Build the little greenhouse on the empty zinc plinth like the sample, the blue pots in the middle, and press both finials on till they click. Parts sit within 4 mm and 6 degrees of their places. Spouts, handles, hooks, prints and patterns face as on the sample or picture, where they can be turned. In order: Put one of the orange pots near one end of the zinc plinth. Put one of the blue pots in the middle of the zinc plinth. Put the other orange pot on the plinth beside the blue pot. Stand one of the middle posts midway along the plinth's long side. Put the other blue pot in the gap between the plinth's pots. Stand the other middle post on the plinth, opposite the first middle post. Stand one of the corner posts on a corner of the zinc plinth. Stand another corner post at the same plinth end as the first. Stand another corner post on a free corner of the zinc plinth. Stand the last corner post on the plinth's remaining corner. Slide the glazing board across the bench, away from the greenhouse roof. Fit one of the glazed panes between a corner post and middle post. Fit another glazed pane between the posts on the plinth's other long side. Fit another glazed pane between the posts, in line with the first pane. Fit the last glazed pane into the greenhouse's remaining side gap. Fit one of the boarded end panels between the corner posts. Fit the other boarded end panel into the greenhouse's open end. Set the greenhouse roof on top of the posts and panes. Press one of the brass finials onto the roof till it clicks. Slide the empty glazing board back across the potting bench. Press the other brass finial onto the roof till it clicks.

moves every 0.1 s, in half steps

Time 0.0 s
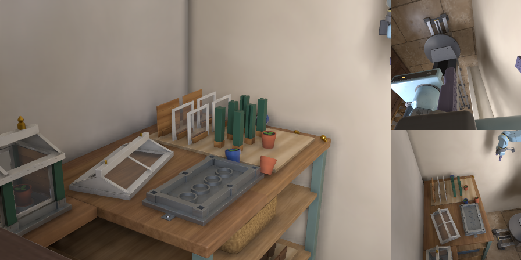C520 R622560549500600500553500585072e651492476

hold
B504500500
B515500500
B530500500
B544500500
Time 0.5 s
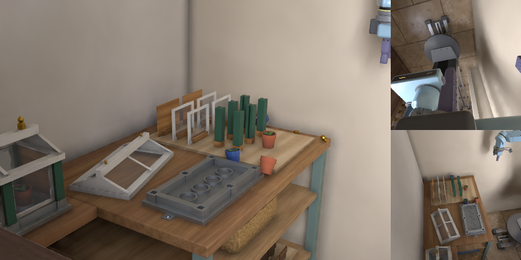C520 R615560553499600500553500585072e646492479

B553500500
B555500500
B553500500
B549500500
B537500500
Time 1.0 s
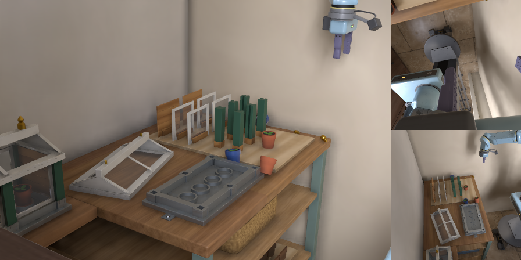C520 R590561569500600500553500585072e621492495

hold
hold
hold
hold
hold
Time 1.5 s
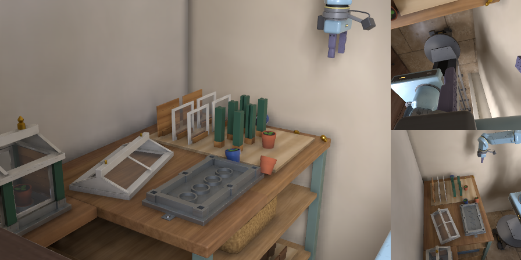C520 R589561570500600500553500585072e618492497

hold
hold
hold
R500492500e500492500
R500476500e500476500
R500460500e500462500
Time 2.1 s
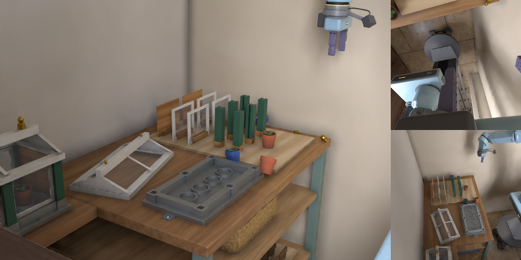C520 R589558570500600500553500585072e618489497

R500450500e501456498
R500450500e501458498
R500454500e500458500
R500464500e499460502
R500476500e499462504
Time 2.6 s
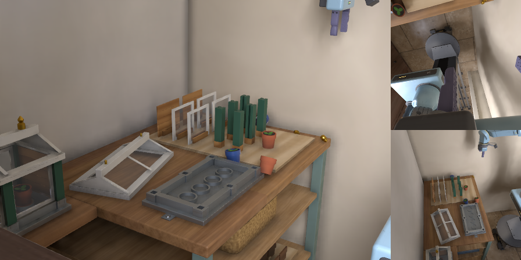C520 R589545570500600500553500585072e618478496

hold
hold
hold
hold
hold
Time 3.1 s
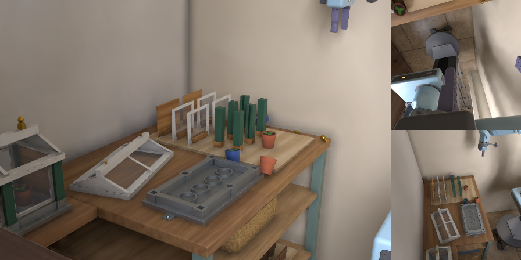C520 R589544570500600500553501585072e618475497

R493512502500496500483
R485528501500492500500
R470552502500488500500
R457574502500482500500
R450588504500480500500
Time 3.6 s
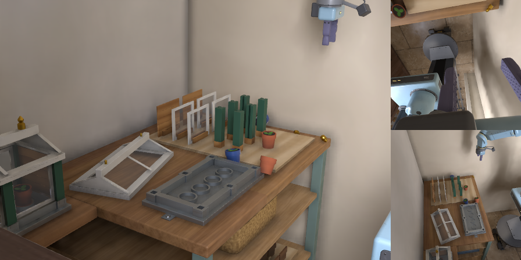C520 R583555570500600499545501590055e614477501

R450588504500480500500
R451588502502478501500
R450590504502478501500
R450592504500478500500
R450588504500478500500
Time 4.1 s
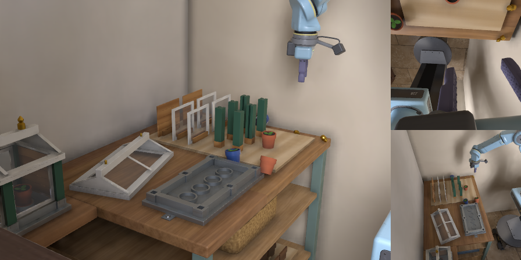C520 R569580571500600500525500597055e604486513

R450588504502478501500
R448590503501478503500
R450590504499478502500
R454584503500480500500
R463568502502484501500
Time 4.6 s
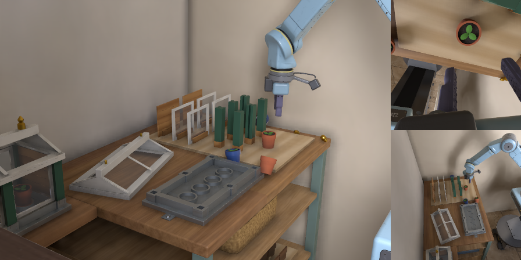C520 R555604573500600499505501600055e593500525

R474552502502490501500
R487532502500494500500
R496516501
R500504500
hold
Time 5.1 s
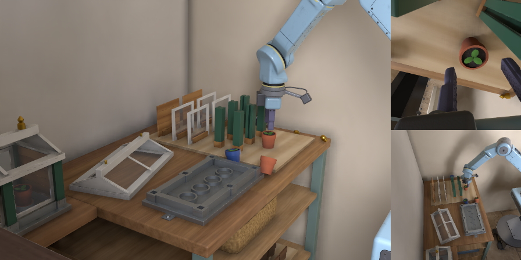C520 R552612573500600500499500600055e589505528

hold
R500504500
R499512502
R501522503
R501530503500498500500
R501538504
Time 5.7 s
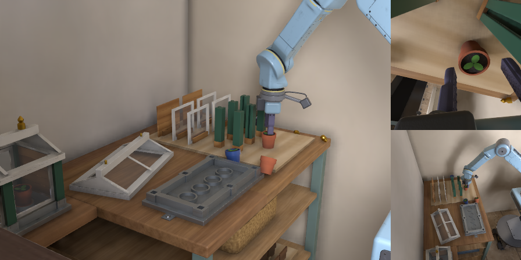C520 R552617573500600500498500600055e588508530

R500538506
R501530503
R500516500
R500506500
hold
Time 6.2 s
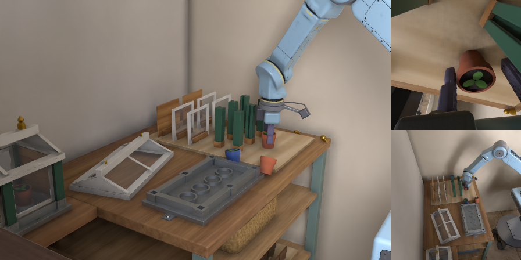C520 R552623574500600500498500600055e587512533

R500500500500500500484
R500500500
hold
hold
hold
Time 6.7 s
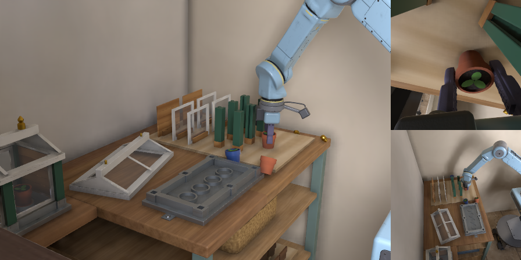C520 R552623574500600500498500600041e587512533

R500500500500500500497
hold
hold
R500496500
R500490500
R500474500
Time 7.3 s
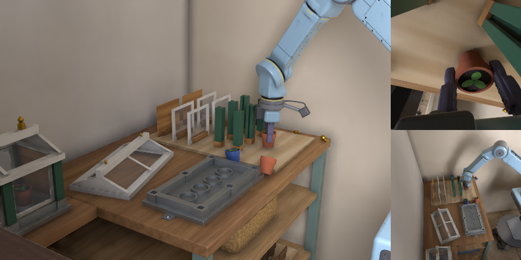C520 R552621574500600500498500600041e587511532

R499460497
R494444492502496501500
R487432481500490500500
R475432462500482500500
R464440445500476500500
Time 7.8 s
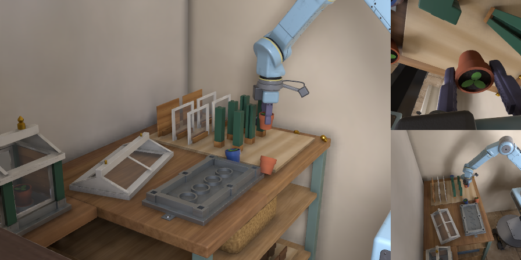C520 R548605568499600500488500599041e590502525

R454460429500472500500
R448480419500472500500
R443494413500470500500
R443504413500470500500
R446520416500472500500
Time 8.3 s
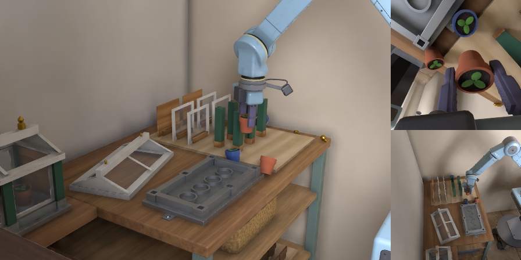C520 R534602546499600501462499592041e585496514

R449534419498472499500
R452548424498472499500
R458556433500474500500
R464554443500478500500
R473542461500484500500
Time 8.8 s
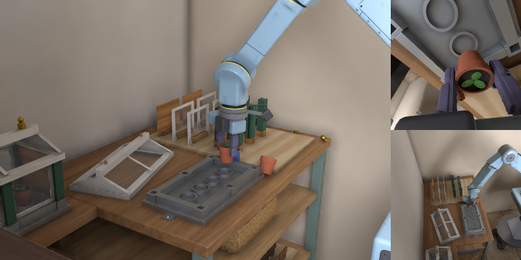C520 R522616527500600500441500581041e573503510

R486524480
R496512492499496502500
hold
hold
hold
R502504501
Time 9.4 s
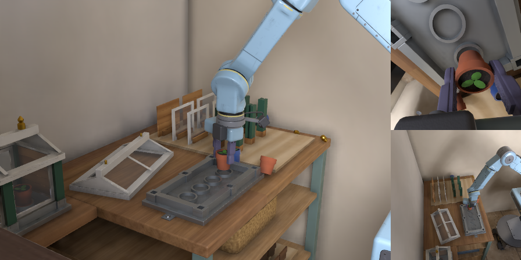C520 R521618526500600499439500579041e570505510

R502510501501502498500
R502516501
R500516500
R502514501
R502510501
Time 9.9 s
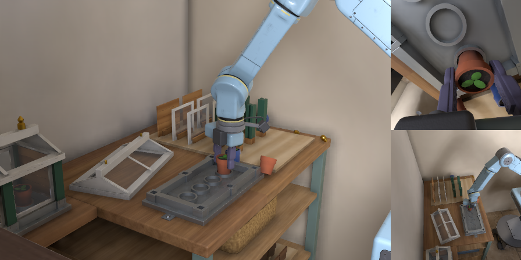C520 R521622526500600500439501579041e568507510

hold
R500502500
hold
hold
R500500500500500500511
hold
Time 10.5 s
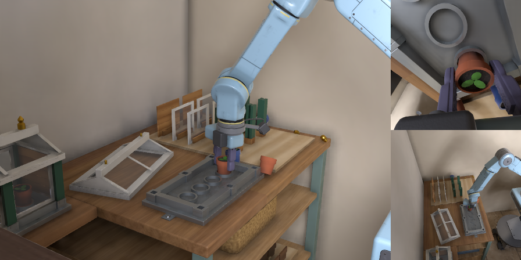C520 R521623526500600500439500579041e568508510

hold
hold
R500498500
R501494498
R501488498
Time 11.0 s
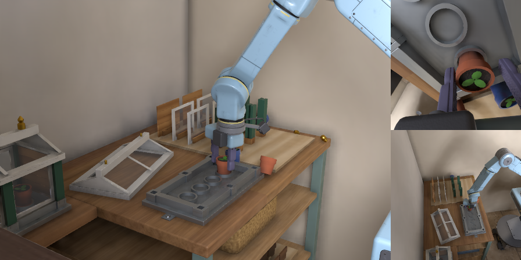C520 R522622526500600500439500579052e568507510

R503468499
R503450499500500500503
R504448506498496499500
R505458516496490499500
R511476536493484496500
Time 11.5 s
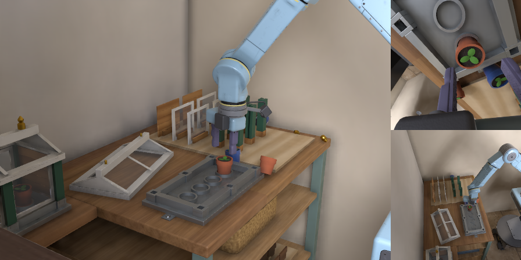C520 R522611527501600499436501577055e574501509

R515494548489478494500
R517508556486474493500
R519512561484470492500
R519514561485470495500
R519512557487474495500
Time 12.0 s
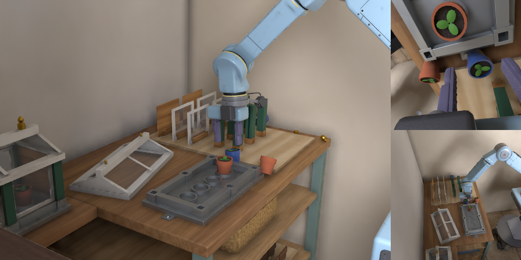C520 R527612542509599487420514558055e579509524

R514512541489480496500
R509512524492488497500
R504510512496494499500
R503506503
R500504500
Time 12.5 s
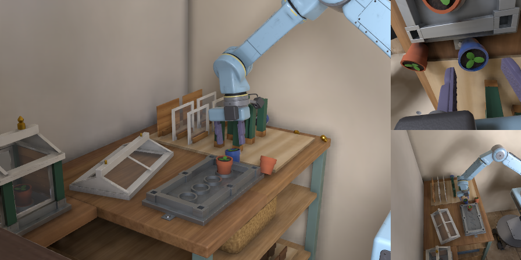C520 R529615549512598482415520548055e580514530

hold
hold
hold
R501504498
R501508498
R499520496502502501500
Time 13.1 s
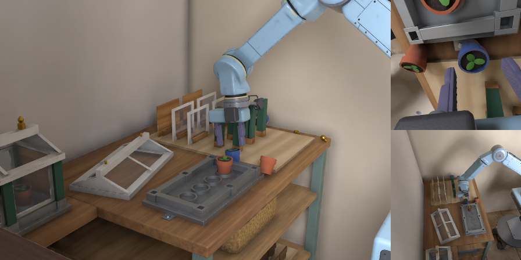C520 R529616548512598482415520548055e580515530

R500528494502504501500
R500532494
R501532496
R501524496
R501510498
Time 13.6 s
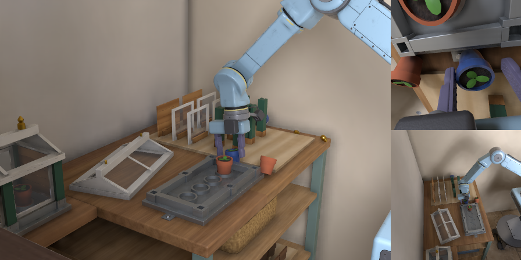C520 R530623547512598483415519550055e578519531

R500502500
hold
R500500500500500500484
hold
hold
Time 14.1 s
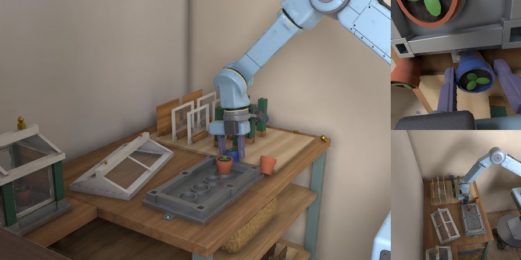C520 R530624547512598483415519550041e577519531

hold
hold
hold
R500500500500500500497
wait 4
R500496500
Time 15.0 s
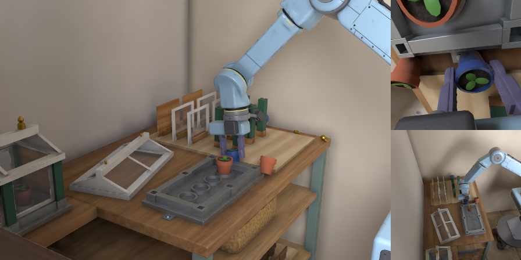C520 R530624547512598483415519550041e577519531

R499490502
R499476502
R497462501
R494450498499496502500
R492446493501490503500
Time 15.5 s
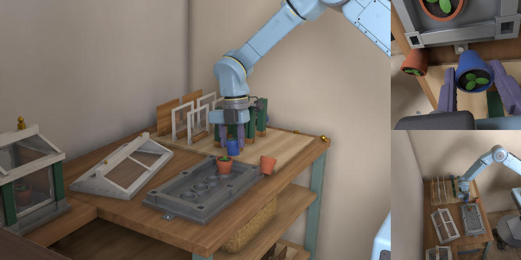C520 R529614547511598483414518548041e579514529

R487446481502480505500
R481454468501470509500
R478468461501466509500
R475480456504466508500
R471490448504466508500
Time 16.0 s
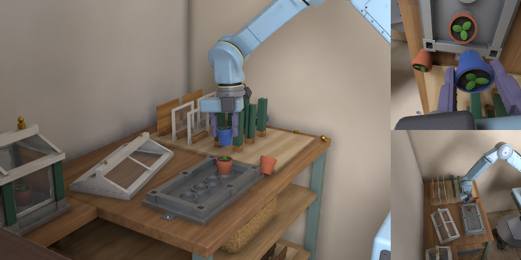C520 R523605537508599488403511522041e581507523

R470496445503464510500
R471500448503464510500
R472502446502466507500
R473508449504466506500
R474516451504466506500
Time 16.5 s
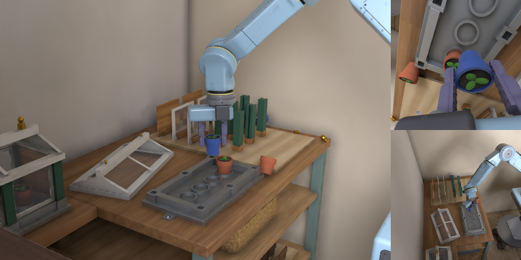C520 R516606523505600494401504489041e577505518

R476524454504466506500
R475530456504466506500
R476534458504466506500
R478534461504468506500
R482530466504474506500
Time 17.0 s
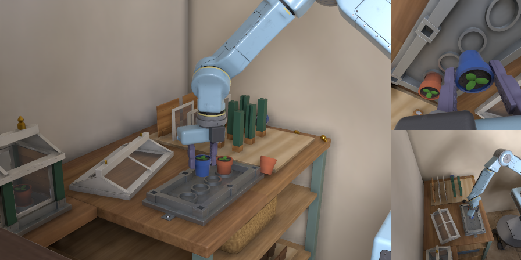C520 R509615511501600499409500459041e570509514

R487526476503482503500
R496516488502490501500
R499510497
hold
hold
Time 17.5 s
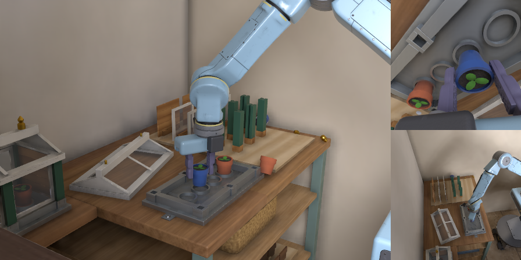C520 R508618509500600500412500453041e567511513

hold
R502504501
R502508501500498500500
R503514499
R503518499502498501500
R502516501
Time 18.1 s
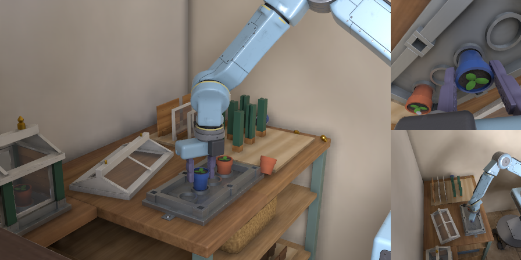C520 R509621509500600501412500452041e566513513

R502510501
hold
hold
hold
R499500502500500500511
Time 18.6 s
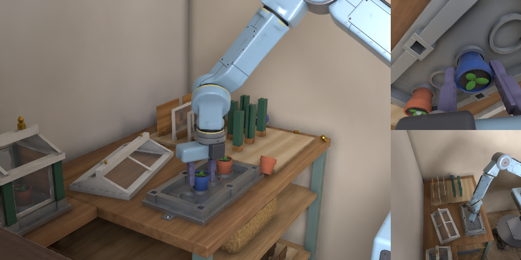C520 R509622509500600501412500452041e565513513

hold
hold
hold
R500498500
R502494501
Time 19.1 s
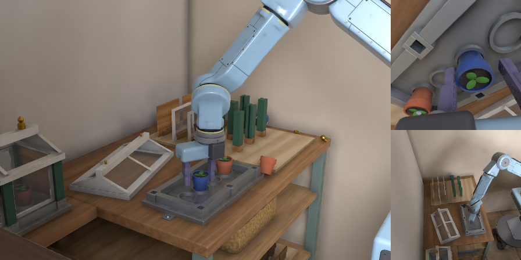C520 R509622509500600501412500452052e565513513

R502478501
R504456501
R507446504498502499503
R514450509496506501500
R522464516492514504500
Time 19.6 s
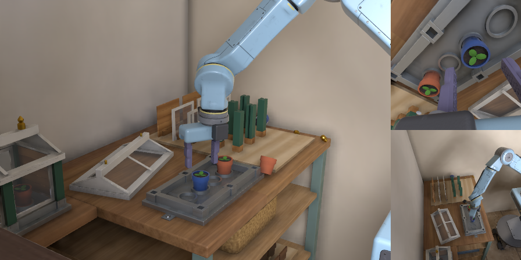C520 R511611511499600499411499455055e571507513

R538482524488520504500
R547498531485526506500
R551504536483530507500
R552506535483530507500
R553508537483530507500
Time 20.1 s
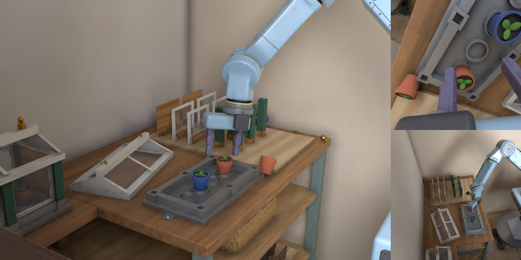C520 R524610519491599486403488480055e585503523

R552506535482530504500
R553506535480530504500
R553506535480530504500
R555508538478530501500
R555508538479528499500
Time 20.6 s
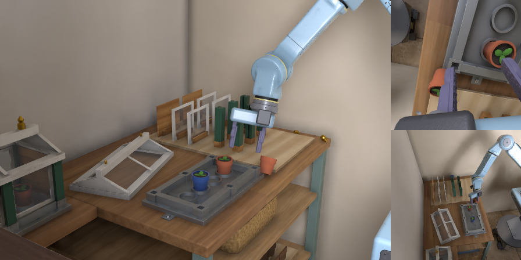C520 R539612529482594471402485511055e602506536

R553506537479528499500
R552504535477528499500e560516533
R552506535477526499500
R543508529482522498500
R530510519487516500500
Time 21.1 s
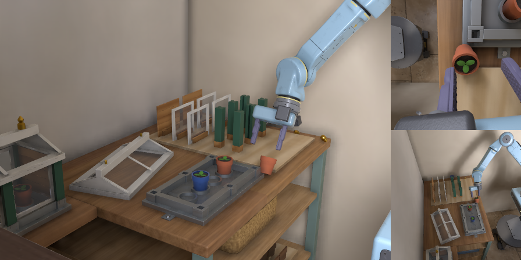C520 R552614538475588459407490536055e618510545

R518510510492510499500
R508508503
hold
R498502499500500500500
hold
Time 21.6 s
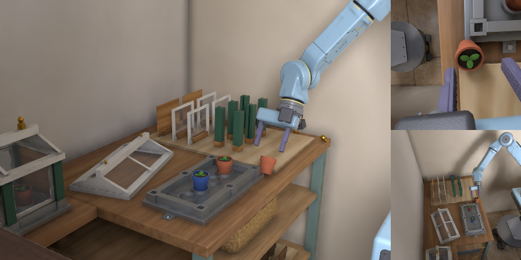C520 R553615539474587457408492539055e621512547

hold
hold
R499504496501504498500
R498510493501506496500
R498518489501508492500
R494524485501510492500
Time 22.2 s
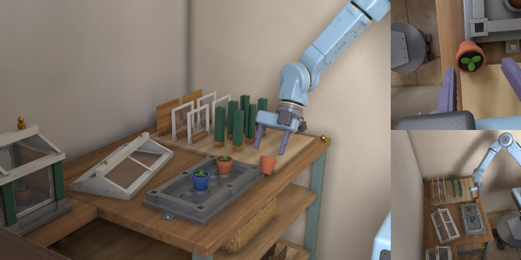C520 R553618537475588459410494543055e618512546

R491532482502508494500
R489534483501506496500
R491526490
R494514494
hold
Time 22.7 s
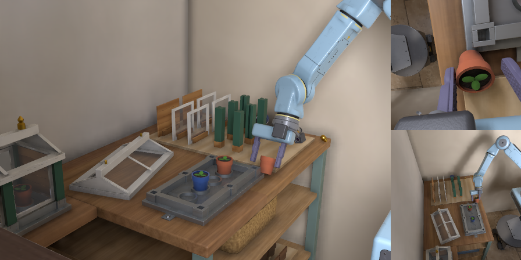C520 R551625534476589461412497547055e612515547

hold
R499500502500500500484
hold
R500500500
hold
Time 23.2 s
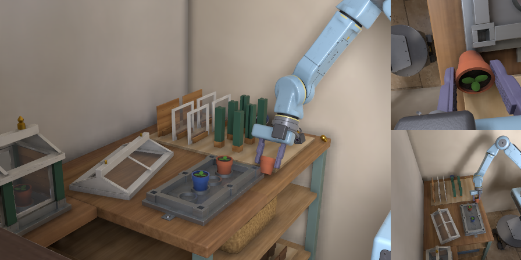C520 R551625534476589461412497547041e612516547

hold
hold
R502496501500500500497
R501490503
R502476505
R501462504
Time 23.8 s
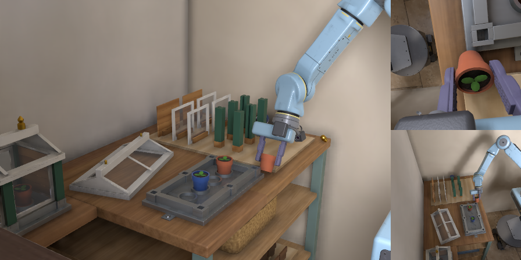C520 R551622534476589461412497547041e613514546

R492450497503498499500
R480446485507496498500
R459450467511494498500
R443454451515492494500
R428462439517490493500
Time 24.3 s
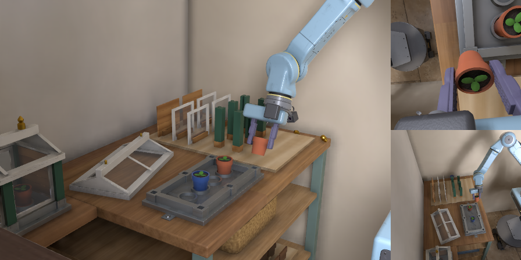C520 R543609528480592467410496543041e607502535

R421474435517490493500
R419486434517490493500
R419494434517490493500
R420500432517490493500
R420502432518490491500
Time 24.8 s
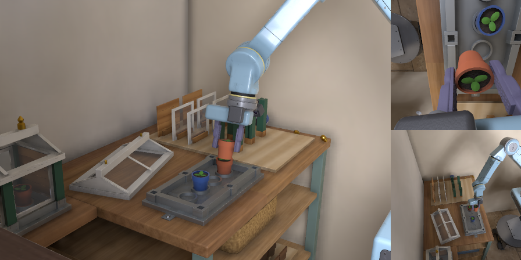C520 R521605510489598481406496533041e584498516

R420502432518490491500
R423504434517490493500
R436522446517488493500
R452542460516490491500
R475554479513492492500
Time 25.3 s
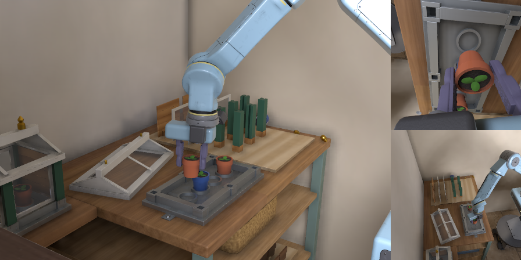C520 R503610495498600496403499524041e564505498

R492552493510494497500
R500538500504496499500
R501518503
R500504500500500500500
hold
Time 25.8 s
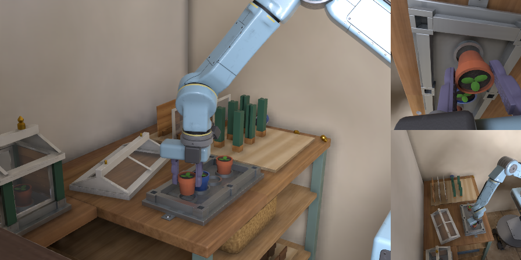C520 R502618494500600500402500521041e558510496

hold
hold
R503504499
R503510499
R502514501
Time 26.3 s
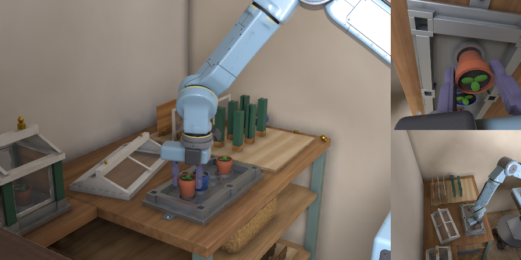C520 R502620494500600500402500521041e558510496

R500518500
R500516500
R500510500
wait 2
R500500500
hold
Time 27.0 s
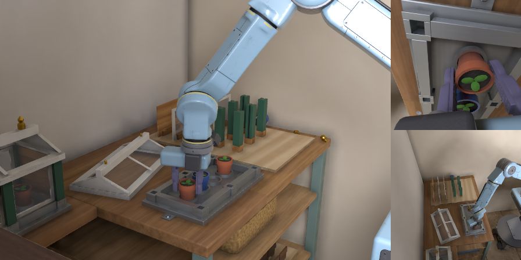C520 R502623494500600500402500521041e557512496

R500500500500500500511
hold
hold
hold
hold
R502496501
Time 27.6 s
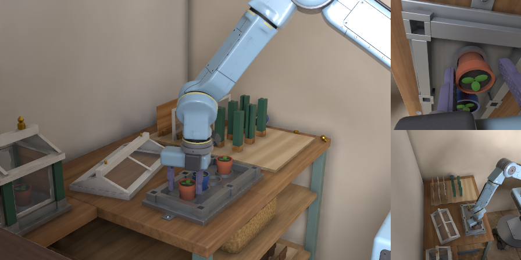C520 R502623494500600500402500521052e556512496

R503488499
R503468499
R504448501
R508440513
R511442529500502500500
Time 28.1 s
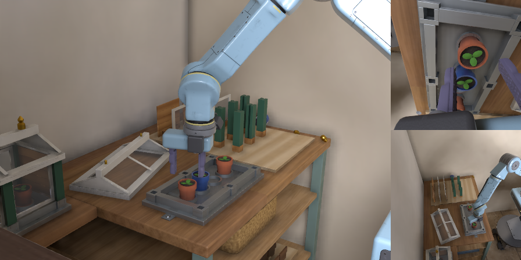C520 R503611496500600501402500521052e562506496

R519452557500506500500
R524460578500508500500
R528466592500508500500
R528468596500508500481
R533472596500508500500
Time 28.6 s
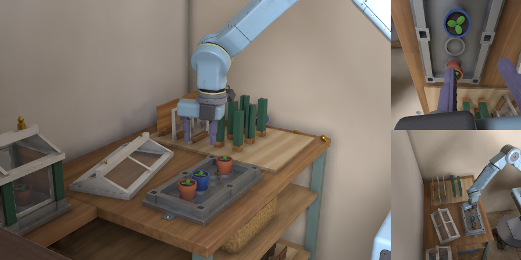C520 R510601518500600500404500528047e572500505

R531474600500508500500
R531480600500510500500
R532490598500510500500
R533494600500508500500
R533496602500508500500
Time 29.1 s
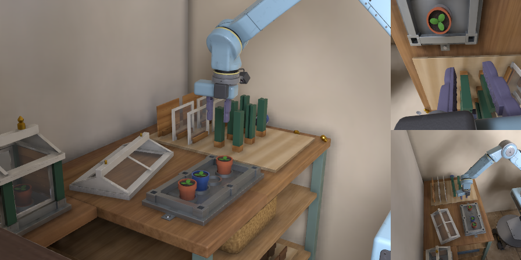C520 R519597545499600500407499536033e581501516

R531498601500508500500
R531498600501508498500
R533496600501508498500
R533496602500510500500
R533498600500510500500
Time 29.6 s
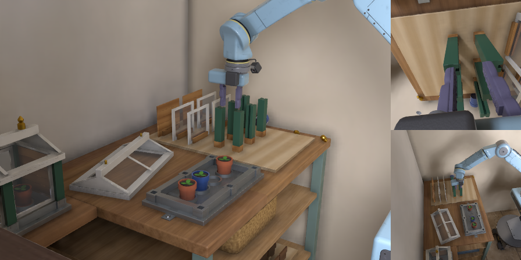C520 R528596573500600500410500544033e586508528

R532498598500508500500
R531496600500508500500
R533496602500508500500
R532498598500508500500
R528500590502508501500
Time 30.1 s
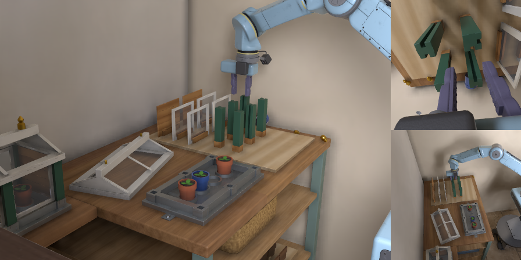C520 R536595600500600499414500550033e588521540

R524504572502506501500
R515506548500504500500
R509506524
R502506507
R500504500
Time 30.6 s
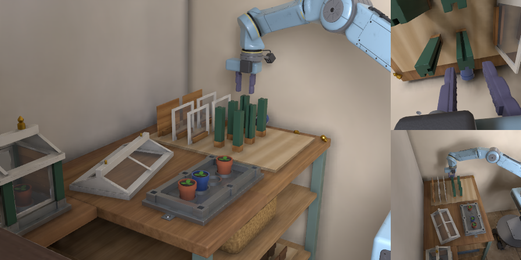C520 R539596609500600500415500553033e588530546

hold
hold
hold
R498506499
R498516499500502500500
R496534499
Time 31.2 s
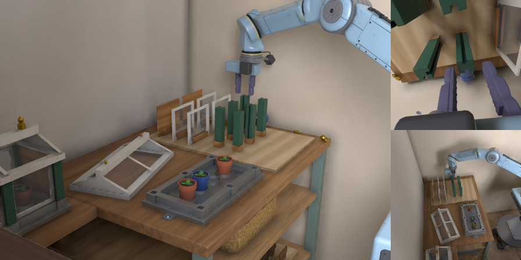C520 R539598609500600500415500553033e588531546

R496548499
R498550499
R500546500
R499532502
R497518501
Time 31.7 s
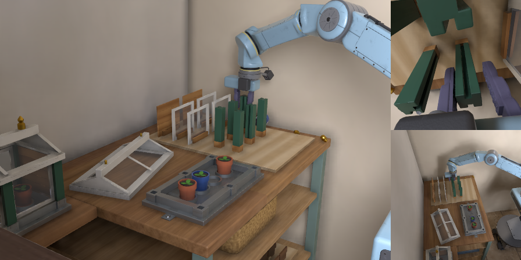C520 R539610609500600500415500553033e587537548

hold
hold
R500500500500500500482
hold
hold
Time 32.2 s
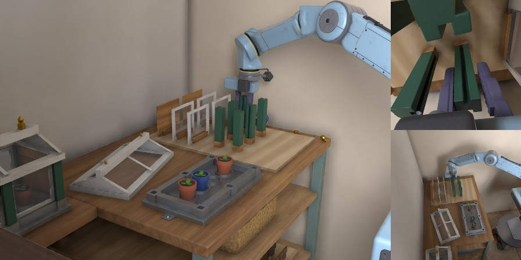C520 R538610609500600500415500553022e587537548

hold
hold
hold
R500500500500500500490
hold
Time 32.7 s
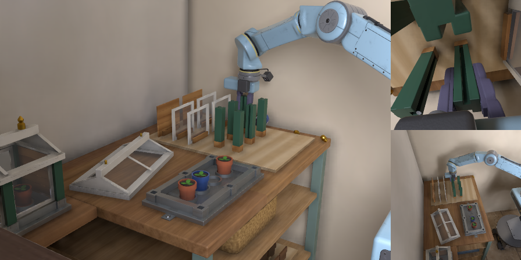C520 R538610609500600500415500553021e587537548

hold
hold
hold
R500494500
R500488500
R500476500
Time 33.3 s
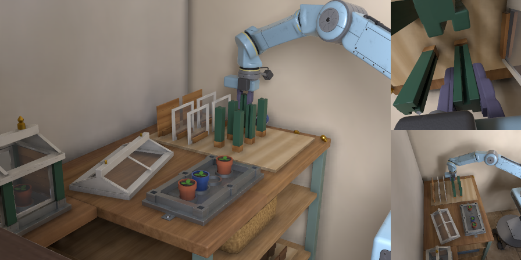C520 R538609609500600500415500553021e587536548

R501464498
R500448494
R499436485
R495422471
R493412458
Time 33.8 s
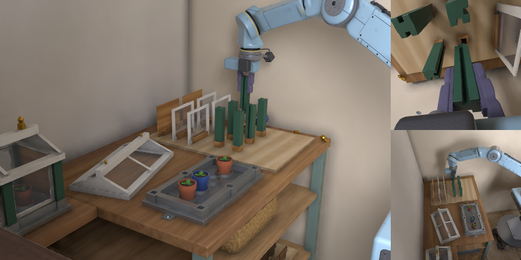C520 R538592604500600500415500553021e588527544

R492410451
R492416449
R489428439
R487442426
R487468415
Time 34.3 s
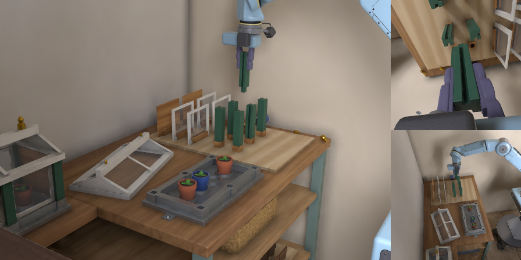C520 R535572587500600500415500553021e591507532

R486488406
R484498397
R483500395
R482500397
R484498399
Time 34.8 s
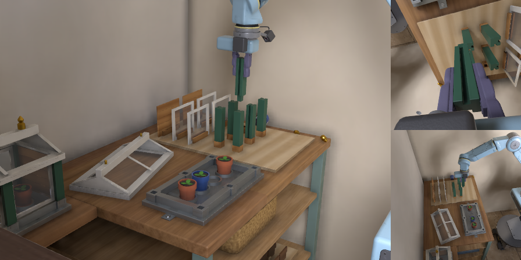C520 R531572559500600500415500553021e593493516

R486500400
R486506400
R485522402
R485538408
R486552413
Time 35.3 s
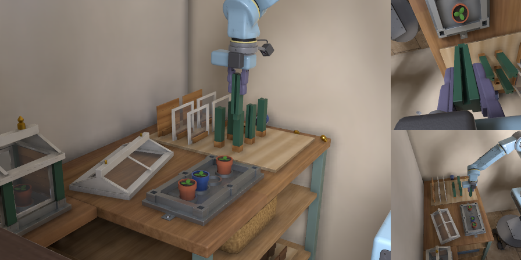C520 R527578532500600500415500553021e592487505

R486560417
R489564420
R488566418
R487564420
R489562422
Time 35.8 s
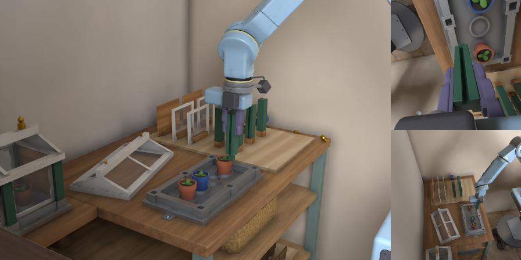C520 R524596510500600500415500553021e583489499

R493550440
R495540458
R496526480
R498512493
R501504498
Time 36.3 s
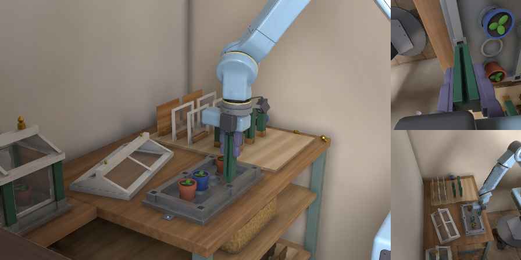C520 R523604503500600500415500553021e576492496

hold
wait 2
R500502500
R502506501
R502510501
R502512501
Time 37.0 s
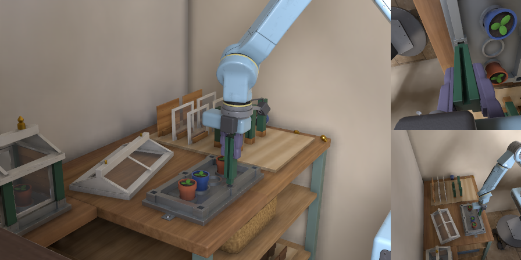C520 R523605503500600500415500553021e576493496

R501516498
R500518500499498497500
R500520500
R500524500
R503522499
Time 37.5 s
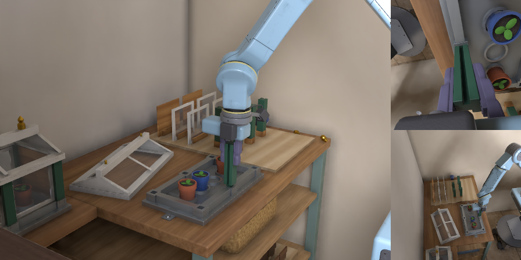C520 R523609503501600500415501553021e573495497

R503518499
R502512501
hold
hold
R503510499498500499512
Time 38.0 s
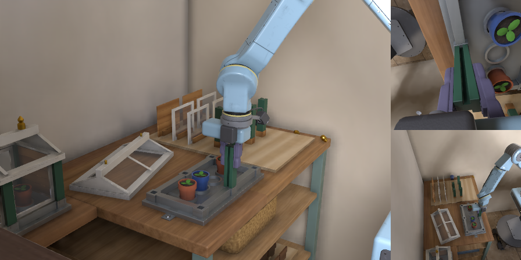C520 R523610503500600500415500553021e573496498

hold
hold
R499500502
R500496500
R500492500
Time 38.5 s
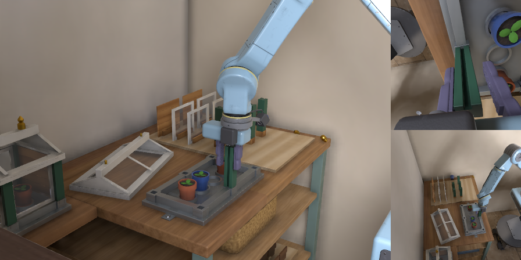C520 R523611502501600499415501552033e572497498

R501478498502500501500
R500462500
R501448498
R502436501
R501434504500502500522
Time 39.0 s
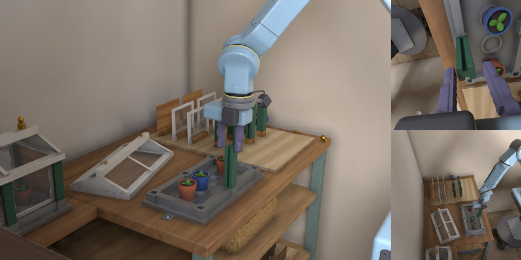C520 R524598502500600500415500553033e579490496

R502444511502508501500
R504460525503516499500
R508480539503524499500
R508496551504530499500
R510502556504534499500
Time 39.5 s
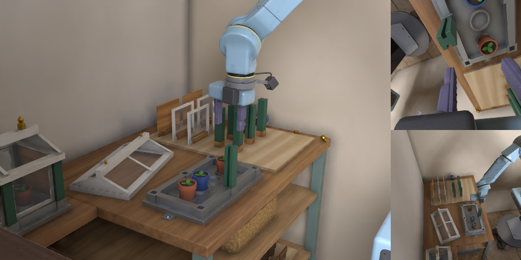C520 R525591512501600503428498569055e584487495

R512502557506536500500
R512502557506536500500
R510502556506534500500
R510504558506534500500
R512504559506536502500
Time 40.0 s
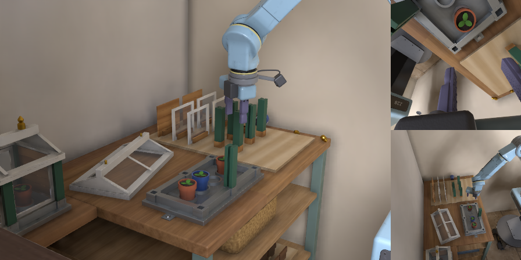C520 R528592528502600508455494589055e583488497

R510502556506536502500
R510502556506534502500
R510502558508534503500
R512502559508536503500
R510502558508536503500
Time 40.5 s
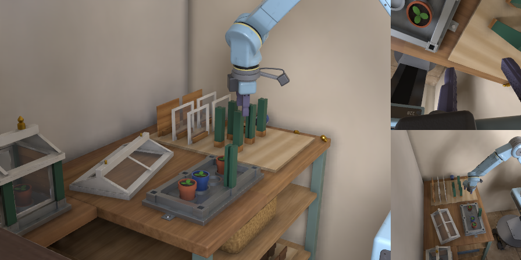C520 R531592544503599513488488599055e582491501

R512504559508536503500
R510502556507534504500
R510502556507534504500
R512502559507534504500
R512502557507534504500
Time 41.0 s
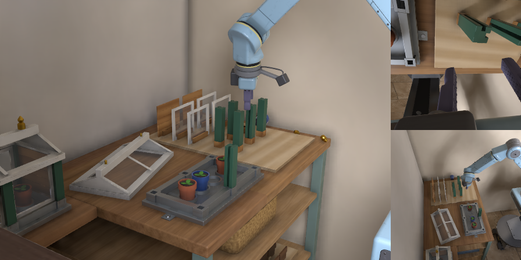C520 R534593560505598518521482596055e579495505

R511502554506534506500
R510502556508534507500
R512502559509536505500
R512502559506536506500
R510502556506534506500
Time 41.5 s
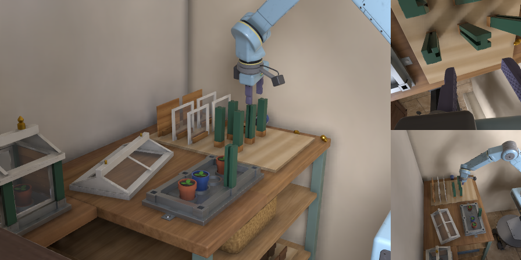C520 R537593575505597522553478582055e577499510

R512502557508534507500
R508502556508534507500
R510502558508534507500
R512502559508534509500
R512502559509534510500
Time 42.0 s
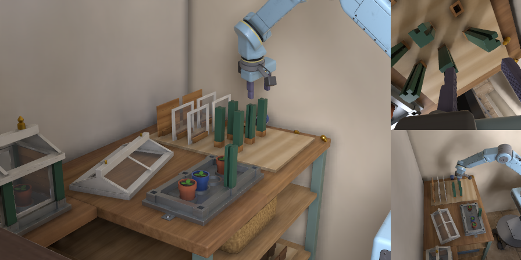C520 R540594591507596527578478559055e574506516

R512502557509534510500
R508504556508534509500
R512502559508534509500
R512502557509532510500
R511502554509532510500
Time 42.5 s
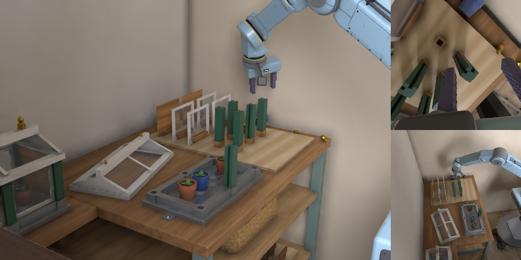C520 R543595607508594533594482529055e572514523

R510502556509532511500
R510502558509532511500
R512502559509534511500
R510504558509534511500
R512504559509534511500
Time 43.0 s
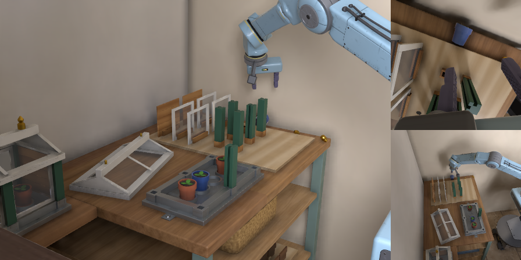C520 R546595623509592537600491497055e572525531

R512502557508532513500
R508510549508532513500
R509522537510532514500
R505534523510532514500
R502544511510532514500
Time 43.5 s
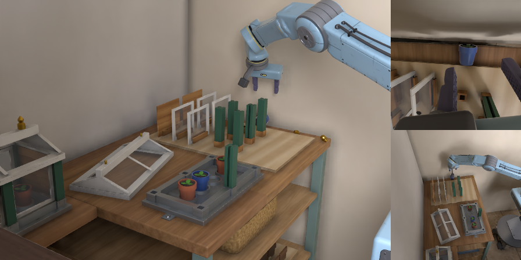C520 R548601633510590542594505466055e573537538

R501554504508532513500
R498556499508530513500
R500550500509526511500
R501542503508520509500
R502530505504512506500
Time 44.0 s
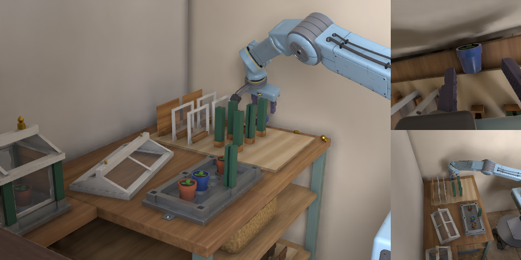C520 R548614634511588546582518445055e569544538

R501516504501504503500
hold
R500502500
R500500500500500500500
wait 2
R501504503
R500512506497498501500
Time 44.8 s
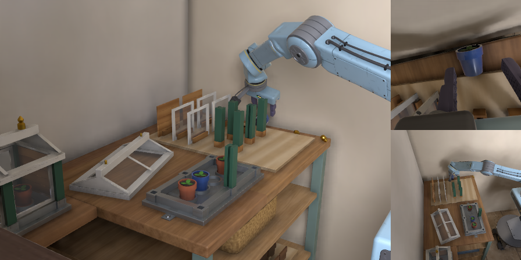C520 R548616634511588546581519445055e569546538

R501520511497494503500
R503526516497494503500
R505534516
R505536516500498500500
R503526510
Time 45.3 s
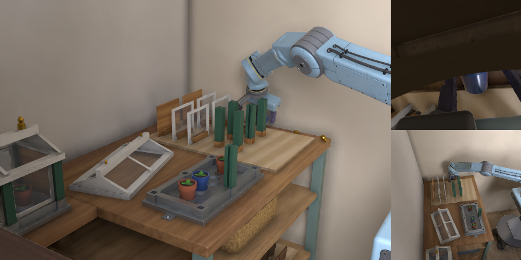C520 R549624638508589544583519447055e572554543

R502512505
R501506503
hold
hold
R500498500500500500484
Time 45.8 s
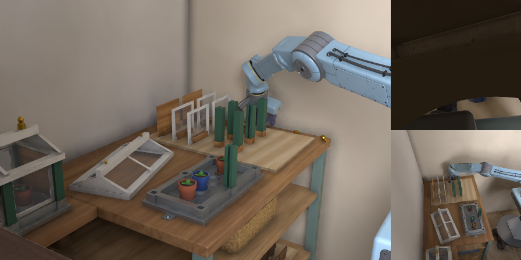C520 R549625639508589544583519447055e573556544

hold
hold
hold
hold
hold
R500496500500500500497
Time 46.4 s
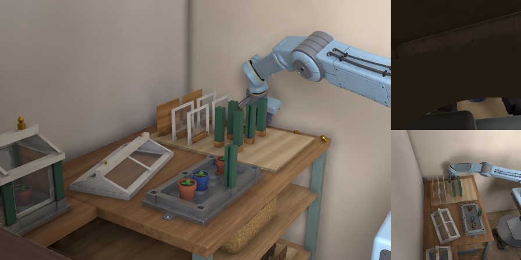C520 R549625639508589544583519447041e573556544

R501490498
R499476496
R499462491
R499444485
R498430476
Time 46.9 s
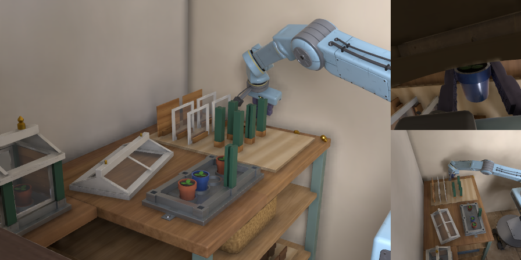C520 R549615637508589545583519447041e572548541

R495418460
R497416448500498500500
R496414444
R496416444
R496422437
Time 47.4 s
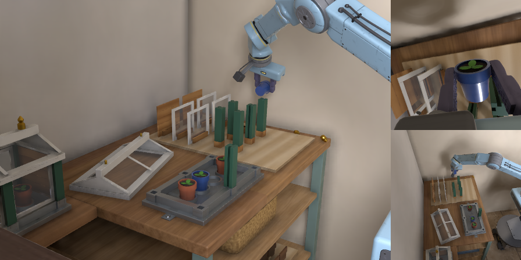C520 R548592622507589545583520448041e569524528

R497432429
R494454418500498500500
R494478407
R494492401
R494502401
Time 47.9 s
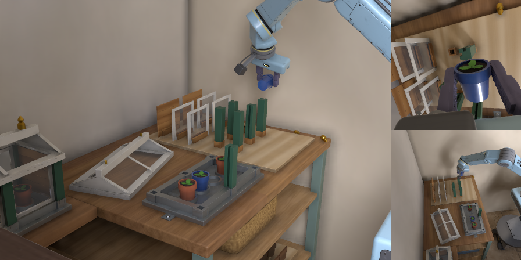C520 R547584597506589545584520449041e568506507

R494524413499498497500
R495548428
R498574451
R500594464500500500500
R499600472
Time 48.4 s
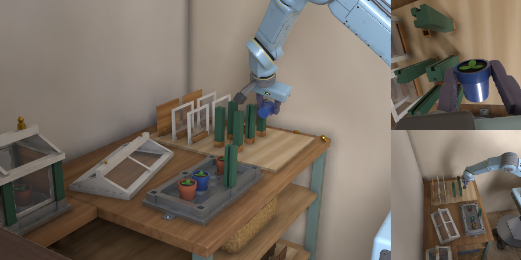C520 R546602582507589545585519450041e562506498

R498594474500498500500
R499580478
R499564485
R499538491
R501516496
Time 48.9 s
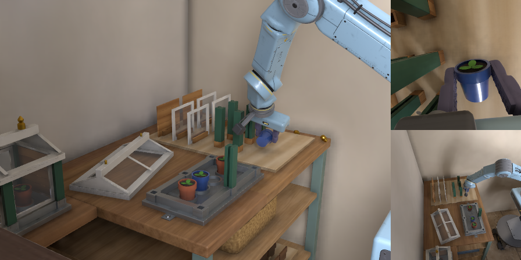C520 R546619578506589545585519451041e556515500

hold
hold
hold
R500504500
R500510500
R500512500
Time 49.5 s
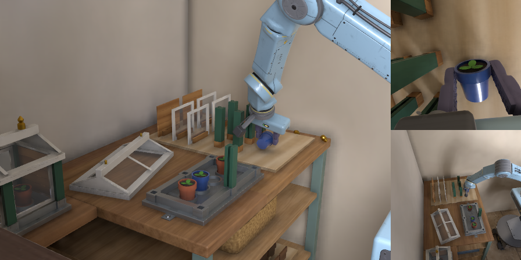C520 R546621578506589545585519451041e556516501

R500512500
R502510501
R500506500
hold
hold
hold
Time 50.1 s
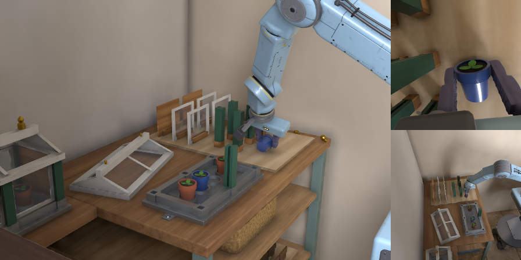C520 R546623578506589545585519451041e555518502

R502500501500500500514
hold
R500500500
hold
hold
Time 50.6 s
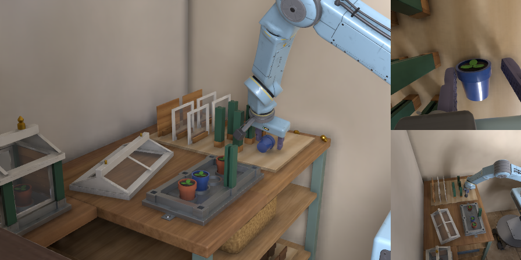C520 R546623578506589545585519451055e555518502

R498498499
R497490497
R496472488
R494456481
R494452479497500503500
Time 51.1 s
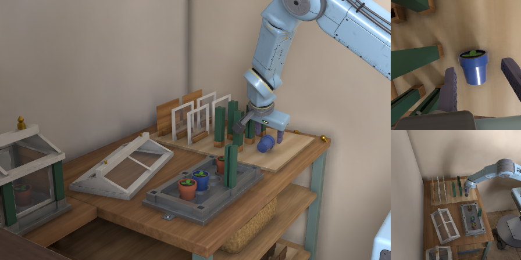C520 R545616575506589545585519451055e556514498

R497460484490498505500
R504478495480496508500
R504492506474496514500
R506500513470496515500
R508502513469494517500
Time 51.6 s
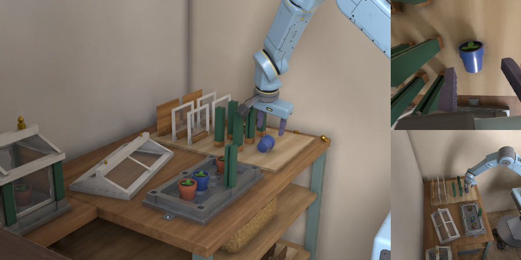C520 R546612575495597525585517450055e570505508

R508502513469492517500
R508502513469492517500
R506502513468494519500
R508502513468494519500
R510502514468492519500
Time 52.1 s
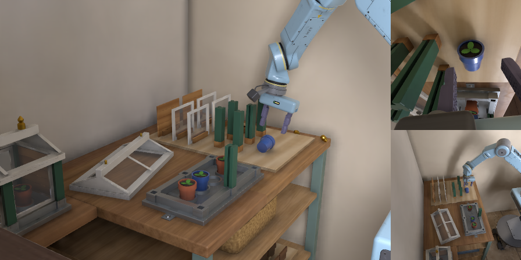C520 R548612578478597495585517451055e587506528

R508502513468492519500
R508500513470494519500
R506500513470494519500
R506500513470494519500
R506502513473494518500
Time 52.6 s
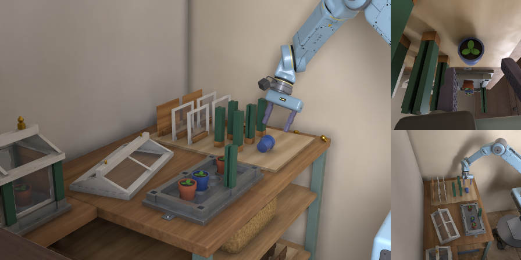C520 R550612582462586467585518451055e599516543

R506502508478496514500
R503506503484498509500
R498506499492498506500
R497506497
hold
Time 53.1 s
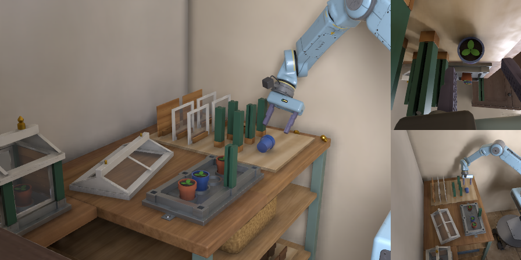C520 R550613582458580458585519451055e602523548

hold
hold
R498502499
R497508497499502502500
R494514494497502501500
R491518490497502501500
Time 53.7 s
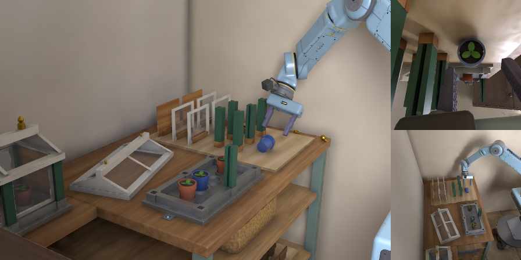C520 R549615582457580457585519450055e602523549

R487524487
R488526485497500501500
R488528485
R488526485
R491518489
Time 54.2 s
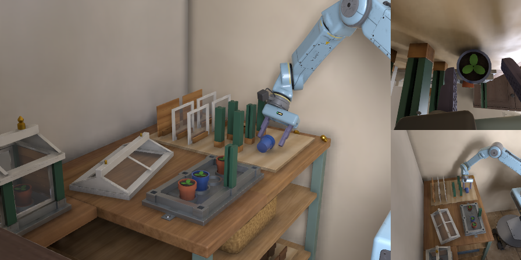C520 R546622578456579456584519450055e600527550

R496510494
hold
hold
R500500500500500500484
hold
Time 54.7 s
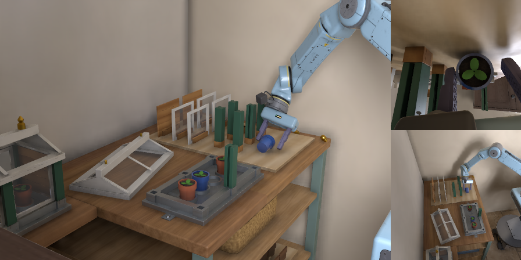C520 R545623577456579456584519449052e599528550

hold
hold
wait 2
R502496501500500500497
R504490501
R505476504
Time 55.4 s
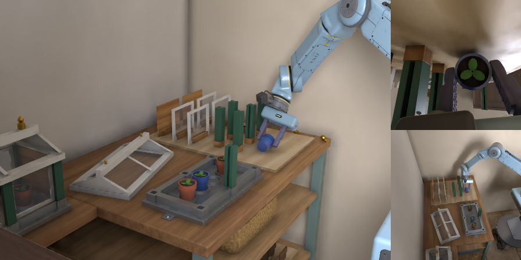C520 R545622577456579456584519449041e600527549

R506464506
R505456504504496501500
R501456496505492504500
R493466485509486510500
R487476476512480515500
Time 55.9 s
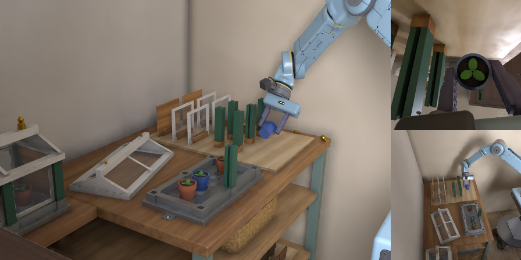C520 R546612577456579457586524456041e602520546

R483480469513476517500
R484482467515472518500
R484484467518472517500
R483486469518474517500
R481484468516476516500
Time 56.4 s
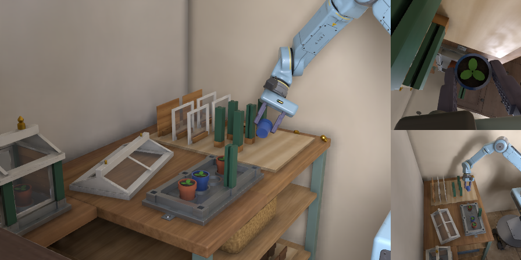C520 R541607568454578458589543483041e605514544

R483484469516476516500
R482484466516474516500
R484484467516474516500
R482488466517474518500
R483494464517474518500
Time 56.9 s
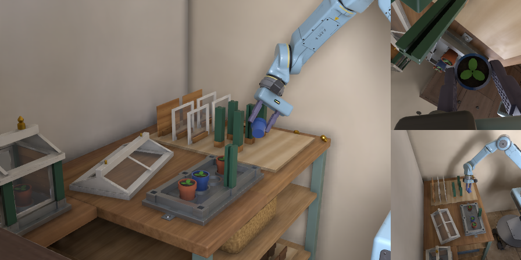C520 R537603559451577459581557511041e607510541

R481496464518474517500
R481498464518474517500
R483498464518476517500
R482498466518476517500
R481498464518474515500
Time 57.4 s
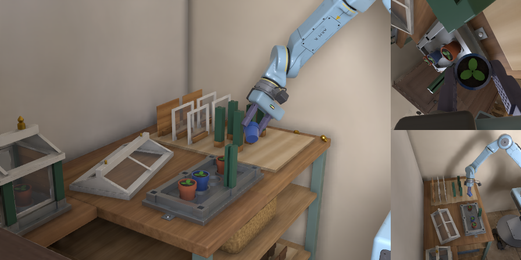C520 R531603549449576460565565540041e609509541

R483500464518476515500
R481500464519476517500
R481500464519474517500
R481498464518474517500
R483498464518474517500
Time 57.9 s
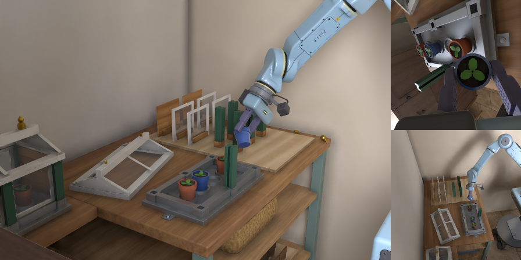C520 R526603539447575460542564565041e610509542

R484500465518476515500
R482500466520476515500
R481498464520476515500
R481498464518476517500
R483500464518476515500
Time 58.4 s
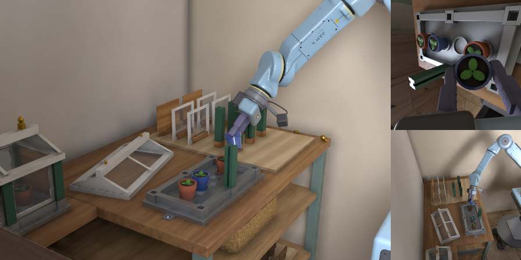C520 R521603529445574461515555582041e610511543

R482500466520476515500
R481498464520476515500
R481500462520476515500
R481498462519476517500
R483500464520476515500
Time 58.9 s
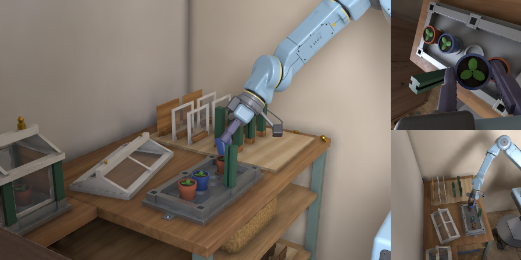C520 R516603519443573462488538592041e607513544

R483502469520476515500
R486508474520476515500
R491520482520476515500
R495530490520476515500
R499536497522476516500
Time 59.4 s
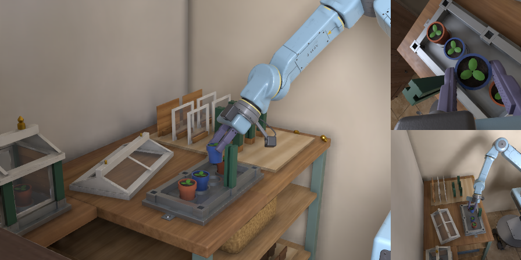C520 R513607513441572463462516591041e604518546

R500540500520478515500
R500534500515484512500
R500528500510488508500
R502518501507494504500
R502510501
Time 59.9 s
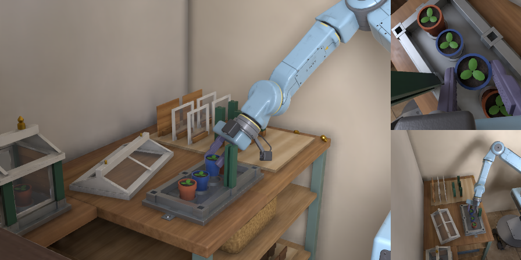C520 R513615513440571464449500586041e603526550

hold
hold
hold
R500504500499500497500
R500510500498498495500
R500518500
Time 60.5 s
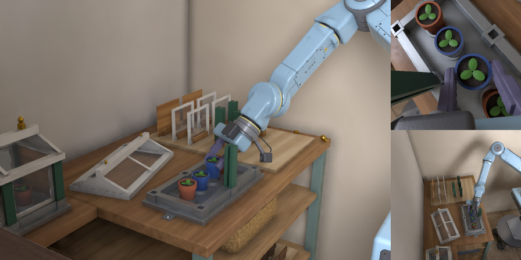C520 R513617513441572463448502585041e602526550

R500520500499500497500
R501516498
R501510498501500498500
hold
R500502500
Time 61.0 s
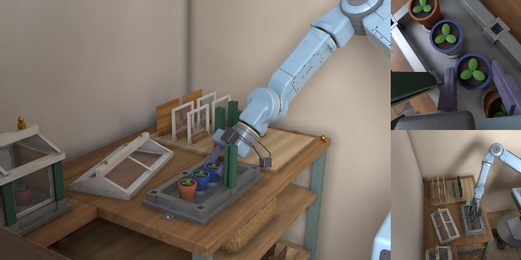C520 R513620513442573463448503585041e600528550

hold
hold
R500500500500500500511
hold
hold
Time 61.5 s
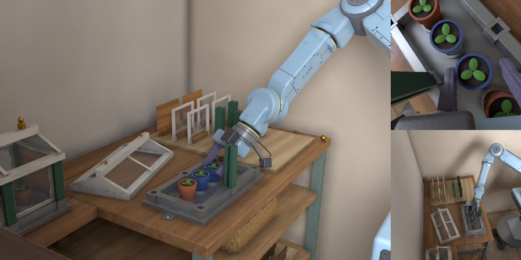C520 R513620513442573463448503585052e600529550

hold
R500498500
R503494499
R503478497
R501456496
R502442505503498499500
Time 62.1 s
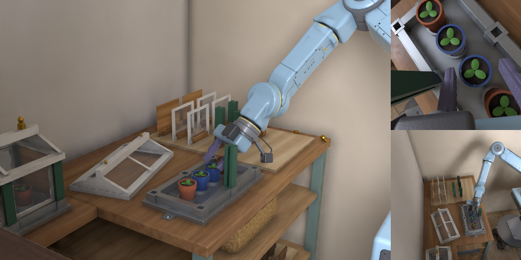C520 R514615513442573463448503585052e602524549

R508438520506496496500
R515442543511494491500
R524452565517490487500
R533460583520486484500
R536464593524484481500
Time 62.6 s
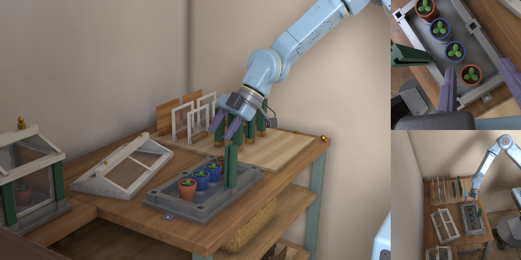C520 R519601526452582468442497581052e607509541

R538470598526484479481
R537482595524484481500
R538492600522482480500
R539500602522480478500
R540502600522482478500
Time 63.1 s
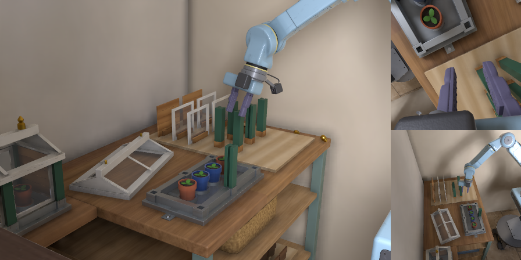C520 R530596553473595482428493569033e607505537

R538498598520482477500
R538496598519482477500
R538494600519480477500
R533496588518484479500
R525502563514488484500
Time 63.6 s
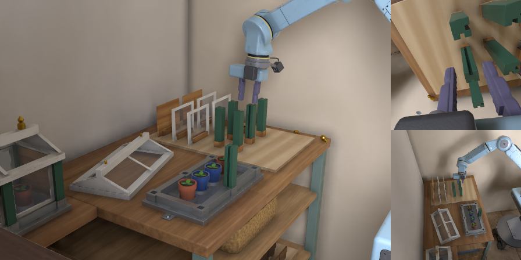C520 R540595580496600496417498556033e602509539

R515506537508492490500
R507508517
hold
R500502500
hold
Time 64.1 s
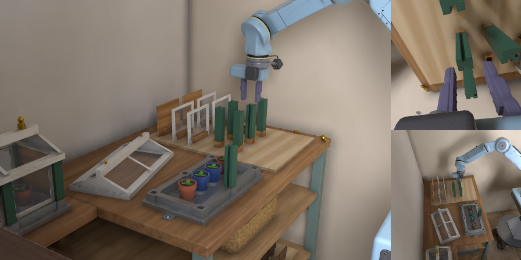C520 R542596585500600500415500553033e601512540

hold
hold
R500506500
R500516500
R498534499
R498548499501500498500
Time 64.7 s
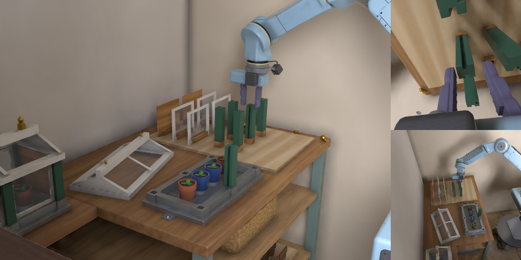C520 R542601585500600500415500553033e600513541

R498554499
R498550499
R500536500
R499520502
hold
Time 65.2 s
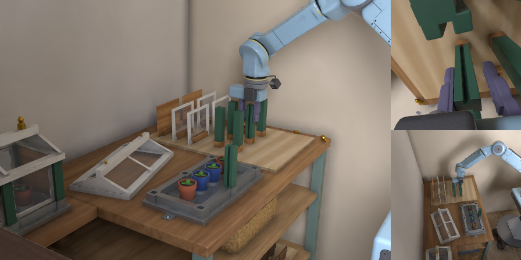C520 R541611585501600500415501553033e598519544

R500502500
R500500500500500500482
hold
hold
hold
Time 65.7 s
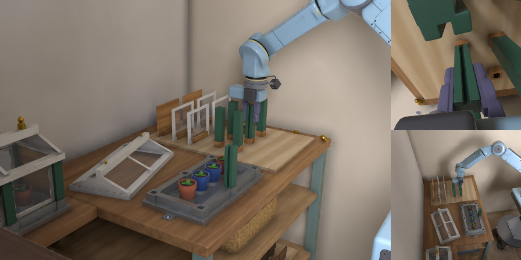C520 R541611585501600500415501553021e598519544

hold
hold
R501500498500500500490
hold
R500500500
hold
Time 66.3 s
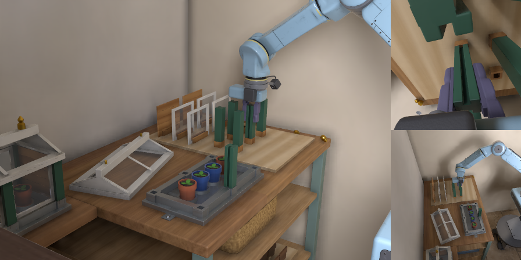C520 R541611585501600500415501553021e598519544

hold
hold
hold
R500494500
R500486500
R500474500
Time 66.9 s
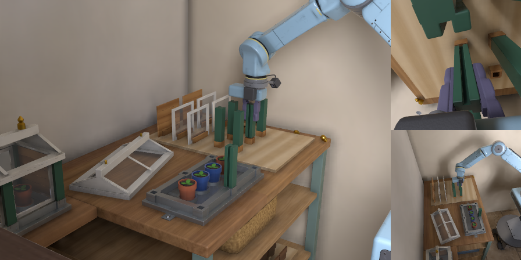C520 R541609585501600500415501553021e598518544

R500464500
R498450495
R493436489
R486424480
R478418471
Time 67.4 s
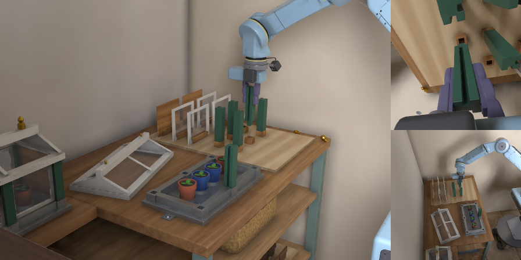C520 R540595583501600500415501553021e599510538

R474416464
R472420459
R466440450500502500500
R457462439
R449482428500500500500
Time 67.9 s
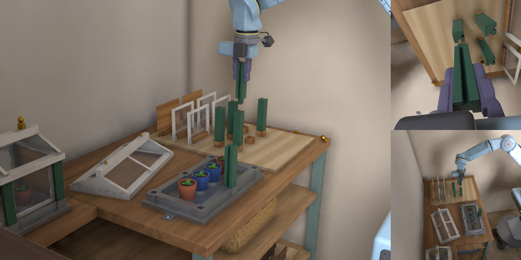C520 R531577570501600500416500553021e596501528

R444494417
R441500414
R442502417
R444508422e467504478
R447518425
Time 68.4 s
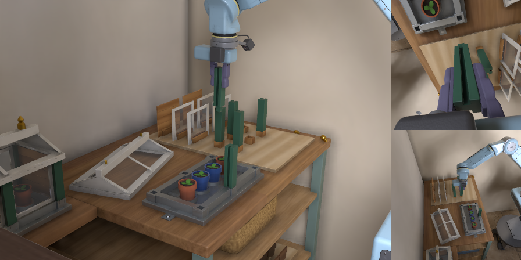C520 R516577547501600501415500553021e587499520

R452538431
R455552434
R458562437
R461564442
R462566443
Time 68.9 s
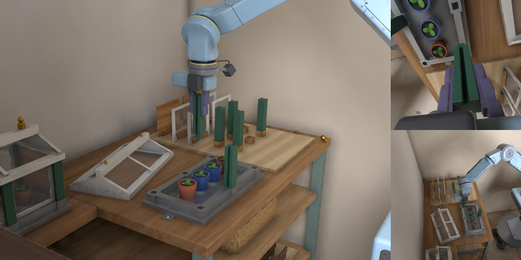C520 R503591529501600500415500553021e575505516

R464564445
R471552456
R480540472
R492524487
R497512497
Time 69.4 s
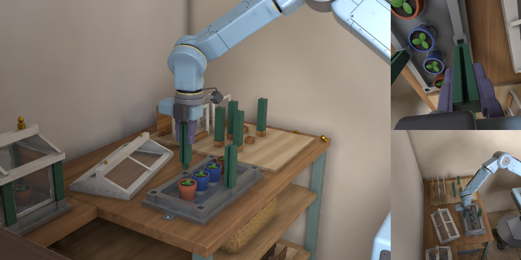C520 R497604519501600501415500553021e566512513

hold
R500500500
hold
hold
R500502500
R501504498
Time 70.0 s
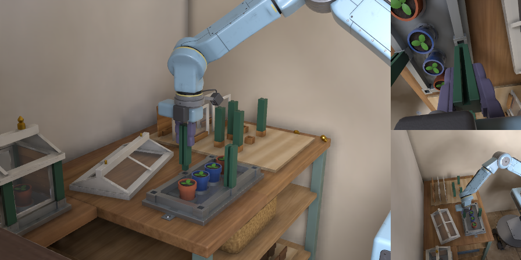C520 R497604519500600501415500553021e566512513

R501510498
R501514498
R500516500498498499500
R500518500
R502522501
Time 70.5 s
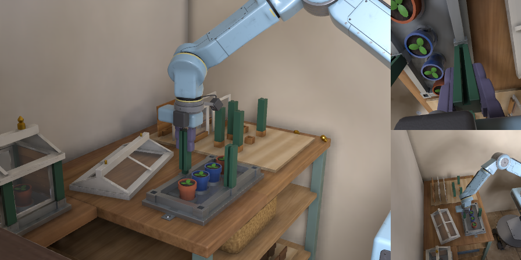C520 R497608519500600500415500553021e565514514

R503524499
R503522499
R503520499
hold
hold
R503512499498500499512
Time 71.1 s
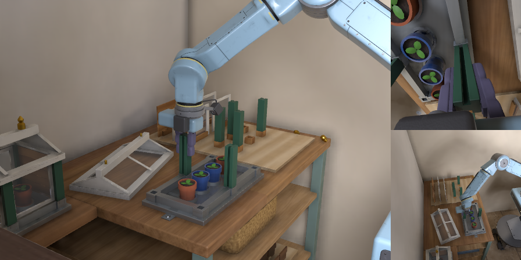C520 R497610519500600500415500552021e564515514

hold
hold
R500500500
hold
R500494500
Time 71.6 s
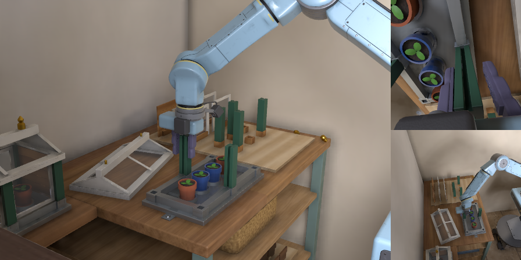C520 R497612519500600500415500552033e564516515

R500486500
R501470498502500501500
R501456498
R501440498
R502434501
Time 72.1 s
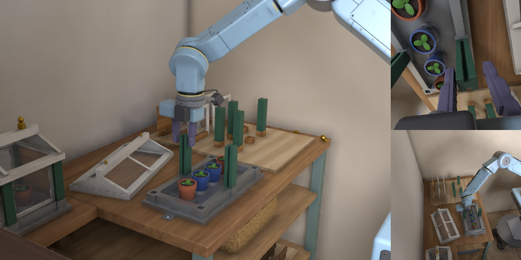C520 R497602519500600500415500552033e567511513

R504438508500506500500
R506452519500512500500
R514472534500520500500
R518488546500528500500
R520500553498532499500
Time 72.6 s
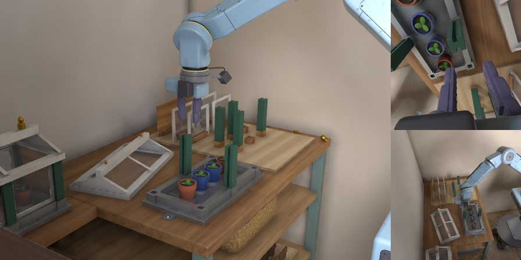C520 R500591525500600501423499564033e572505513

R520504558498536499500
R522504560500536500500e515506524
R521502556500536500500
R523502556500536500500
R522502558500534500500
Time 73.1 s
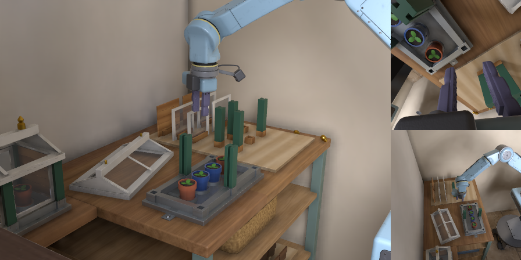C520 R506592541500600500450500586033e576507518

R522502558500534500500
R521504556500536500500
R521504556500536500500
R522504558501534498500
R520504558501534498500
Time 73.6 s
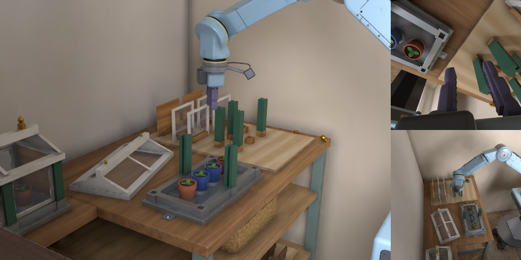C520 R512593557500600500481500598033e578509523

R520502558500536500500
R522502558500536500500
R522502558500534500500
R521504556500534500500
R523502556502534501500
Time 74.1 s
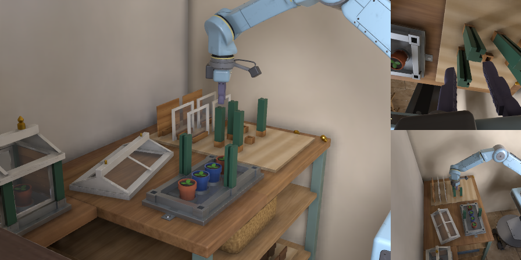C520 R517593573500600500514500599033e579514528

R521504556500534500500
R521504556500536500500
R521504556500536500500
R522504554500534500500
R517506544500526500500
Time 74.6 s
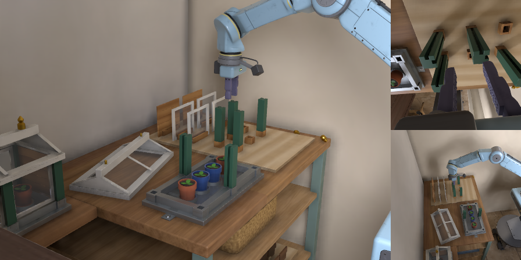C520 R523594588500600500546500589033e579521534

R509510529500516500500
R506508515500508500500
R502506505
R500502500
hold
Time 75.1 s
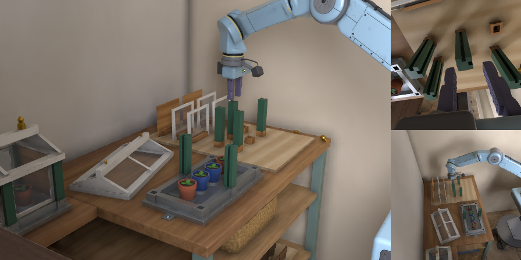C520 R525596592500600499553501585033e579524536

hold
hold
R500508500500502500500
R498518499
R498534499
R500546500
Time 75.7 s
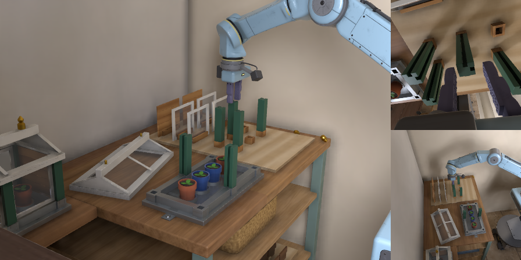C520 R524600592500600500554501584033e579525537

R501552503
R501548503
R500532500
R500518500
R500508500
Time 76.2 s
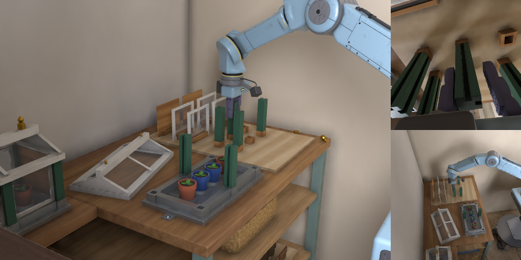C520 R525610592500600499554501584033e578530539

hold
hold
R500498500501500498482
hold
R500500500500500500500
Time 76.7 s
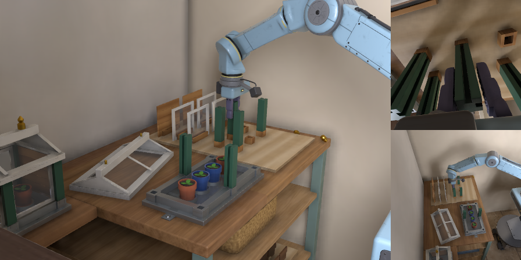C520 R525610592501600500554500584022e577530538

hold
hold
hold
R500500500500500500490
hold
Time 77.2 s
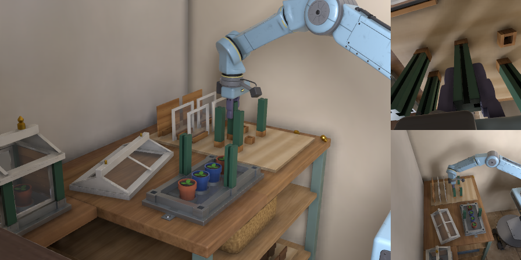C520 R525610592500600500554500584021e577530538

hold
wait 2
R500496500
R500488500
R500474500
R499462497
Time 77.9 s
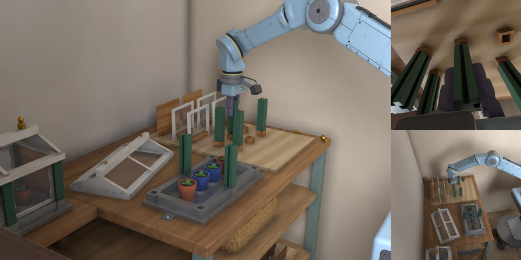C520 R525608592500600500554500584021e578529538

R498450493
R497438484e511464487
R494426468
R492416455
R488412447
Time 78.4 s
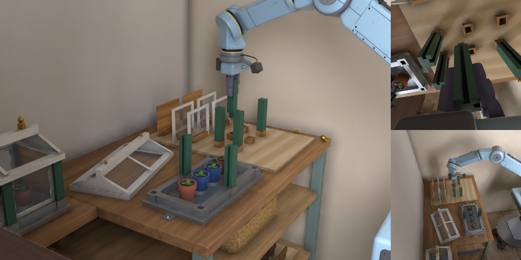C520 R523590586500600500554500584021e580517532

R488416447
R488428441
R486444430
R485466414
R480484404
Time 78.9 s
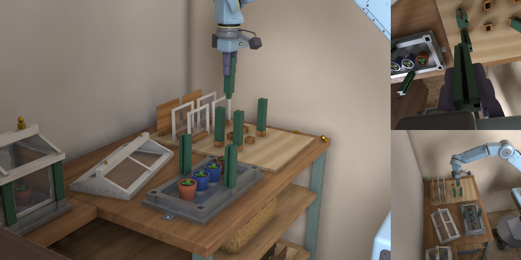C520 R520573567500600500554500584021e582502519

R479496402
R481498401
R482500399
R481500401
R478500397
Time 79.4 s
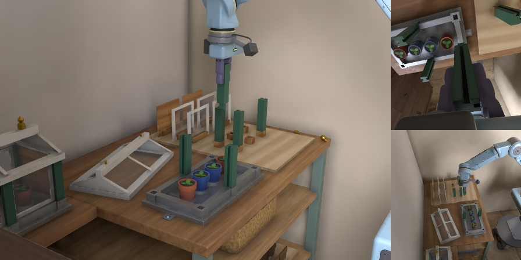C520 R515572540500600500554500584021e582493505

R479500395
R480506398500498500500
R482514403e493490466
R482528409e488498473
R482542416
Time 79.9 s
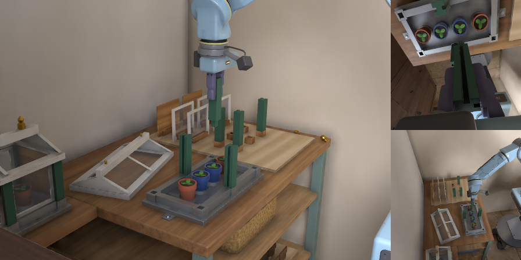C520 R510575513500600500553500585021e580489494

R483556414
R483560414
R485562414
R484560416
R485558419
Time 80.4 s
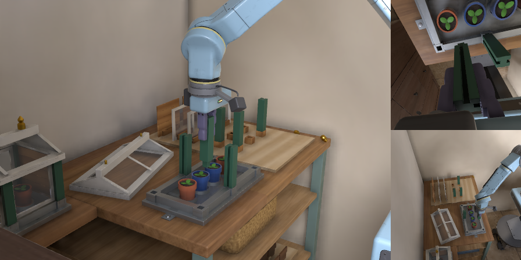C520 R505592490501600500553500585021e571494486

R485556425
R488548441
R491540457
R497524478
R500510494
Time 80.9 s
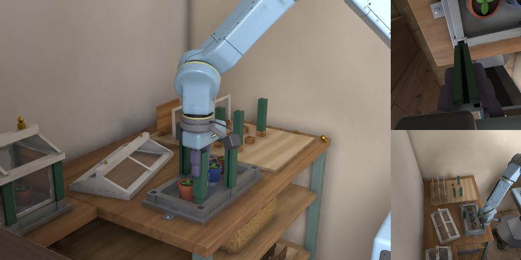C520 R503604476500600500553499585021e563499480

R500504500
hold
hold
hold
R503502499
R503504499
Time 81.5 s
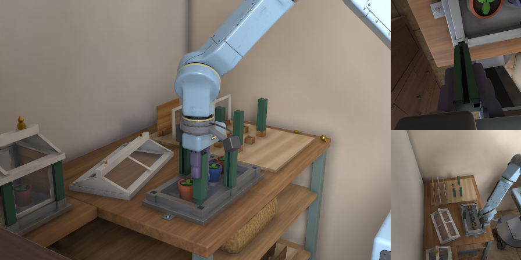C520 R503604475500600500553500585021e562499480

R502508501
R502512501
R502516501
R500518500500498500500
R500520500
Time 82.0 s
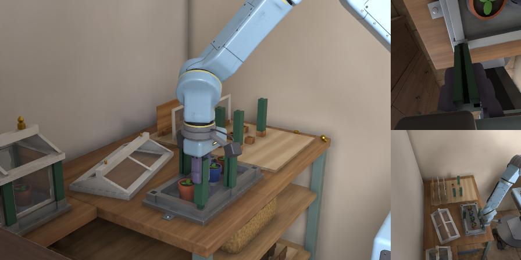C520 R503608475500600500553500585021e561501480

R500524500
R501522498
R501520498
hold
hold
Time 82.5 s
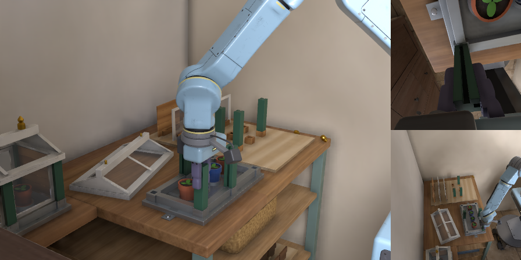C520 R503610475500600501552499585021e560502479

R500512500498500499512
hold
hold
hold
R500494500
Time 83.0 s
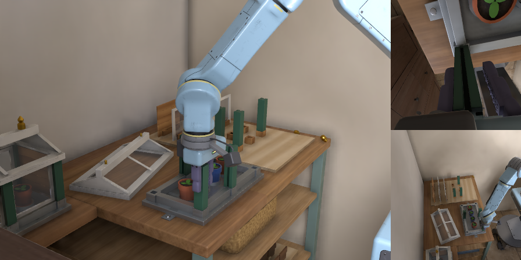C520 R503612475501600500552500585033e559503480

R499490497
R499478497
R499462497502500501500
R498448499
R498436499
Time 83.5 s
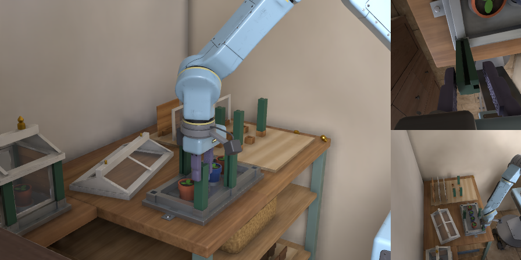C520 R503604475500600501552499585033e563499479

R499436508
R503444522
R505460548
R507480578
R511496597
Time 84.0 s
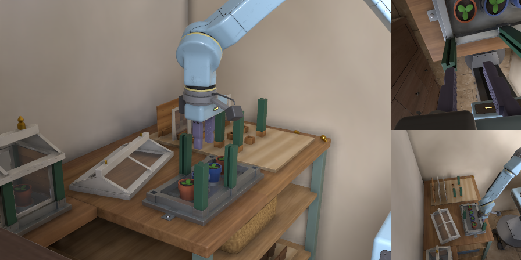C520 R504591485500600501552499585033e570494483

R513504599
R512504601
R512504606e511512561
R514504608e511516561
R514504608
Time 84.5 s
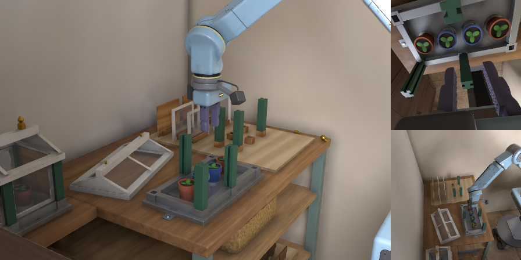C520 R507592514501600500552499585033e573496498

R512504606
R512504606
R514504606
R514504606
R512504606499502502500
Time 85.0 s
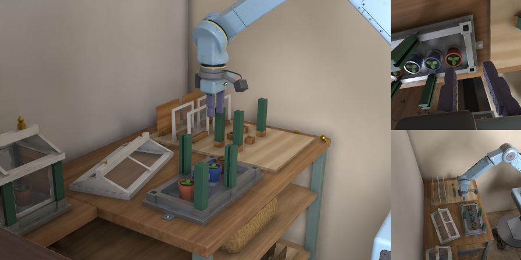C520 R511593543501600500552499585033e574503512

R512506608
R512506606500500500500
R514504602
R512506589500500500500
R510508569
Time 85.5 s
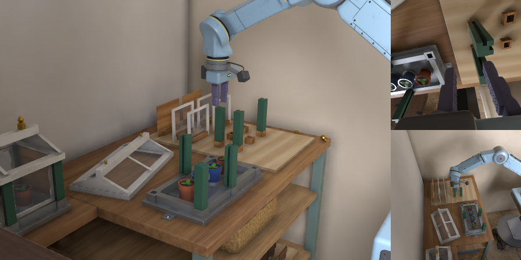C520 R514594570500600500553500585033e575515526

R504510544
R500508519
R501506504
hold
hold
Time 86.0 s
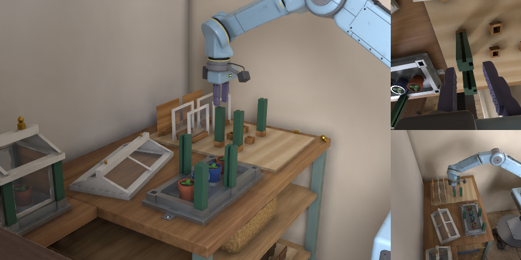C520 R515596576500600500553500585033e575519529

hold
R499506497
R501516498
R500534500500502500500
R501548503
R502556501
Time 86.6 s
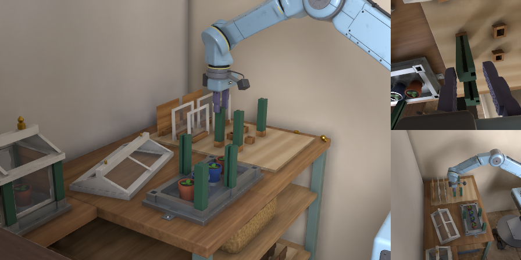C520 R515603576500600500553500585033e574521530

R502548501
R502534501
R500520500
R500508500
hold
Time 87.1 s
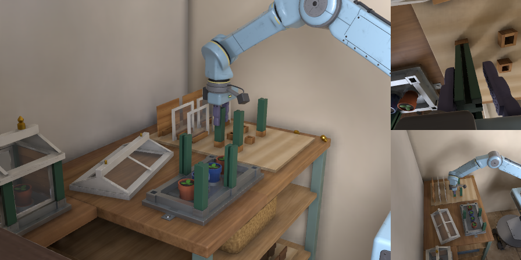C520 R515611576500600500553500584033e573525531

R500500500500500500482
hold
hold
hold
hold
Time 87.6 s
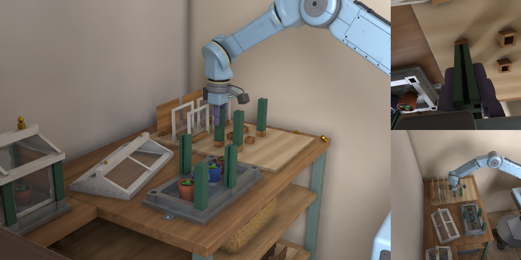C520 R515611576500600500554500584021e573525531

hold
hold
R500498500500500500490
hold
R500500500
hold
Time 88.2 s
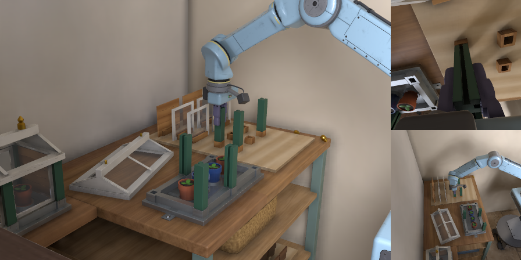C520 R515611576500600500553500585021e573525531

hold
hold
R500494500
R500486500
R500474500
R499464497
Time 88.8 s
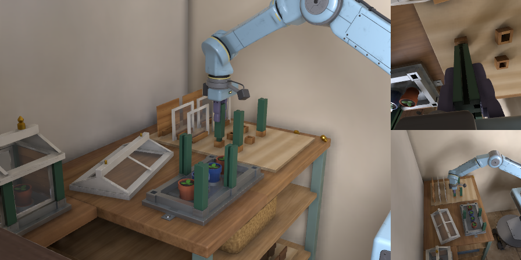C520 R515607576500600500554500584021e573524531

R494454492500504500500
R489448482500512500500
R483444464500520500500
R475444449498528499500
R471446442501532498500
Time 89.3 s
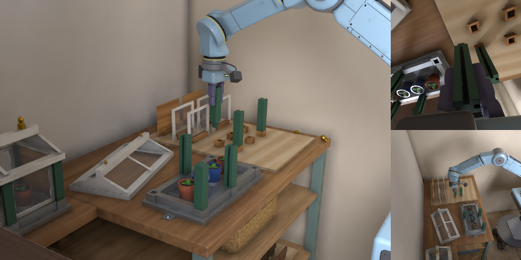C520 R510592567500600500568500574021e572515524

R468446438501534498500
R469446437500534500500e493470459
R470448439500534500500
R469452437500536500500
R464460431500534500500
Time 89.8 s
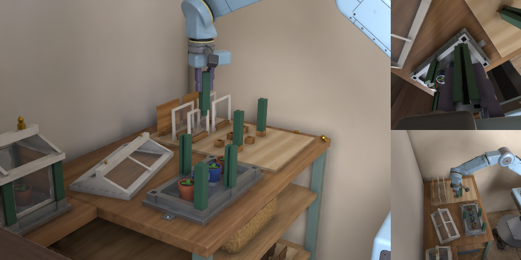C520 R502578550500600500588500548021e570507511

R463474428500534500500
R461488423500536500500
R458496418500536500500
R459498416500536500500
R461500417500536500500
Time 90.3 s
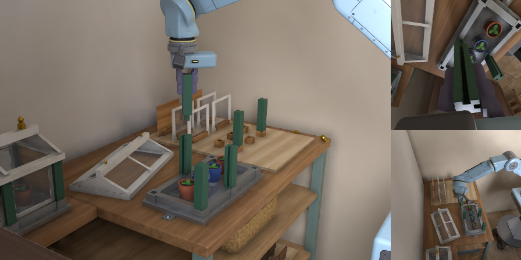C520 R491576528501600500599499515021e564505498

R459502416499536502500
R459504421500536500500
R462506426500534500500
R466522433499534502500
R473542442500534500500
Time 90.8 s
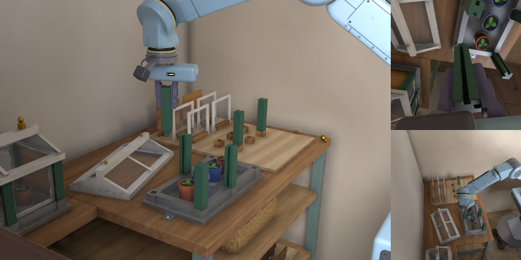C520 R481579508500600500598500482021e557507486

R478562452500534500500
R479572461500534500500
R484576467499534502500
R484572467499532502500
R488560473500524500500
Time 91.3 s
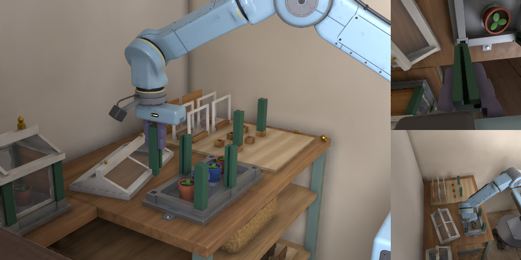C520 R476599497500600500588500452021e549516479

R491546482500516500500
R496526492500510500500
R499512497
hold
hold
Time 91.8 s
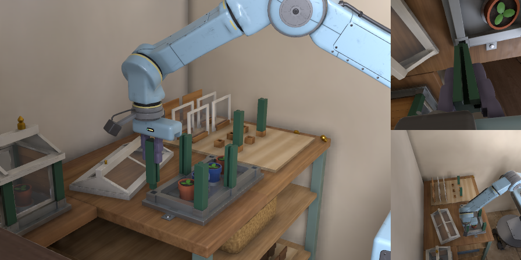C520 R475604496500600500585500447021e546520477

hold
R501502498
R501506498
R501510498
R501512498
R501516498
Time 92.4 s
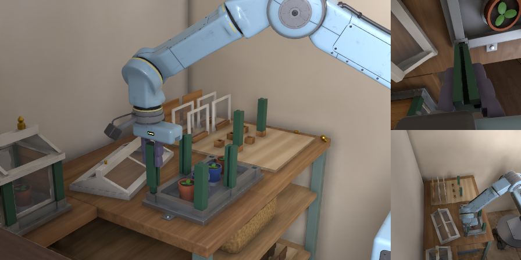C520 R475606495500600500585500447021e546520477

R501518498502500501500
R498520499
R498524499
R498524499
R498520499
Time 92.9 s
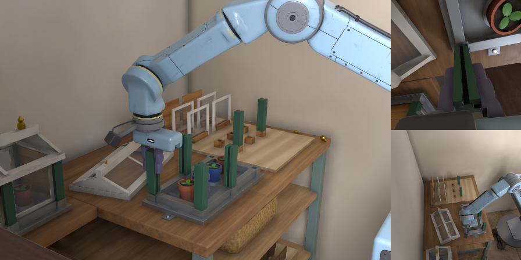C520 R475610495501600501585500447021e545522476

hold
hold
R498510499500500500512
hold
hold
hold
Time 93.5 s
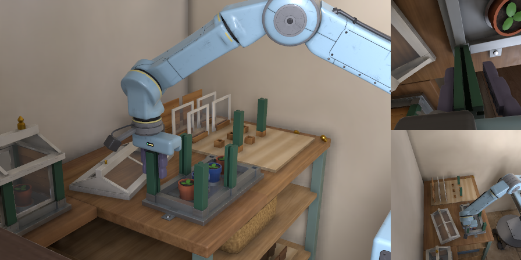C520 R475612495501600501585500447033e544524476

hold
R499494502
R499486502
R499470502
R498456499e511480506
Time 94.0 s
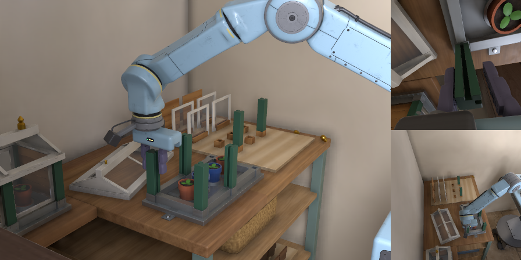C520 R475608496501600501585500447033e545522476

R498442499
R501434504
R507440511
R515452524
R530472548
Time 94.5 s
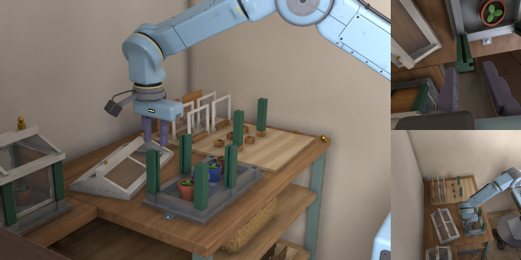C520 R477593498500600501585500447033e550514478

R542488567
R552498577
R553502579
R556504583
R556504583
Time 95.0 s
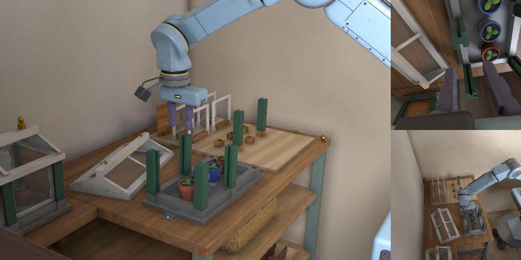C520 R490592518500600501585500447033e557508488

R554504582
R553504579
R554504582
R556502583
R556504585
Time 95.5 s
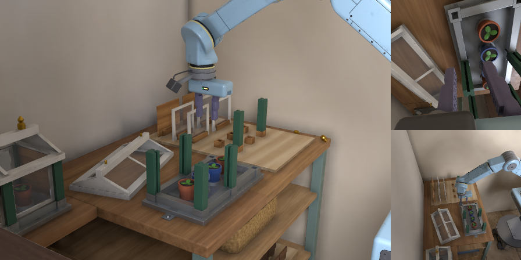C520 R505593541500600501585500447033e564505500

R552504581497500501500
R554504582
R556504583500500500500
R553504579
R549506574e526510547
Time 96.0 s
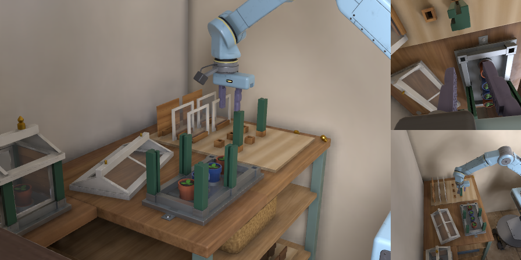C520 R520594563500600500585500447033e571506513

R539508558
R529510539
R513508519
R502506505
R500502500
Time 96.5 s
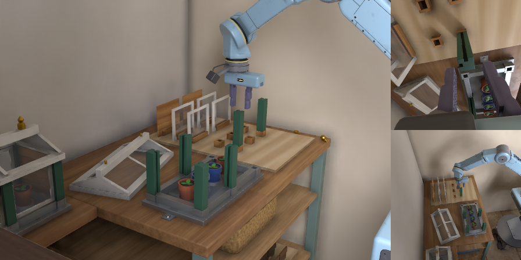C520 R526596573500600500585500447033e574509519

hold
hold
R500508500
R501516498
R503534499500498500500
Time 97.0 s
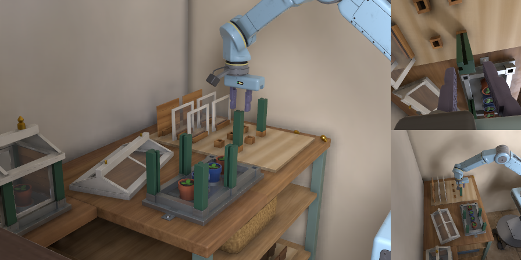C520 R526598573500600500585500447033e574509519

R503546497
R503552499
R501550498
R503536499
R503518499
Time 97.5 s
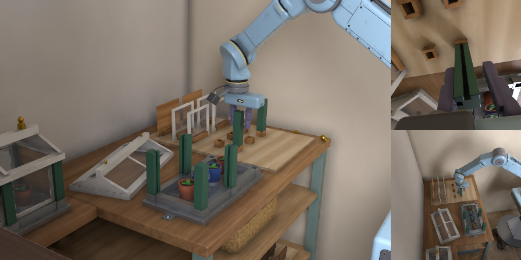C520 R527610572500600500585500448033e571514522

hold
R500502500
R500500500500500500482
R500500500
hold
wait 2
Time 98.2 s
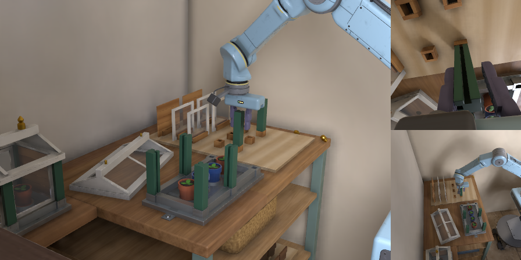C520 R527611572500600500585500448028e571514522

hold
hold
hold
hold
R500500500500500500490
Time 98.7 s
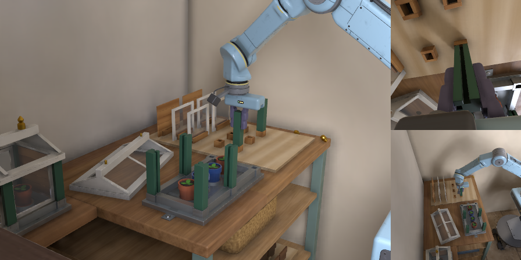C520 R527611572500600500585500448021e571515522

hold
hold
hold
hold
R500494500
R500488500
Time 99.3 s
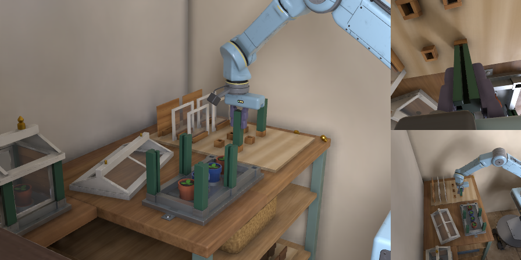C520 R527610572500600500585500448021e571514522

R500476500
R500466500
R501462496500496500500
R501464490500490500500
R503476480500480500500
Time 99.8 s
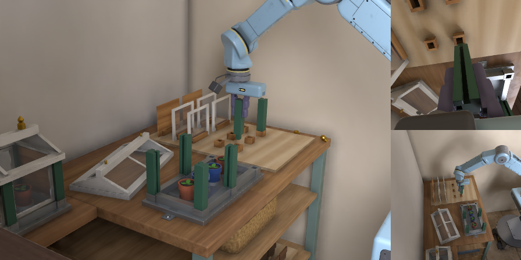C520 R527601571500600500588500453021e574510519

R505490472500472500500
R507498467500466500500
R505500466500464500500
R505500466498466499500
R506500464498466499500
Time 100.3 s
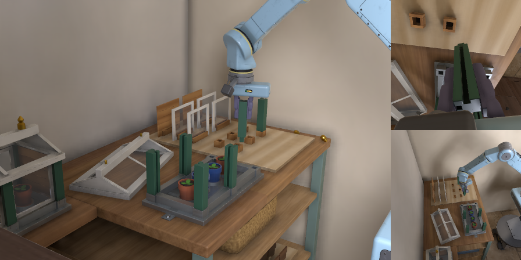C520 R529601562500600499598500483021e577504516

R508502465500466500500
R507502467500466500500
R505500466500464500500
R507500467500466500500
R505500466500466500500
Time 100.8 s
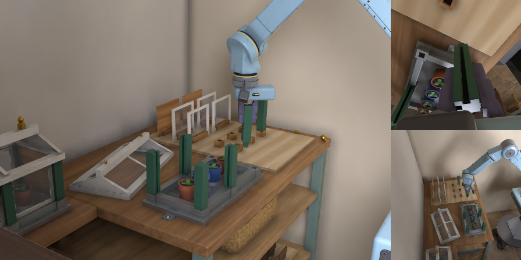C520 R531601552500600500599500516021e580499514

R507502467500466500500
R506502464500464500500
R508500465500464500500
R508500465500464500500
R507502467500466500500
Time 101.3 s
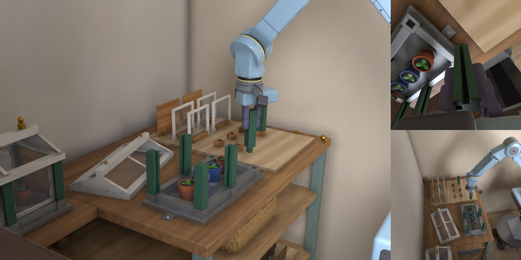C520 R533602543500600500588500548021e583496511

R505500466500466500500
R505500466500466500500
R505502466500466500500e511492498
R507502467500466500500e511492498
R508502465500466500500e510492495
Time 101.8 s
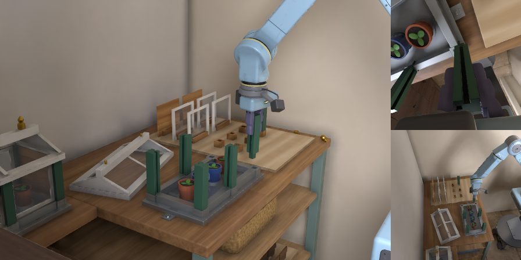C520 R535602533500600500567500574021e586493510

R507502467500466500500
R505504474500474500500
R503508484500482500500
R501508490
R501506496
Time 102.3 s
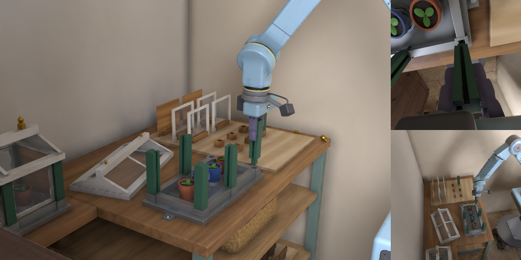C520 R536604528500600500553500585021e587492509

R500504500500500500500
hold
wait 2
R500502500
R502506501
R502510501
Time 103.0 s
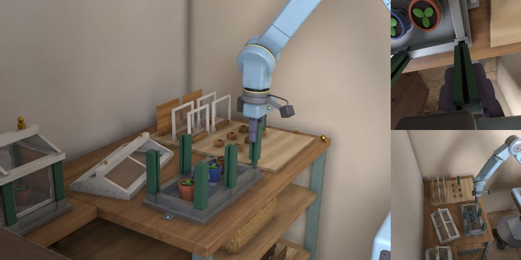C520 R536605528500600500553500585021e586493509

R502512501
R500516500
R500518500
R501522498
R501524498
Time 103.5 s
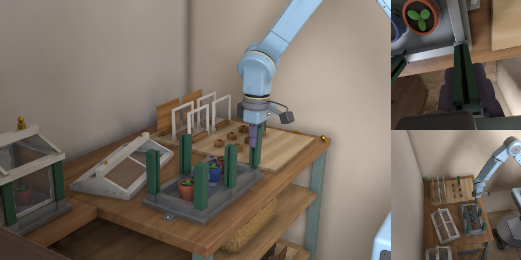C520 R536608528500600501553500585021e584495510

R501522498
R501518498498498499500
hold
hold
R501512496498500499512
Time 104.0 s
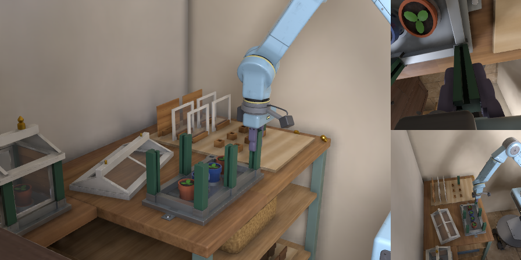C520 R536610528500600501552500585021e583496511

hold
hold
hold
R500494500
R497490501
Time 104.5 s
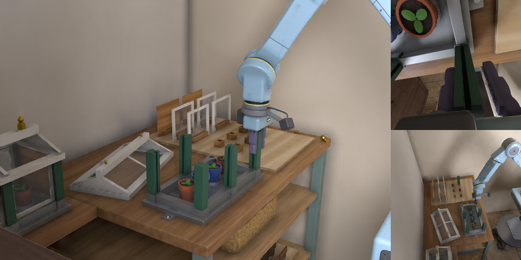C520 R536612528500600500552500585033e582496511

R498478499502500501500
R498462499
R498446499
R500436500
R501436504500504500500
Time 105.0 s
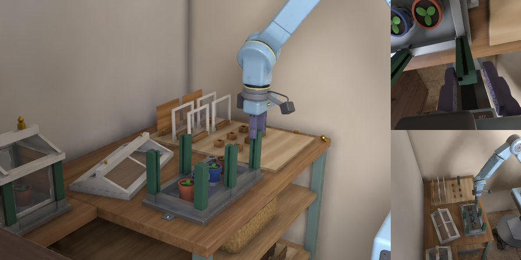C520 R536600528500600501553500585033e588490507

R502446513500508500500
R504462527500514500500
R505480542500524500500
R507494553500532500500
R507502560498534499500
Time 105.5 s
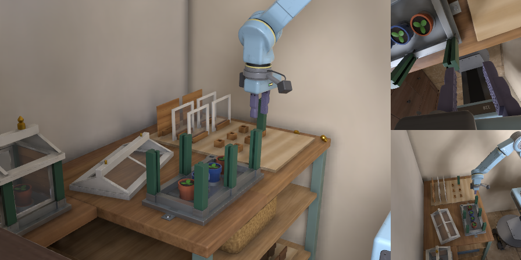C520 R537591536500600501567500574033e592488507

R508504562500536500500
R509504560500536500500
R508502558500534500500
R509504560500534500500
R509504560500534500500
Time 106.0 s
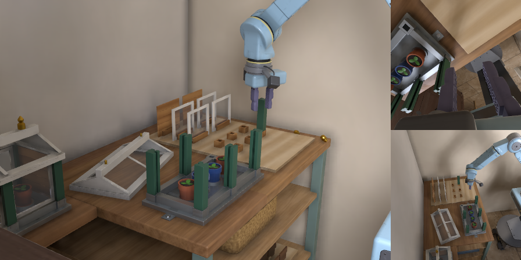C520 R539592553500600500588500548033e590492513

R509504560500536500500
R507504560500536500500
R508502558500534500500
R509502560500534500500
R508504562500536500500
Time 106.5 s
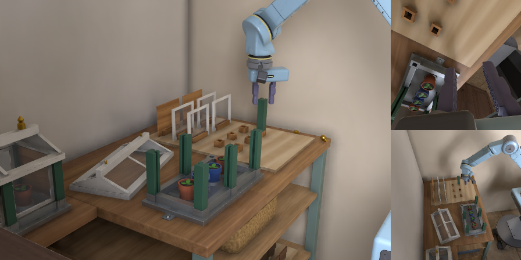C520 R541593569500600500599500517033e588498520

R508504562500536500500
R509504560502534501500e498526531
R510502558502534501500
R509502560500536500500
R507504560500536500500
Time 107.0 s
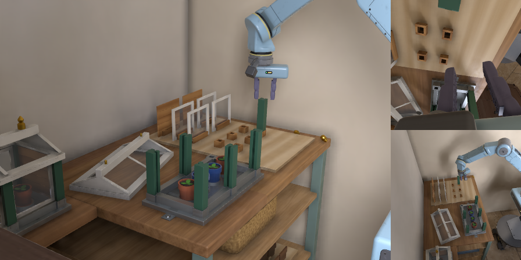C520 R544593586500600500598500482033e587506528

R508504558500534500500
R509504560500534500500
R507504560500534500500
R508506551500530500500
R506508538502522501500
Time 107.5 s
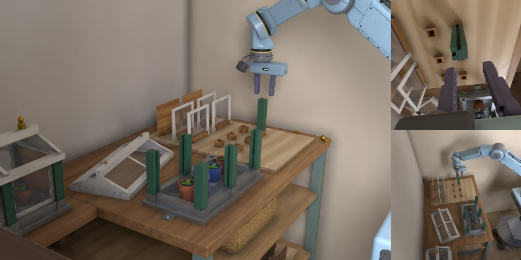C520 R546594602500600500588500453033e585517536

R503508522502514501500
R501506509
R501506503
hold
hold
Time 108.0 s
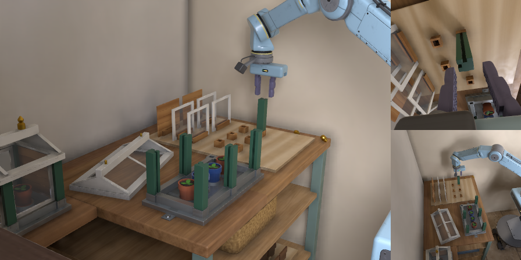C520 R546596605500600500585500447033e584520537

hold
R500506500
R501516498
R501532498497498501500
R501546498
R503554499
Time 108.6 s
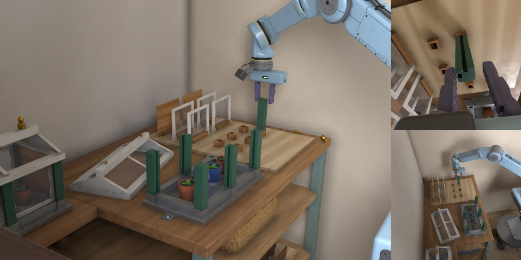C520 R546602604499600499585500448033e584523539

R501552498
R501536498
R503518499
hold
R500502500
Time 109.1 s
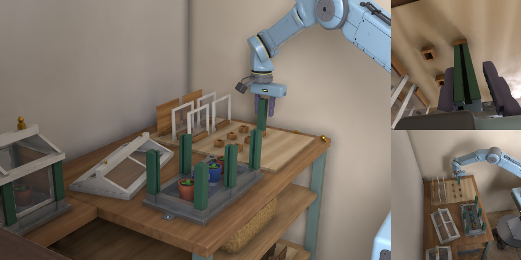C520 R547611604499600499585500448033e583526540

R500500500500500500482
R500500500
hold
hold
hold
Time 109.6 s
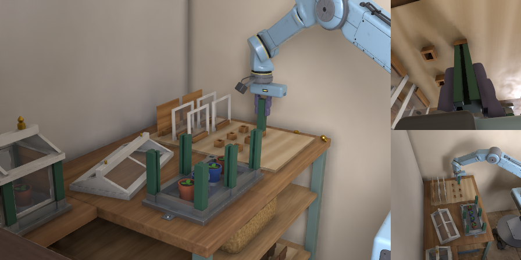C520 R547611604499600499585500448021e583526540

hold
hold
R500500500500500500490
hold
hold
hold
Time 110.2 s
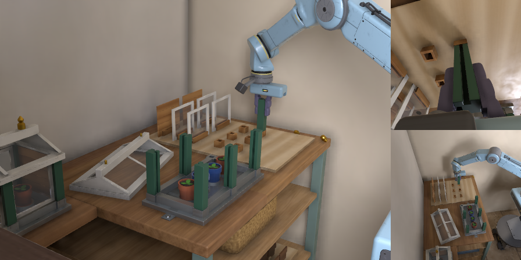C520 R547611604500600499585500448021e583526540

hold
R500494500
R500488500
R500476500
R498466499
R497460497500494500500
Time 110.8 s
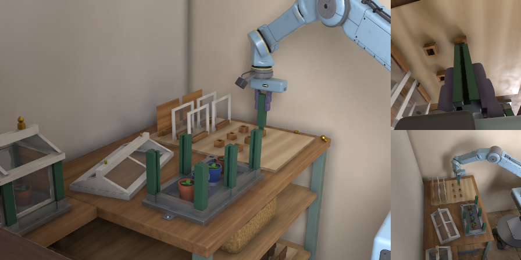C520 R547606604499600499585500448021e584524539

R496464494500488500500
R492476487500480500500
R487490481500472500500
R486496478500466500500
R487500476500464500500
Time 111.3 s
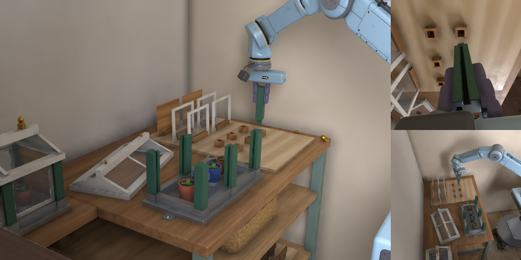C520 R544600600500600499595500467021e584519537

R488502475500464500500
R487500476500464500500
R487500476500464500500
R486500478500464500500
R485500476500464500500
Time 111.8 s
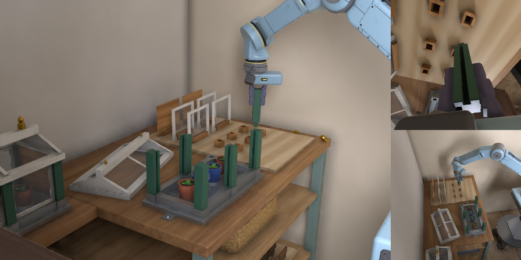C520 R541601594500600499600500502021e585516535

R487500476500464500500
R487500476500464500500
R486500478500466500500
R485500476500464500500e507494498
R488502475500464500500
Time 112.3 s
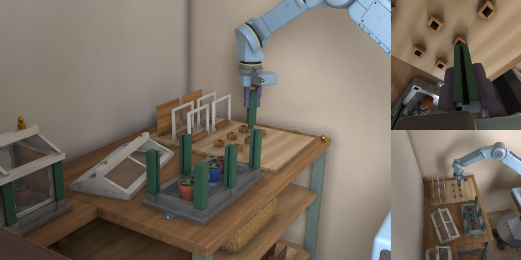C520 R537601587500600499594500535021e585514533

R487502476500464500500
R487500476500464500500
R487500476500464500500
R486498478500466500500
R487500476500464500500
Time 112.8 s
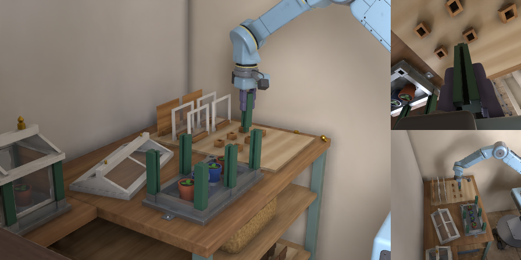C520 R533601581500600500576500565021e585512532

R485502476500464500500
R487500476500464500500
R487500476500464500500
R487500476500464500500
R486500478500466500500
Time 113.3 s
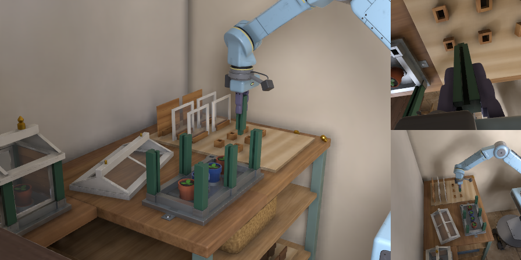C520 R530601574500600500550500587021e585511531

R487502476500464500500
R487502476500464500500
R487500476500464500500
R485500476500464500500
R487500476500464500500
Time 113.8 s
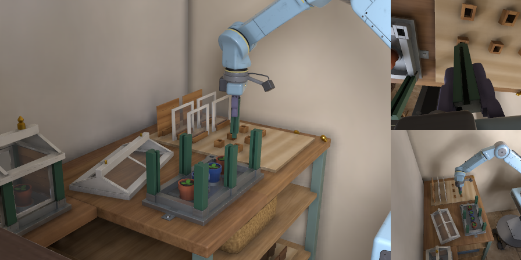C520 R526602568501600500517500598021e585510530

R487500476500466500500
R487500476500466500500
R487500476500464500500
R485500476499464502500
R486500478499464502500
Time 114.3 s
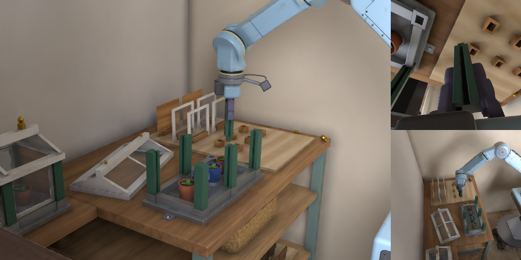C520 R522602561500600500483500599021e584510529

R487500476500464500500
R487500476500464500500
R485500476500464500500
R486502478500464500500
R487502476500466500500
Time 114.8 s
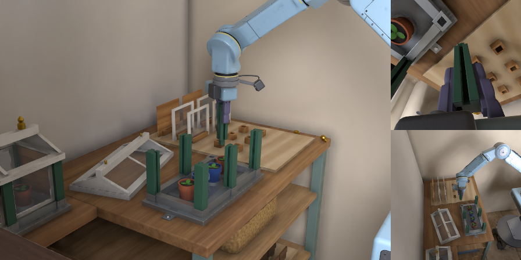C520 R519602555500600500451500587021e583510528

R487500476500466500500
R487500476500464500500
R487500476500464500500e499504504
R487502476500464500500
R488502479500466500500
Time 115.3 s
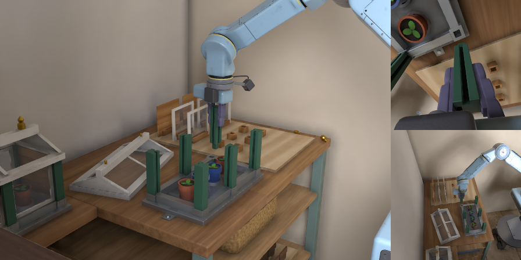C520 R515602549500600500424500565021e582511528

R489504482500474500500
R492506487500482500500
R496508494500490500500
R499506497
R500504500
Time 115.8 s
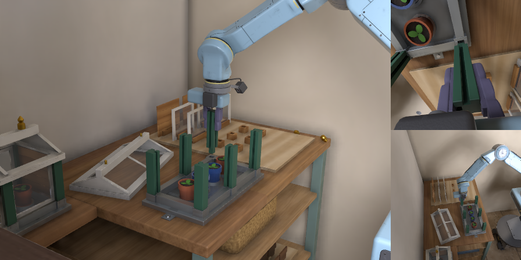C520 R513604546501600500415500553021e581512528

hold
hold
hold
R500502500
R500506500
R502510501
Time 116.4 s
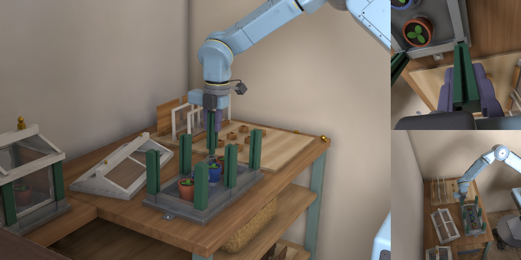C520 R513605546501600500415500553021e581512528

R502514501
R500516500
R500518500500498500500
R501520498
R503524499
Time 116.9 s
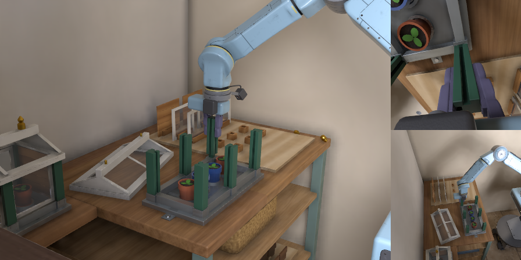C520 R513609546500600501415500553021e580514529

R503524499
R503520499
R503514499
hold
hold
R503510499498500499512
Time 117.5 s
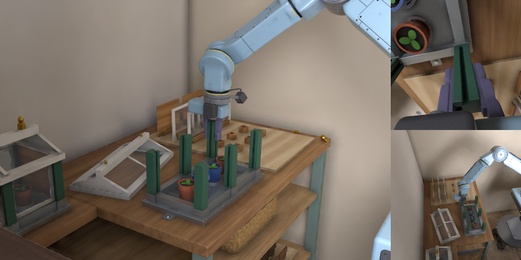C520 R513610546500600501415499552021e579515530

hold
hold
R498502499
hold
hold
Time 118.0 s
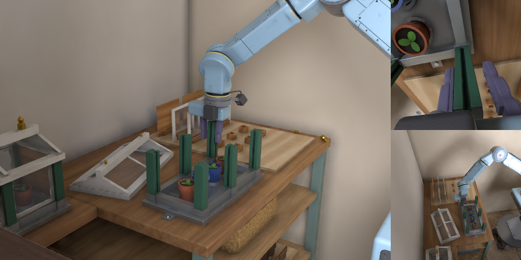C520 R514612546500600500415500553033e579516530

R500496500
R500490500
R503478499502500501500
R503464499
R501448498
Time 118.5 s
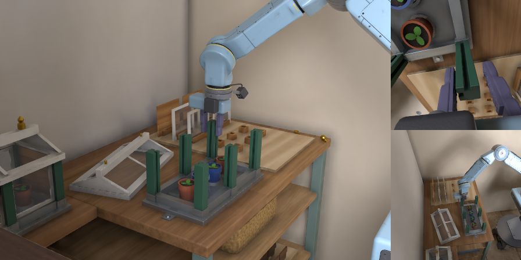C520 R514606545500600501415499552033e581513529

R501438498
R504434501500502500500
R509446505500508500500
R513466513500516500500
R516488520500526500500
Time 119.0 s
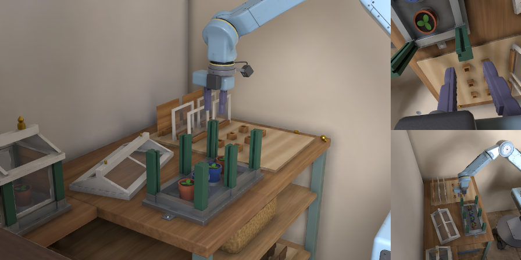C520 R516592547499600501420499560033e585505525

R521504524500532500500
R523510525500536500500
R523510525500536500492
R524512527500536500500
R524512527502536501500e509502510
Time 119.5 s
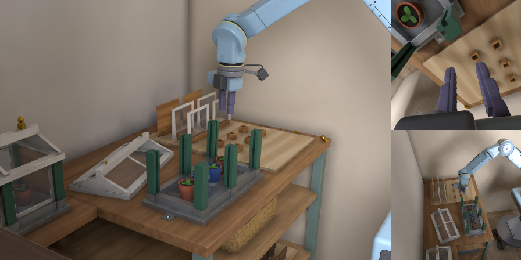C520 R522595554500600502445499583025e588504526

R524512527503536499500
R525512525501536498500
R525512525500536500500
R524512527502536501500
R524510527502536501500
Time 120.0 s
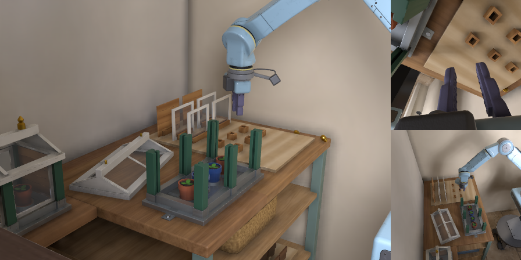C520 R529598561501600503477497597025e590505528

R523510525500536500500
R524512527500536500500
R524512527502536501500
R526512528502536501500
R525512525502536501500
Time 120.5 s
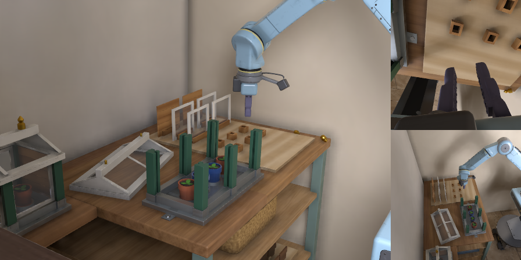C520 R536601569501600503511497599025e591505529

R524512527502536501500
R523512527500536500500
R524512527500536500500
R525512525502536501500
R525512525502536501500
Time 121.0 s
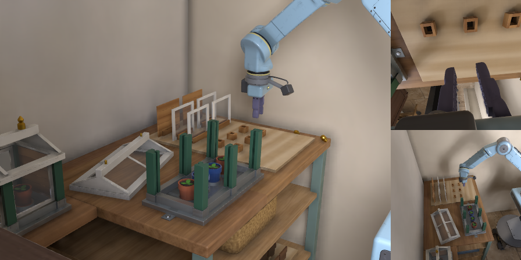C520 R543604576502600504545496589025e591506531

R525512525502536501500
R524512527502536501500
R524512527502536501500
R524512527502536501500
R524510527502536501500
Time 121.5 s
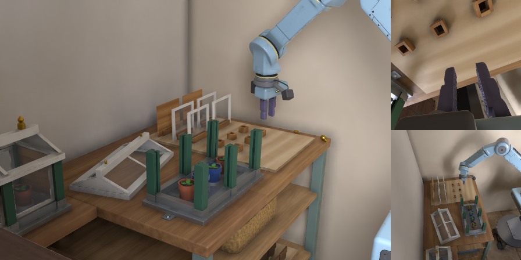C520 R549608584502600505572495569025e592508533

R525510525502536501500
R525512525502536501500e508510513
R524512527502536501500e507512515
R526512528501536503500e502512511
R524512527501536503500e501512509
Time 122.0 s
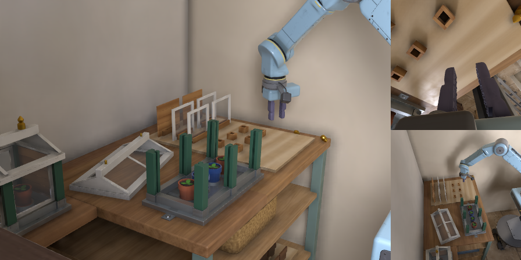C520 R556611591503600505592495540025e593511536

R525512525502538501500e501512511
R525512525502538501500
R524512527502536501500
R524512527502534501500
R525512525502536501500
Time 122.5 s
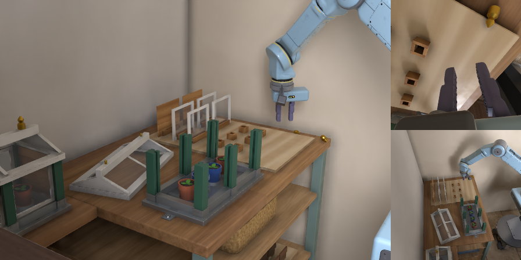C520 R563614598504600506600496506025e593515539

R524510527504536501500
R524510527503536503500
R526512528501536503500
R526514528502538501500
R524512527504538501500
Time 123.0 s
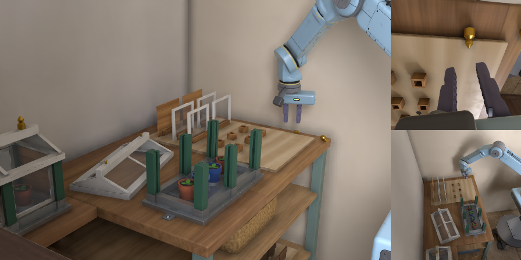C520 R570618606505600507596497471025e593519542

R523510525503536503500
R525512525501534503500
R522514522502530501500
R515514518502522501500
R511512510502514501500
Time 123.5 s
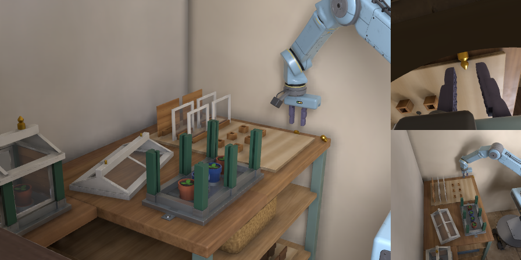C520 R575621612505600507584500446025e593524545

R506508506
R500504500500502500500
R498502499
R500502500
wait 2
R500504500500498500500
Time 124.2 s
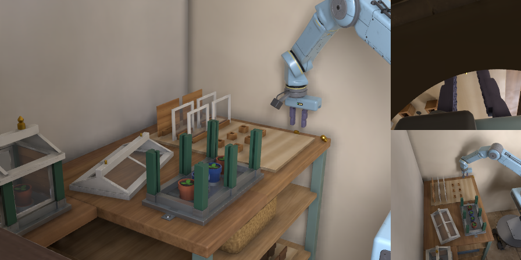C520 R576622612505600507583500444025e593525545

R500510500499496502500
R502518501497494501500
R504524501497492501500
R504526501
R504522499
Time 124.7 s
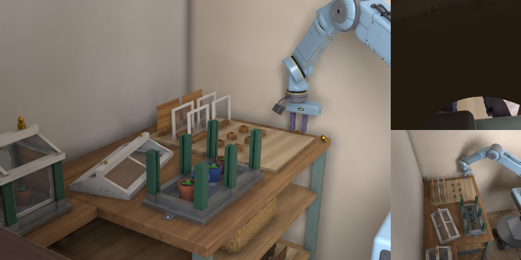C520 R576627612504600506586500449025e594528548

R503514499
R503510499
hold
hold
R500500500500500500483
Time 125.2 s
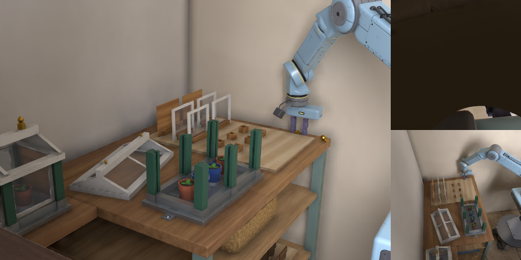C520 R577629612504600506586500448025e595529548

hold
hold
hold
hold
hold
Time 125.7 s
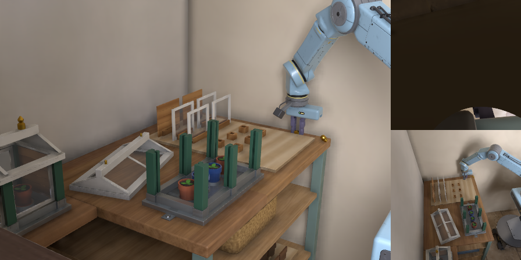C520 R577629612504600506586500448014e595529548

hold
hold
R499494502
R501490504503500499500
R504488506511500493500
R506490508517500489500
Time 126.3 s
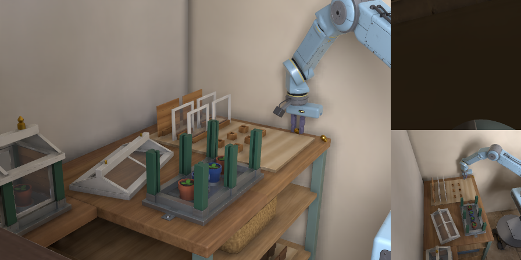C520 R577628613506599510586500448014e593528547

R505492510524502485500
R507496511530502481500
R506498508532500479500
R506502508532500479500
R506504508530500481500
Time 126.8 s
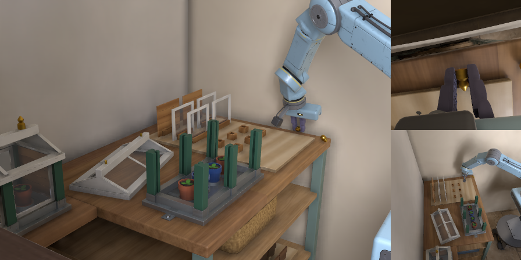C520 R579627616522591535585500448014e578528538

R502506505525500483500
R501506503517500489500
R502508501508500494500
R502506501
R500506500
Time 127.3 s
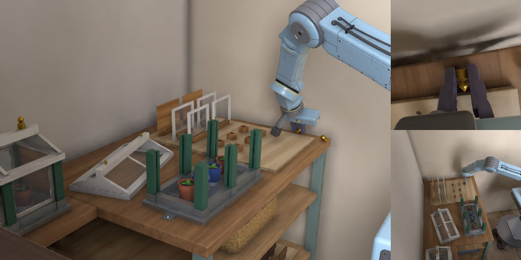C520 R580629616530583547585499448014e567533532

hold
hold
hold
R500500500502500501511
hold
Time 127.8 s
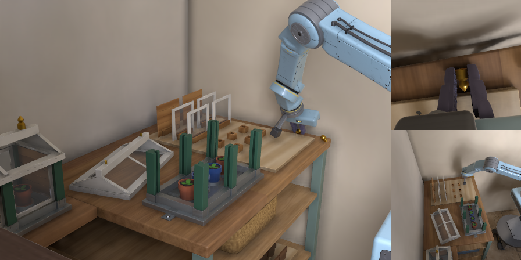C520 R580629617529583547585499448016e567534532

hold
hold
R498498499
R496496499
R493488496
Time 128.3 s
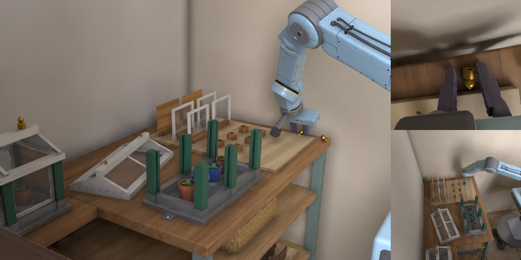C520 R579629616529583547585500448025e567533531

R487474487
R478464478497500501511
R468460470492500504500
R455468465487500506500
R440480460481500513500
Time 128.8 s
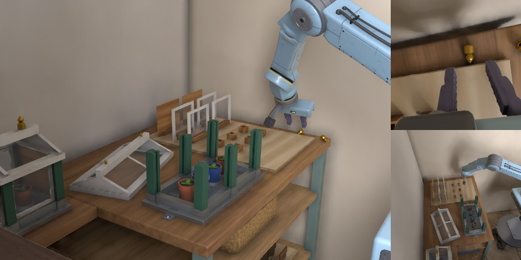C520 R572620610527586543585499448036e567525526

R428492456475500517500
R426498456473502518500
R423500454471502517500
R421500454471500517500e521498520
R421498454470500519500e518504521
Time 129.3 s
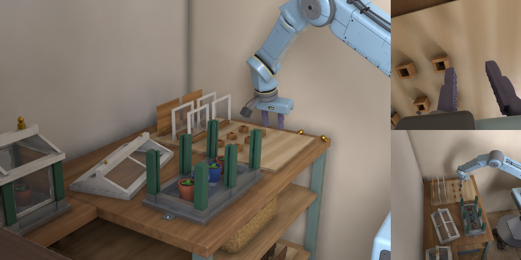C520 R551619597513597520585500447036e572521528

R426498458473500518500
R438502464476500515500
R456506474482500511500
R474508485489500507500
R488508492
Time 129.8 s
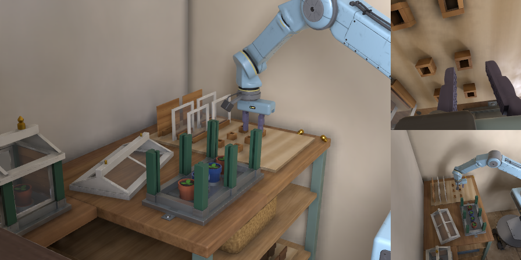C520 R537619589501600500585500447036e573524532

R498504499
hold
hold
hold
R500508500
R500516500
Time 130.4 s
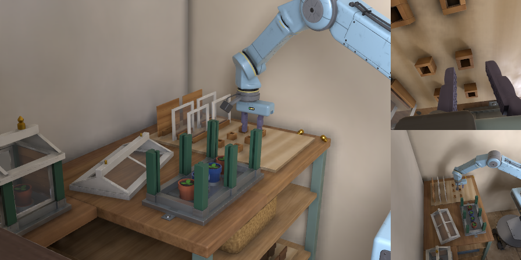C520 R536620589500600500585500447036e573525532

R501526498499498502500
R503532499
R503528499
R503518499
hold
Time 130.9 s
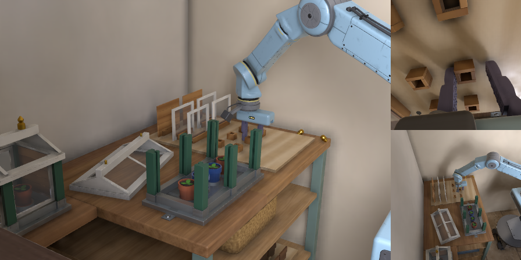C520 R536627588499600500585501448036e573528534

R503504499
R503502499498500499479
hold
hold
hold
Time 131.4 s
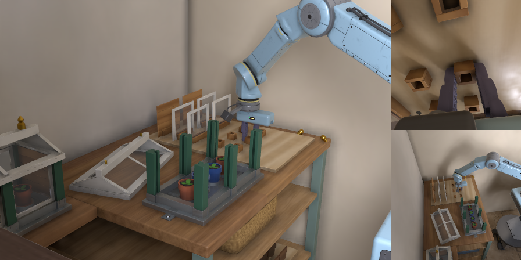C520 R537627588499600499585500448023e573529534

hold
hold
hold
R503502499501500498490
hold
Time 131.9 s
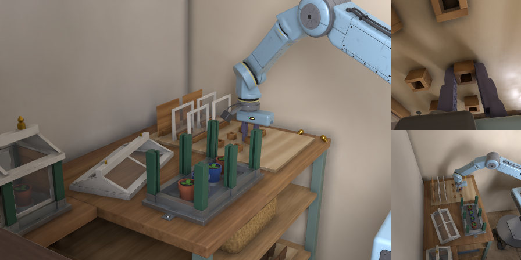C520 R537627588500600499585500448023e573529534

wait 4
R501502498
R499502496
R501502492
R502502488
R503502484
R510502482
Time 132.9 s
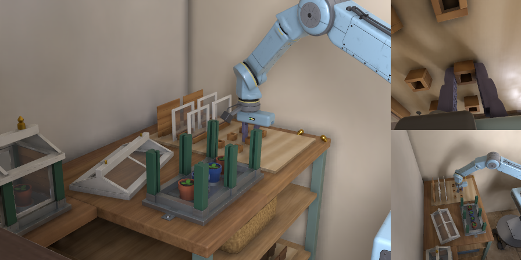C520 R537627587500600500585500447023e572528533

R518502479500498500500
R527502476
R534502476
R541502474
R545500473
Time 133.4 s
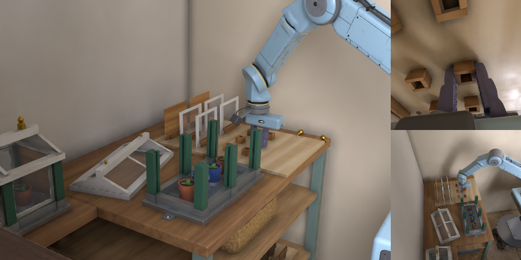C520 R544627581500600500585500448023e575521531

R546500471
R545500473
R543500474
R543500474
R543500473
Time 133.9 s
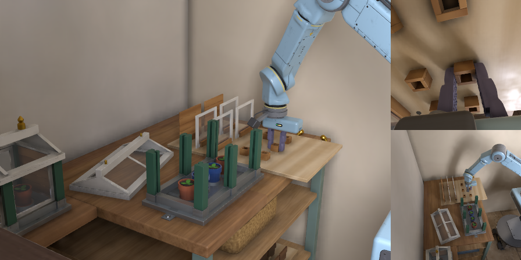C520 R555627574500600500585500448023e580514529

R543500473
R540500476
R538500475
R533500477
R527500484
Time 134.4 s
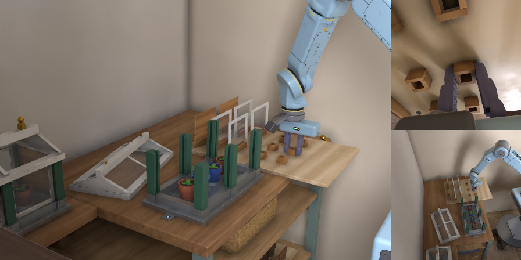C520 R566627567500600500585500448023e585508528

R518500489
R511500493
R506500496
hold
hold
R503500499500500500513
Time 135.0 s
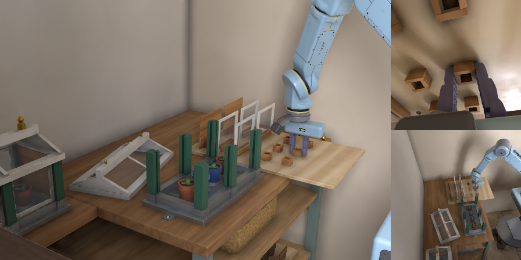C520 R568627566500600500585500448023e587507528

hold
hold
hold
R500498500
R500496500
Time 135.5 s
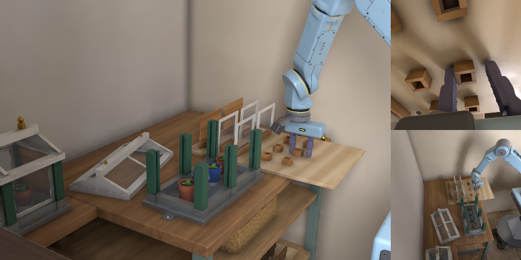C520 R568627565500600500585500448036e587507528

R499486502
R497470501
R491450501497500501500
R478436501494500504500
R460430501487500508500e527472488
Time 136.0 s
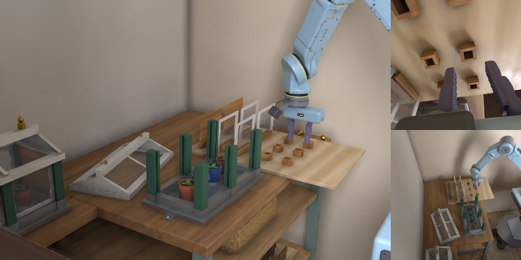C520 R565615566497600497585500448036e589501524

R439430498479500512500
R420440498473500516500
R402452496470500519500
R396466496470500519482
R392472495470500519500
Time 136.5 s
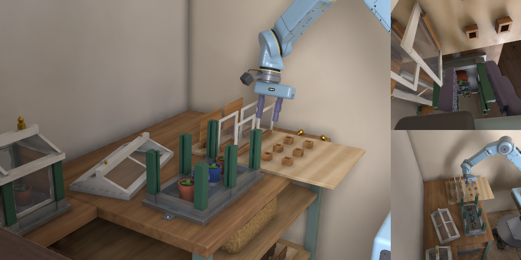C520 R541601564482594472585500448033e591504528

R408480496473500516500
R429490497481500513500
R455498495489500509500
R480504495
R494506498
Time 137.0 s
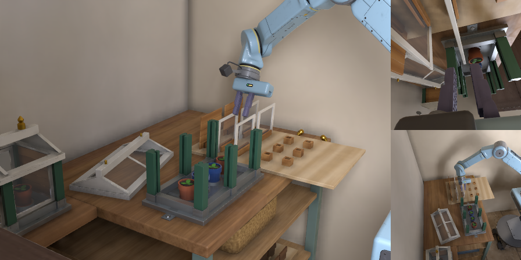C520 R527599563475588460585500448018e586512533

hold
hold
hold
R503506499
R503514497
R504526495
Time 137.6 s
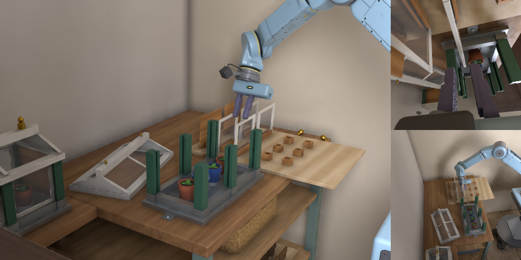C520 R527601563475588460585500448018e586513533

R504536495
R505540498
R505536498
R505526498
R503516497
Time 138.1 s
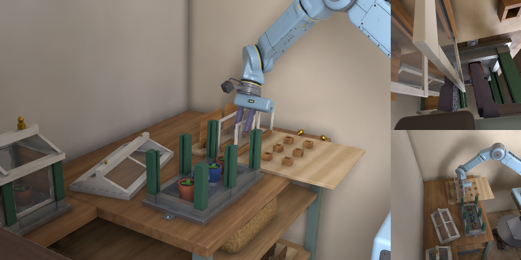C520 R529610562475588460585500448018e585516535

hold
hold
R500500500500500500482
hold
hold
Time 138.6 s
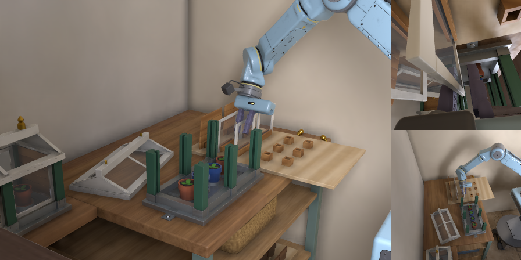C520 R529611562475588460585500448009e585517536

hold
hold
hold
hold
hold
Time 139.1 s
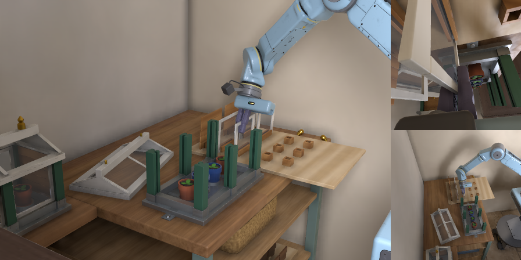C520 R529611562475588460585501448002e585517536

R502494501
R502486501
R500476500
R499464497
R492450491
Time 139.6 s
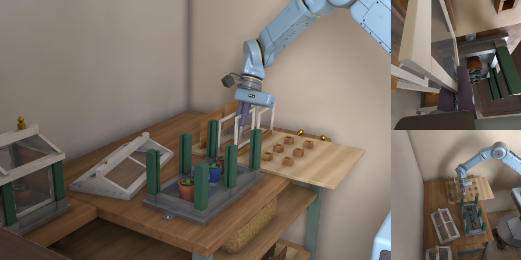C520 R529605562475588460585500448002e586514534

R487440483
R473430468
R464424452
R457420445
R456422445
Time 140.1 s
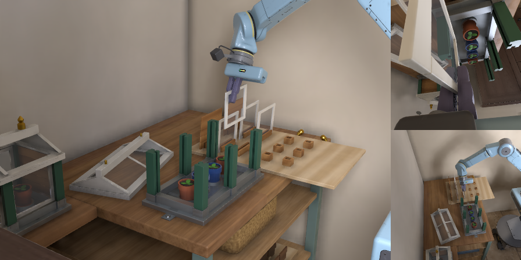C520 R520585550475588460585500448002e585503523

R454426442
R453432440e495472460
R449450434e490480463
R442470427500500500500e479488461
R435488419e471496462
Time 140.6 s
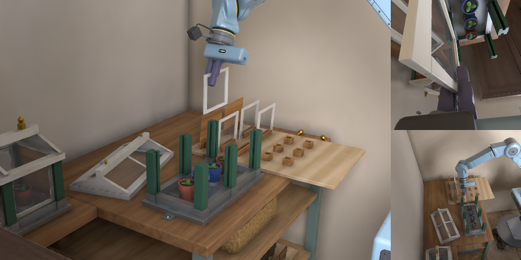C520 R506571532475588460585500448002e582497512

R432500413
R433510412
R434516414
R437520417
R440522422
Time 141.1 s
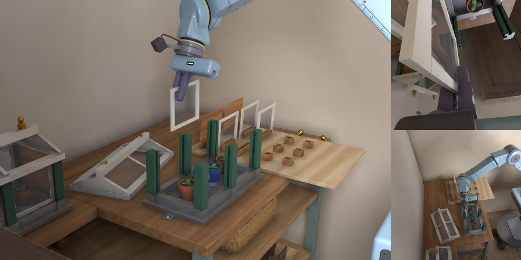C520 R488575508476588460585500448002e571499502

R450522436
R464520456500502500500
R482514477
R494508492
hold
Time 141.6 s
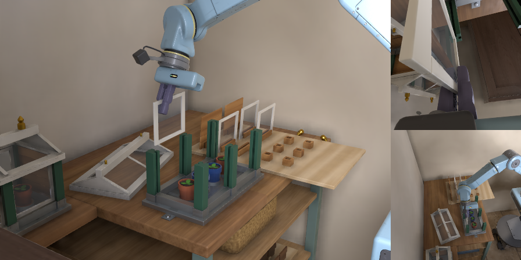C520 R481579500475588460585500447002e565503497

hold
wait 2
R500502500
R500504500
R501508498500498500500
R501510498
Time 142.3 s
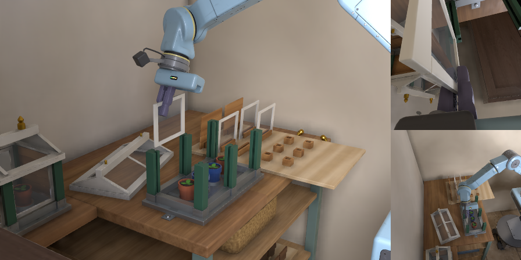C520 R481580500475588460585500448002e565503497

R501512498
R500512500
R500510500
R500508500
hold
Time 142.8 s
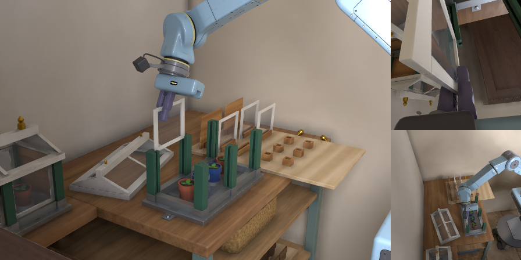C520 R481582500476588460585500448002e564504498

hold
hold
R500506500
R500514500
R500528500
R502540501
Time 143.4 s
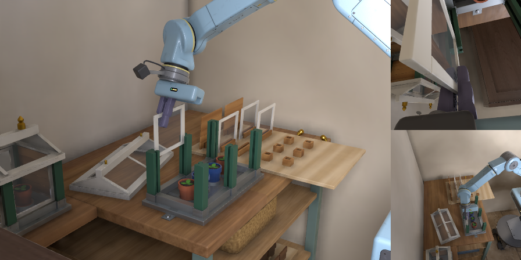C520 R481587500476588460585500448002e563505498

R500550500
R500556500
R500558500
R502556501
R502548501
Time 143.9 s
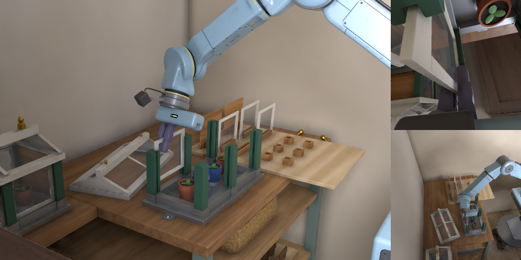C520 R481602500475588460585500448002e559512501

R500538500
R500522500
R500512500
hold
hold
R500504500500500500510
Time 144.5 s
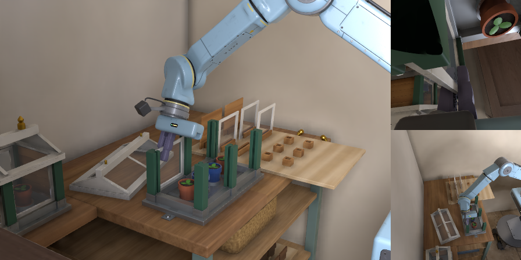C520 R481606500475588460585500448002e557515502

hold
hold
R500500500
R500496500
R499490502
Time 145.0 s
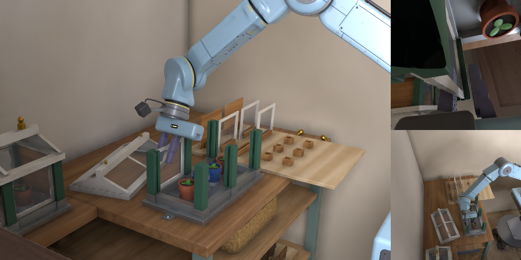C520 R481606500475588460585500448016e557515502

R497470501
R497446501
R501438503502498501503
R505442510504492501503e522474499
R511460518508486503500
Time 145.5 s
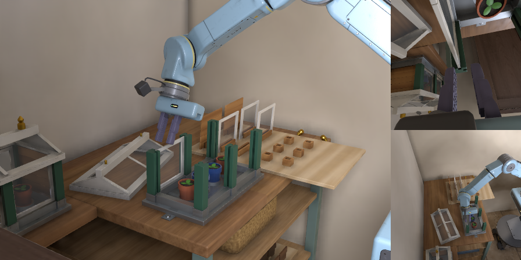C520 R482594501476589461587501450019e561509501

R520480528511478504500
R526496534515472505500
R529502539516470508500
R530504542516468508500
R529504539515468505500
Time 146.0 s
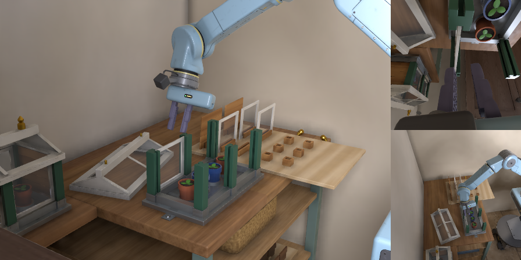C520 R488592511480592467596512474019e566506504

R528504537516468503500
R529504538516468503500
R531504540516468503500
R529502539514468503500
R529502539514466503500
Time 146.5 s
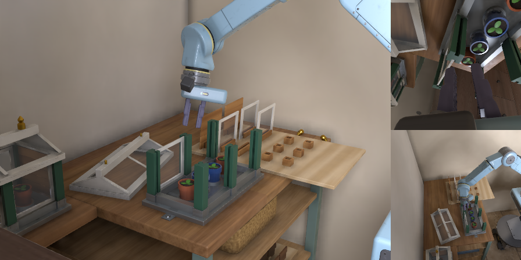C520 R496593521485596475598517507019e570504508

R529504539514466503500
R530504542515466501500
R530504542515466501500
R529504539513466500500
R529504539513466498500
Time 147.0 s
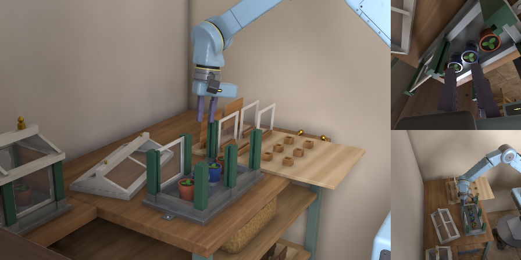C520 R504594532490598484590515540019e574504512

R529504539511466498500
R529502539511466498500
R529502539511466498500
R528502537511466498500
R528504537511468498500
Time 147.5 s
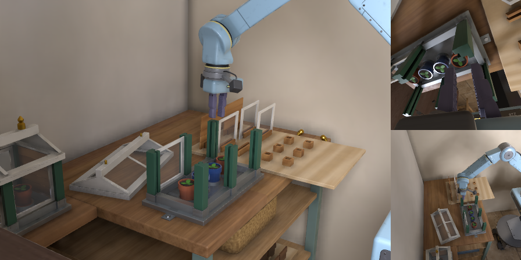C520 R512594543496600493572508569019e577503515

R529504539510466497500
R531502540510466495500
R529502539510466495500
R529502538508466494500
R529504539508466494500
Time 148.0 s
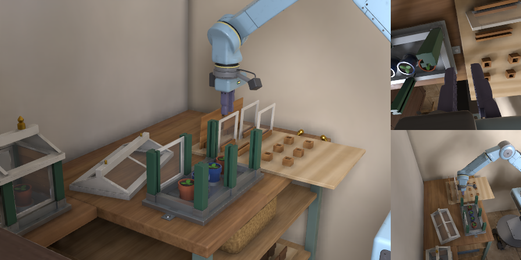C520 R520595554501600501547498588019e580503519

R529504539509466492500
R529502539509466492500e515504518
R529502539509466492500
R531504540507466492500
R528502537507466492500
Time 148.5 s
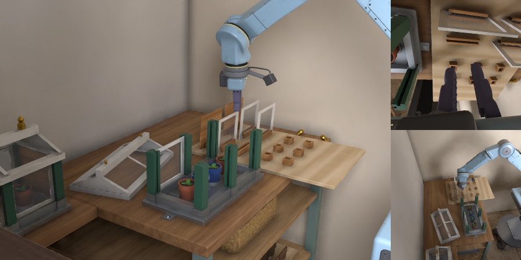C520 R528596565507599510515489598019e584504523

R529502539508466490500
R531502540506466489500
R529504539506466489500
R528502541506466489500
R529502539506468487500
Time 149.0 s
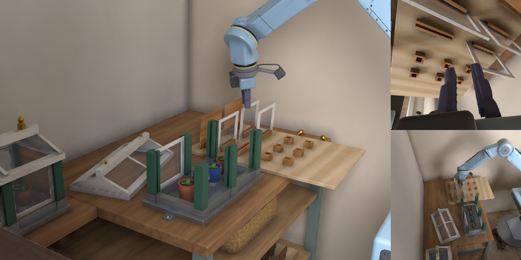C520 R536597575512598519482484597019e587505526

R531502540505466487500
R531502540505466487500
R531502540505466487500
R529502539505468485500
R529502539503468484500
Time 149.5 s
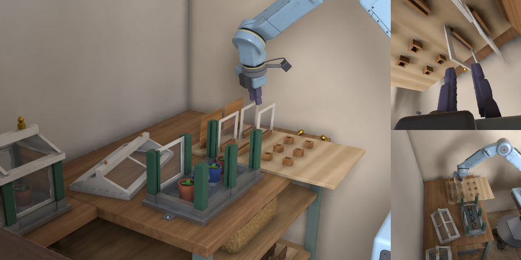C520 R544597587517595528450484585019e589506529

R529504539503468484500
R531504540503468484500
R529502539501468484500
R527500539501468484500
R529502539502468482500
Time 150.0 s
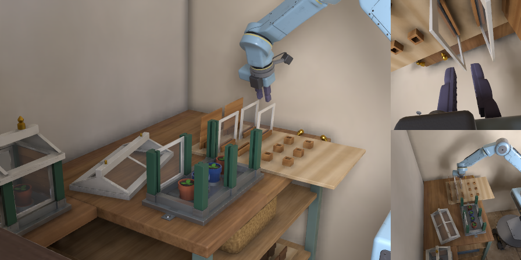C520 R552598598522591535425493565019e591509533

R526504534501472484500
R520506528502480488500
R514508520503488492500
R508506509
R501504503
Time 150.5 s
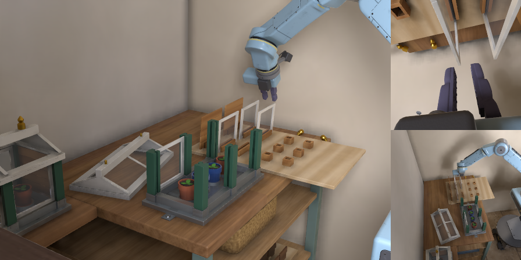C520 R557599604525588540415500552019e592511535

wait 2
R500500500
hold
R500504500
R502510501
R503520499
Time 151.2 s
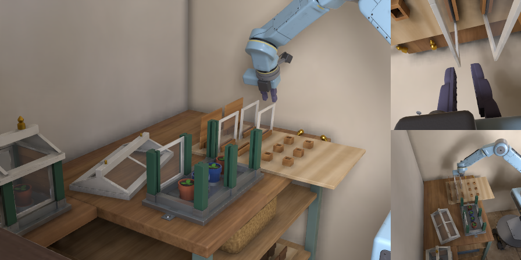C520 R557600604525588540415500552019e592511535

R503532499
R499538502
R497538503
R497532503e497522514
R497522503
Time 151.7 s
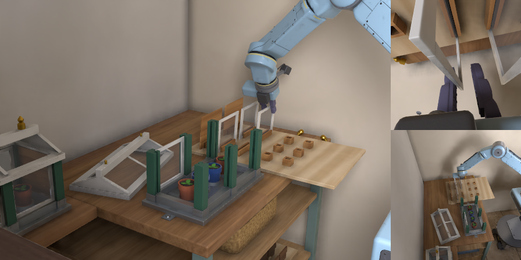C520 R557610605525588540415500552019e590516538

R499510504
hold
hold
R500500500500500500481
hold
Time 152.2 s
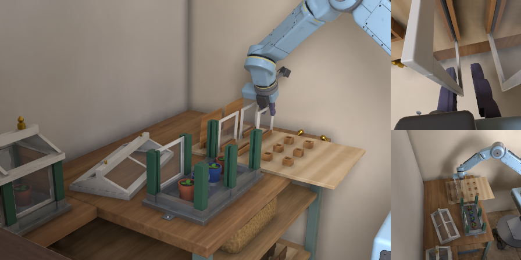C520 R557611605525588540415500552017e590517539

hold
hold
R501500498
hold
hold
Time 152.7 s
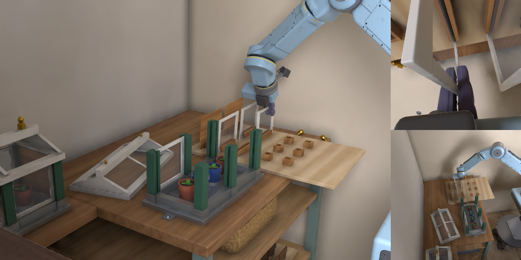C520 R556611605524588541415499552002e590517539

hold
R503494499
R503486499
R503476499
R501466496
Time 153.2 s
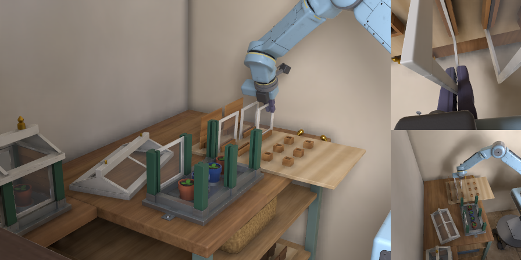C520 R556608605524588541415499552002e590516538

R498452487
R493440472
R485436451
R481434432
R478432423
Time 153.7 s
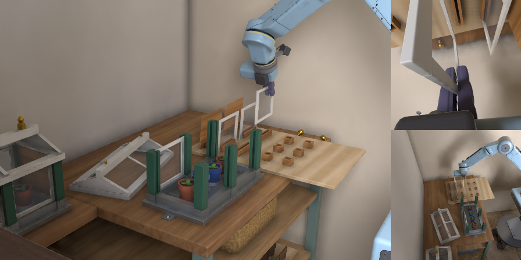C520 R553591592524588541415500552002e592504529

R477436418
R476444416
R473452411
R473470406
R472486404e495474458
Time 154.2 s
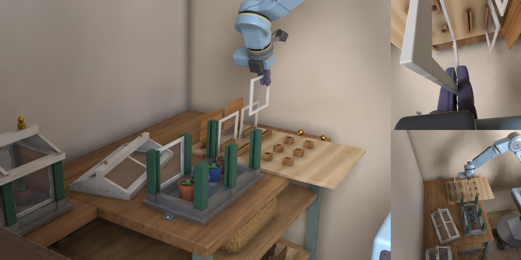C520 R546579568525588541415500552002e592491513

R471494399
R472498397
R470498397
R470498397
R472496397
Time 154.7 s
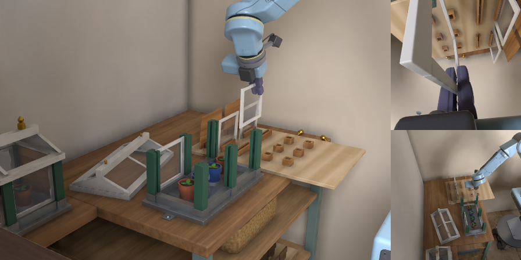C520 R538578540525588541415500552002e589486501

R472496402
R478500423
R485504446498502499500
R491506471
R497506490
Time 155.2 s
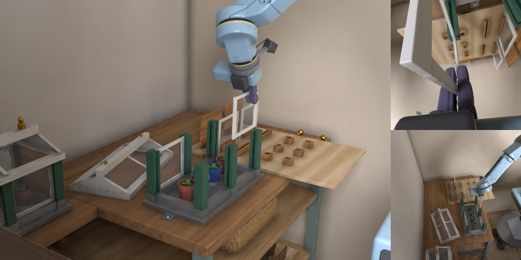C520 R534579524525588540415500553002e586486494

hold
R500502500
hold
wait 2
R502504501
R502508501
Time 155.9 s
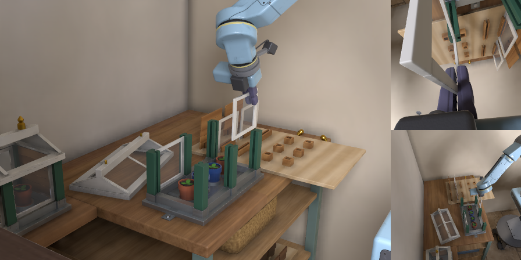C520 R534579524525588540415500553002e585486494

R503510503
R502510501
R500512500
R500510500
R500506500
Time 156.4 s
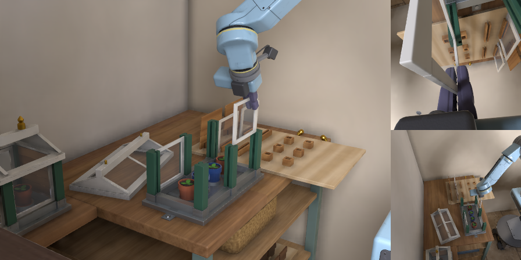C520 R534582525525588540415500553002e584487495

hold
hold
R500500500
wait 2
R500506500
R500514500
R500528500
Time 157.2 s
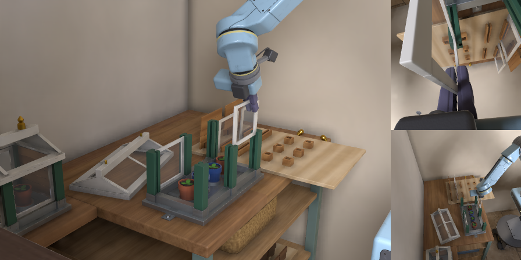C520 R535584525525588540415500553002e583487495

R500542500
R500550500e478524520
R500556500
R500558500
R501558498
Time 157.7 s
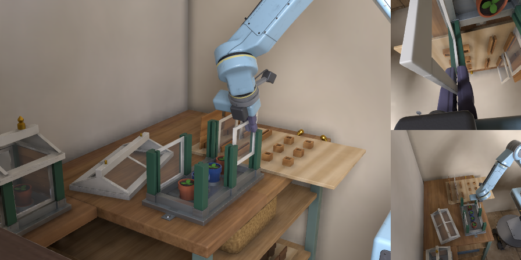C520 R534598525525588540415500553002e577494500

R500548500
R500536500
R501522498
R500512500
R500504500
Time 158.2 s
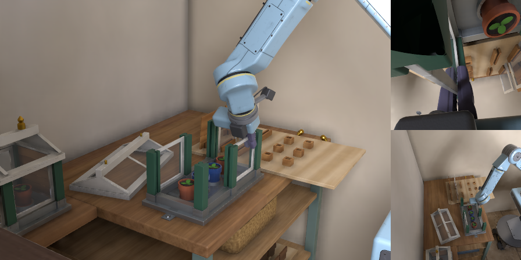C520 R534606525525588540415500553002e572498501

hold
hold
R500502500497500501510
hold
R500502500500500500500
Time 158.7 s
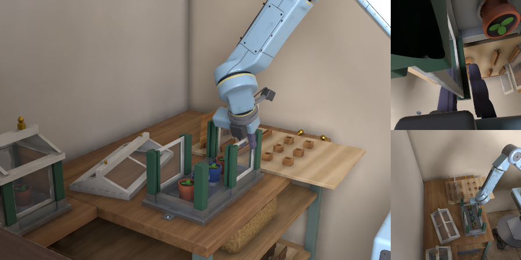C520 R534607525525588540415500553016e572498502

hold
R500496500
R502490501
R503472499
R503448499
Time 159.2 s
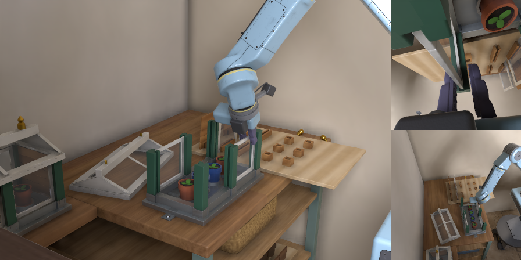C520 R535602525525588540415500553016e574497501

R502438507500500500503
R500444519
R495466540
R491488564
R490502583
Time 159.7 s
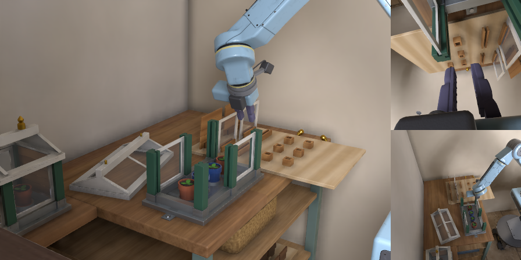C520 R534592535525588540415500553019e580493501

R490510592500498500500
R489512595
R489512595
R489512595
R488512597e493544551
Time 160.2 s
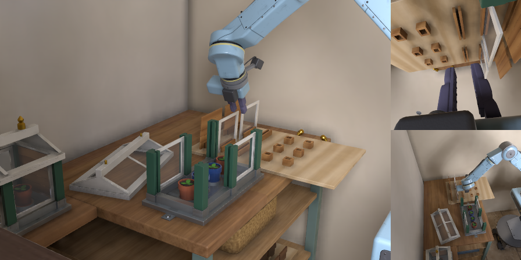C520 R530595561525588540415501552019e578501513

R488514597e493546552
R489514594502500501500e493546546
R491512577
R496512556
R498510535
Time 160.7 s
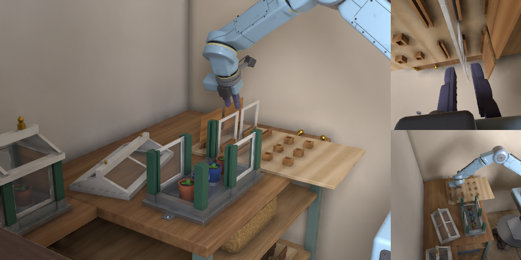C520 R528599582525588540415500553019e576513525

R499506515
R499504502
R500502500
hold
hold
hold
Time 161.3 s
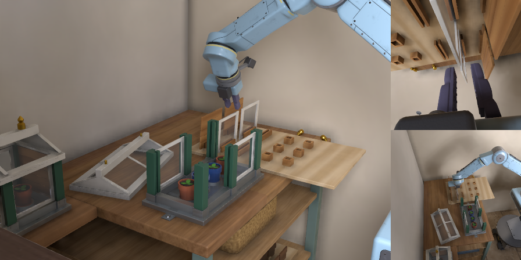C520 R528600583525588540415500552019e575514526

R501506498
R501512498
R501526498
R500536500
R497540501
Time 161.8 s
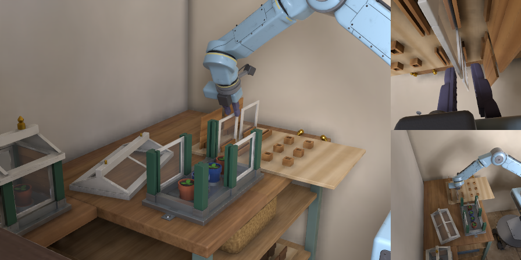C520 R528606583525588540415500552019e574517527

R495538502
R495526502
R497516503
hold
hold
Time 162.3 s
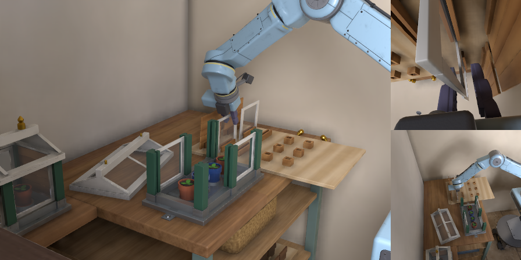C520 R527611583525588540415500552019e572521528

R500500500500500500481
R500500500
hold
hold
hold
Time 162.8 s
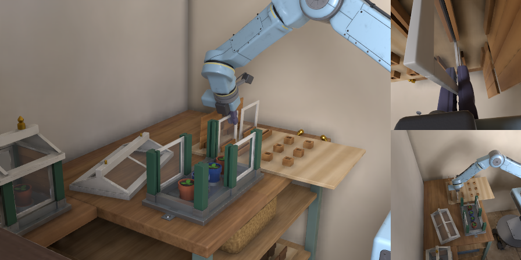C520 R527611583524588540415500552003e572521528

hold
hold
hold
R503494499
R503486499
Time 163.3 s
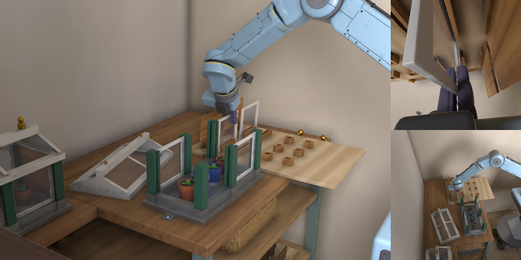C520 R527610583524588540415499552002e572521528

R503474499
R503464499
R498450493
R493434485
R486422472
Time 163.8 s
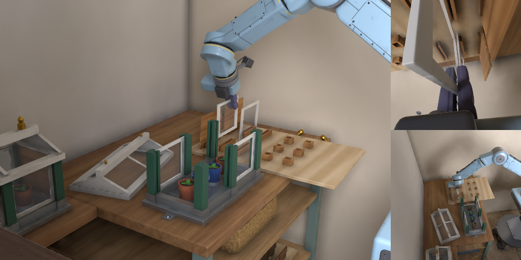C520 R526597581525588540415500552002e574515525

R483414464
R478410459e510460465
R478408454e508460465
R478422448e502466463
R470440439
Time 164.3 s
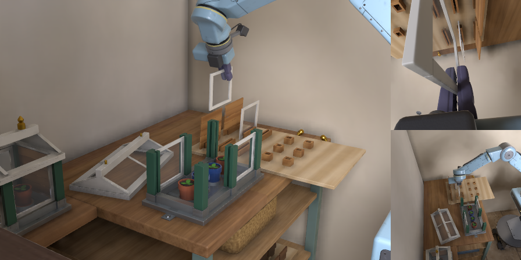C520 R520574568524588540415500552002e576503515

R464470426
R460494414
R459514410
R461526415
R470530435
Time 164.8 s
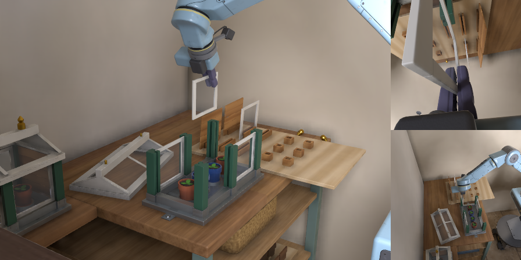C520 R510575545525588540415500552002e570501504

R478526454
R489518477
R496510492
hold
hold
R500500500
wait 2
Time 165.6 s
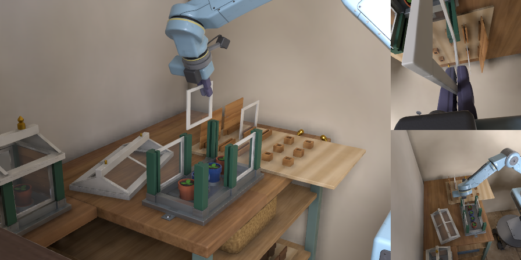C520 R508579541525588540415500552002e567503502

R501502498
R503504499
R503506499500502500500
R501508498
R501512498
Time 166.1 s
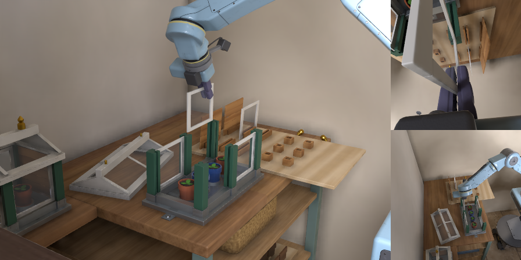C520 R508581541525588540415500553002e567503502

R500512500
R500508500
R500506500
hold
hold
hold
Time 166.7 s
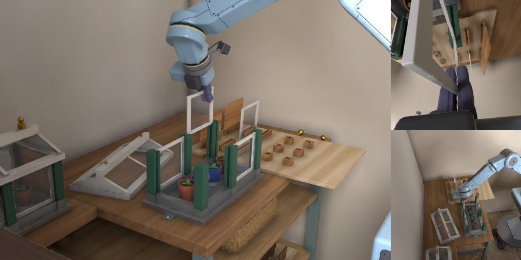C520 R508582541525588540415500553002e567504502

R500506500
R500514500
R500528500
R500542500
R500552500e490522518
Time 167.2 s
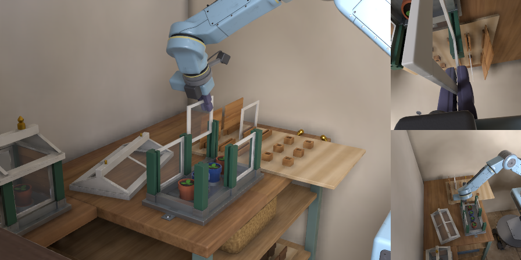C520 R508590541525588540415500553002e565506503

R500556500
R500558500
R498556499
R500546500
R500536500
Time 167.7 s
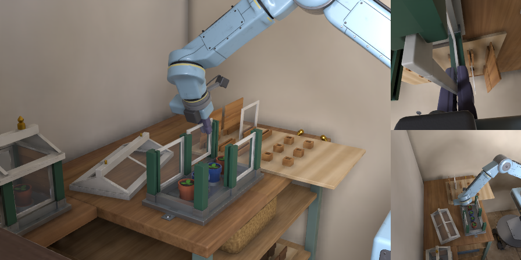C520 R508604541525588540415500553002e561513507

R500522500
R500512500
R500504500
R500504500498500499500
hold
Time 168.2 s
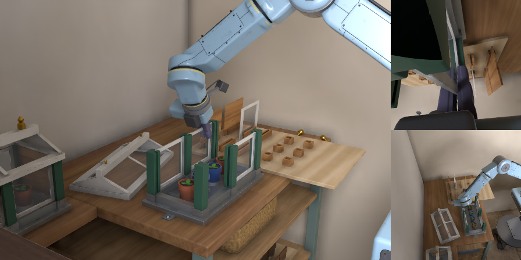C520 R508606541525588540415500553002e560515507

hold
R500504500500500500510
hold
R500502500
hold
R500498500
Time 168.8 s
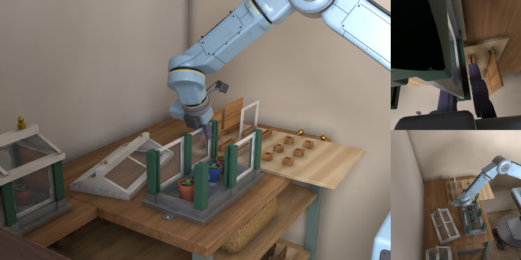C520 R508607541525588540415500553016e560515507

R500494500
R503482499
R503458499
R504440501500500500503
R508440513
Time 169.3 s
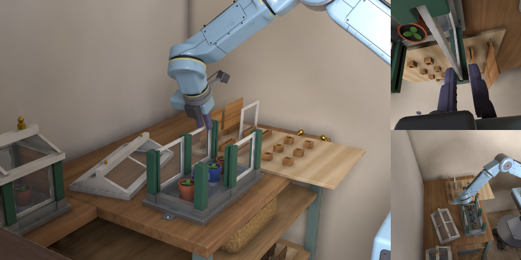C520 R508598541525588540415500553018e563511506

R517452531
R529474557
R541496577
R547506590
R549508593
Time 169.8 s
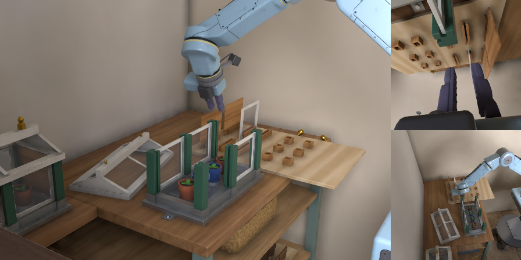C520 R517593557525588540415500553019e570507512

R551510593e534510550
R552512596
R552512596500498500500
R550510595
R552508596
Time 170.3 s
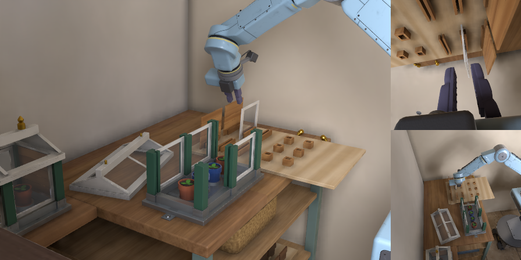C520 R531595583525588540415501552019e578511525

R550510595
R549510593
R548510588
R541510573
R529512552
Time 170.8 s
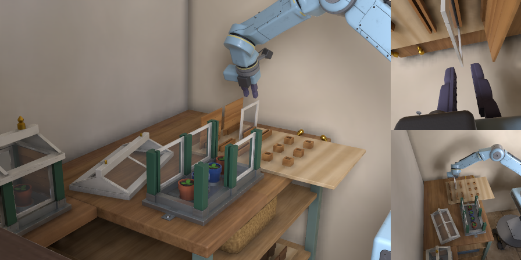C520 R544598607525588539415501553019e584519537

R515510530
R506508513
hold
hold
hold
R500506500
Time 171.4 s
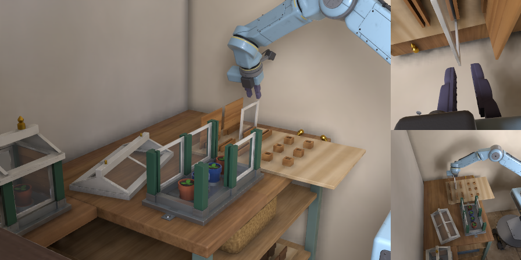C520 R546600612525588540415500552019e585522539

R501512498
R501526498e503512510
R500536500
R497542503
R493538502
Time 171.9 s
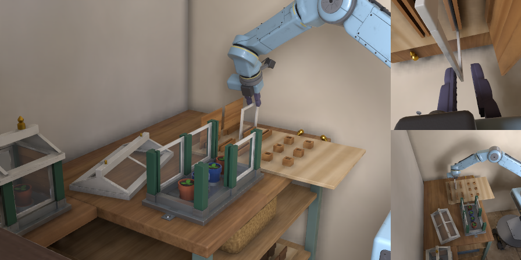C520 R546607612525588540415501553019e585525541

R493528502
R497514503
hold
hold
R500500500500500500481
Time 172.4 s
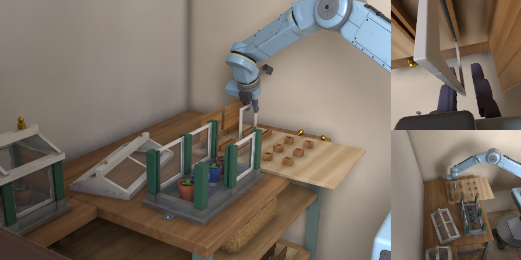C520 R545611612525588540415500552019e583528542

hold
hold
hold
hold
hold
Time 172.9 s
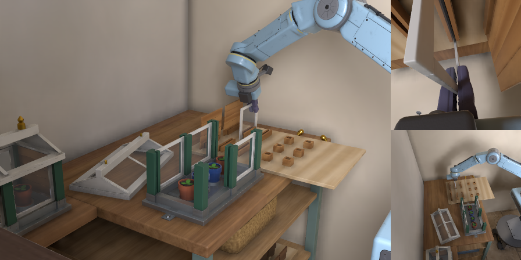C520 R544611612525588540415500552003e583528542

hold
hold
R503494499
R503488499
R503476499
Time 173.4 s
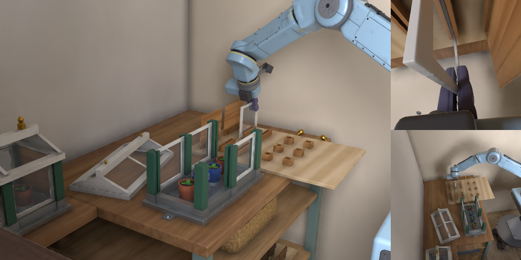C520 R544609612524588540415500552002e584528541

R501466496
R498454487
R493448472
R486446447
R481448426
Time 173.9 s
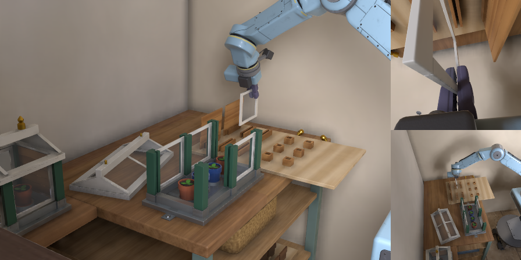C520 R543596603525588540415500552002e585518536

R477448414
R477450412
R479452408
R479456408e504452451
R477466407e502460452
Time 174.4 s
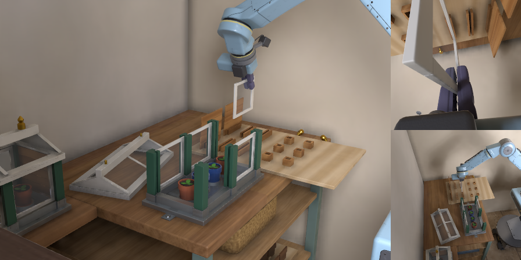C520 R537584579525588540415500552002e585502521

R475478405e495466452
R474486402e493470453
R477490401e492474455
R475494399e490478454
R474494398e488482456
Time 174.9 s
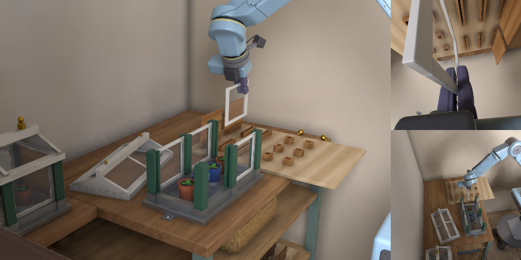C520 R530580551525588540415500552002e583494508

R475494399e487486458
R475492399e487488458
R477494401
R474494402
R475494399500502500500
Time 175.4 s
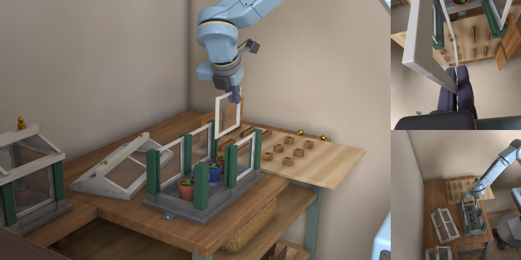C520 R524579524525588540415500552002e579491496

R474494396
R475494399
R477494407
R482500428
R488506449
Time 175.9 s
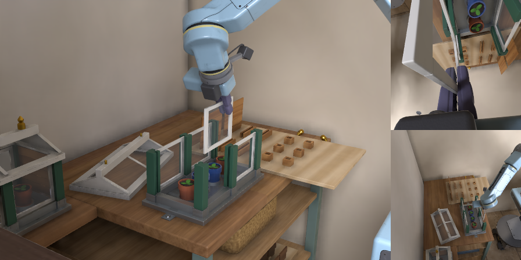C520 R518578500525588540415500553002e574491486

R494506475
R497506490
hold
hold
hold
R501500503
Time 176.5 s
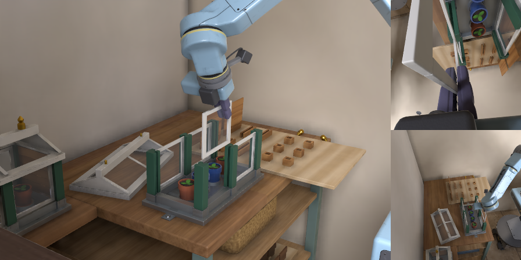C520 R517579498525588540415500553002e573491485

R502504501
R503506499
R503510499
R500512500
R500512500
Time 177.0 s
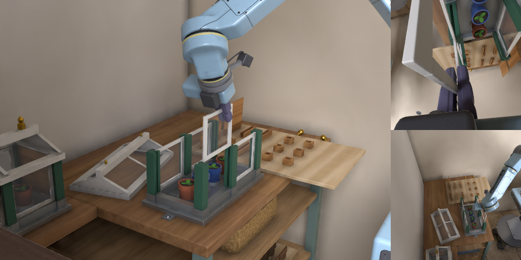C520 R518581498525588540415500553002e572492485

R500508500
R500506500
hold
hold
hold
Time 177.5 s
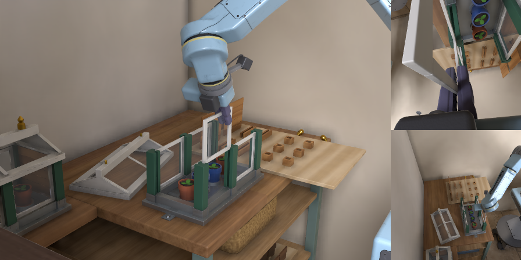C520 R518582498525588540415500553002e572492485

R502506501
R502514501
R500528500e489512513
R500542500497500501500
R500552500
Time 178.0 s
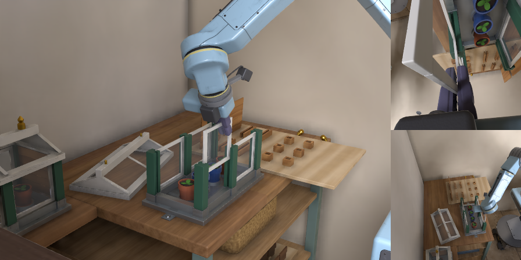C520 R518590498525589539415500553002e569495487

R500556500500500500500
R500558500
R500556500
R501546498
R501536498
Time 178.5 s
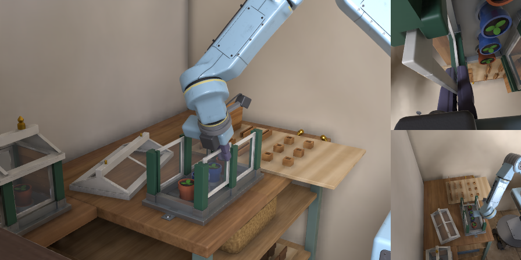C520 R518604498525588540415500553002e562502489

R500524500
R500514500
hold
hold
R500504500498500499510
hold
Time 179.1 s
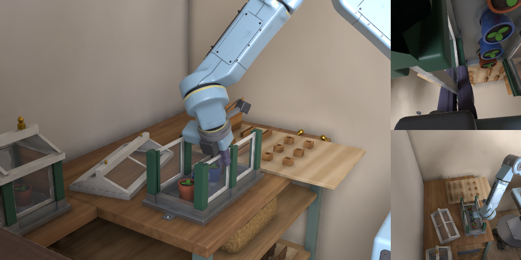C520 R518606498525588540415500553004e561504489

hold
hold
R500498500
R500492500
R503482499502500501500
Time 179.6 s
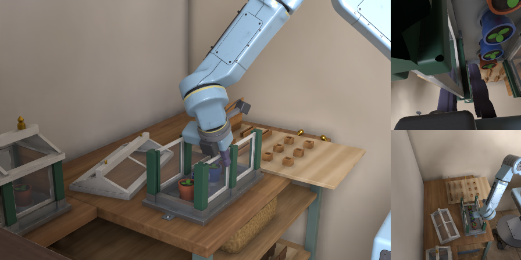C520 R518606498525588539415501553016e561504489

R503460499
R501440503500500500503
R501438517500500500500
R500450536
R499474565
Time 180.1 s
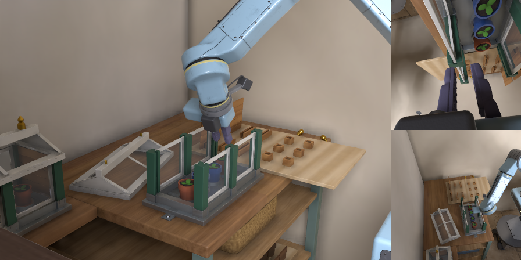C520 R518593502525588540415500553019e568497489

R499494589
R499506603
R497508607e505520553
R497508609
R499510609
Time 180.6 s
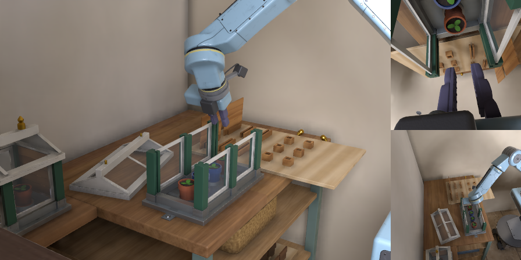C520 R518593529525588540415500553019e570501501

R497510607
R498510605
R499508609
R497508607
R497508607
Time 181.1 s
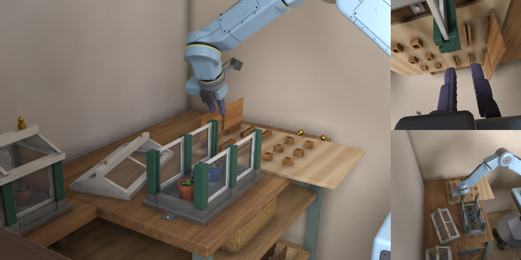C520 R517596558525588540415500553019e569509514

R498510605500498500500
R498510605
R499510601502500501500
R499510582
R500510561
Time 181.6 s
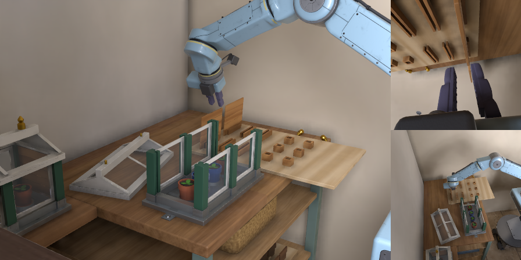C520 R516598586525588540415500553019e568524526

R501508534
R502506513
R499502502
hold
hold
hold
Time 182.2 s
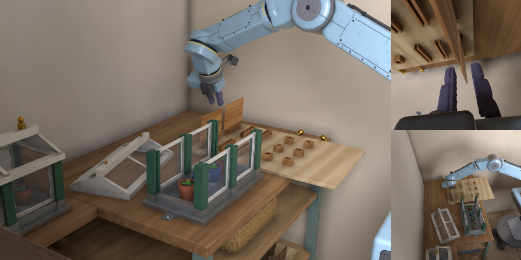C520 R516600590525588540415500553019e567527528

R501506498
R501514498e504506508
R501526498
R500536500
R497542501
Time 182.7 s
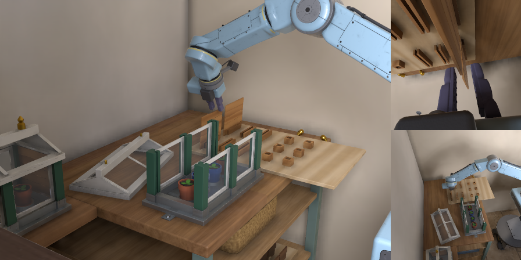C520 R516605590525588540415500553019e567529529

R495538502
R495526502
R497516501
hold
hold
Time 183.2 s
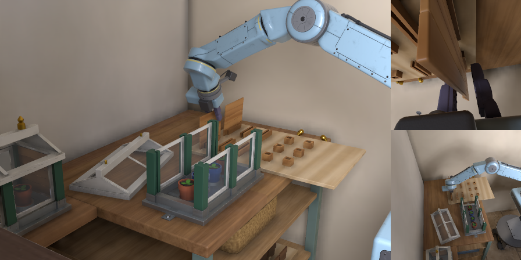C520 R516611591525588540415500553019e566534530

R500500500500500500481
hold
hold
hold
R500500500
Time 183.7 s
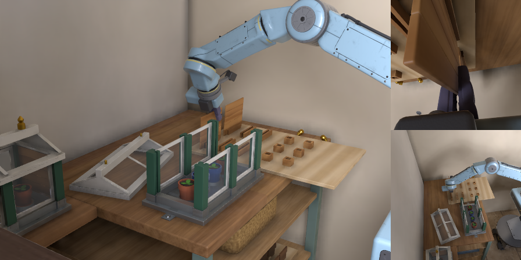C520 R515611591524588540415500552003e566534530

hold
hold
hold
R503494499
R503486499
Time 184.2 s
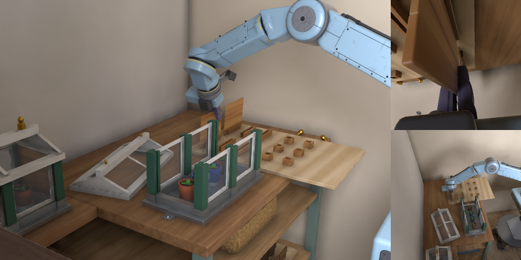C520 R515610591524588540415499552002e566534530

R503474499
R501466496
R500454487498506499500
R496446475497512501500
R491446457496520505500
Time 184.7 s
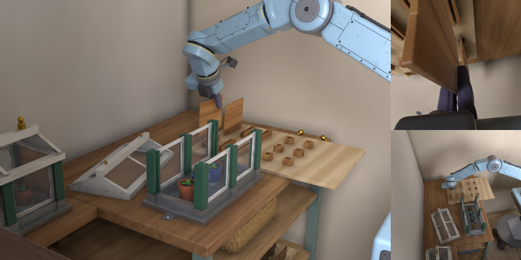C520 R515599587526589538418499558002e567528527

R489448439496526507500
R488450430496530507500
R489450427496534507500
R488448424496536507500
R488446424496536507500
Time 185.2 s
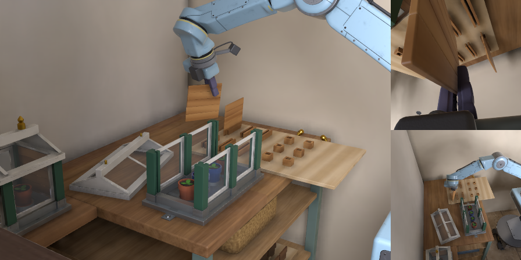C520 R512585567529592526440497580002e566518518

R487448421494536504500e499472472
R487454421495538502500
R487464420495536502500
R487476420495534502500
R487488415497534501500
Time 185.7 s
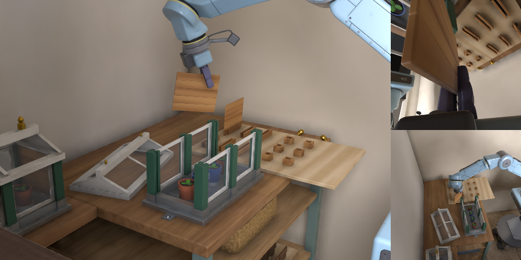C520 R509575545532594511470499595002e565511510

R484498412496536499500
R484500410496536499500
R485500408497536497500
R486500406497536497500
R484504406498536495500
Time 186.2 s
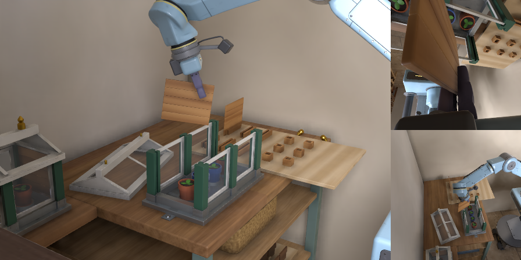C520 R504575520536593497504502600002e562508501

R486504411498534495500
R486504411498534495500
R486504411498536493500
R486506411499536491500
R484506412499534491500
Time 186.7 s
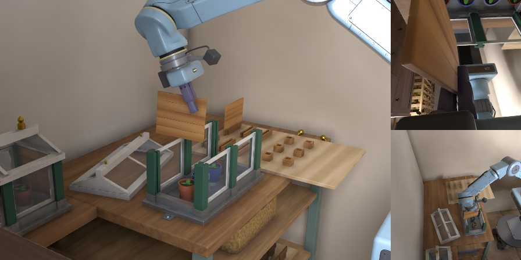C520 R501577495539591483537501593002e558508492

R485506413499532491500
R488508430499526491500
R493510453498518495500
R496510475499510497500
R499506491
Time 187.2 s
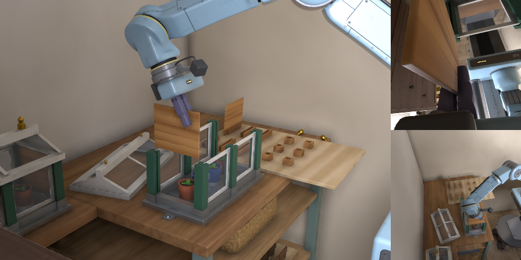C520 R498579481540588476553499585002e555510486

Re499504508
hold
hold
hold
R501502498
R501504498
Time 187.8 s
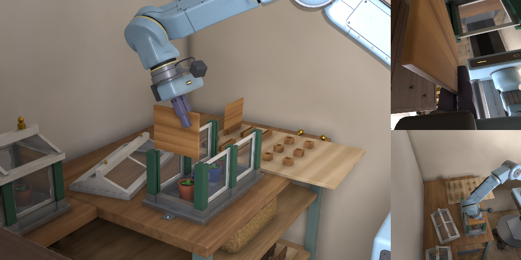C520 R498579481540588476553499585002e555510487

R501506496
R501508498
R501510498498498499500
R500512500
R500510500500500500500
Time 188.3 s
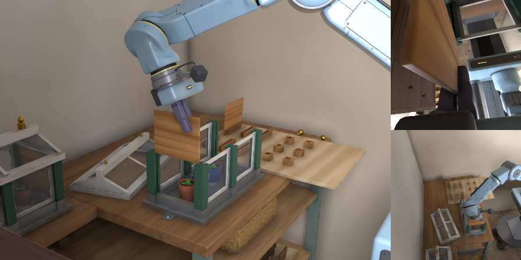C520 R498582481541588475552500585002e554511488

R500506500
hold
hold
hold
R500506500
R500514500
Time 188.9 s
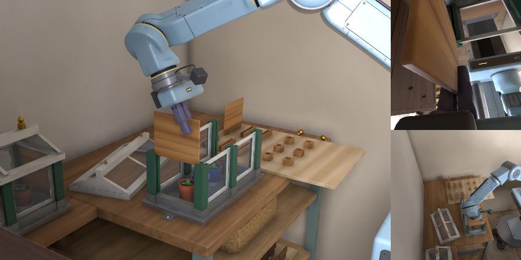C520 R498583481540588475552500585002e554512488

R500528500
R500542500
R500552500
R500554500
R500556500
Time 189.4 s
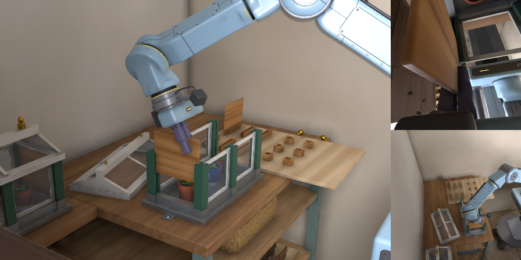C520 R498594481541588475552500585002e551516489

R500558500499502502500
R500550500
R502536501
R500522500
R500512500
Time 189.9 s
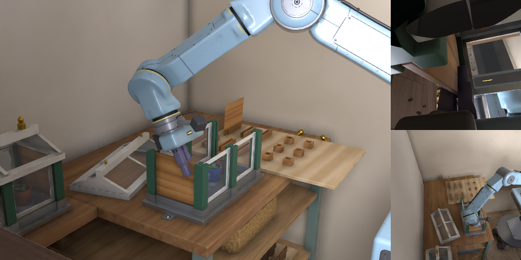C520 R498606481540588475553500585002e548521490

hold
hold
R500504500500500500510
hold
hold
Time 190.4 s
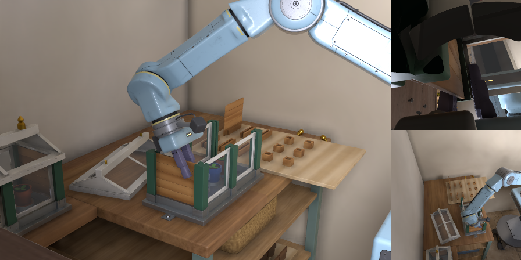C520 R498607481540588475553500585016e548522490

hold
R500496500
R499490497
R499472497
R499446497
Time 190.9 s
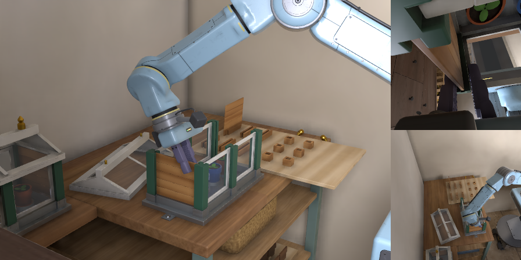C520 R498602480540588475553500585016e549520490

R502436507500496500503
R506444521499492502503
R511462548501486504500
R520482577502476507500
R525498595501470509500
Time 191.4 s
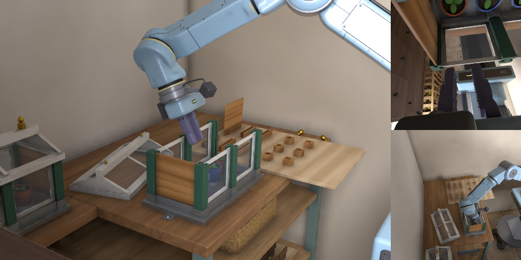C520 R501592493539590481540502592019e554513492

R528506605501466509500
R529506607501466509500
R529506607502466507500
R527506606502464507500
R528508605502464505500
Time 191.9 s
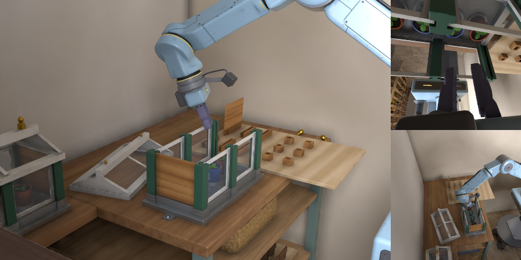C520 R509593522536593494508503600019e560512503

R529506607502464505500
R527506606502466505500
R527506606503466503500
R528506605504464501500e521512543
R527506606504464501500
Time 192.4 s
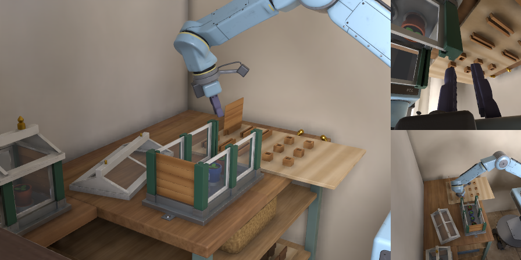C520 R517595551533594508474501597019e566514515

R529506612504464499500
R530506610504464499500
R527504606504464499500
R527506606505464498500
R527506606506464496500
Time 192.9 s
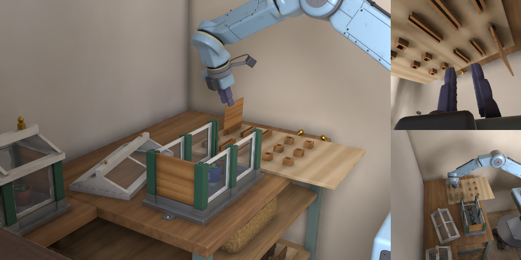C520 R524596581530593523443498582019e571520526

R528506605506466494500
R529504607506466494500
R528506605504466493500
R528506605505466491500
R524506591504470493500
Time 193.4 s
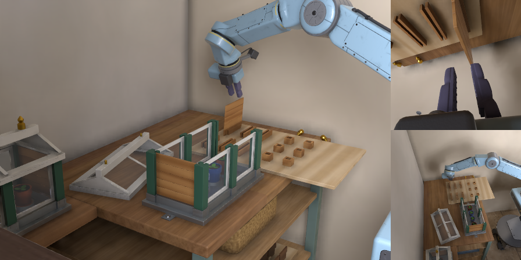C520 R532598610527589536420500560019e574531536

R520508572506478496500
R512508544503486497500
R506508521
R502504507502498501500
hold
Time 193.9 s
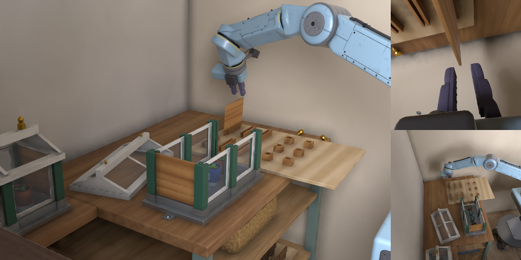C520 R534600619525588540415500552019e576537541

hold
R498502499
hold
R501504498
R501508498
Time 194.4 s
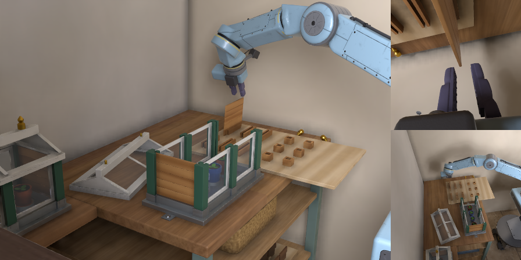C520 R534600619525588540415500552019e576537541

R501518498
R498532499
R497540501
R495540502
R495530502
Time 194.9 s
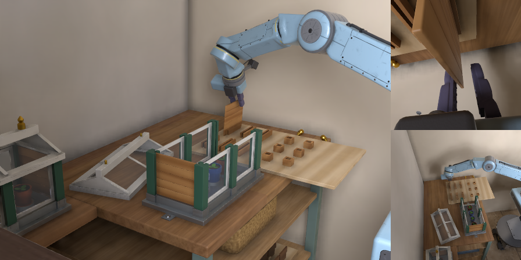C520 R534609619525588540415500553019e575541542

R495520502
R497510501
hold
hold
R500500500500500500481
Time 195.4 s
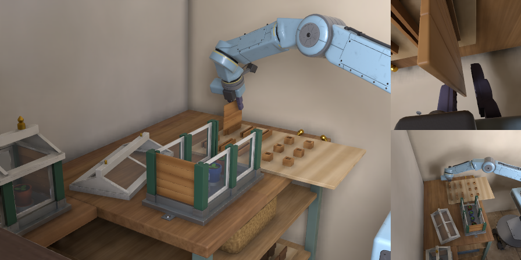C520 R533611619525588540415500552018e574544542

hold
hold
hold
hold
hold
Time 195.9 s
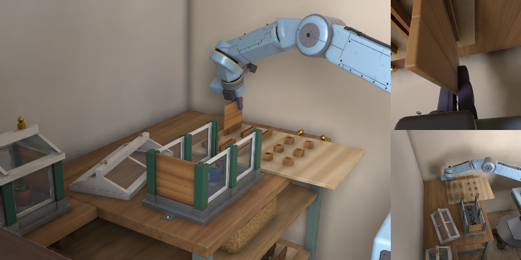C520 R533611619524588541415500552002e574544542

hold
hold
R503494499
R503486499
R503476499
R501466498
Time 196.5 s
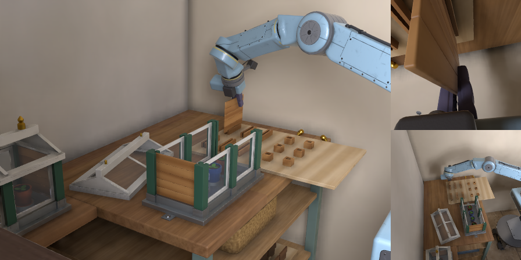C520 R533608619524588540415500552002e574542542

R501456490498506499500e507480498
R499454478497512503500e506470494
R500460464496520505500e503460486
R498468449496528507500
R497472440496532507500
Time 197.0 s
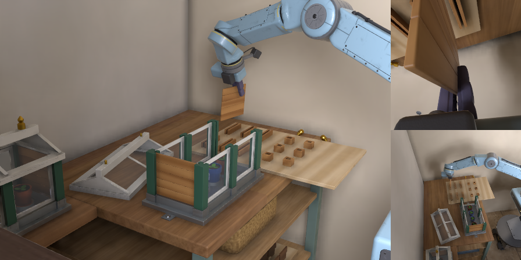C520 R533597610527590533425498567002e576533539

R498472438496534507500
R499472436496536507500
R500474439494536506500
R499476436494536504500
R499480434495536502500
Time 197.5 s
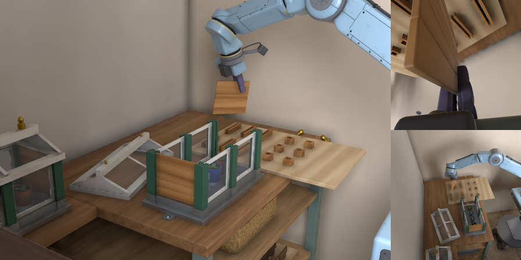C520 R533590592531593519452498588002e576522532

R497482434495534502500
R497484434495534502500
R497486434496536501500
R498486432496536499500
R499486430497536497500
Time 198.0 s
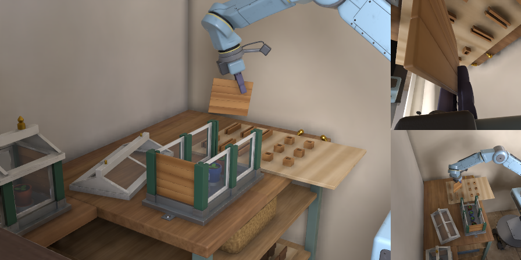C520 R532586573534594505484501599002e576513525

R498486432497536497500
R497484434497536497500
R497486434498536495500e505480480
R499486434498536495500
R500486432498536493500
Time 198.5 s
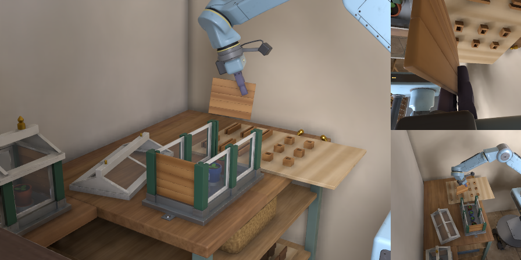C520 R532582555537592490519503598002e576507519

R498484432498534493500
R497486434499534491500
R499486436499532491500
R498486438499530491500
R498492451499526491500
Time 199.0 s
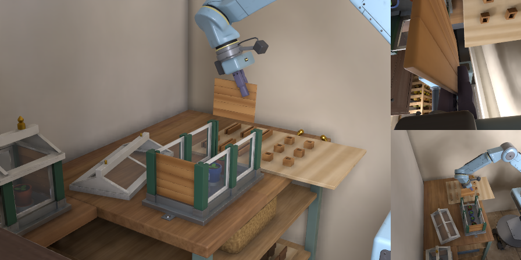C520 R531578537540589478548500588002e576502512

R499500466498518493500
R499504485499508497500
R500504494
R500504500
hold
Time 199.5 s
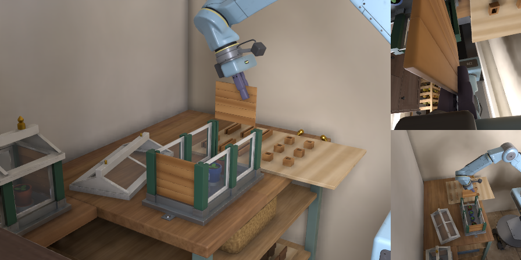C520 R531579534540588475553500585002e575501510

hold
R500500500
hold
R499504497
R499506497
R498510499
R500514500
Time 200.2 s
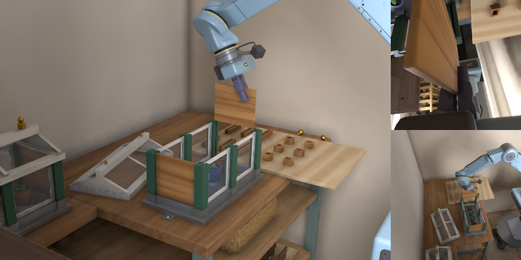C520 R531581534540588475552500585002e574502510

R500514500
R500508500
R500504500
hold
hold
hold
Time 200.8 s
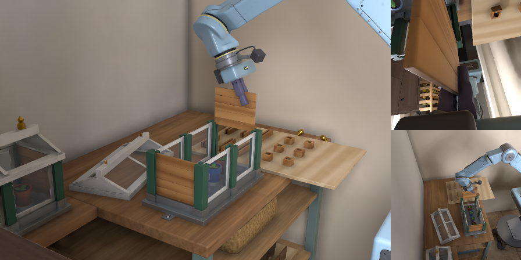C520 R531583534540588475552500585002e574502511

R500504500
R500512500
R500528500499500502500
R500544500
R501554498
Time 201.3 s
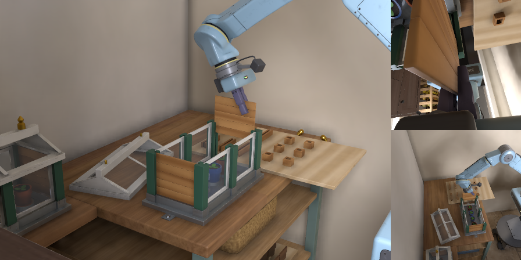C520 R531590534540588475552501585002e573504512

R500556500
R500556500
R500556500
R500548500
R500538500
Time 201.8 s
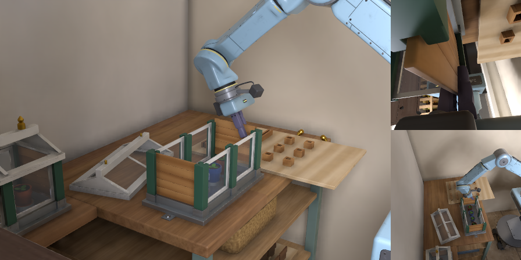C520 R531604534540588475553500585002e569511515

R500522500
R500512500
hold
hold
R501504498500500500510
hold
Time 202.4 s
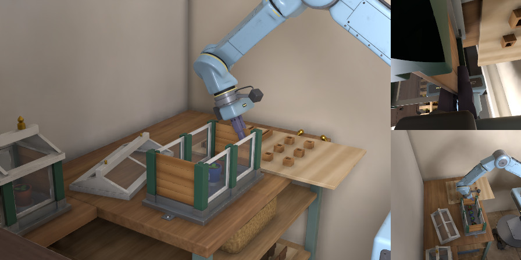C520 R531606534540588475552500585002e568513516

hold
hold
R500496500
R498490499
R498472499
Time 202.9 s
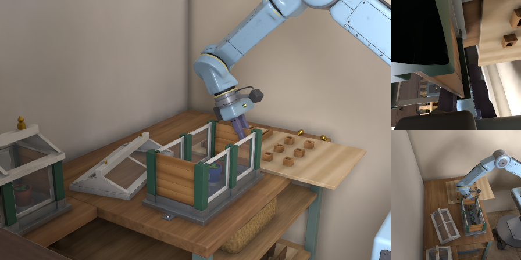C520 R531606534540588475552500585016e568513516

R499448497
R494438498499498502518
R488444498501492504500
R479464499499484508500
R466486499500478513500
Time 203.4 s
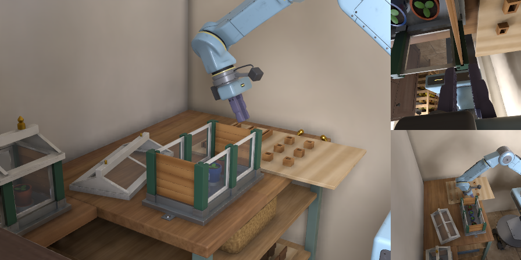C520 R528593533538590477547502588016e571506512

R456504500499472516500
R452510498499468516500
R453508501501468517500
R453508501502468518500
R451506500502466518500
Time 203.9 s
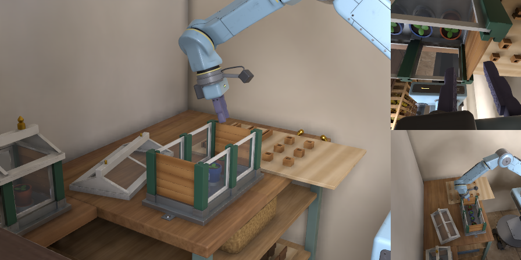C520 R516594533529595487519507598034e568509512

R450504498501466515500
R452504498504466514500
R454504499504468514500
R451504500504466514500
R451504500506466513500
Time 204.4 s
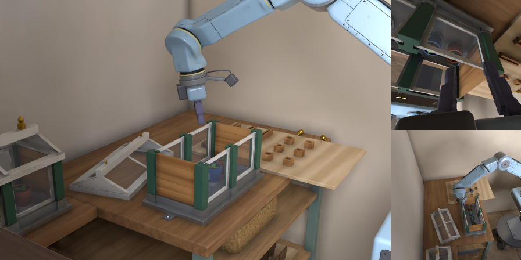C520 R503595533518598497486505599034e564513511

R452504498506466513500
R454504499507466511500
R455504502509468510500
R452504498509468510500
R454506499508466509500
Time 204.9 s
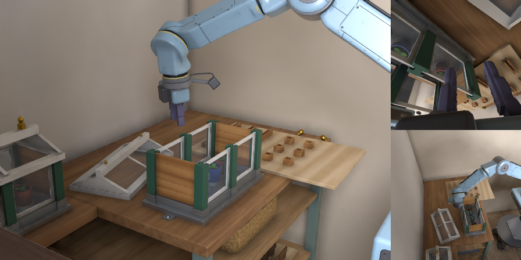C520 R490596533508599509455495589034e559517508

R455510502509466510500
R456514500510466508500
R456518498511466506500
R456518500513466506500
R456518500513466506500
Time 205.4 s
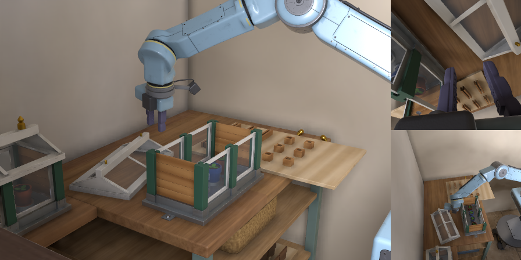C520 R477600533496598519429484569034e554523506

R456520498513466505500
R458520500515466505500
R458518500516468503500
R458518500516468503500
R461520502514472503500
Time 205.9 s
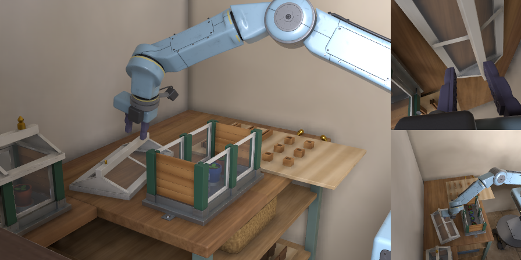C520 R465605533485594530412474540034e548531503

R470518502512478502500
R480514502508486501500
R491512501
R497506503
hold
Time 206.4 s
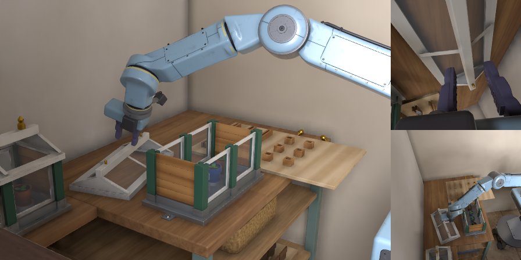C520 R460609533481592533409471528034e546536502

hold
hold
R499504502
R499510504
R497518508e499518510
R494524511
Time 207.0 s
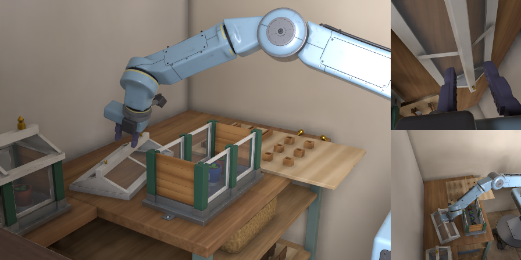C520 R460611534481592533409471529034e545538503

R492526512
R490526509
R492524510
R492522510
R493512508
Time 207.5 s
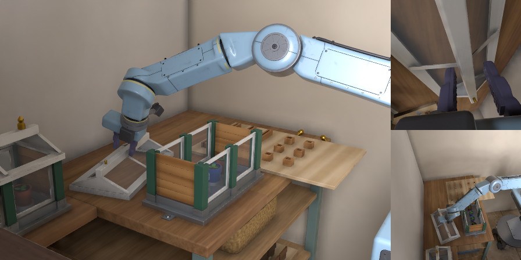C520 R458618537481592533409471529034e543546504

R495508502
hold
hold
R500500500500500500475
hold
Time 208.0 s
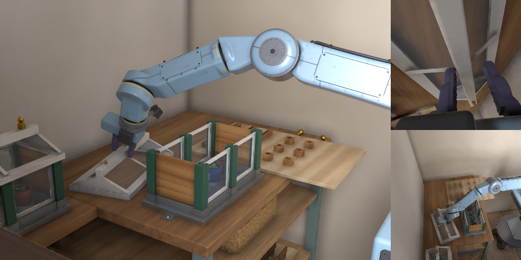C520 R457619537481592533409471529031e543548504

R500500500
hold
hold
hold
R500502500501500503500
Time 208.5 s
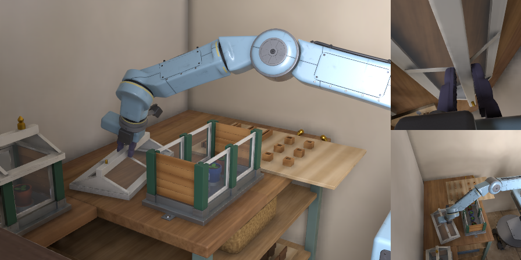C520 R457618537482593533408472528019e543548504

hold
hold
hold
R497502501
R497496501
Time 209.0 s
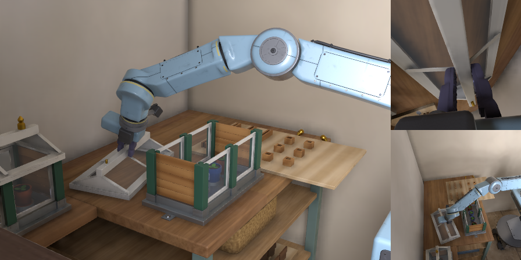C520 R457618537482593533408472528019e543548504

R497488501
R497480501
R497476501
R497474501
R499472502
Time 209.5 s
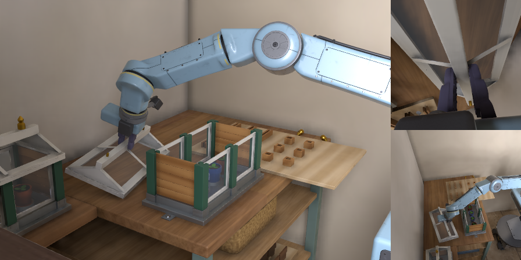C520 R457612537481592533409471528015e544544504

R499468502
R503456497498502499500
R508444494499504497500
R515424493498506495500
R525408489496508492500
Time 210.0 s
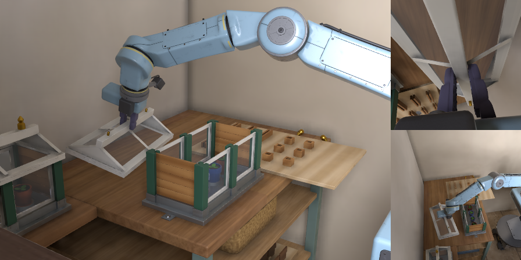C520 R460597536485593532409474532015e545537502

R530398487497508490500
R536400483497510490500
R549424474497510490500
R565448465497510490500
R577474459497510490500e554416497
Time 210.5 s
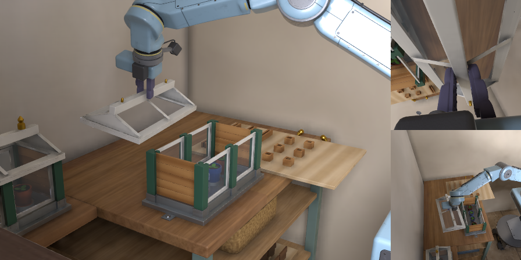C520 R474577529496595530410483541015e553519498

R585490455497510490500
R592500453495510490500
R596502448495510490500
R598508449497510490500
R595514450497508490500
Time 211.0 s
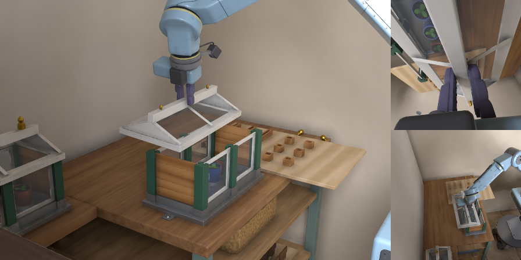C520 R499578516507596527414492550015e568499496

R580516458499508491500
R559516469498506493500
R534514482
R513508494
R501502498
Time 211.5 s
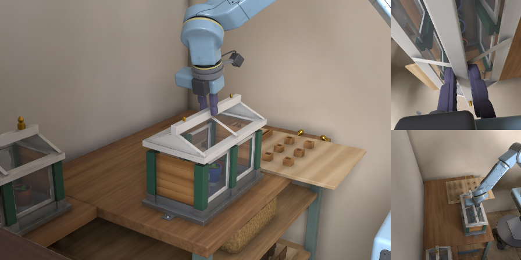C520 R510582511512596526415496553015e574493493

hold
R500500500
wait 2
R501500498
R501504498501500503500
R499508497
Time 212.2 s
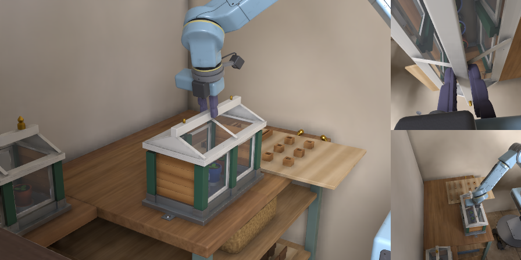C520 R510583510511596526415495552015e574493493

R500506500
R500506500
R500506500
R501504503
R502500505
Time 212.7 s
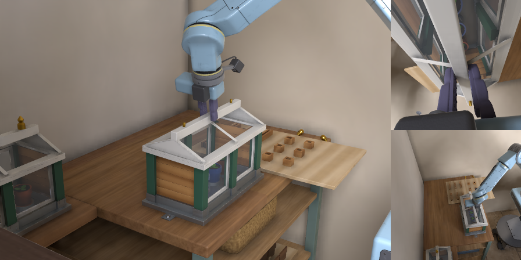C520 R510585511511596526415495552015e573494493

R504498506
R504500501
R502502501497500501500
R500502500
R496502501
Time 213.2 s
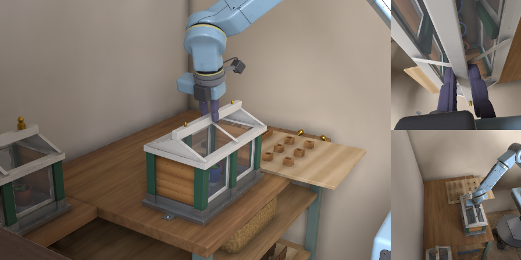C520 R511586512510596525415495553015e574494494

R492500497499500502500
R492500497
R496500499501500498500
hold
R498500499501500498500
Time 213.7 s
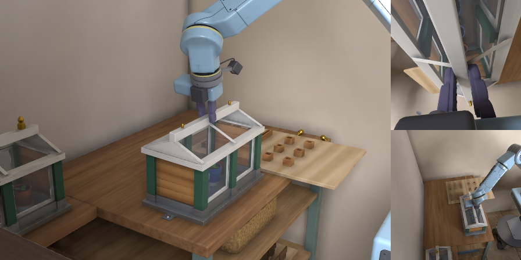C520 R509586511511596525415496552015e573495494

R501500503
R502500505
R502500505
R501500503498500499500
R499502502497500497500
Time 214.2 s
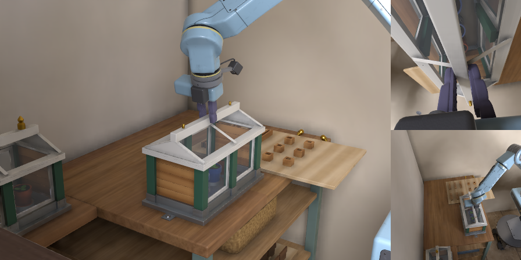C520 R510587512512596524415497552015e573495495

R499504502497500497500
R500504500
R501502496
hold
R501500498500500500500
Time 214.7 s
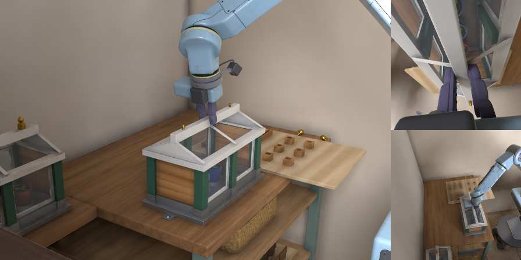C520 R510587512513597523415499552015e572496496

hold
hold
R500502500500500500514
hold
hold
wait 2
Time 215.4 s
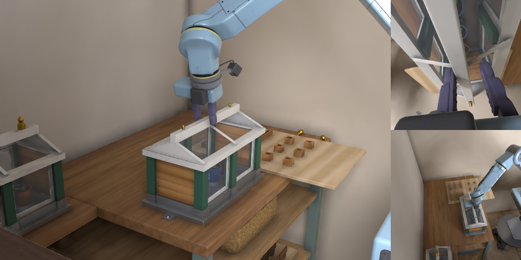C520 R510588512513597523415499552029e572496496

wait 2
R501496498
R502484494
R499466489
R497454490500502500500
R499452496502506501500
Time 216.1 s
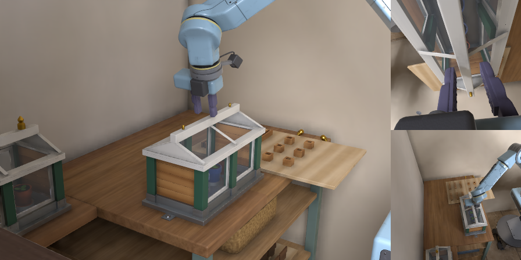C520 R510581510513597523415499553029e574493494

R506460508503514503500
R517478525504524506500
R527496539504530506500
R529504544506534506500
R529506544506534508495
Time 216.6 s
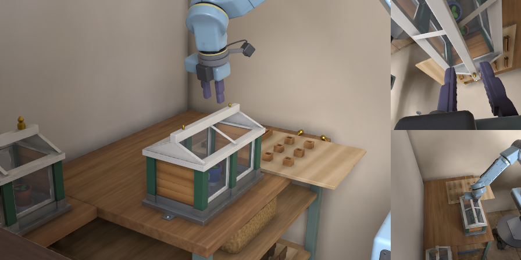C520 R515576517514596524430493571029e579490493

R531506546506534508500
R533506547508536507500
R531506545508536507500
R531506546506536508500
R532506549506536508500
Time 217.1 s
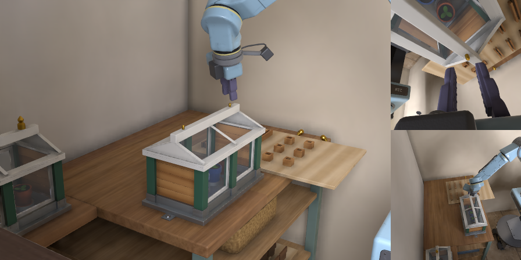C520 R523578530514596525458483589024e582488496

R531506546508534507500e512500515
R529506544508534507500
R529504544508534509500
R531504546508536509500
R531506546508534509500
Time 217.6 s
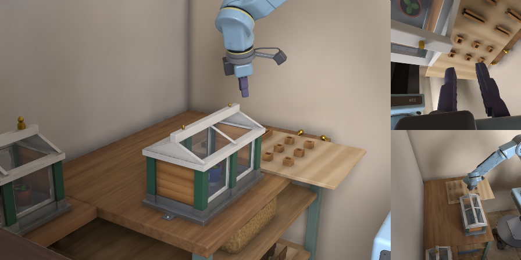C520 R531579542516595527491475596024e585488499

R531506546508534507500
R531506546508536507500
R531506546508536509500
R531506546508534509500
R529506544508532509500
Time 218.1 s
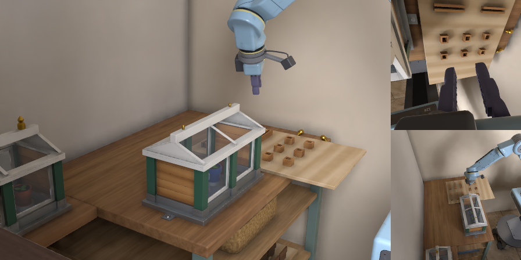C520 R540581555517594528525468591024e587489502

R529506544508534509500
R531506545508534509500
R531506546508534509500
R531506546509534510500
R533506547509536510500
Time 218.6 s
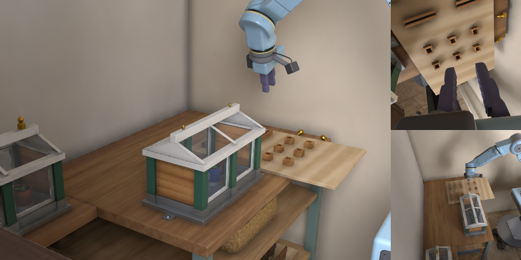C520 R548583567518594529556466575024e588490506

R533506547509536510500
R529508546508534509500
R527512543508532509500
R526518541509534510500
R524526536509534510500
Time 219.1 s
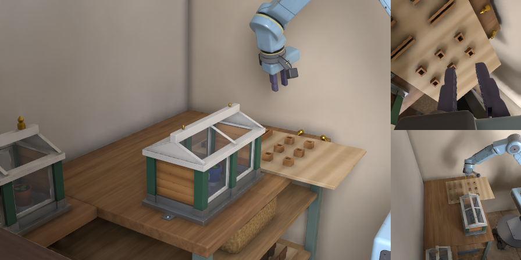C520 R556586580520593531580467550024e587493511

R523534533509534510500
R523538533509534510500
R521540531509532510500
R521538531509532510500
R521538531509534511500
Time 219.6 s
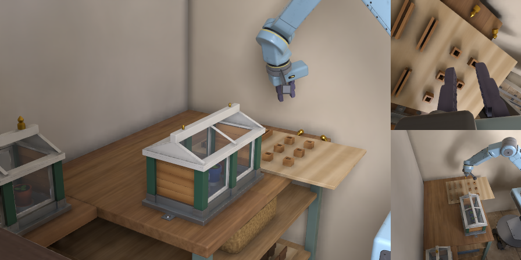C520 R562596589521592532594472519024e583499517

R521538531509534511500
R521538531509532510500
R519538532509532510500e493528527
R521538532509532511500e495530528
R523540533511534512500e490532524
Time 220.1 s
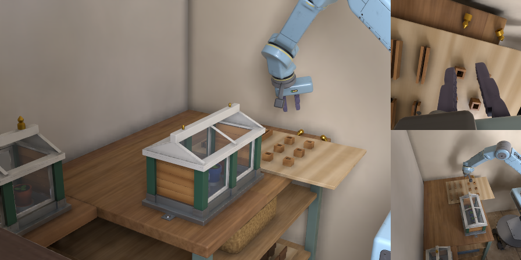C520 R568606597522592533597482486024e581507524

R521540531511534510500
R521540531509534510500
R521538531509532511500
R521536531511532512500
R520536528509528510500
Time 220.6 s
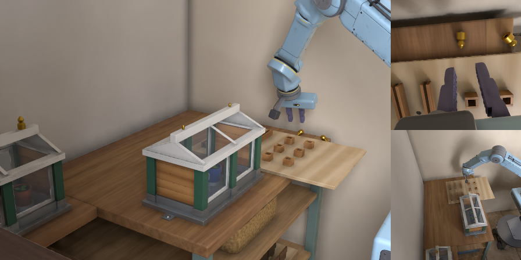C520 R574617606523591535589495455024e578517530

R515530524506522508500
R511524517504516506500
R508516509
R501508503
R502502501500500500500
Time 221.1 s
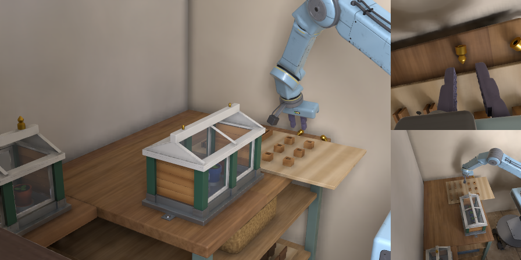C520 R576623610524591535583500444024e577523534

R500500500
hold
hold
R501504503500502500500
R504508508500504500500
R508514513500506500500
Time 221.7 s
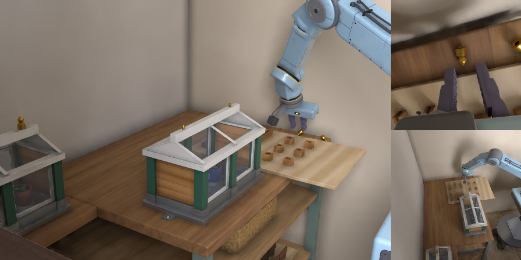C520 R577624611524591535582500443024e577524534

R512518515500508500500
R513524513
R511524510500502500500
R508516507
R504510501
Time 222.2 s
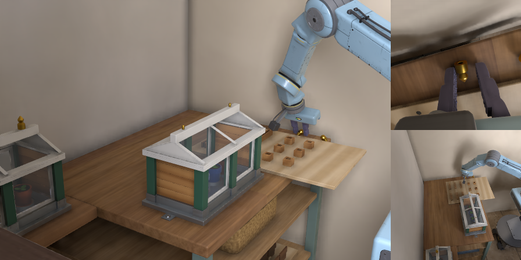C520 R579629614526591534580500440024e577529538

hold
R500502500
R500500500500500500484
hold
hold
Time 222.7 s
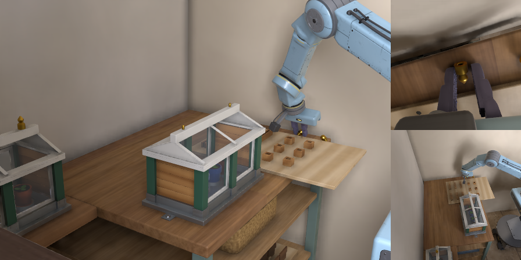C520 R580630614526591534580500440015e577529538

hold
hold
hold
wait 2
R500496500
R500492500
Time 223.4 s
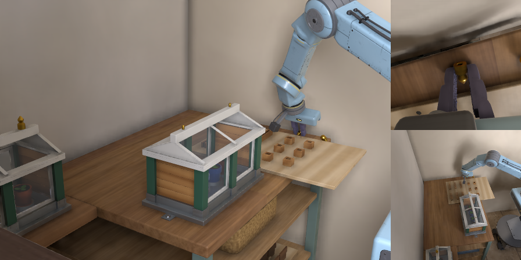C520 R580630614526591534580500440014e577529538

R500484500
R499476497
R492468491495500502500
R485462482489500507500
R478458471483500513500
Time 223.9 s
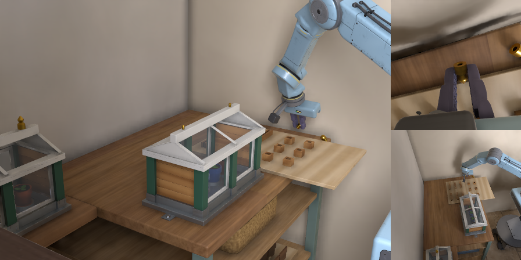C520 R578622612523592530580500440014e580523536

R471456461476500515500
R465450454471498517500
R462448451468498521500
R462448451468498521500
R462448451468500521500
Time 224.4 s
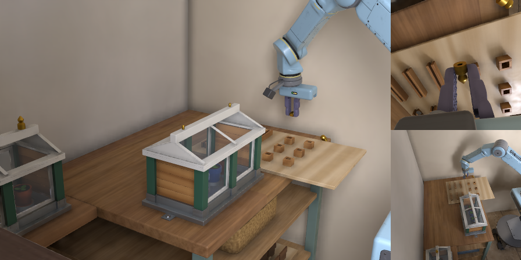C520 R569609599507600505581497441014e591512536

R461448448467500523500
R461450447467498523500
R459458446468498521500
R456466445470500519500
R452472441469498521500
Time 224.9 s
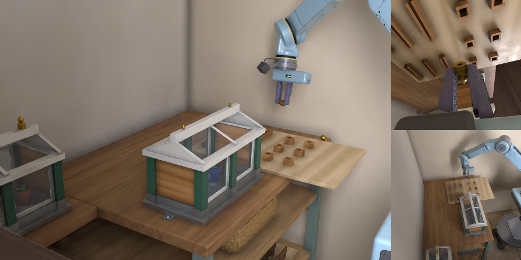C520 R558597585488596476582496443014e598507535

R452476437469498521500e520500509
R452478435468500521500e518502510
R452476435468500521500
R452478437469498521500
R452478437469498521500
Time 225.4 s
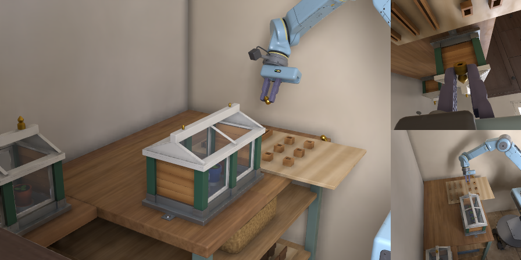C520 R544590567471581450584496445014e601508537

R453476440469500521500
R455476440469500521500
R453476440469500521500
R453476440471500522500
R453474440471500522500
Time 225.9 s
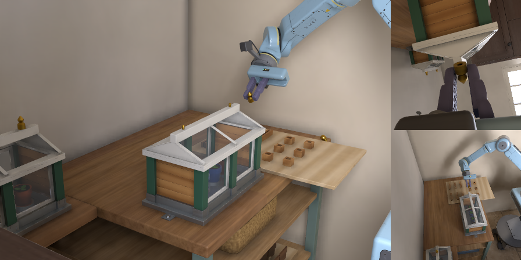C520 R531583550457557430584498446014e602510539

R455474440469500521500
R454474442469500521500
R457476445472500520500
R466484457478500516500
R478494471486500510500
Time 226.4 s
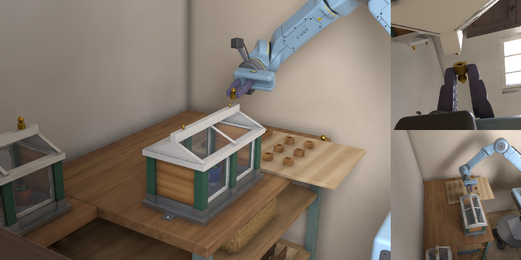C520 R520577535449529419585499447014e600514542

R488502485492500506500
R498504495
hold
hold
R500502500
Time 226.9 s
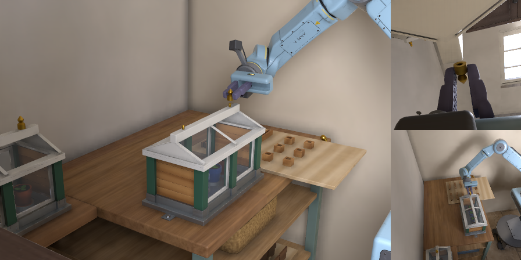C520 R519577533448524418585499447014e600515542

hold
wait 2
R500502500
R500504500
R500508500
R500510500
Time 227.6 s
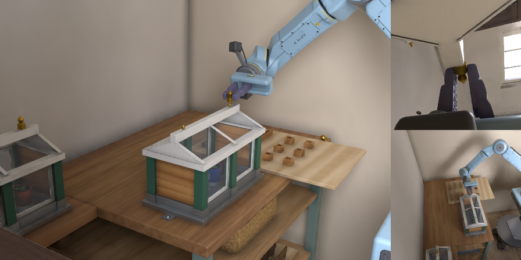C520 R519578533449524418585499447014e599516543

R500512500
R500514500
R500512500
R500508500
hold
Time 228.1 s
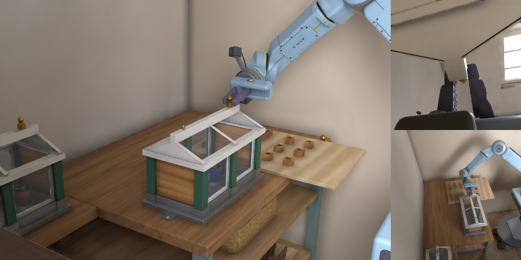C520 R519581533448524418585499447014e599518544

hold
R500502500500500500510
R500502500500500500506
hold
hold
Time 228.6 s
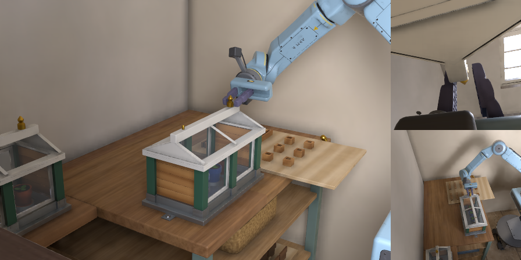C520 R519582533448524418585499447020e599518544

R499496497
R494488494
R495486490
R501492492
hold
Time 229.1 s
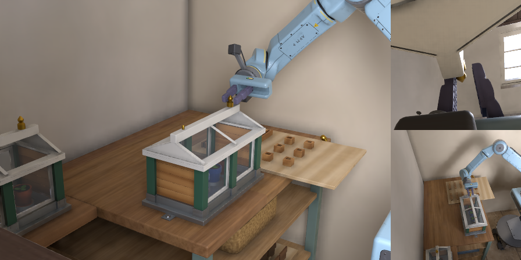C520 R518579532448524418585499447020e599516542

R502500501
R500500500500500500485
hold
hold
hold
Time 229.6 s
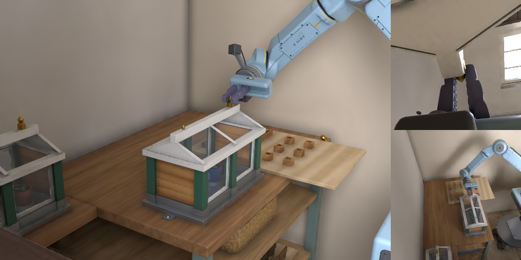C520 R518579532448524418585499447011e599516542

hold
hold
R500502500
R500508500
R500514500
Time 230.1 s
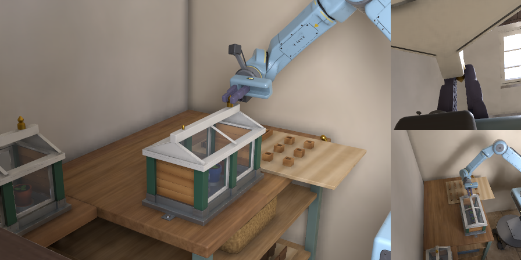C520 R518579532448524418585500447010e599516543

R500520500
R500528500
R500532500503498499500
R500536500e501518511
hold
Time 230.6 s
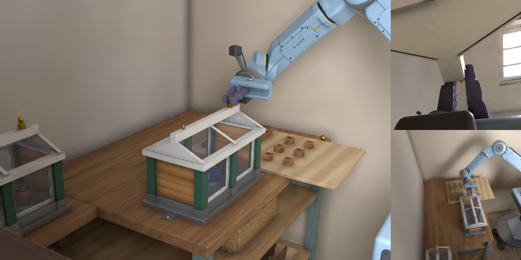C520 R518580532448521417585500447010e599518544

R501534498
R501526498
R501516498
R501508498
R500502500
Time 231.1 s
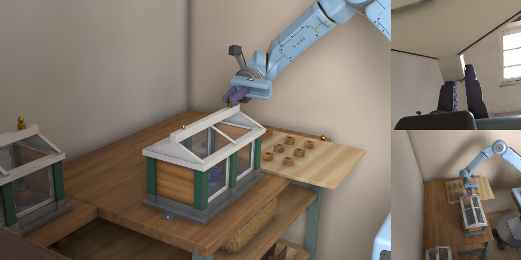C520 R518580532449523417585500447010e600518544

R500496500
R500494500
R501494498
hold
hold
hold
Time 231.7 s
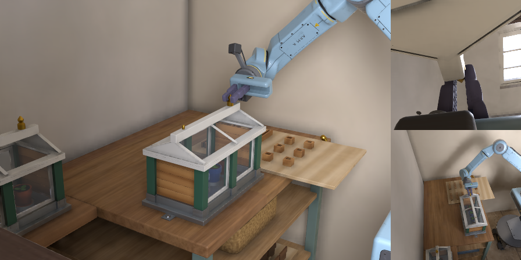C520 R518579532449524418585500447010e600516543

R499504502
R497508501500502500500
hold
R501502498501500498512
hold
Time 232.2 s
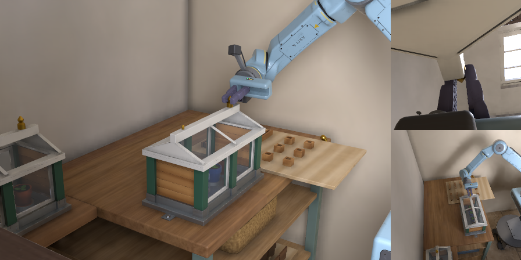C520 R518580532449524418585499447015e599517543

R500502500
hold
hold
R501502503
R503500510
R512494525
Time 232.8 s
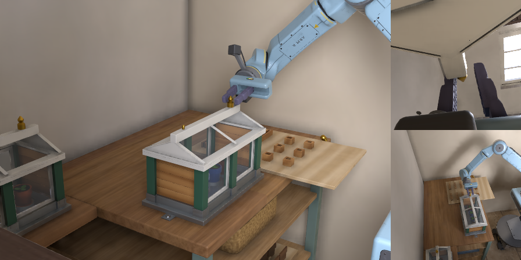C520 R519580533449525418585499447023e599517543

R522490539500500500513
R531492545503500497500
R536502544508500494500
R538516536518500489500
R539530528526500486500
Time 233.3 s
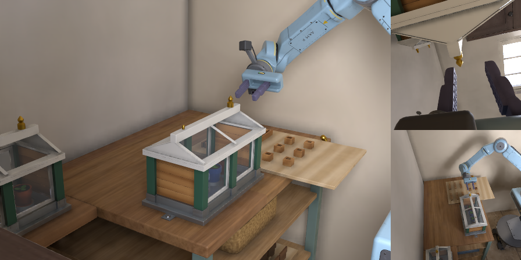C520 R528581544450536421585500447036e604516544

R540538520529500483500
R540540520530500481500
R542542521531500479500
R542542521532500479500
R542540521532500481500
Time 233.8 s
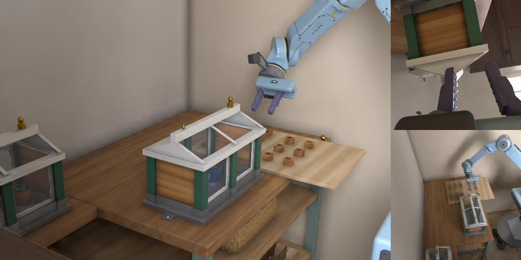C520 R539592550459565436584500446036e604509539

R542538521530500481500
R540538520530500481500
R542538521530498481500
R543538523530498481500
R543540523532500481500
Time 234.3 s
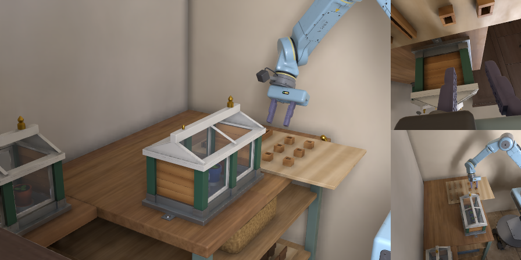C520 R550603556473586457585500447036e601503533

R542538521532500479500
R542536521531500479500
R541536522530500481500
R542536525532500481500
R541534522530500481500
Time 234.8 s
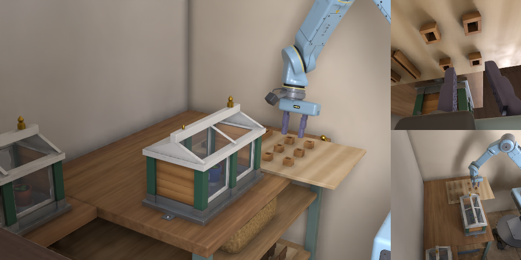C520 R562613562490598484585500447036e595501527

R540534520528498480500
R531530515522498484500
R521524512516500491500
R513518506510500495500
R504510501
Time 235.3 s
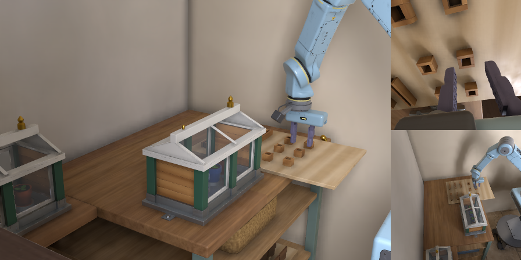C520 R568620566500600500585500448036e588502524

R500504500
hold
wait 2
R501504498
R501510498
R501518498
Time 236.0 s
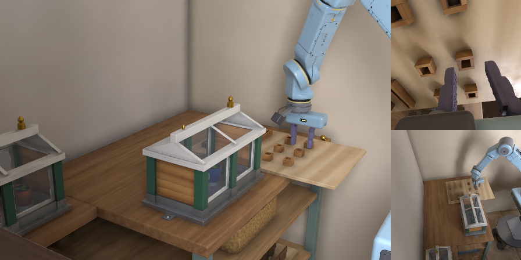C520 R568621565500600500585500448036e587503525

R503524499
R503528499
R503526499
R503516499
R501508498
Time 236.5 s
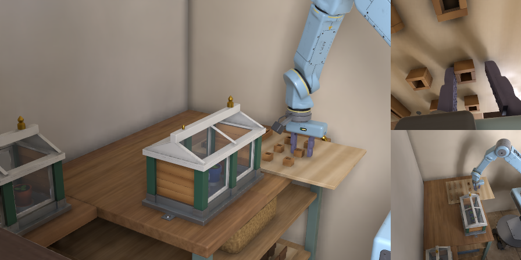C520 R569627565500600500585500448036e586507527

R501506498498500499500
hold
hold
R502500501500500500480
hold
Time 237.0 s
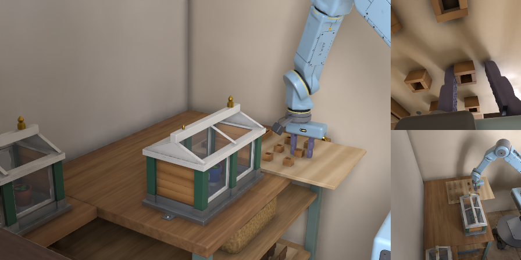C520 R569628565500600500585500448033e586507528

hold
hold
hold
hold
hold
R503500499500500500490
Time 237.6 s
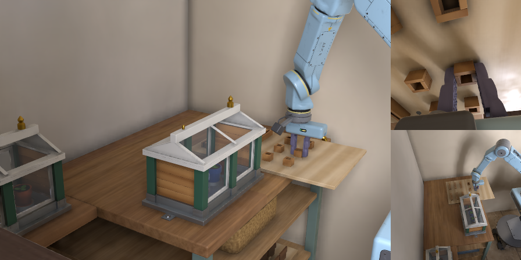C520 R569628565500600500585500448023e586507528

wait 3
R500500500
hold
hold
R497500501
R494500504
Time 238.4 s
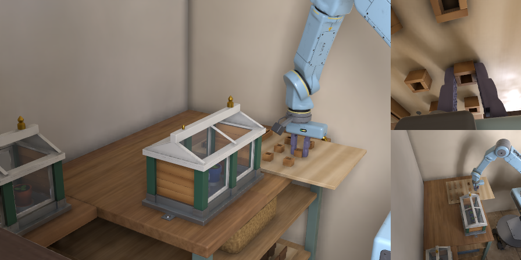C520 R569628565500600500585500448023e586507528

R486500510e499506504
R476500515e494508504
R468500519
R462500525
R457500528
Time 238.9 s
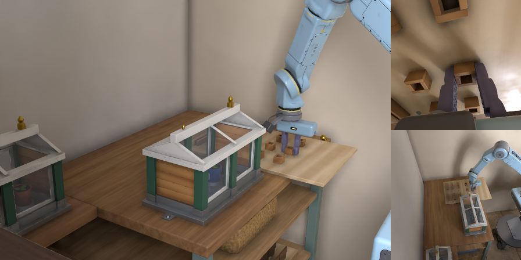C520 R562628570500600499585500447023e584510529

R452500530
R449498531
R449498531
R449498531
R452498528
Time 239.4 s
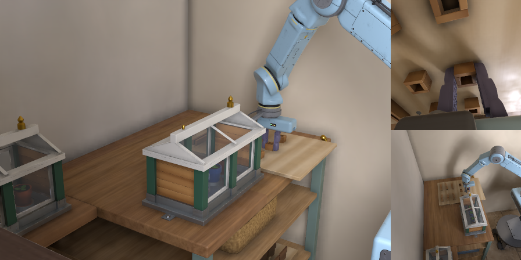C520 R549628577500600499585500447023e578517530

R454498529
R454498529
R459498526
R465498522
R471498517
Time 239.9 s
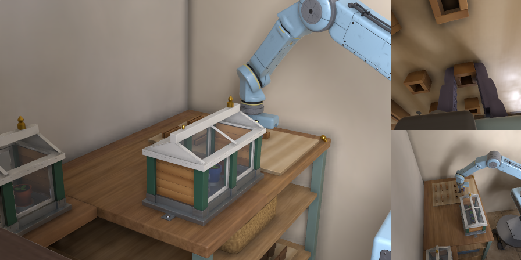C520 R538628584500600499585500447023e573525532

R476498515
R484498509
R492498506
R497498503
hold
hold
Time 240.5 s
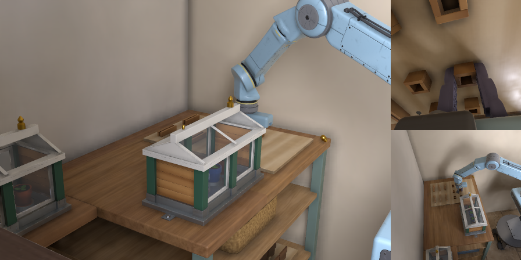C520 R535628586500600499585500448023e571529532

R499498502500500500513
hold
R500500500
hold
hold
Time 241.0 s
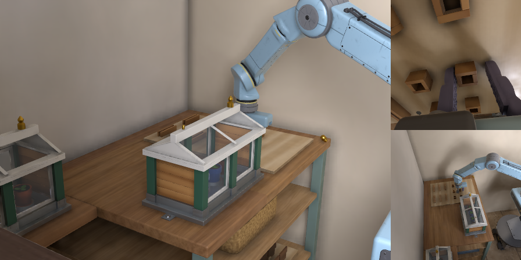C520 R535628587500600499585500448036e571529532

R500496500
R497486501
R497470501
R503458503502498501500
R516454503504494499500
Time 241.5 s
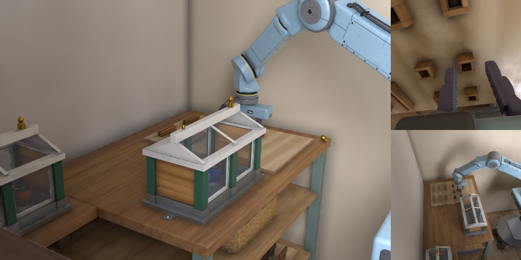C520 R535621587499600500586501449036e572525531

R536464506508488501500
R558484509512478502500
R574498513515472501500
R578504512517470500500
R582506509517470499489
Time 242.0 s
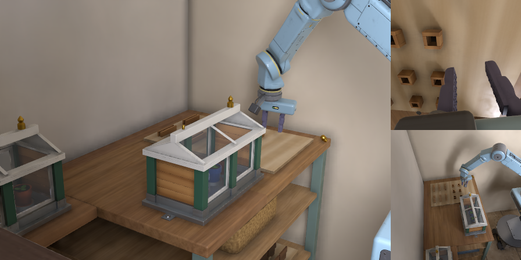C520 R553618590497599513595507470036e581514530

R583506509517470499500
R585506512518470498500
R585506512518470496500
R585506512518470496500
R585506512518470496500
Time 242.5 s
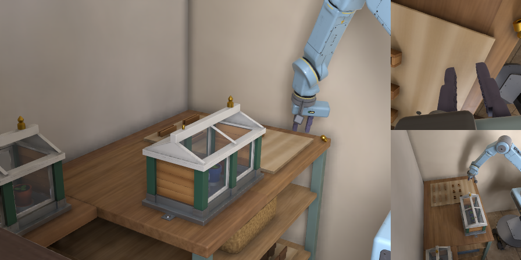C520 R576620593494596529600506500025e595506533

R581506511518470496500
R579506510519472494500
R570508511517476493500
R549510511512482496500
R529510508507490498500
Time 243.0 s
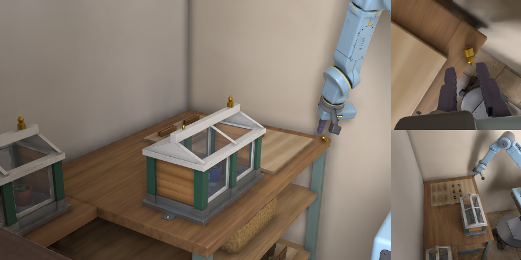C520 R594622596490591540597500523025e607505537

R513508505
hold
hold
hold
R499504502
R501510504500498500500
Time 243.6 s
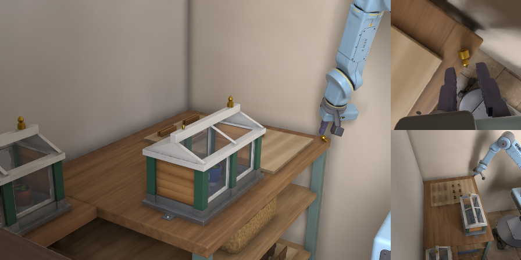C520 R595623596490591541597500523025e608506538

R501516509
R501522511500498500500
R500524513
R501522511
R502516507
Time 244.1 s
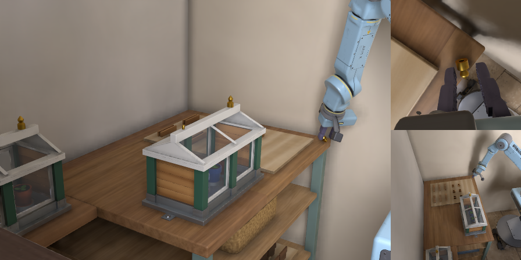C520 R595629599490591541597500525025e608511542

R501508504
R499504502
hold
hold
R500500500500500500483
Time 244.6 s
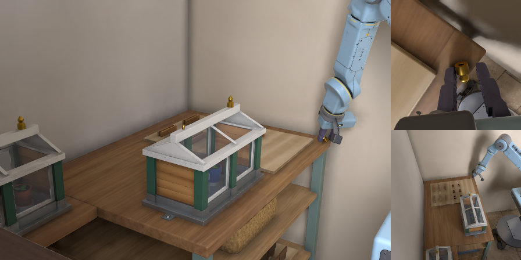C520 R595630600490591541597500525025e608512543

hold
hold
hold
hold
hold
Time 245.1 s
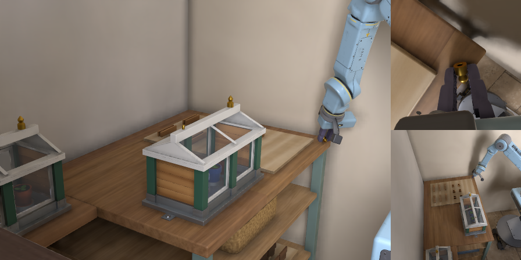C520 R595630600490591541597500525015e608512543

hold
hold
R500496500
R499492497
R499484496
R496476492
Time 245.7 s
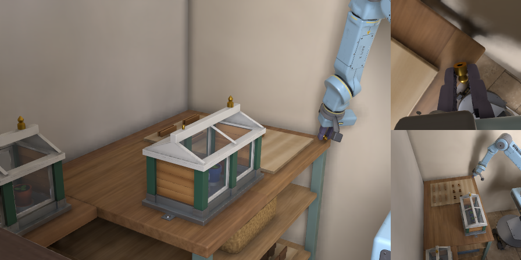C520 R595628599490591541597500525014e608510542

R491468489499502504500
R483462482497506509500
R474456472494512517500
R464452462492518523500
R460448457489520526500
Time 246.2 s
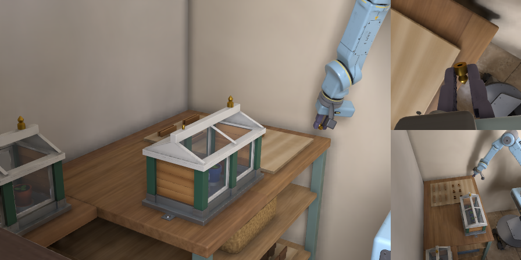C520 R588616592481590538598515514014e613501536

R456444455488520528500
R455446457488520528500
R455448457487520527500
R456446455486520529500
R456444455484520528500
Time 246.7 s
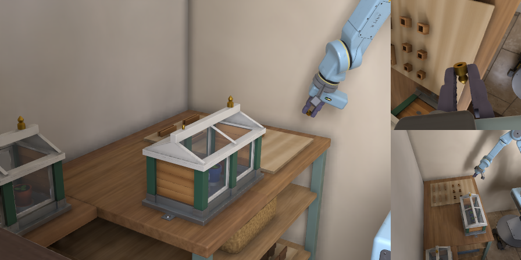C520 R576601579465588533591540492014e624492528

R454444455484518528500
R454446455485518526500
R455448457483518526500
R454452455481518525500
R451462452481518525500
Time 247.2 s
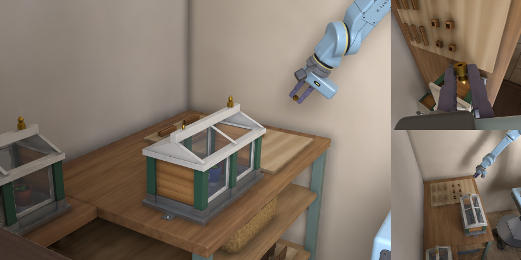C520 R563587566450582526576557468014e633486521

R449476446481518525500
R445486445480518527500
R444490443478518526500
R442492442479516525500
R442492440477514524500
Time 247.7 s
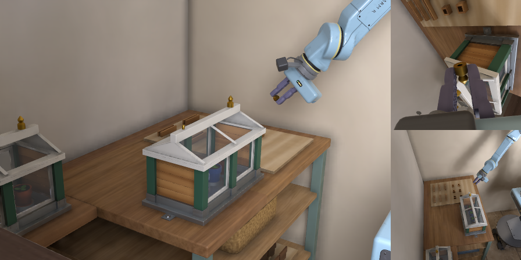C520 R548584550435573521554564445014e637488524

R442492440477514524500
R444492441477516524500e492530535
R442492440475514523500
R442492442475514523500
R444492443475512523500
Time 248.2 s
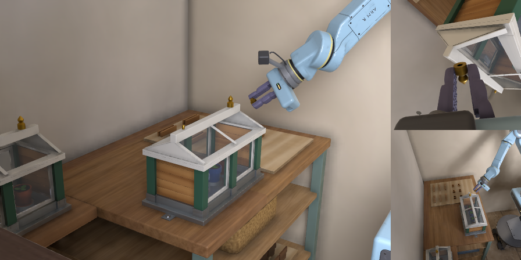C520 R532582534423562515531558425014e634497535

R444492441474512521500
R444492441474512521500
R444492441473510523500
R444492441473510523500
R442492440471510522500
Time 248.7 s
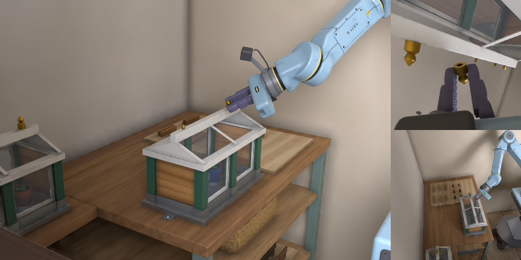C520 R517579518413548510512541409014e624512547

R443492438472508520500
R444492441472508520500
R446492441472508520500
R445492443472506520500
R445492443472504520500
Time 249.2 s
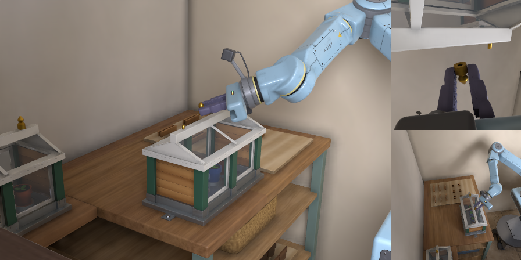C520 R501577502406534505500515401014e606532554

R449494445472504520500e430586506
R459498454478504516500e441574501
R472502471486502510500e462550500
R486504485492502506500
R497506497
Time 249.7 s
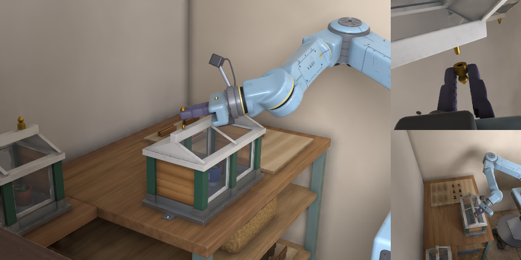C520 R493577493403524503497500400014e593548554

R500504500
hold
hold
R500504500
R502508501
R501510498
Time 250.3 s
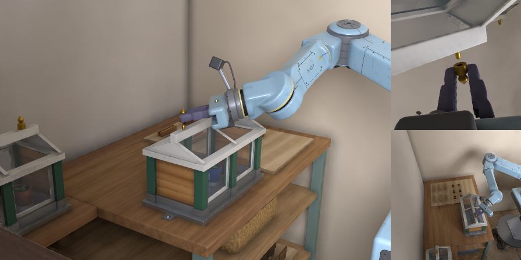C520 R493579493403524503497500400014e592549554

R501512498
R501514498
R500514500
R500512500
R500510500
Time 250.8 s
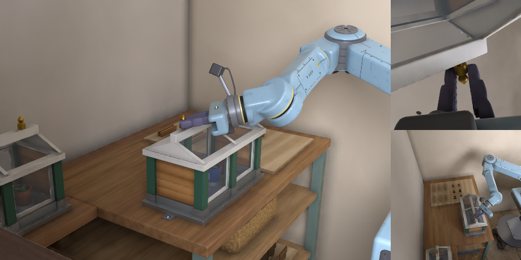C520 R493582493403524503497500400014e592552555

R500506500
hold
hold
R500500500500500500510
R500500500500500500506
hold
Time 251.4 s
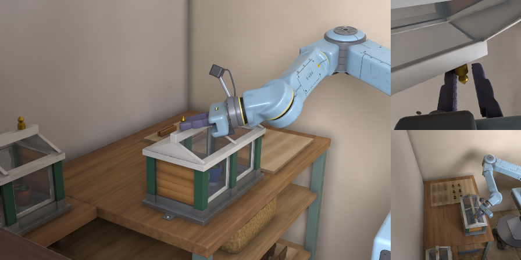C520 R493582493403524503497500400025e591553555

hold
R496496501
R491488501
R489488501
R495494496
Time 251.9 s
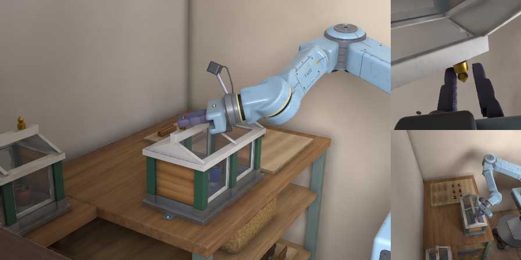C520 R492581493403524503497500400021e591551554

hold
hold
R501500498
R501500498500500500485
hold
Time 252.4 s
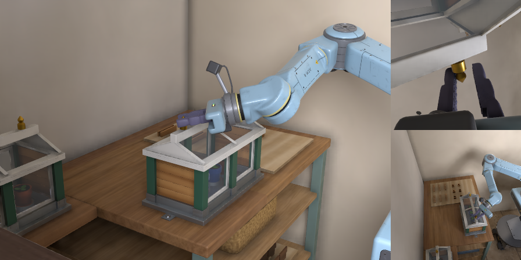C520 R492580492403524503497500400021e590551554

R500500500
hold
hold
hold
R500504500
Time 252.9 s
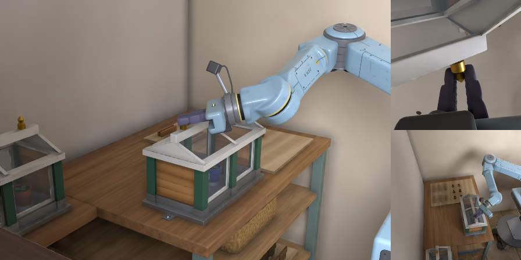C520 R492580492403524503497500400010e590551554

R500510500
R500516500
R500524500
R498530499
R500534500
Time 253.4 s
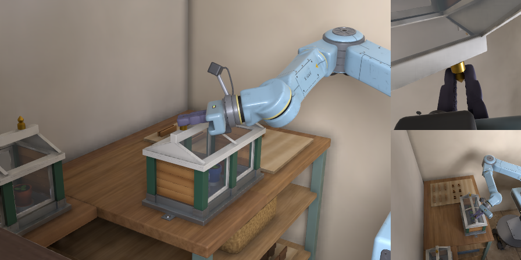C520 R492581492402521503496500400010e590554554

R500536500
hold
R500530500
R500522500
R500512500
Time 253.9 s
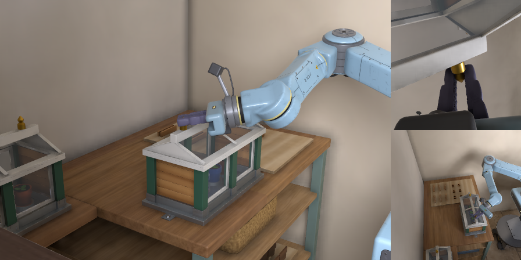C520 R492581492402521503497500400010e590554554

R500506500
R500500500
R500496500
R500494500
R500494500
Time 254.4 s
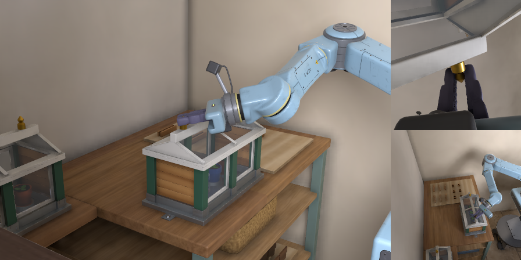C520 R492580492403524503497500400010e590551554

hold
hold
hold
R500504500
R500508500
hold
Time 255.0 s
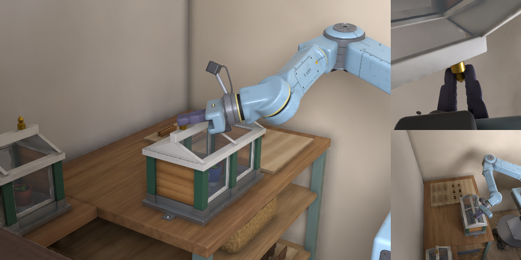C520 R492581492403524503497500400010e590551554

R500502500500500500512
hold
hold
R500502500
hold
R504502501
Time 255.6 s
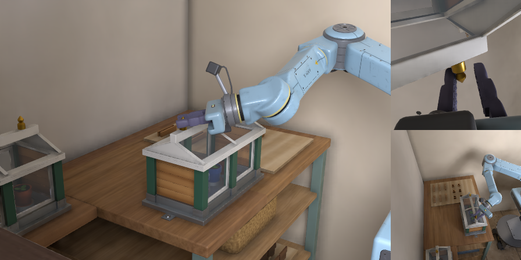C520 R492581492403524503497500400023e590551554

R510500501
R527494501
R544488500500500500517
R553484499499500496500
R554480497499500491500
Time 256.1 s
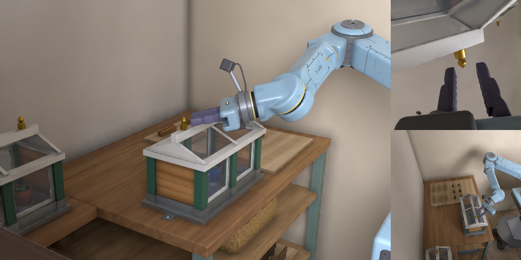C520 R500579493403525503497500400030e596548556

R549478493499500483500
R542476493500500477500
R539474492500500470500
R537474491498500468500e540388459
R537474490498500468500e542390451
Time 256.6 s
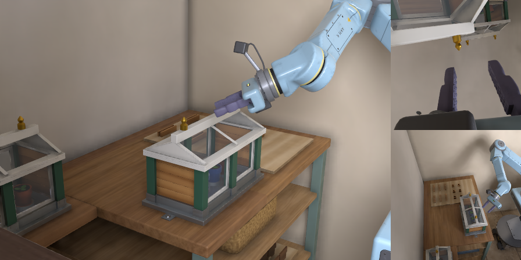C520 R512572491412547503497500400040e607522549

R537474491498500468500e545396443
R537474491498500470500
R534474493499500472500
R525478496499500478500
R515482494498500487500
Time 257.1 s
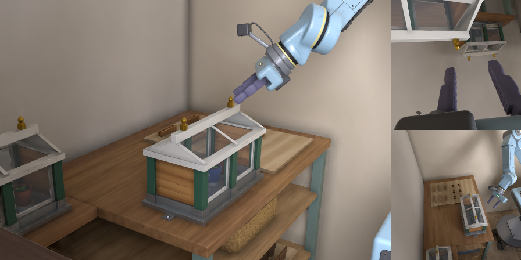C520 R522565489427568503497500400040e618498534

R507488498
R502494501501500498500
hold
hold
R500500500
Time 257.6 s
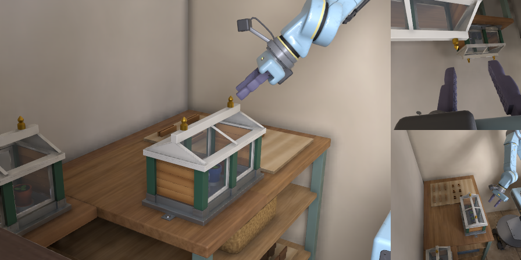C520 R522564488428570502496500400040e620495531

hold
hold
hold
hold
hold
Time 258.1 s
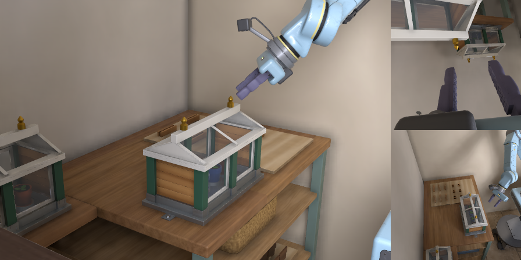C520 R522564488428570502496500400040e620495531

hold
hold
hold
hold
hold
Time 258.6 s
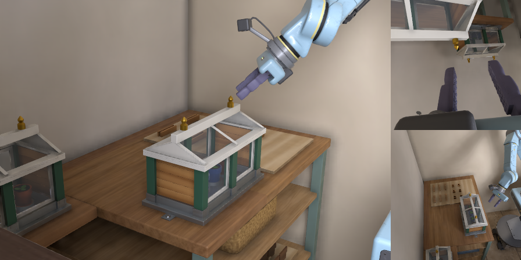C520 R522564488428570502496500400040e620495531

done
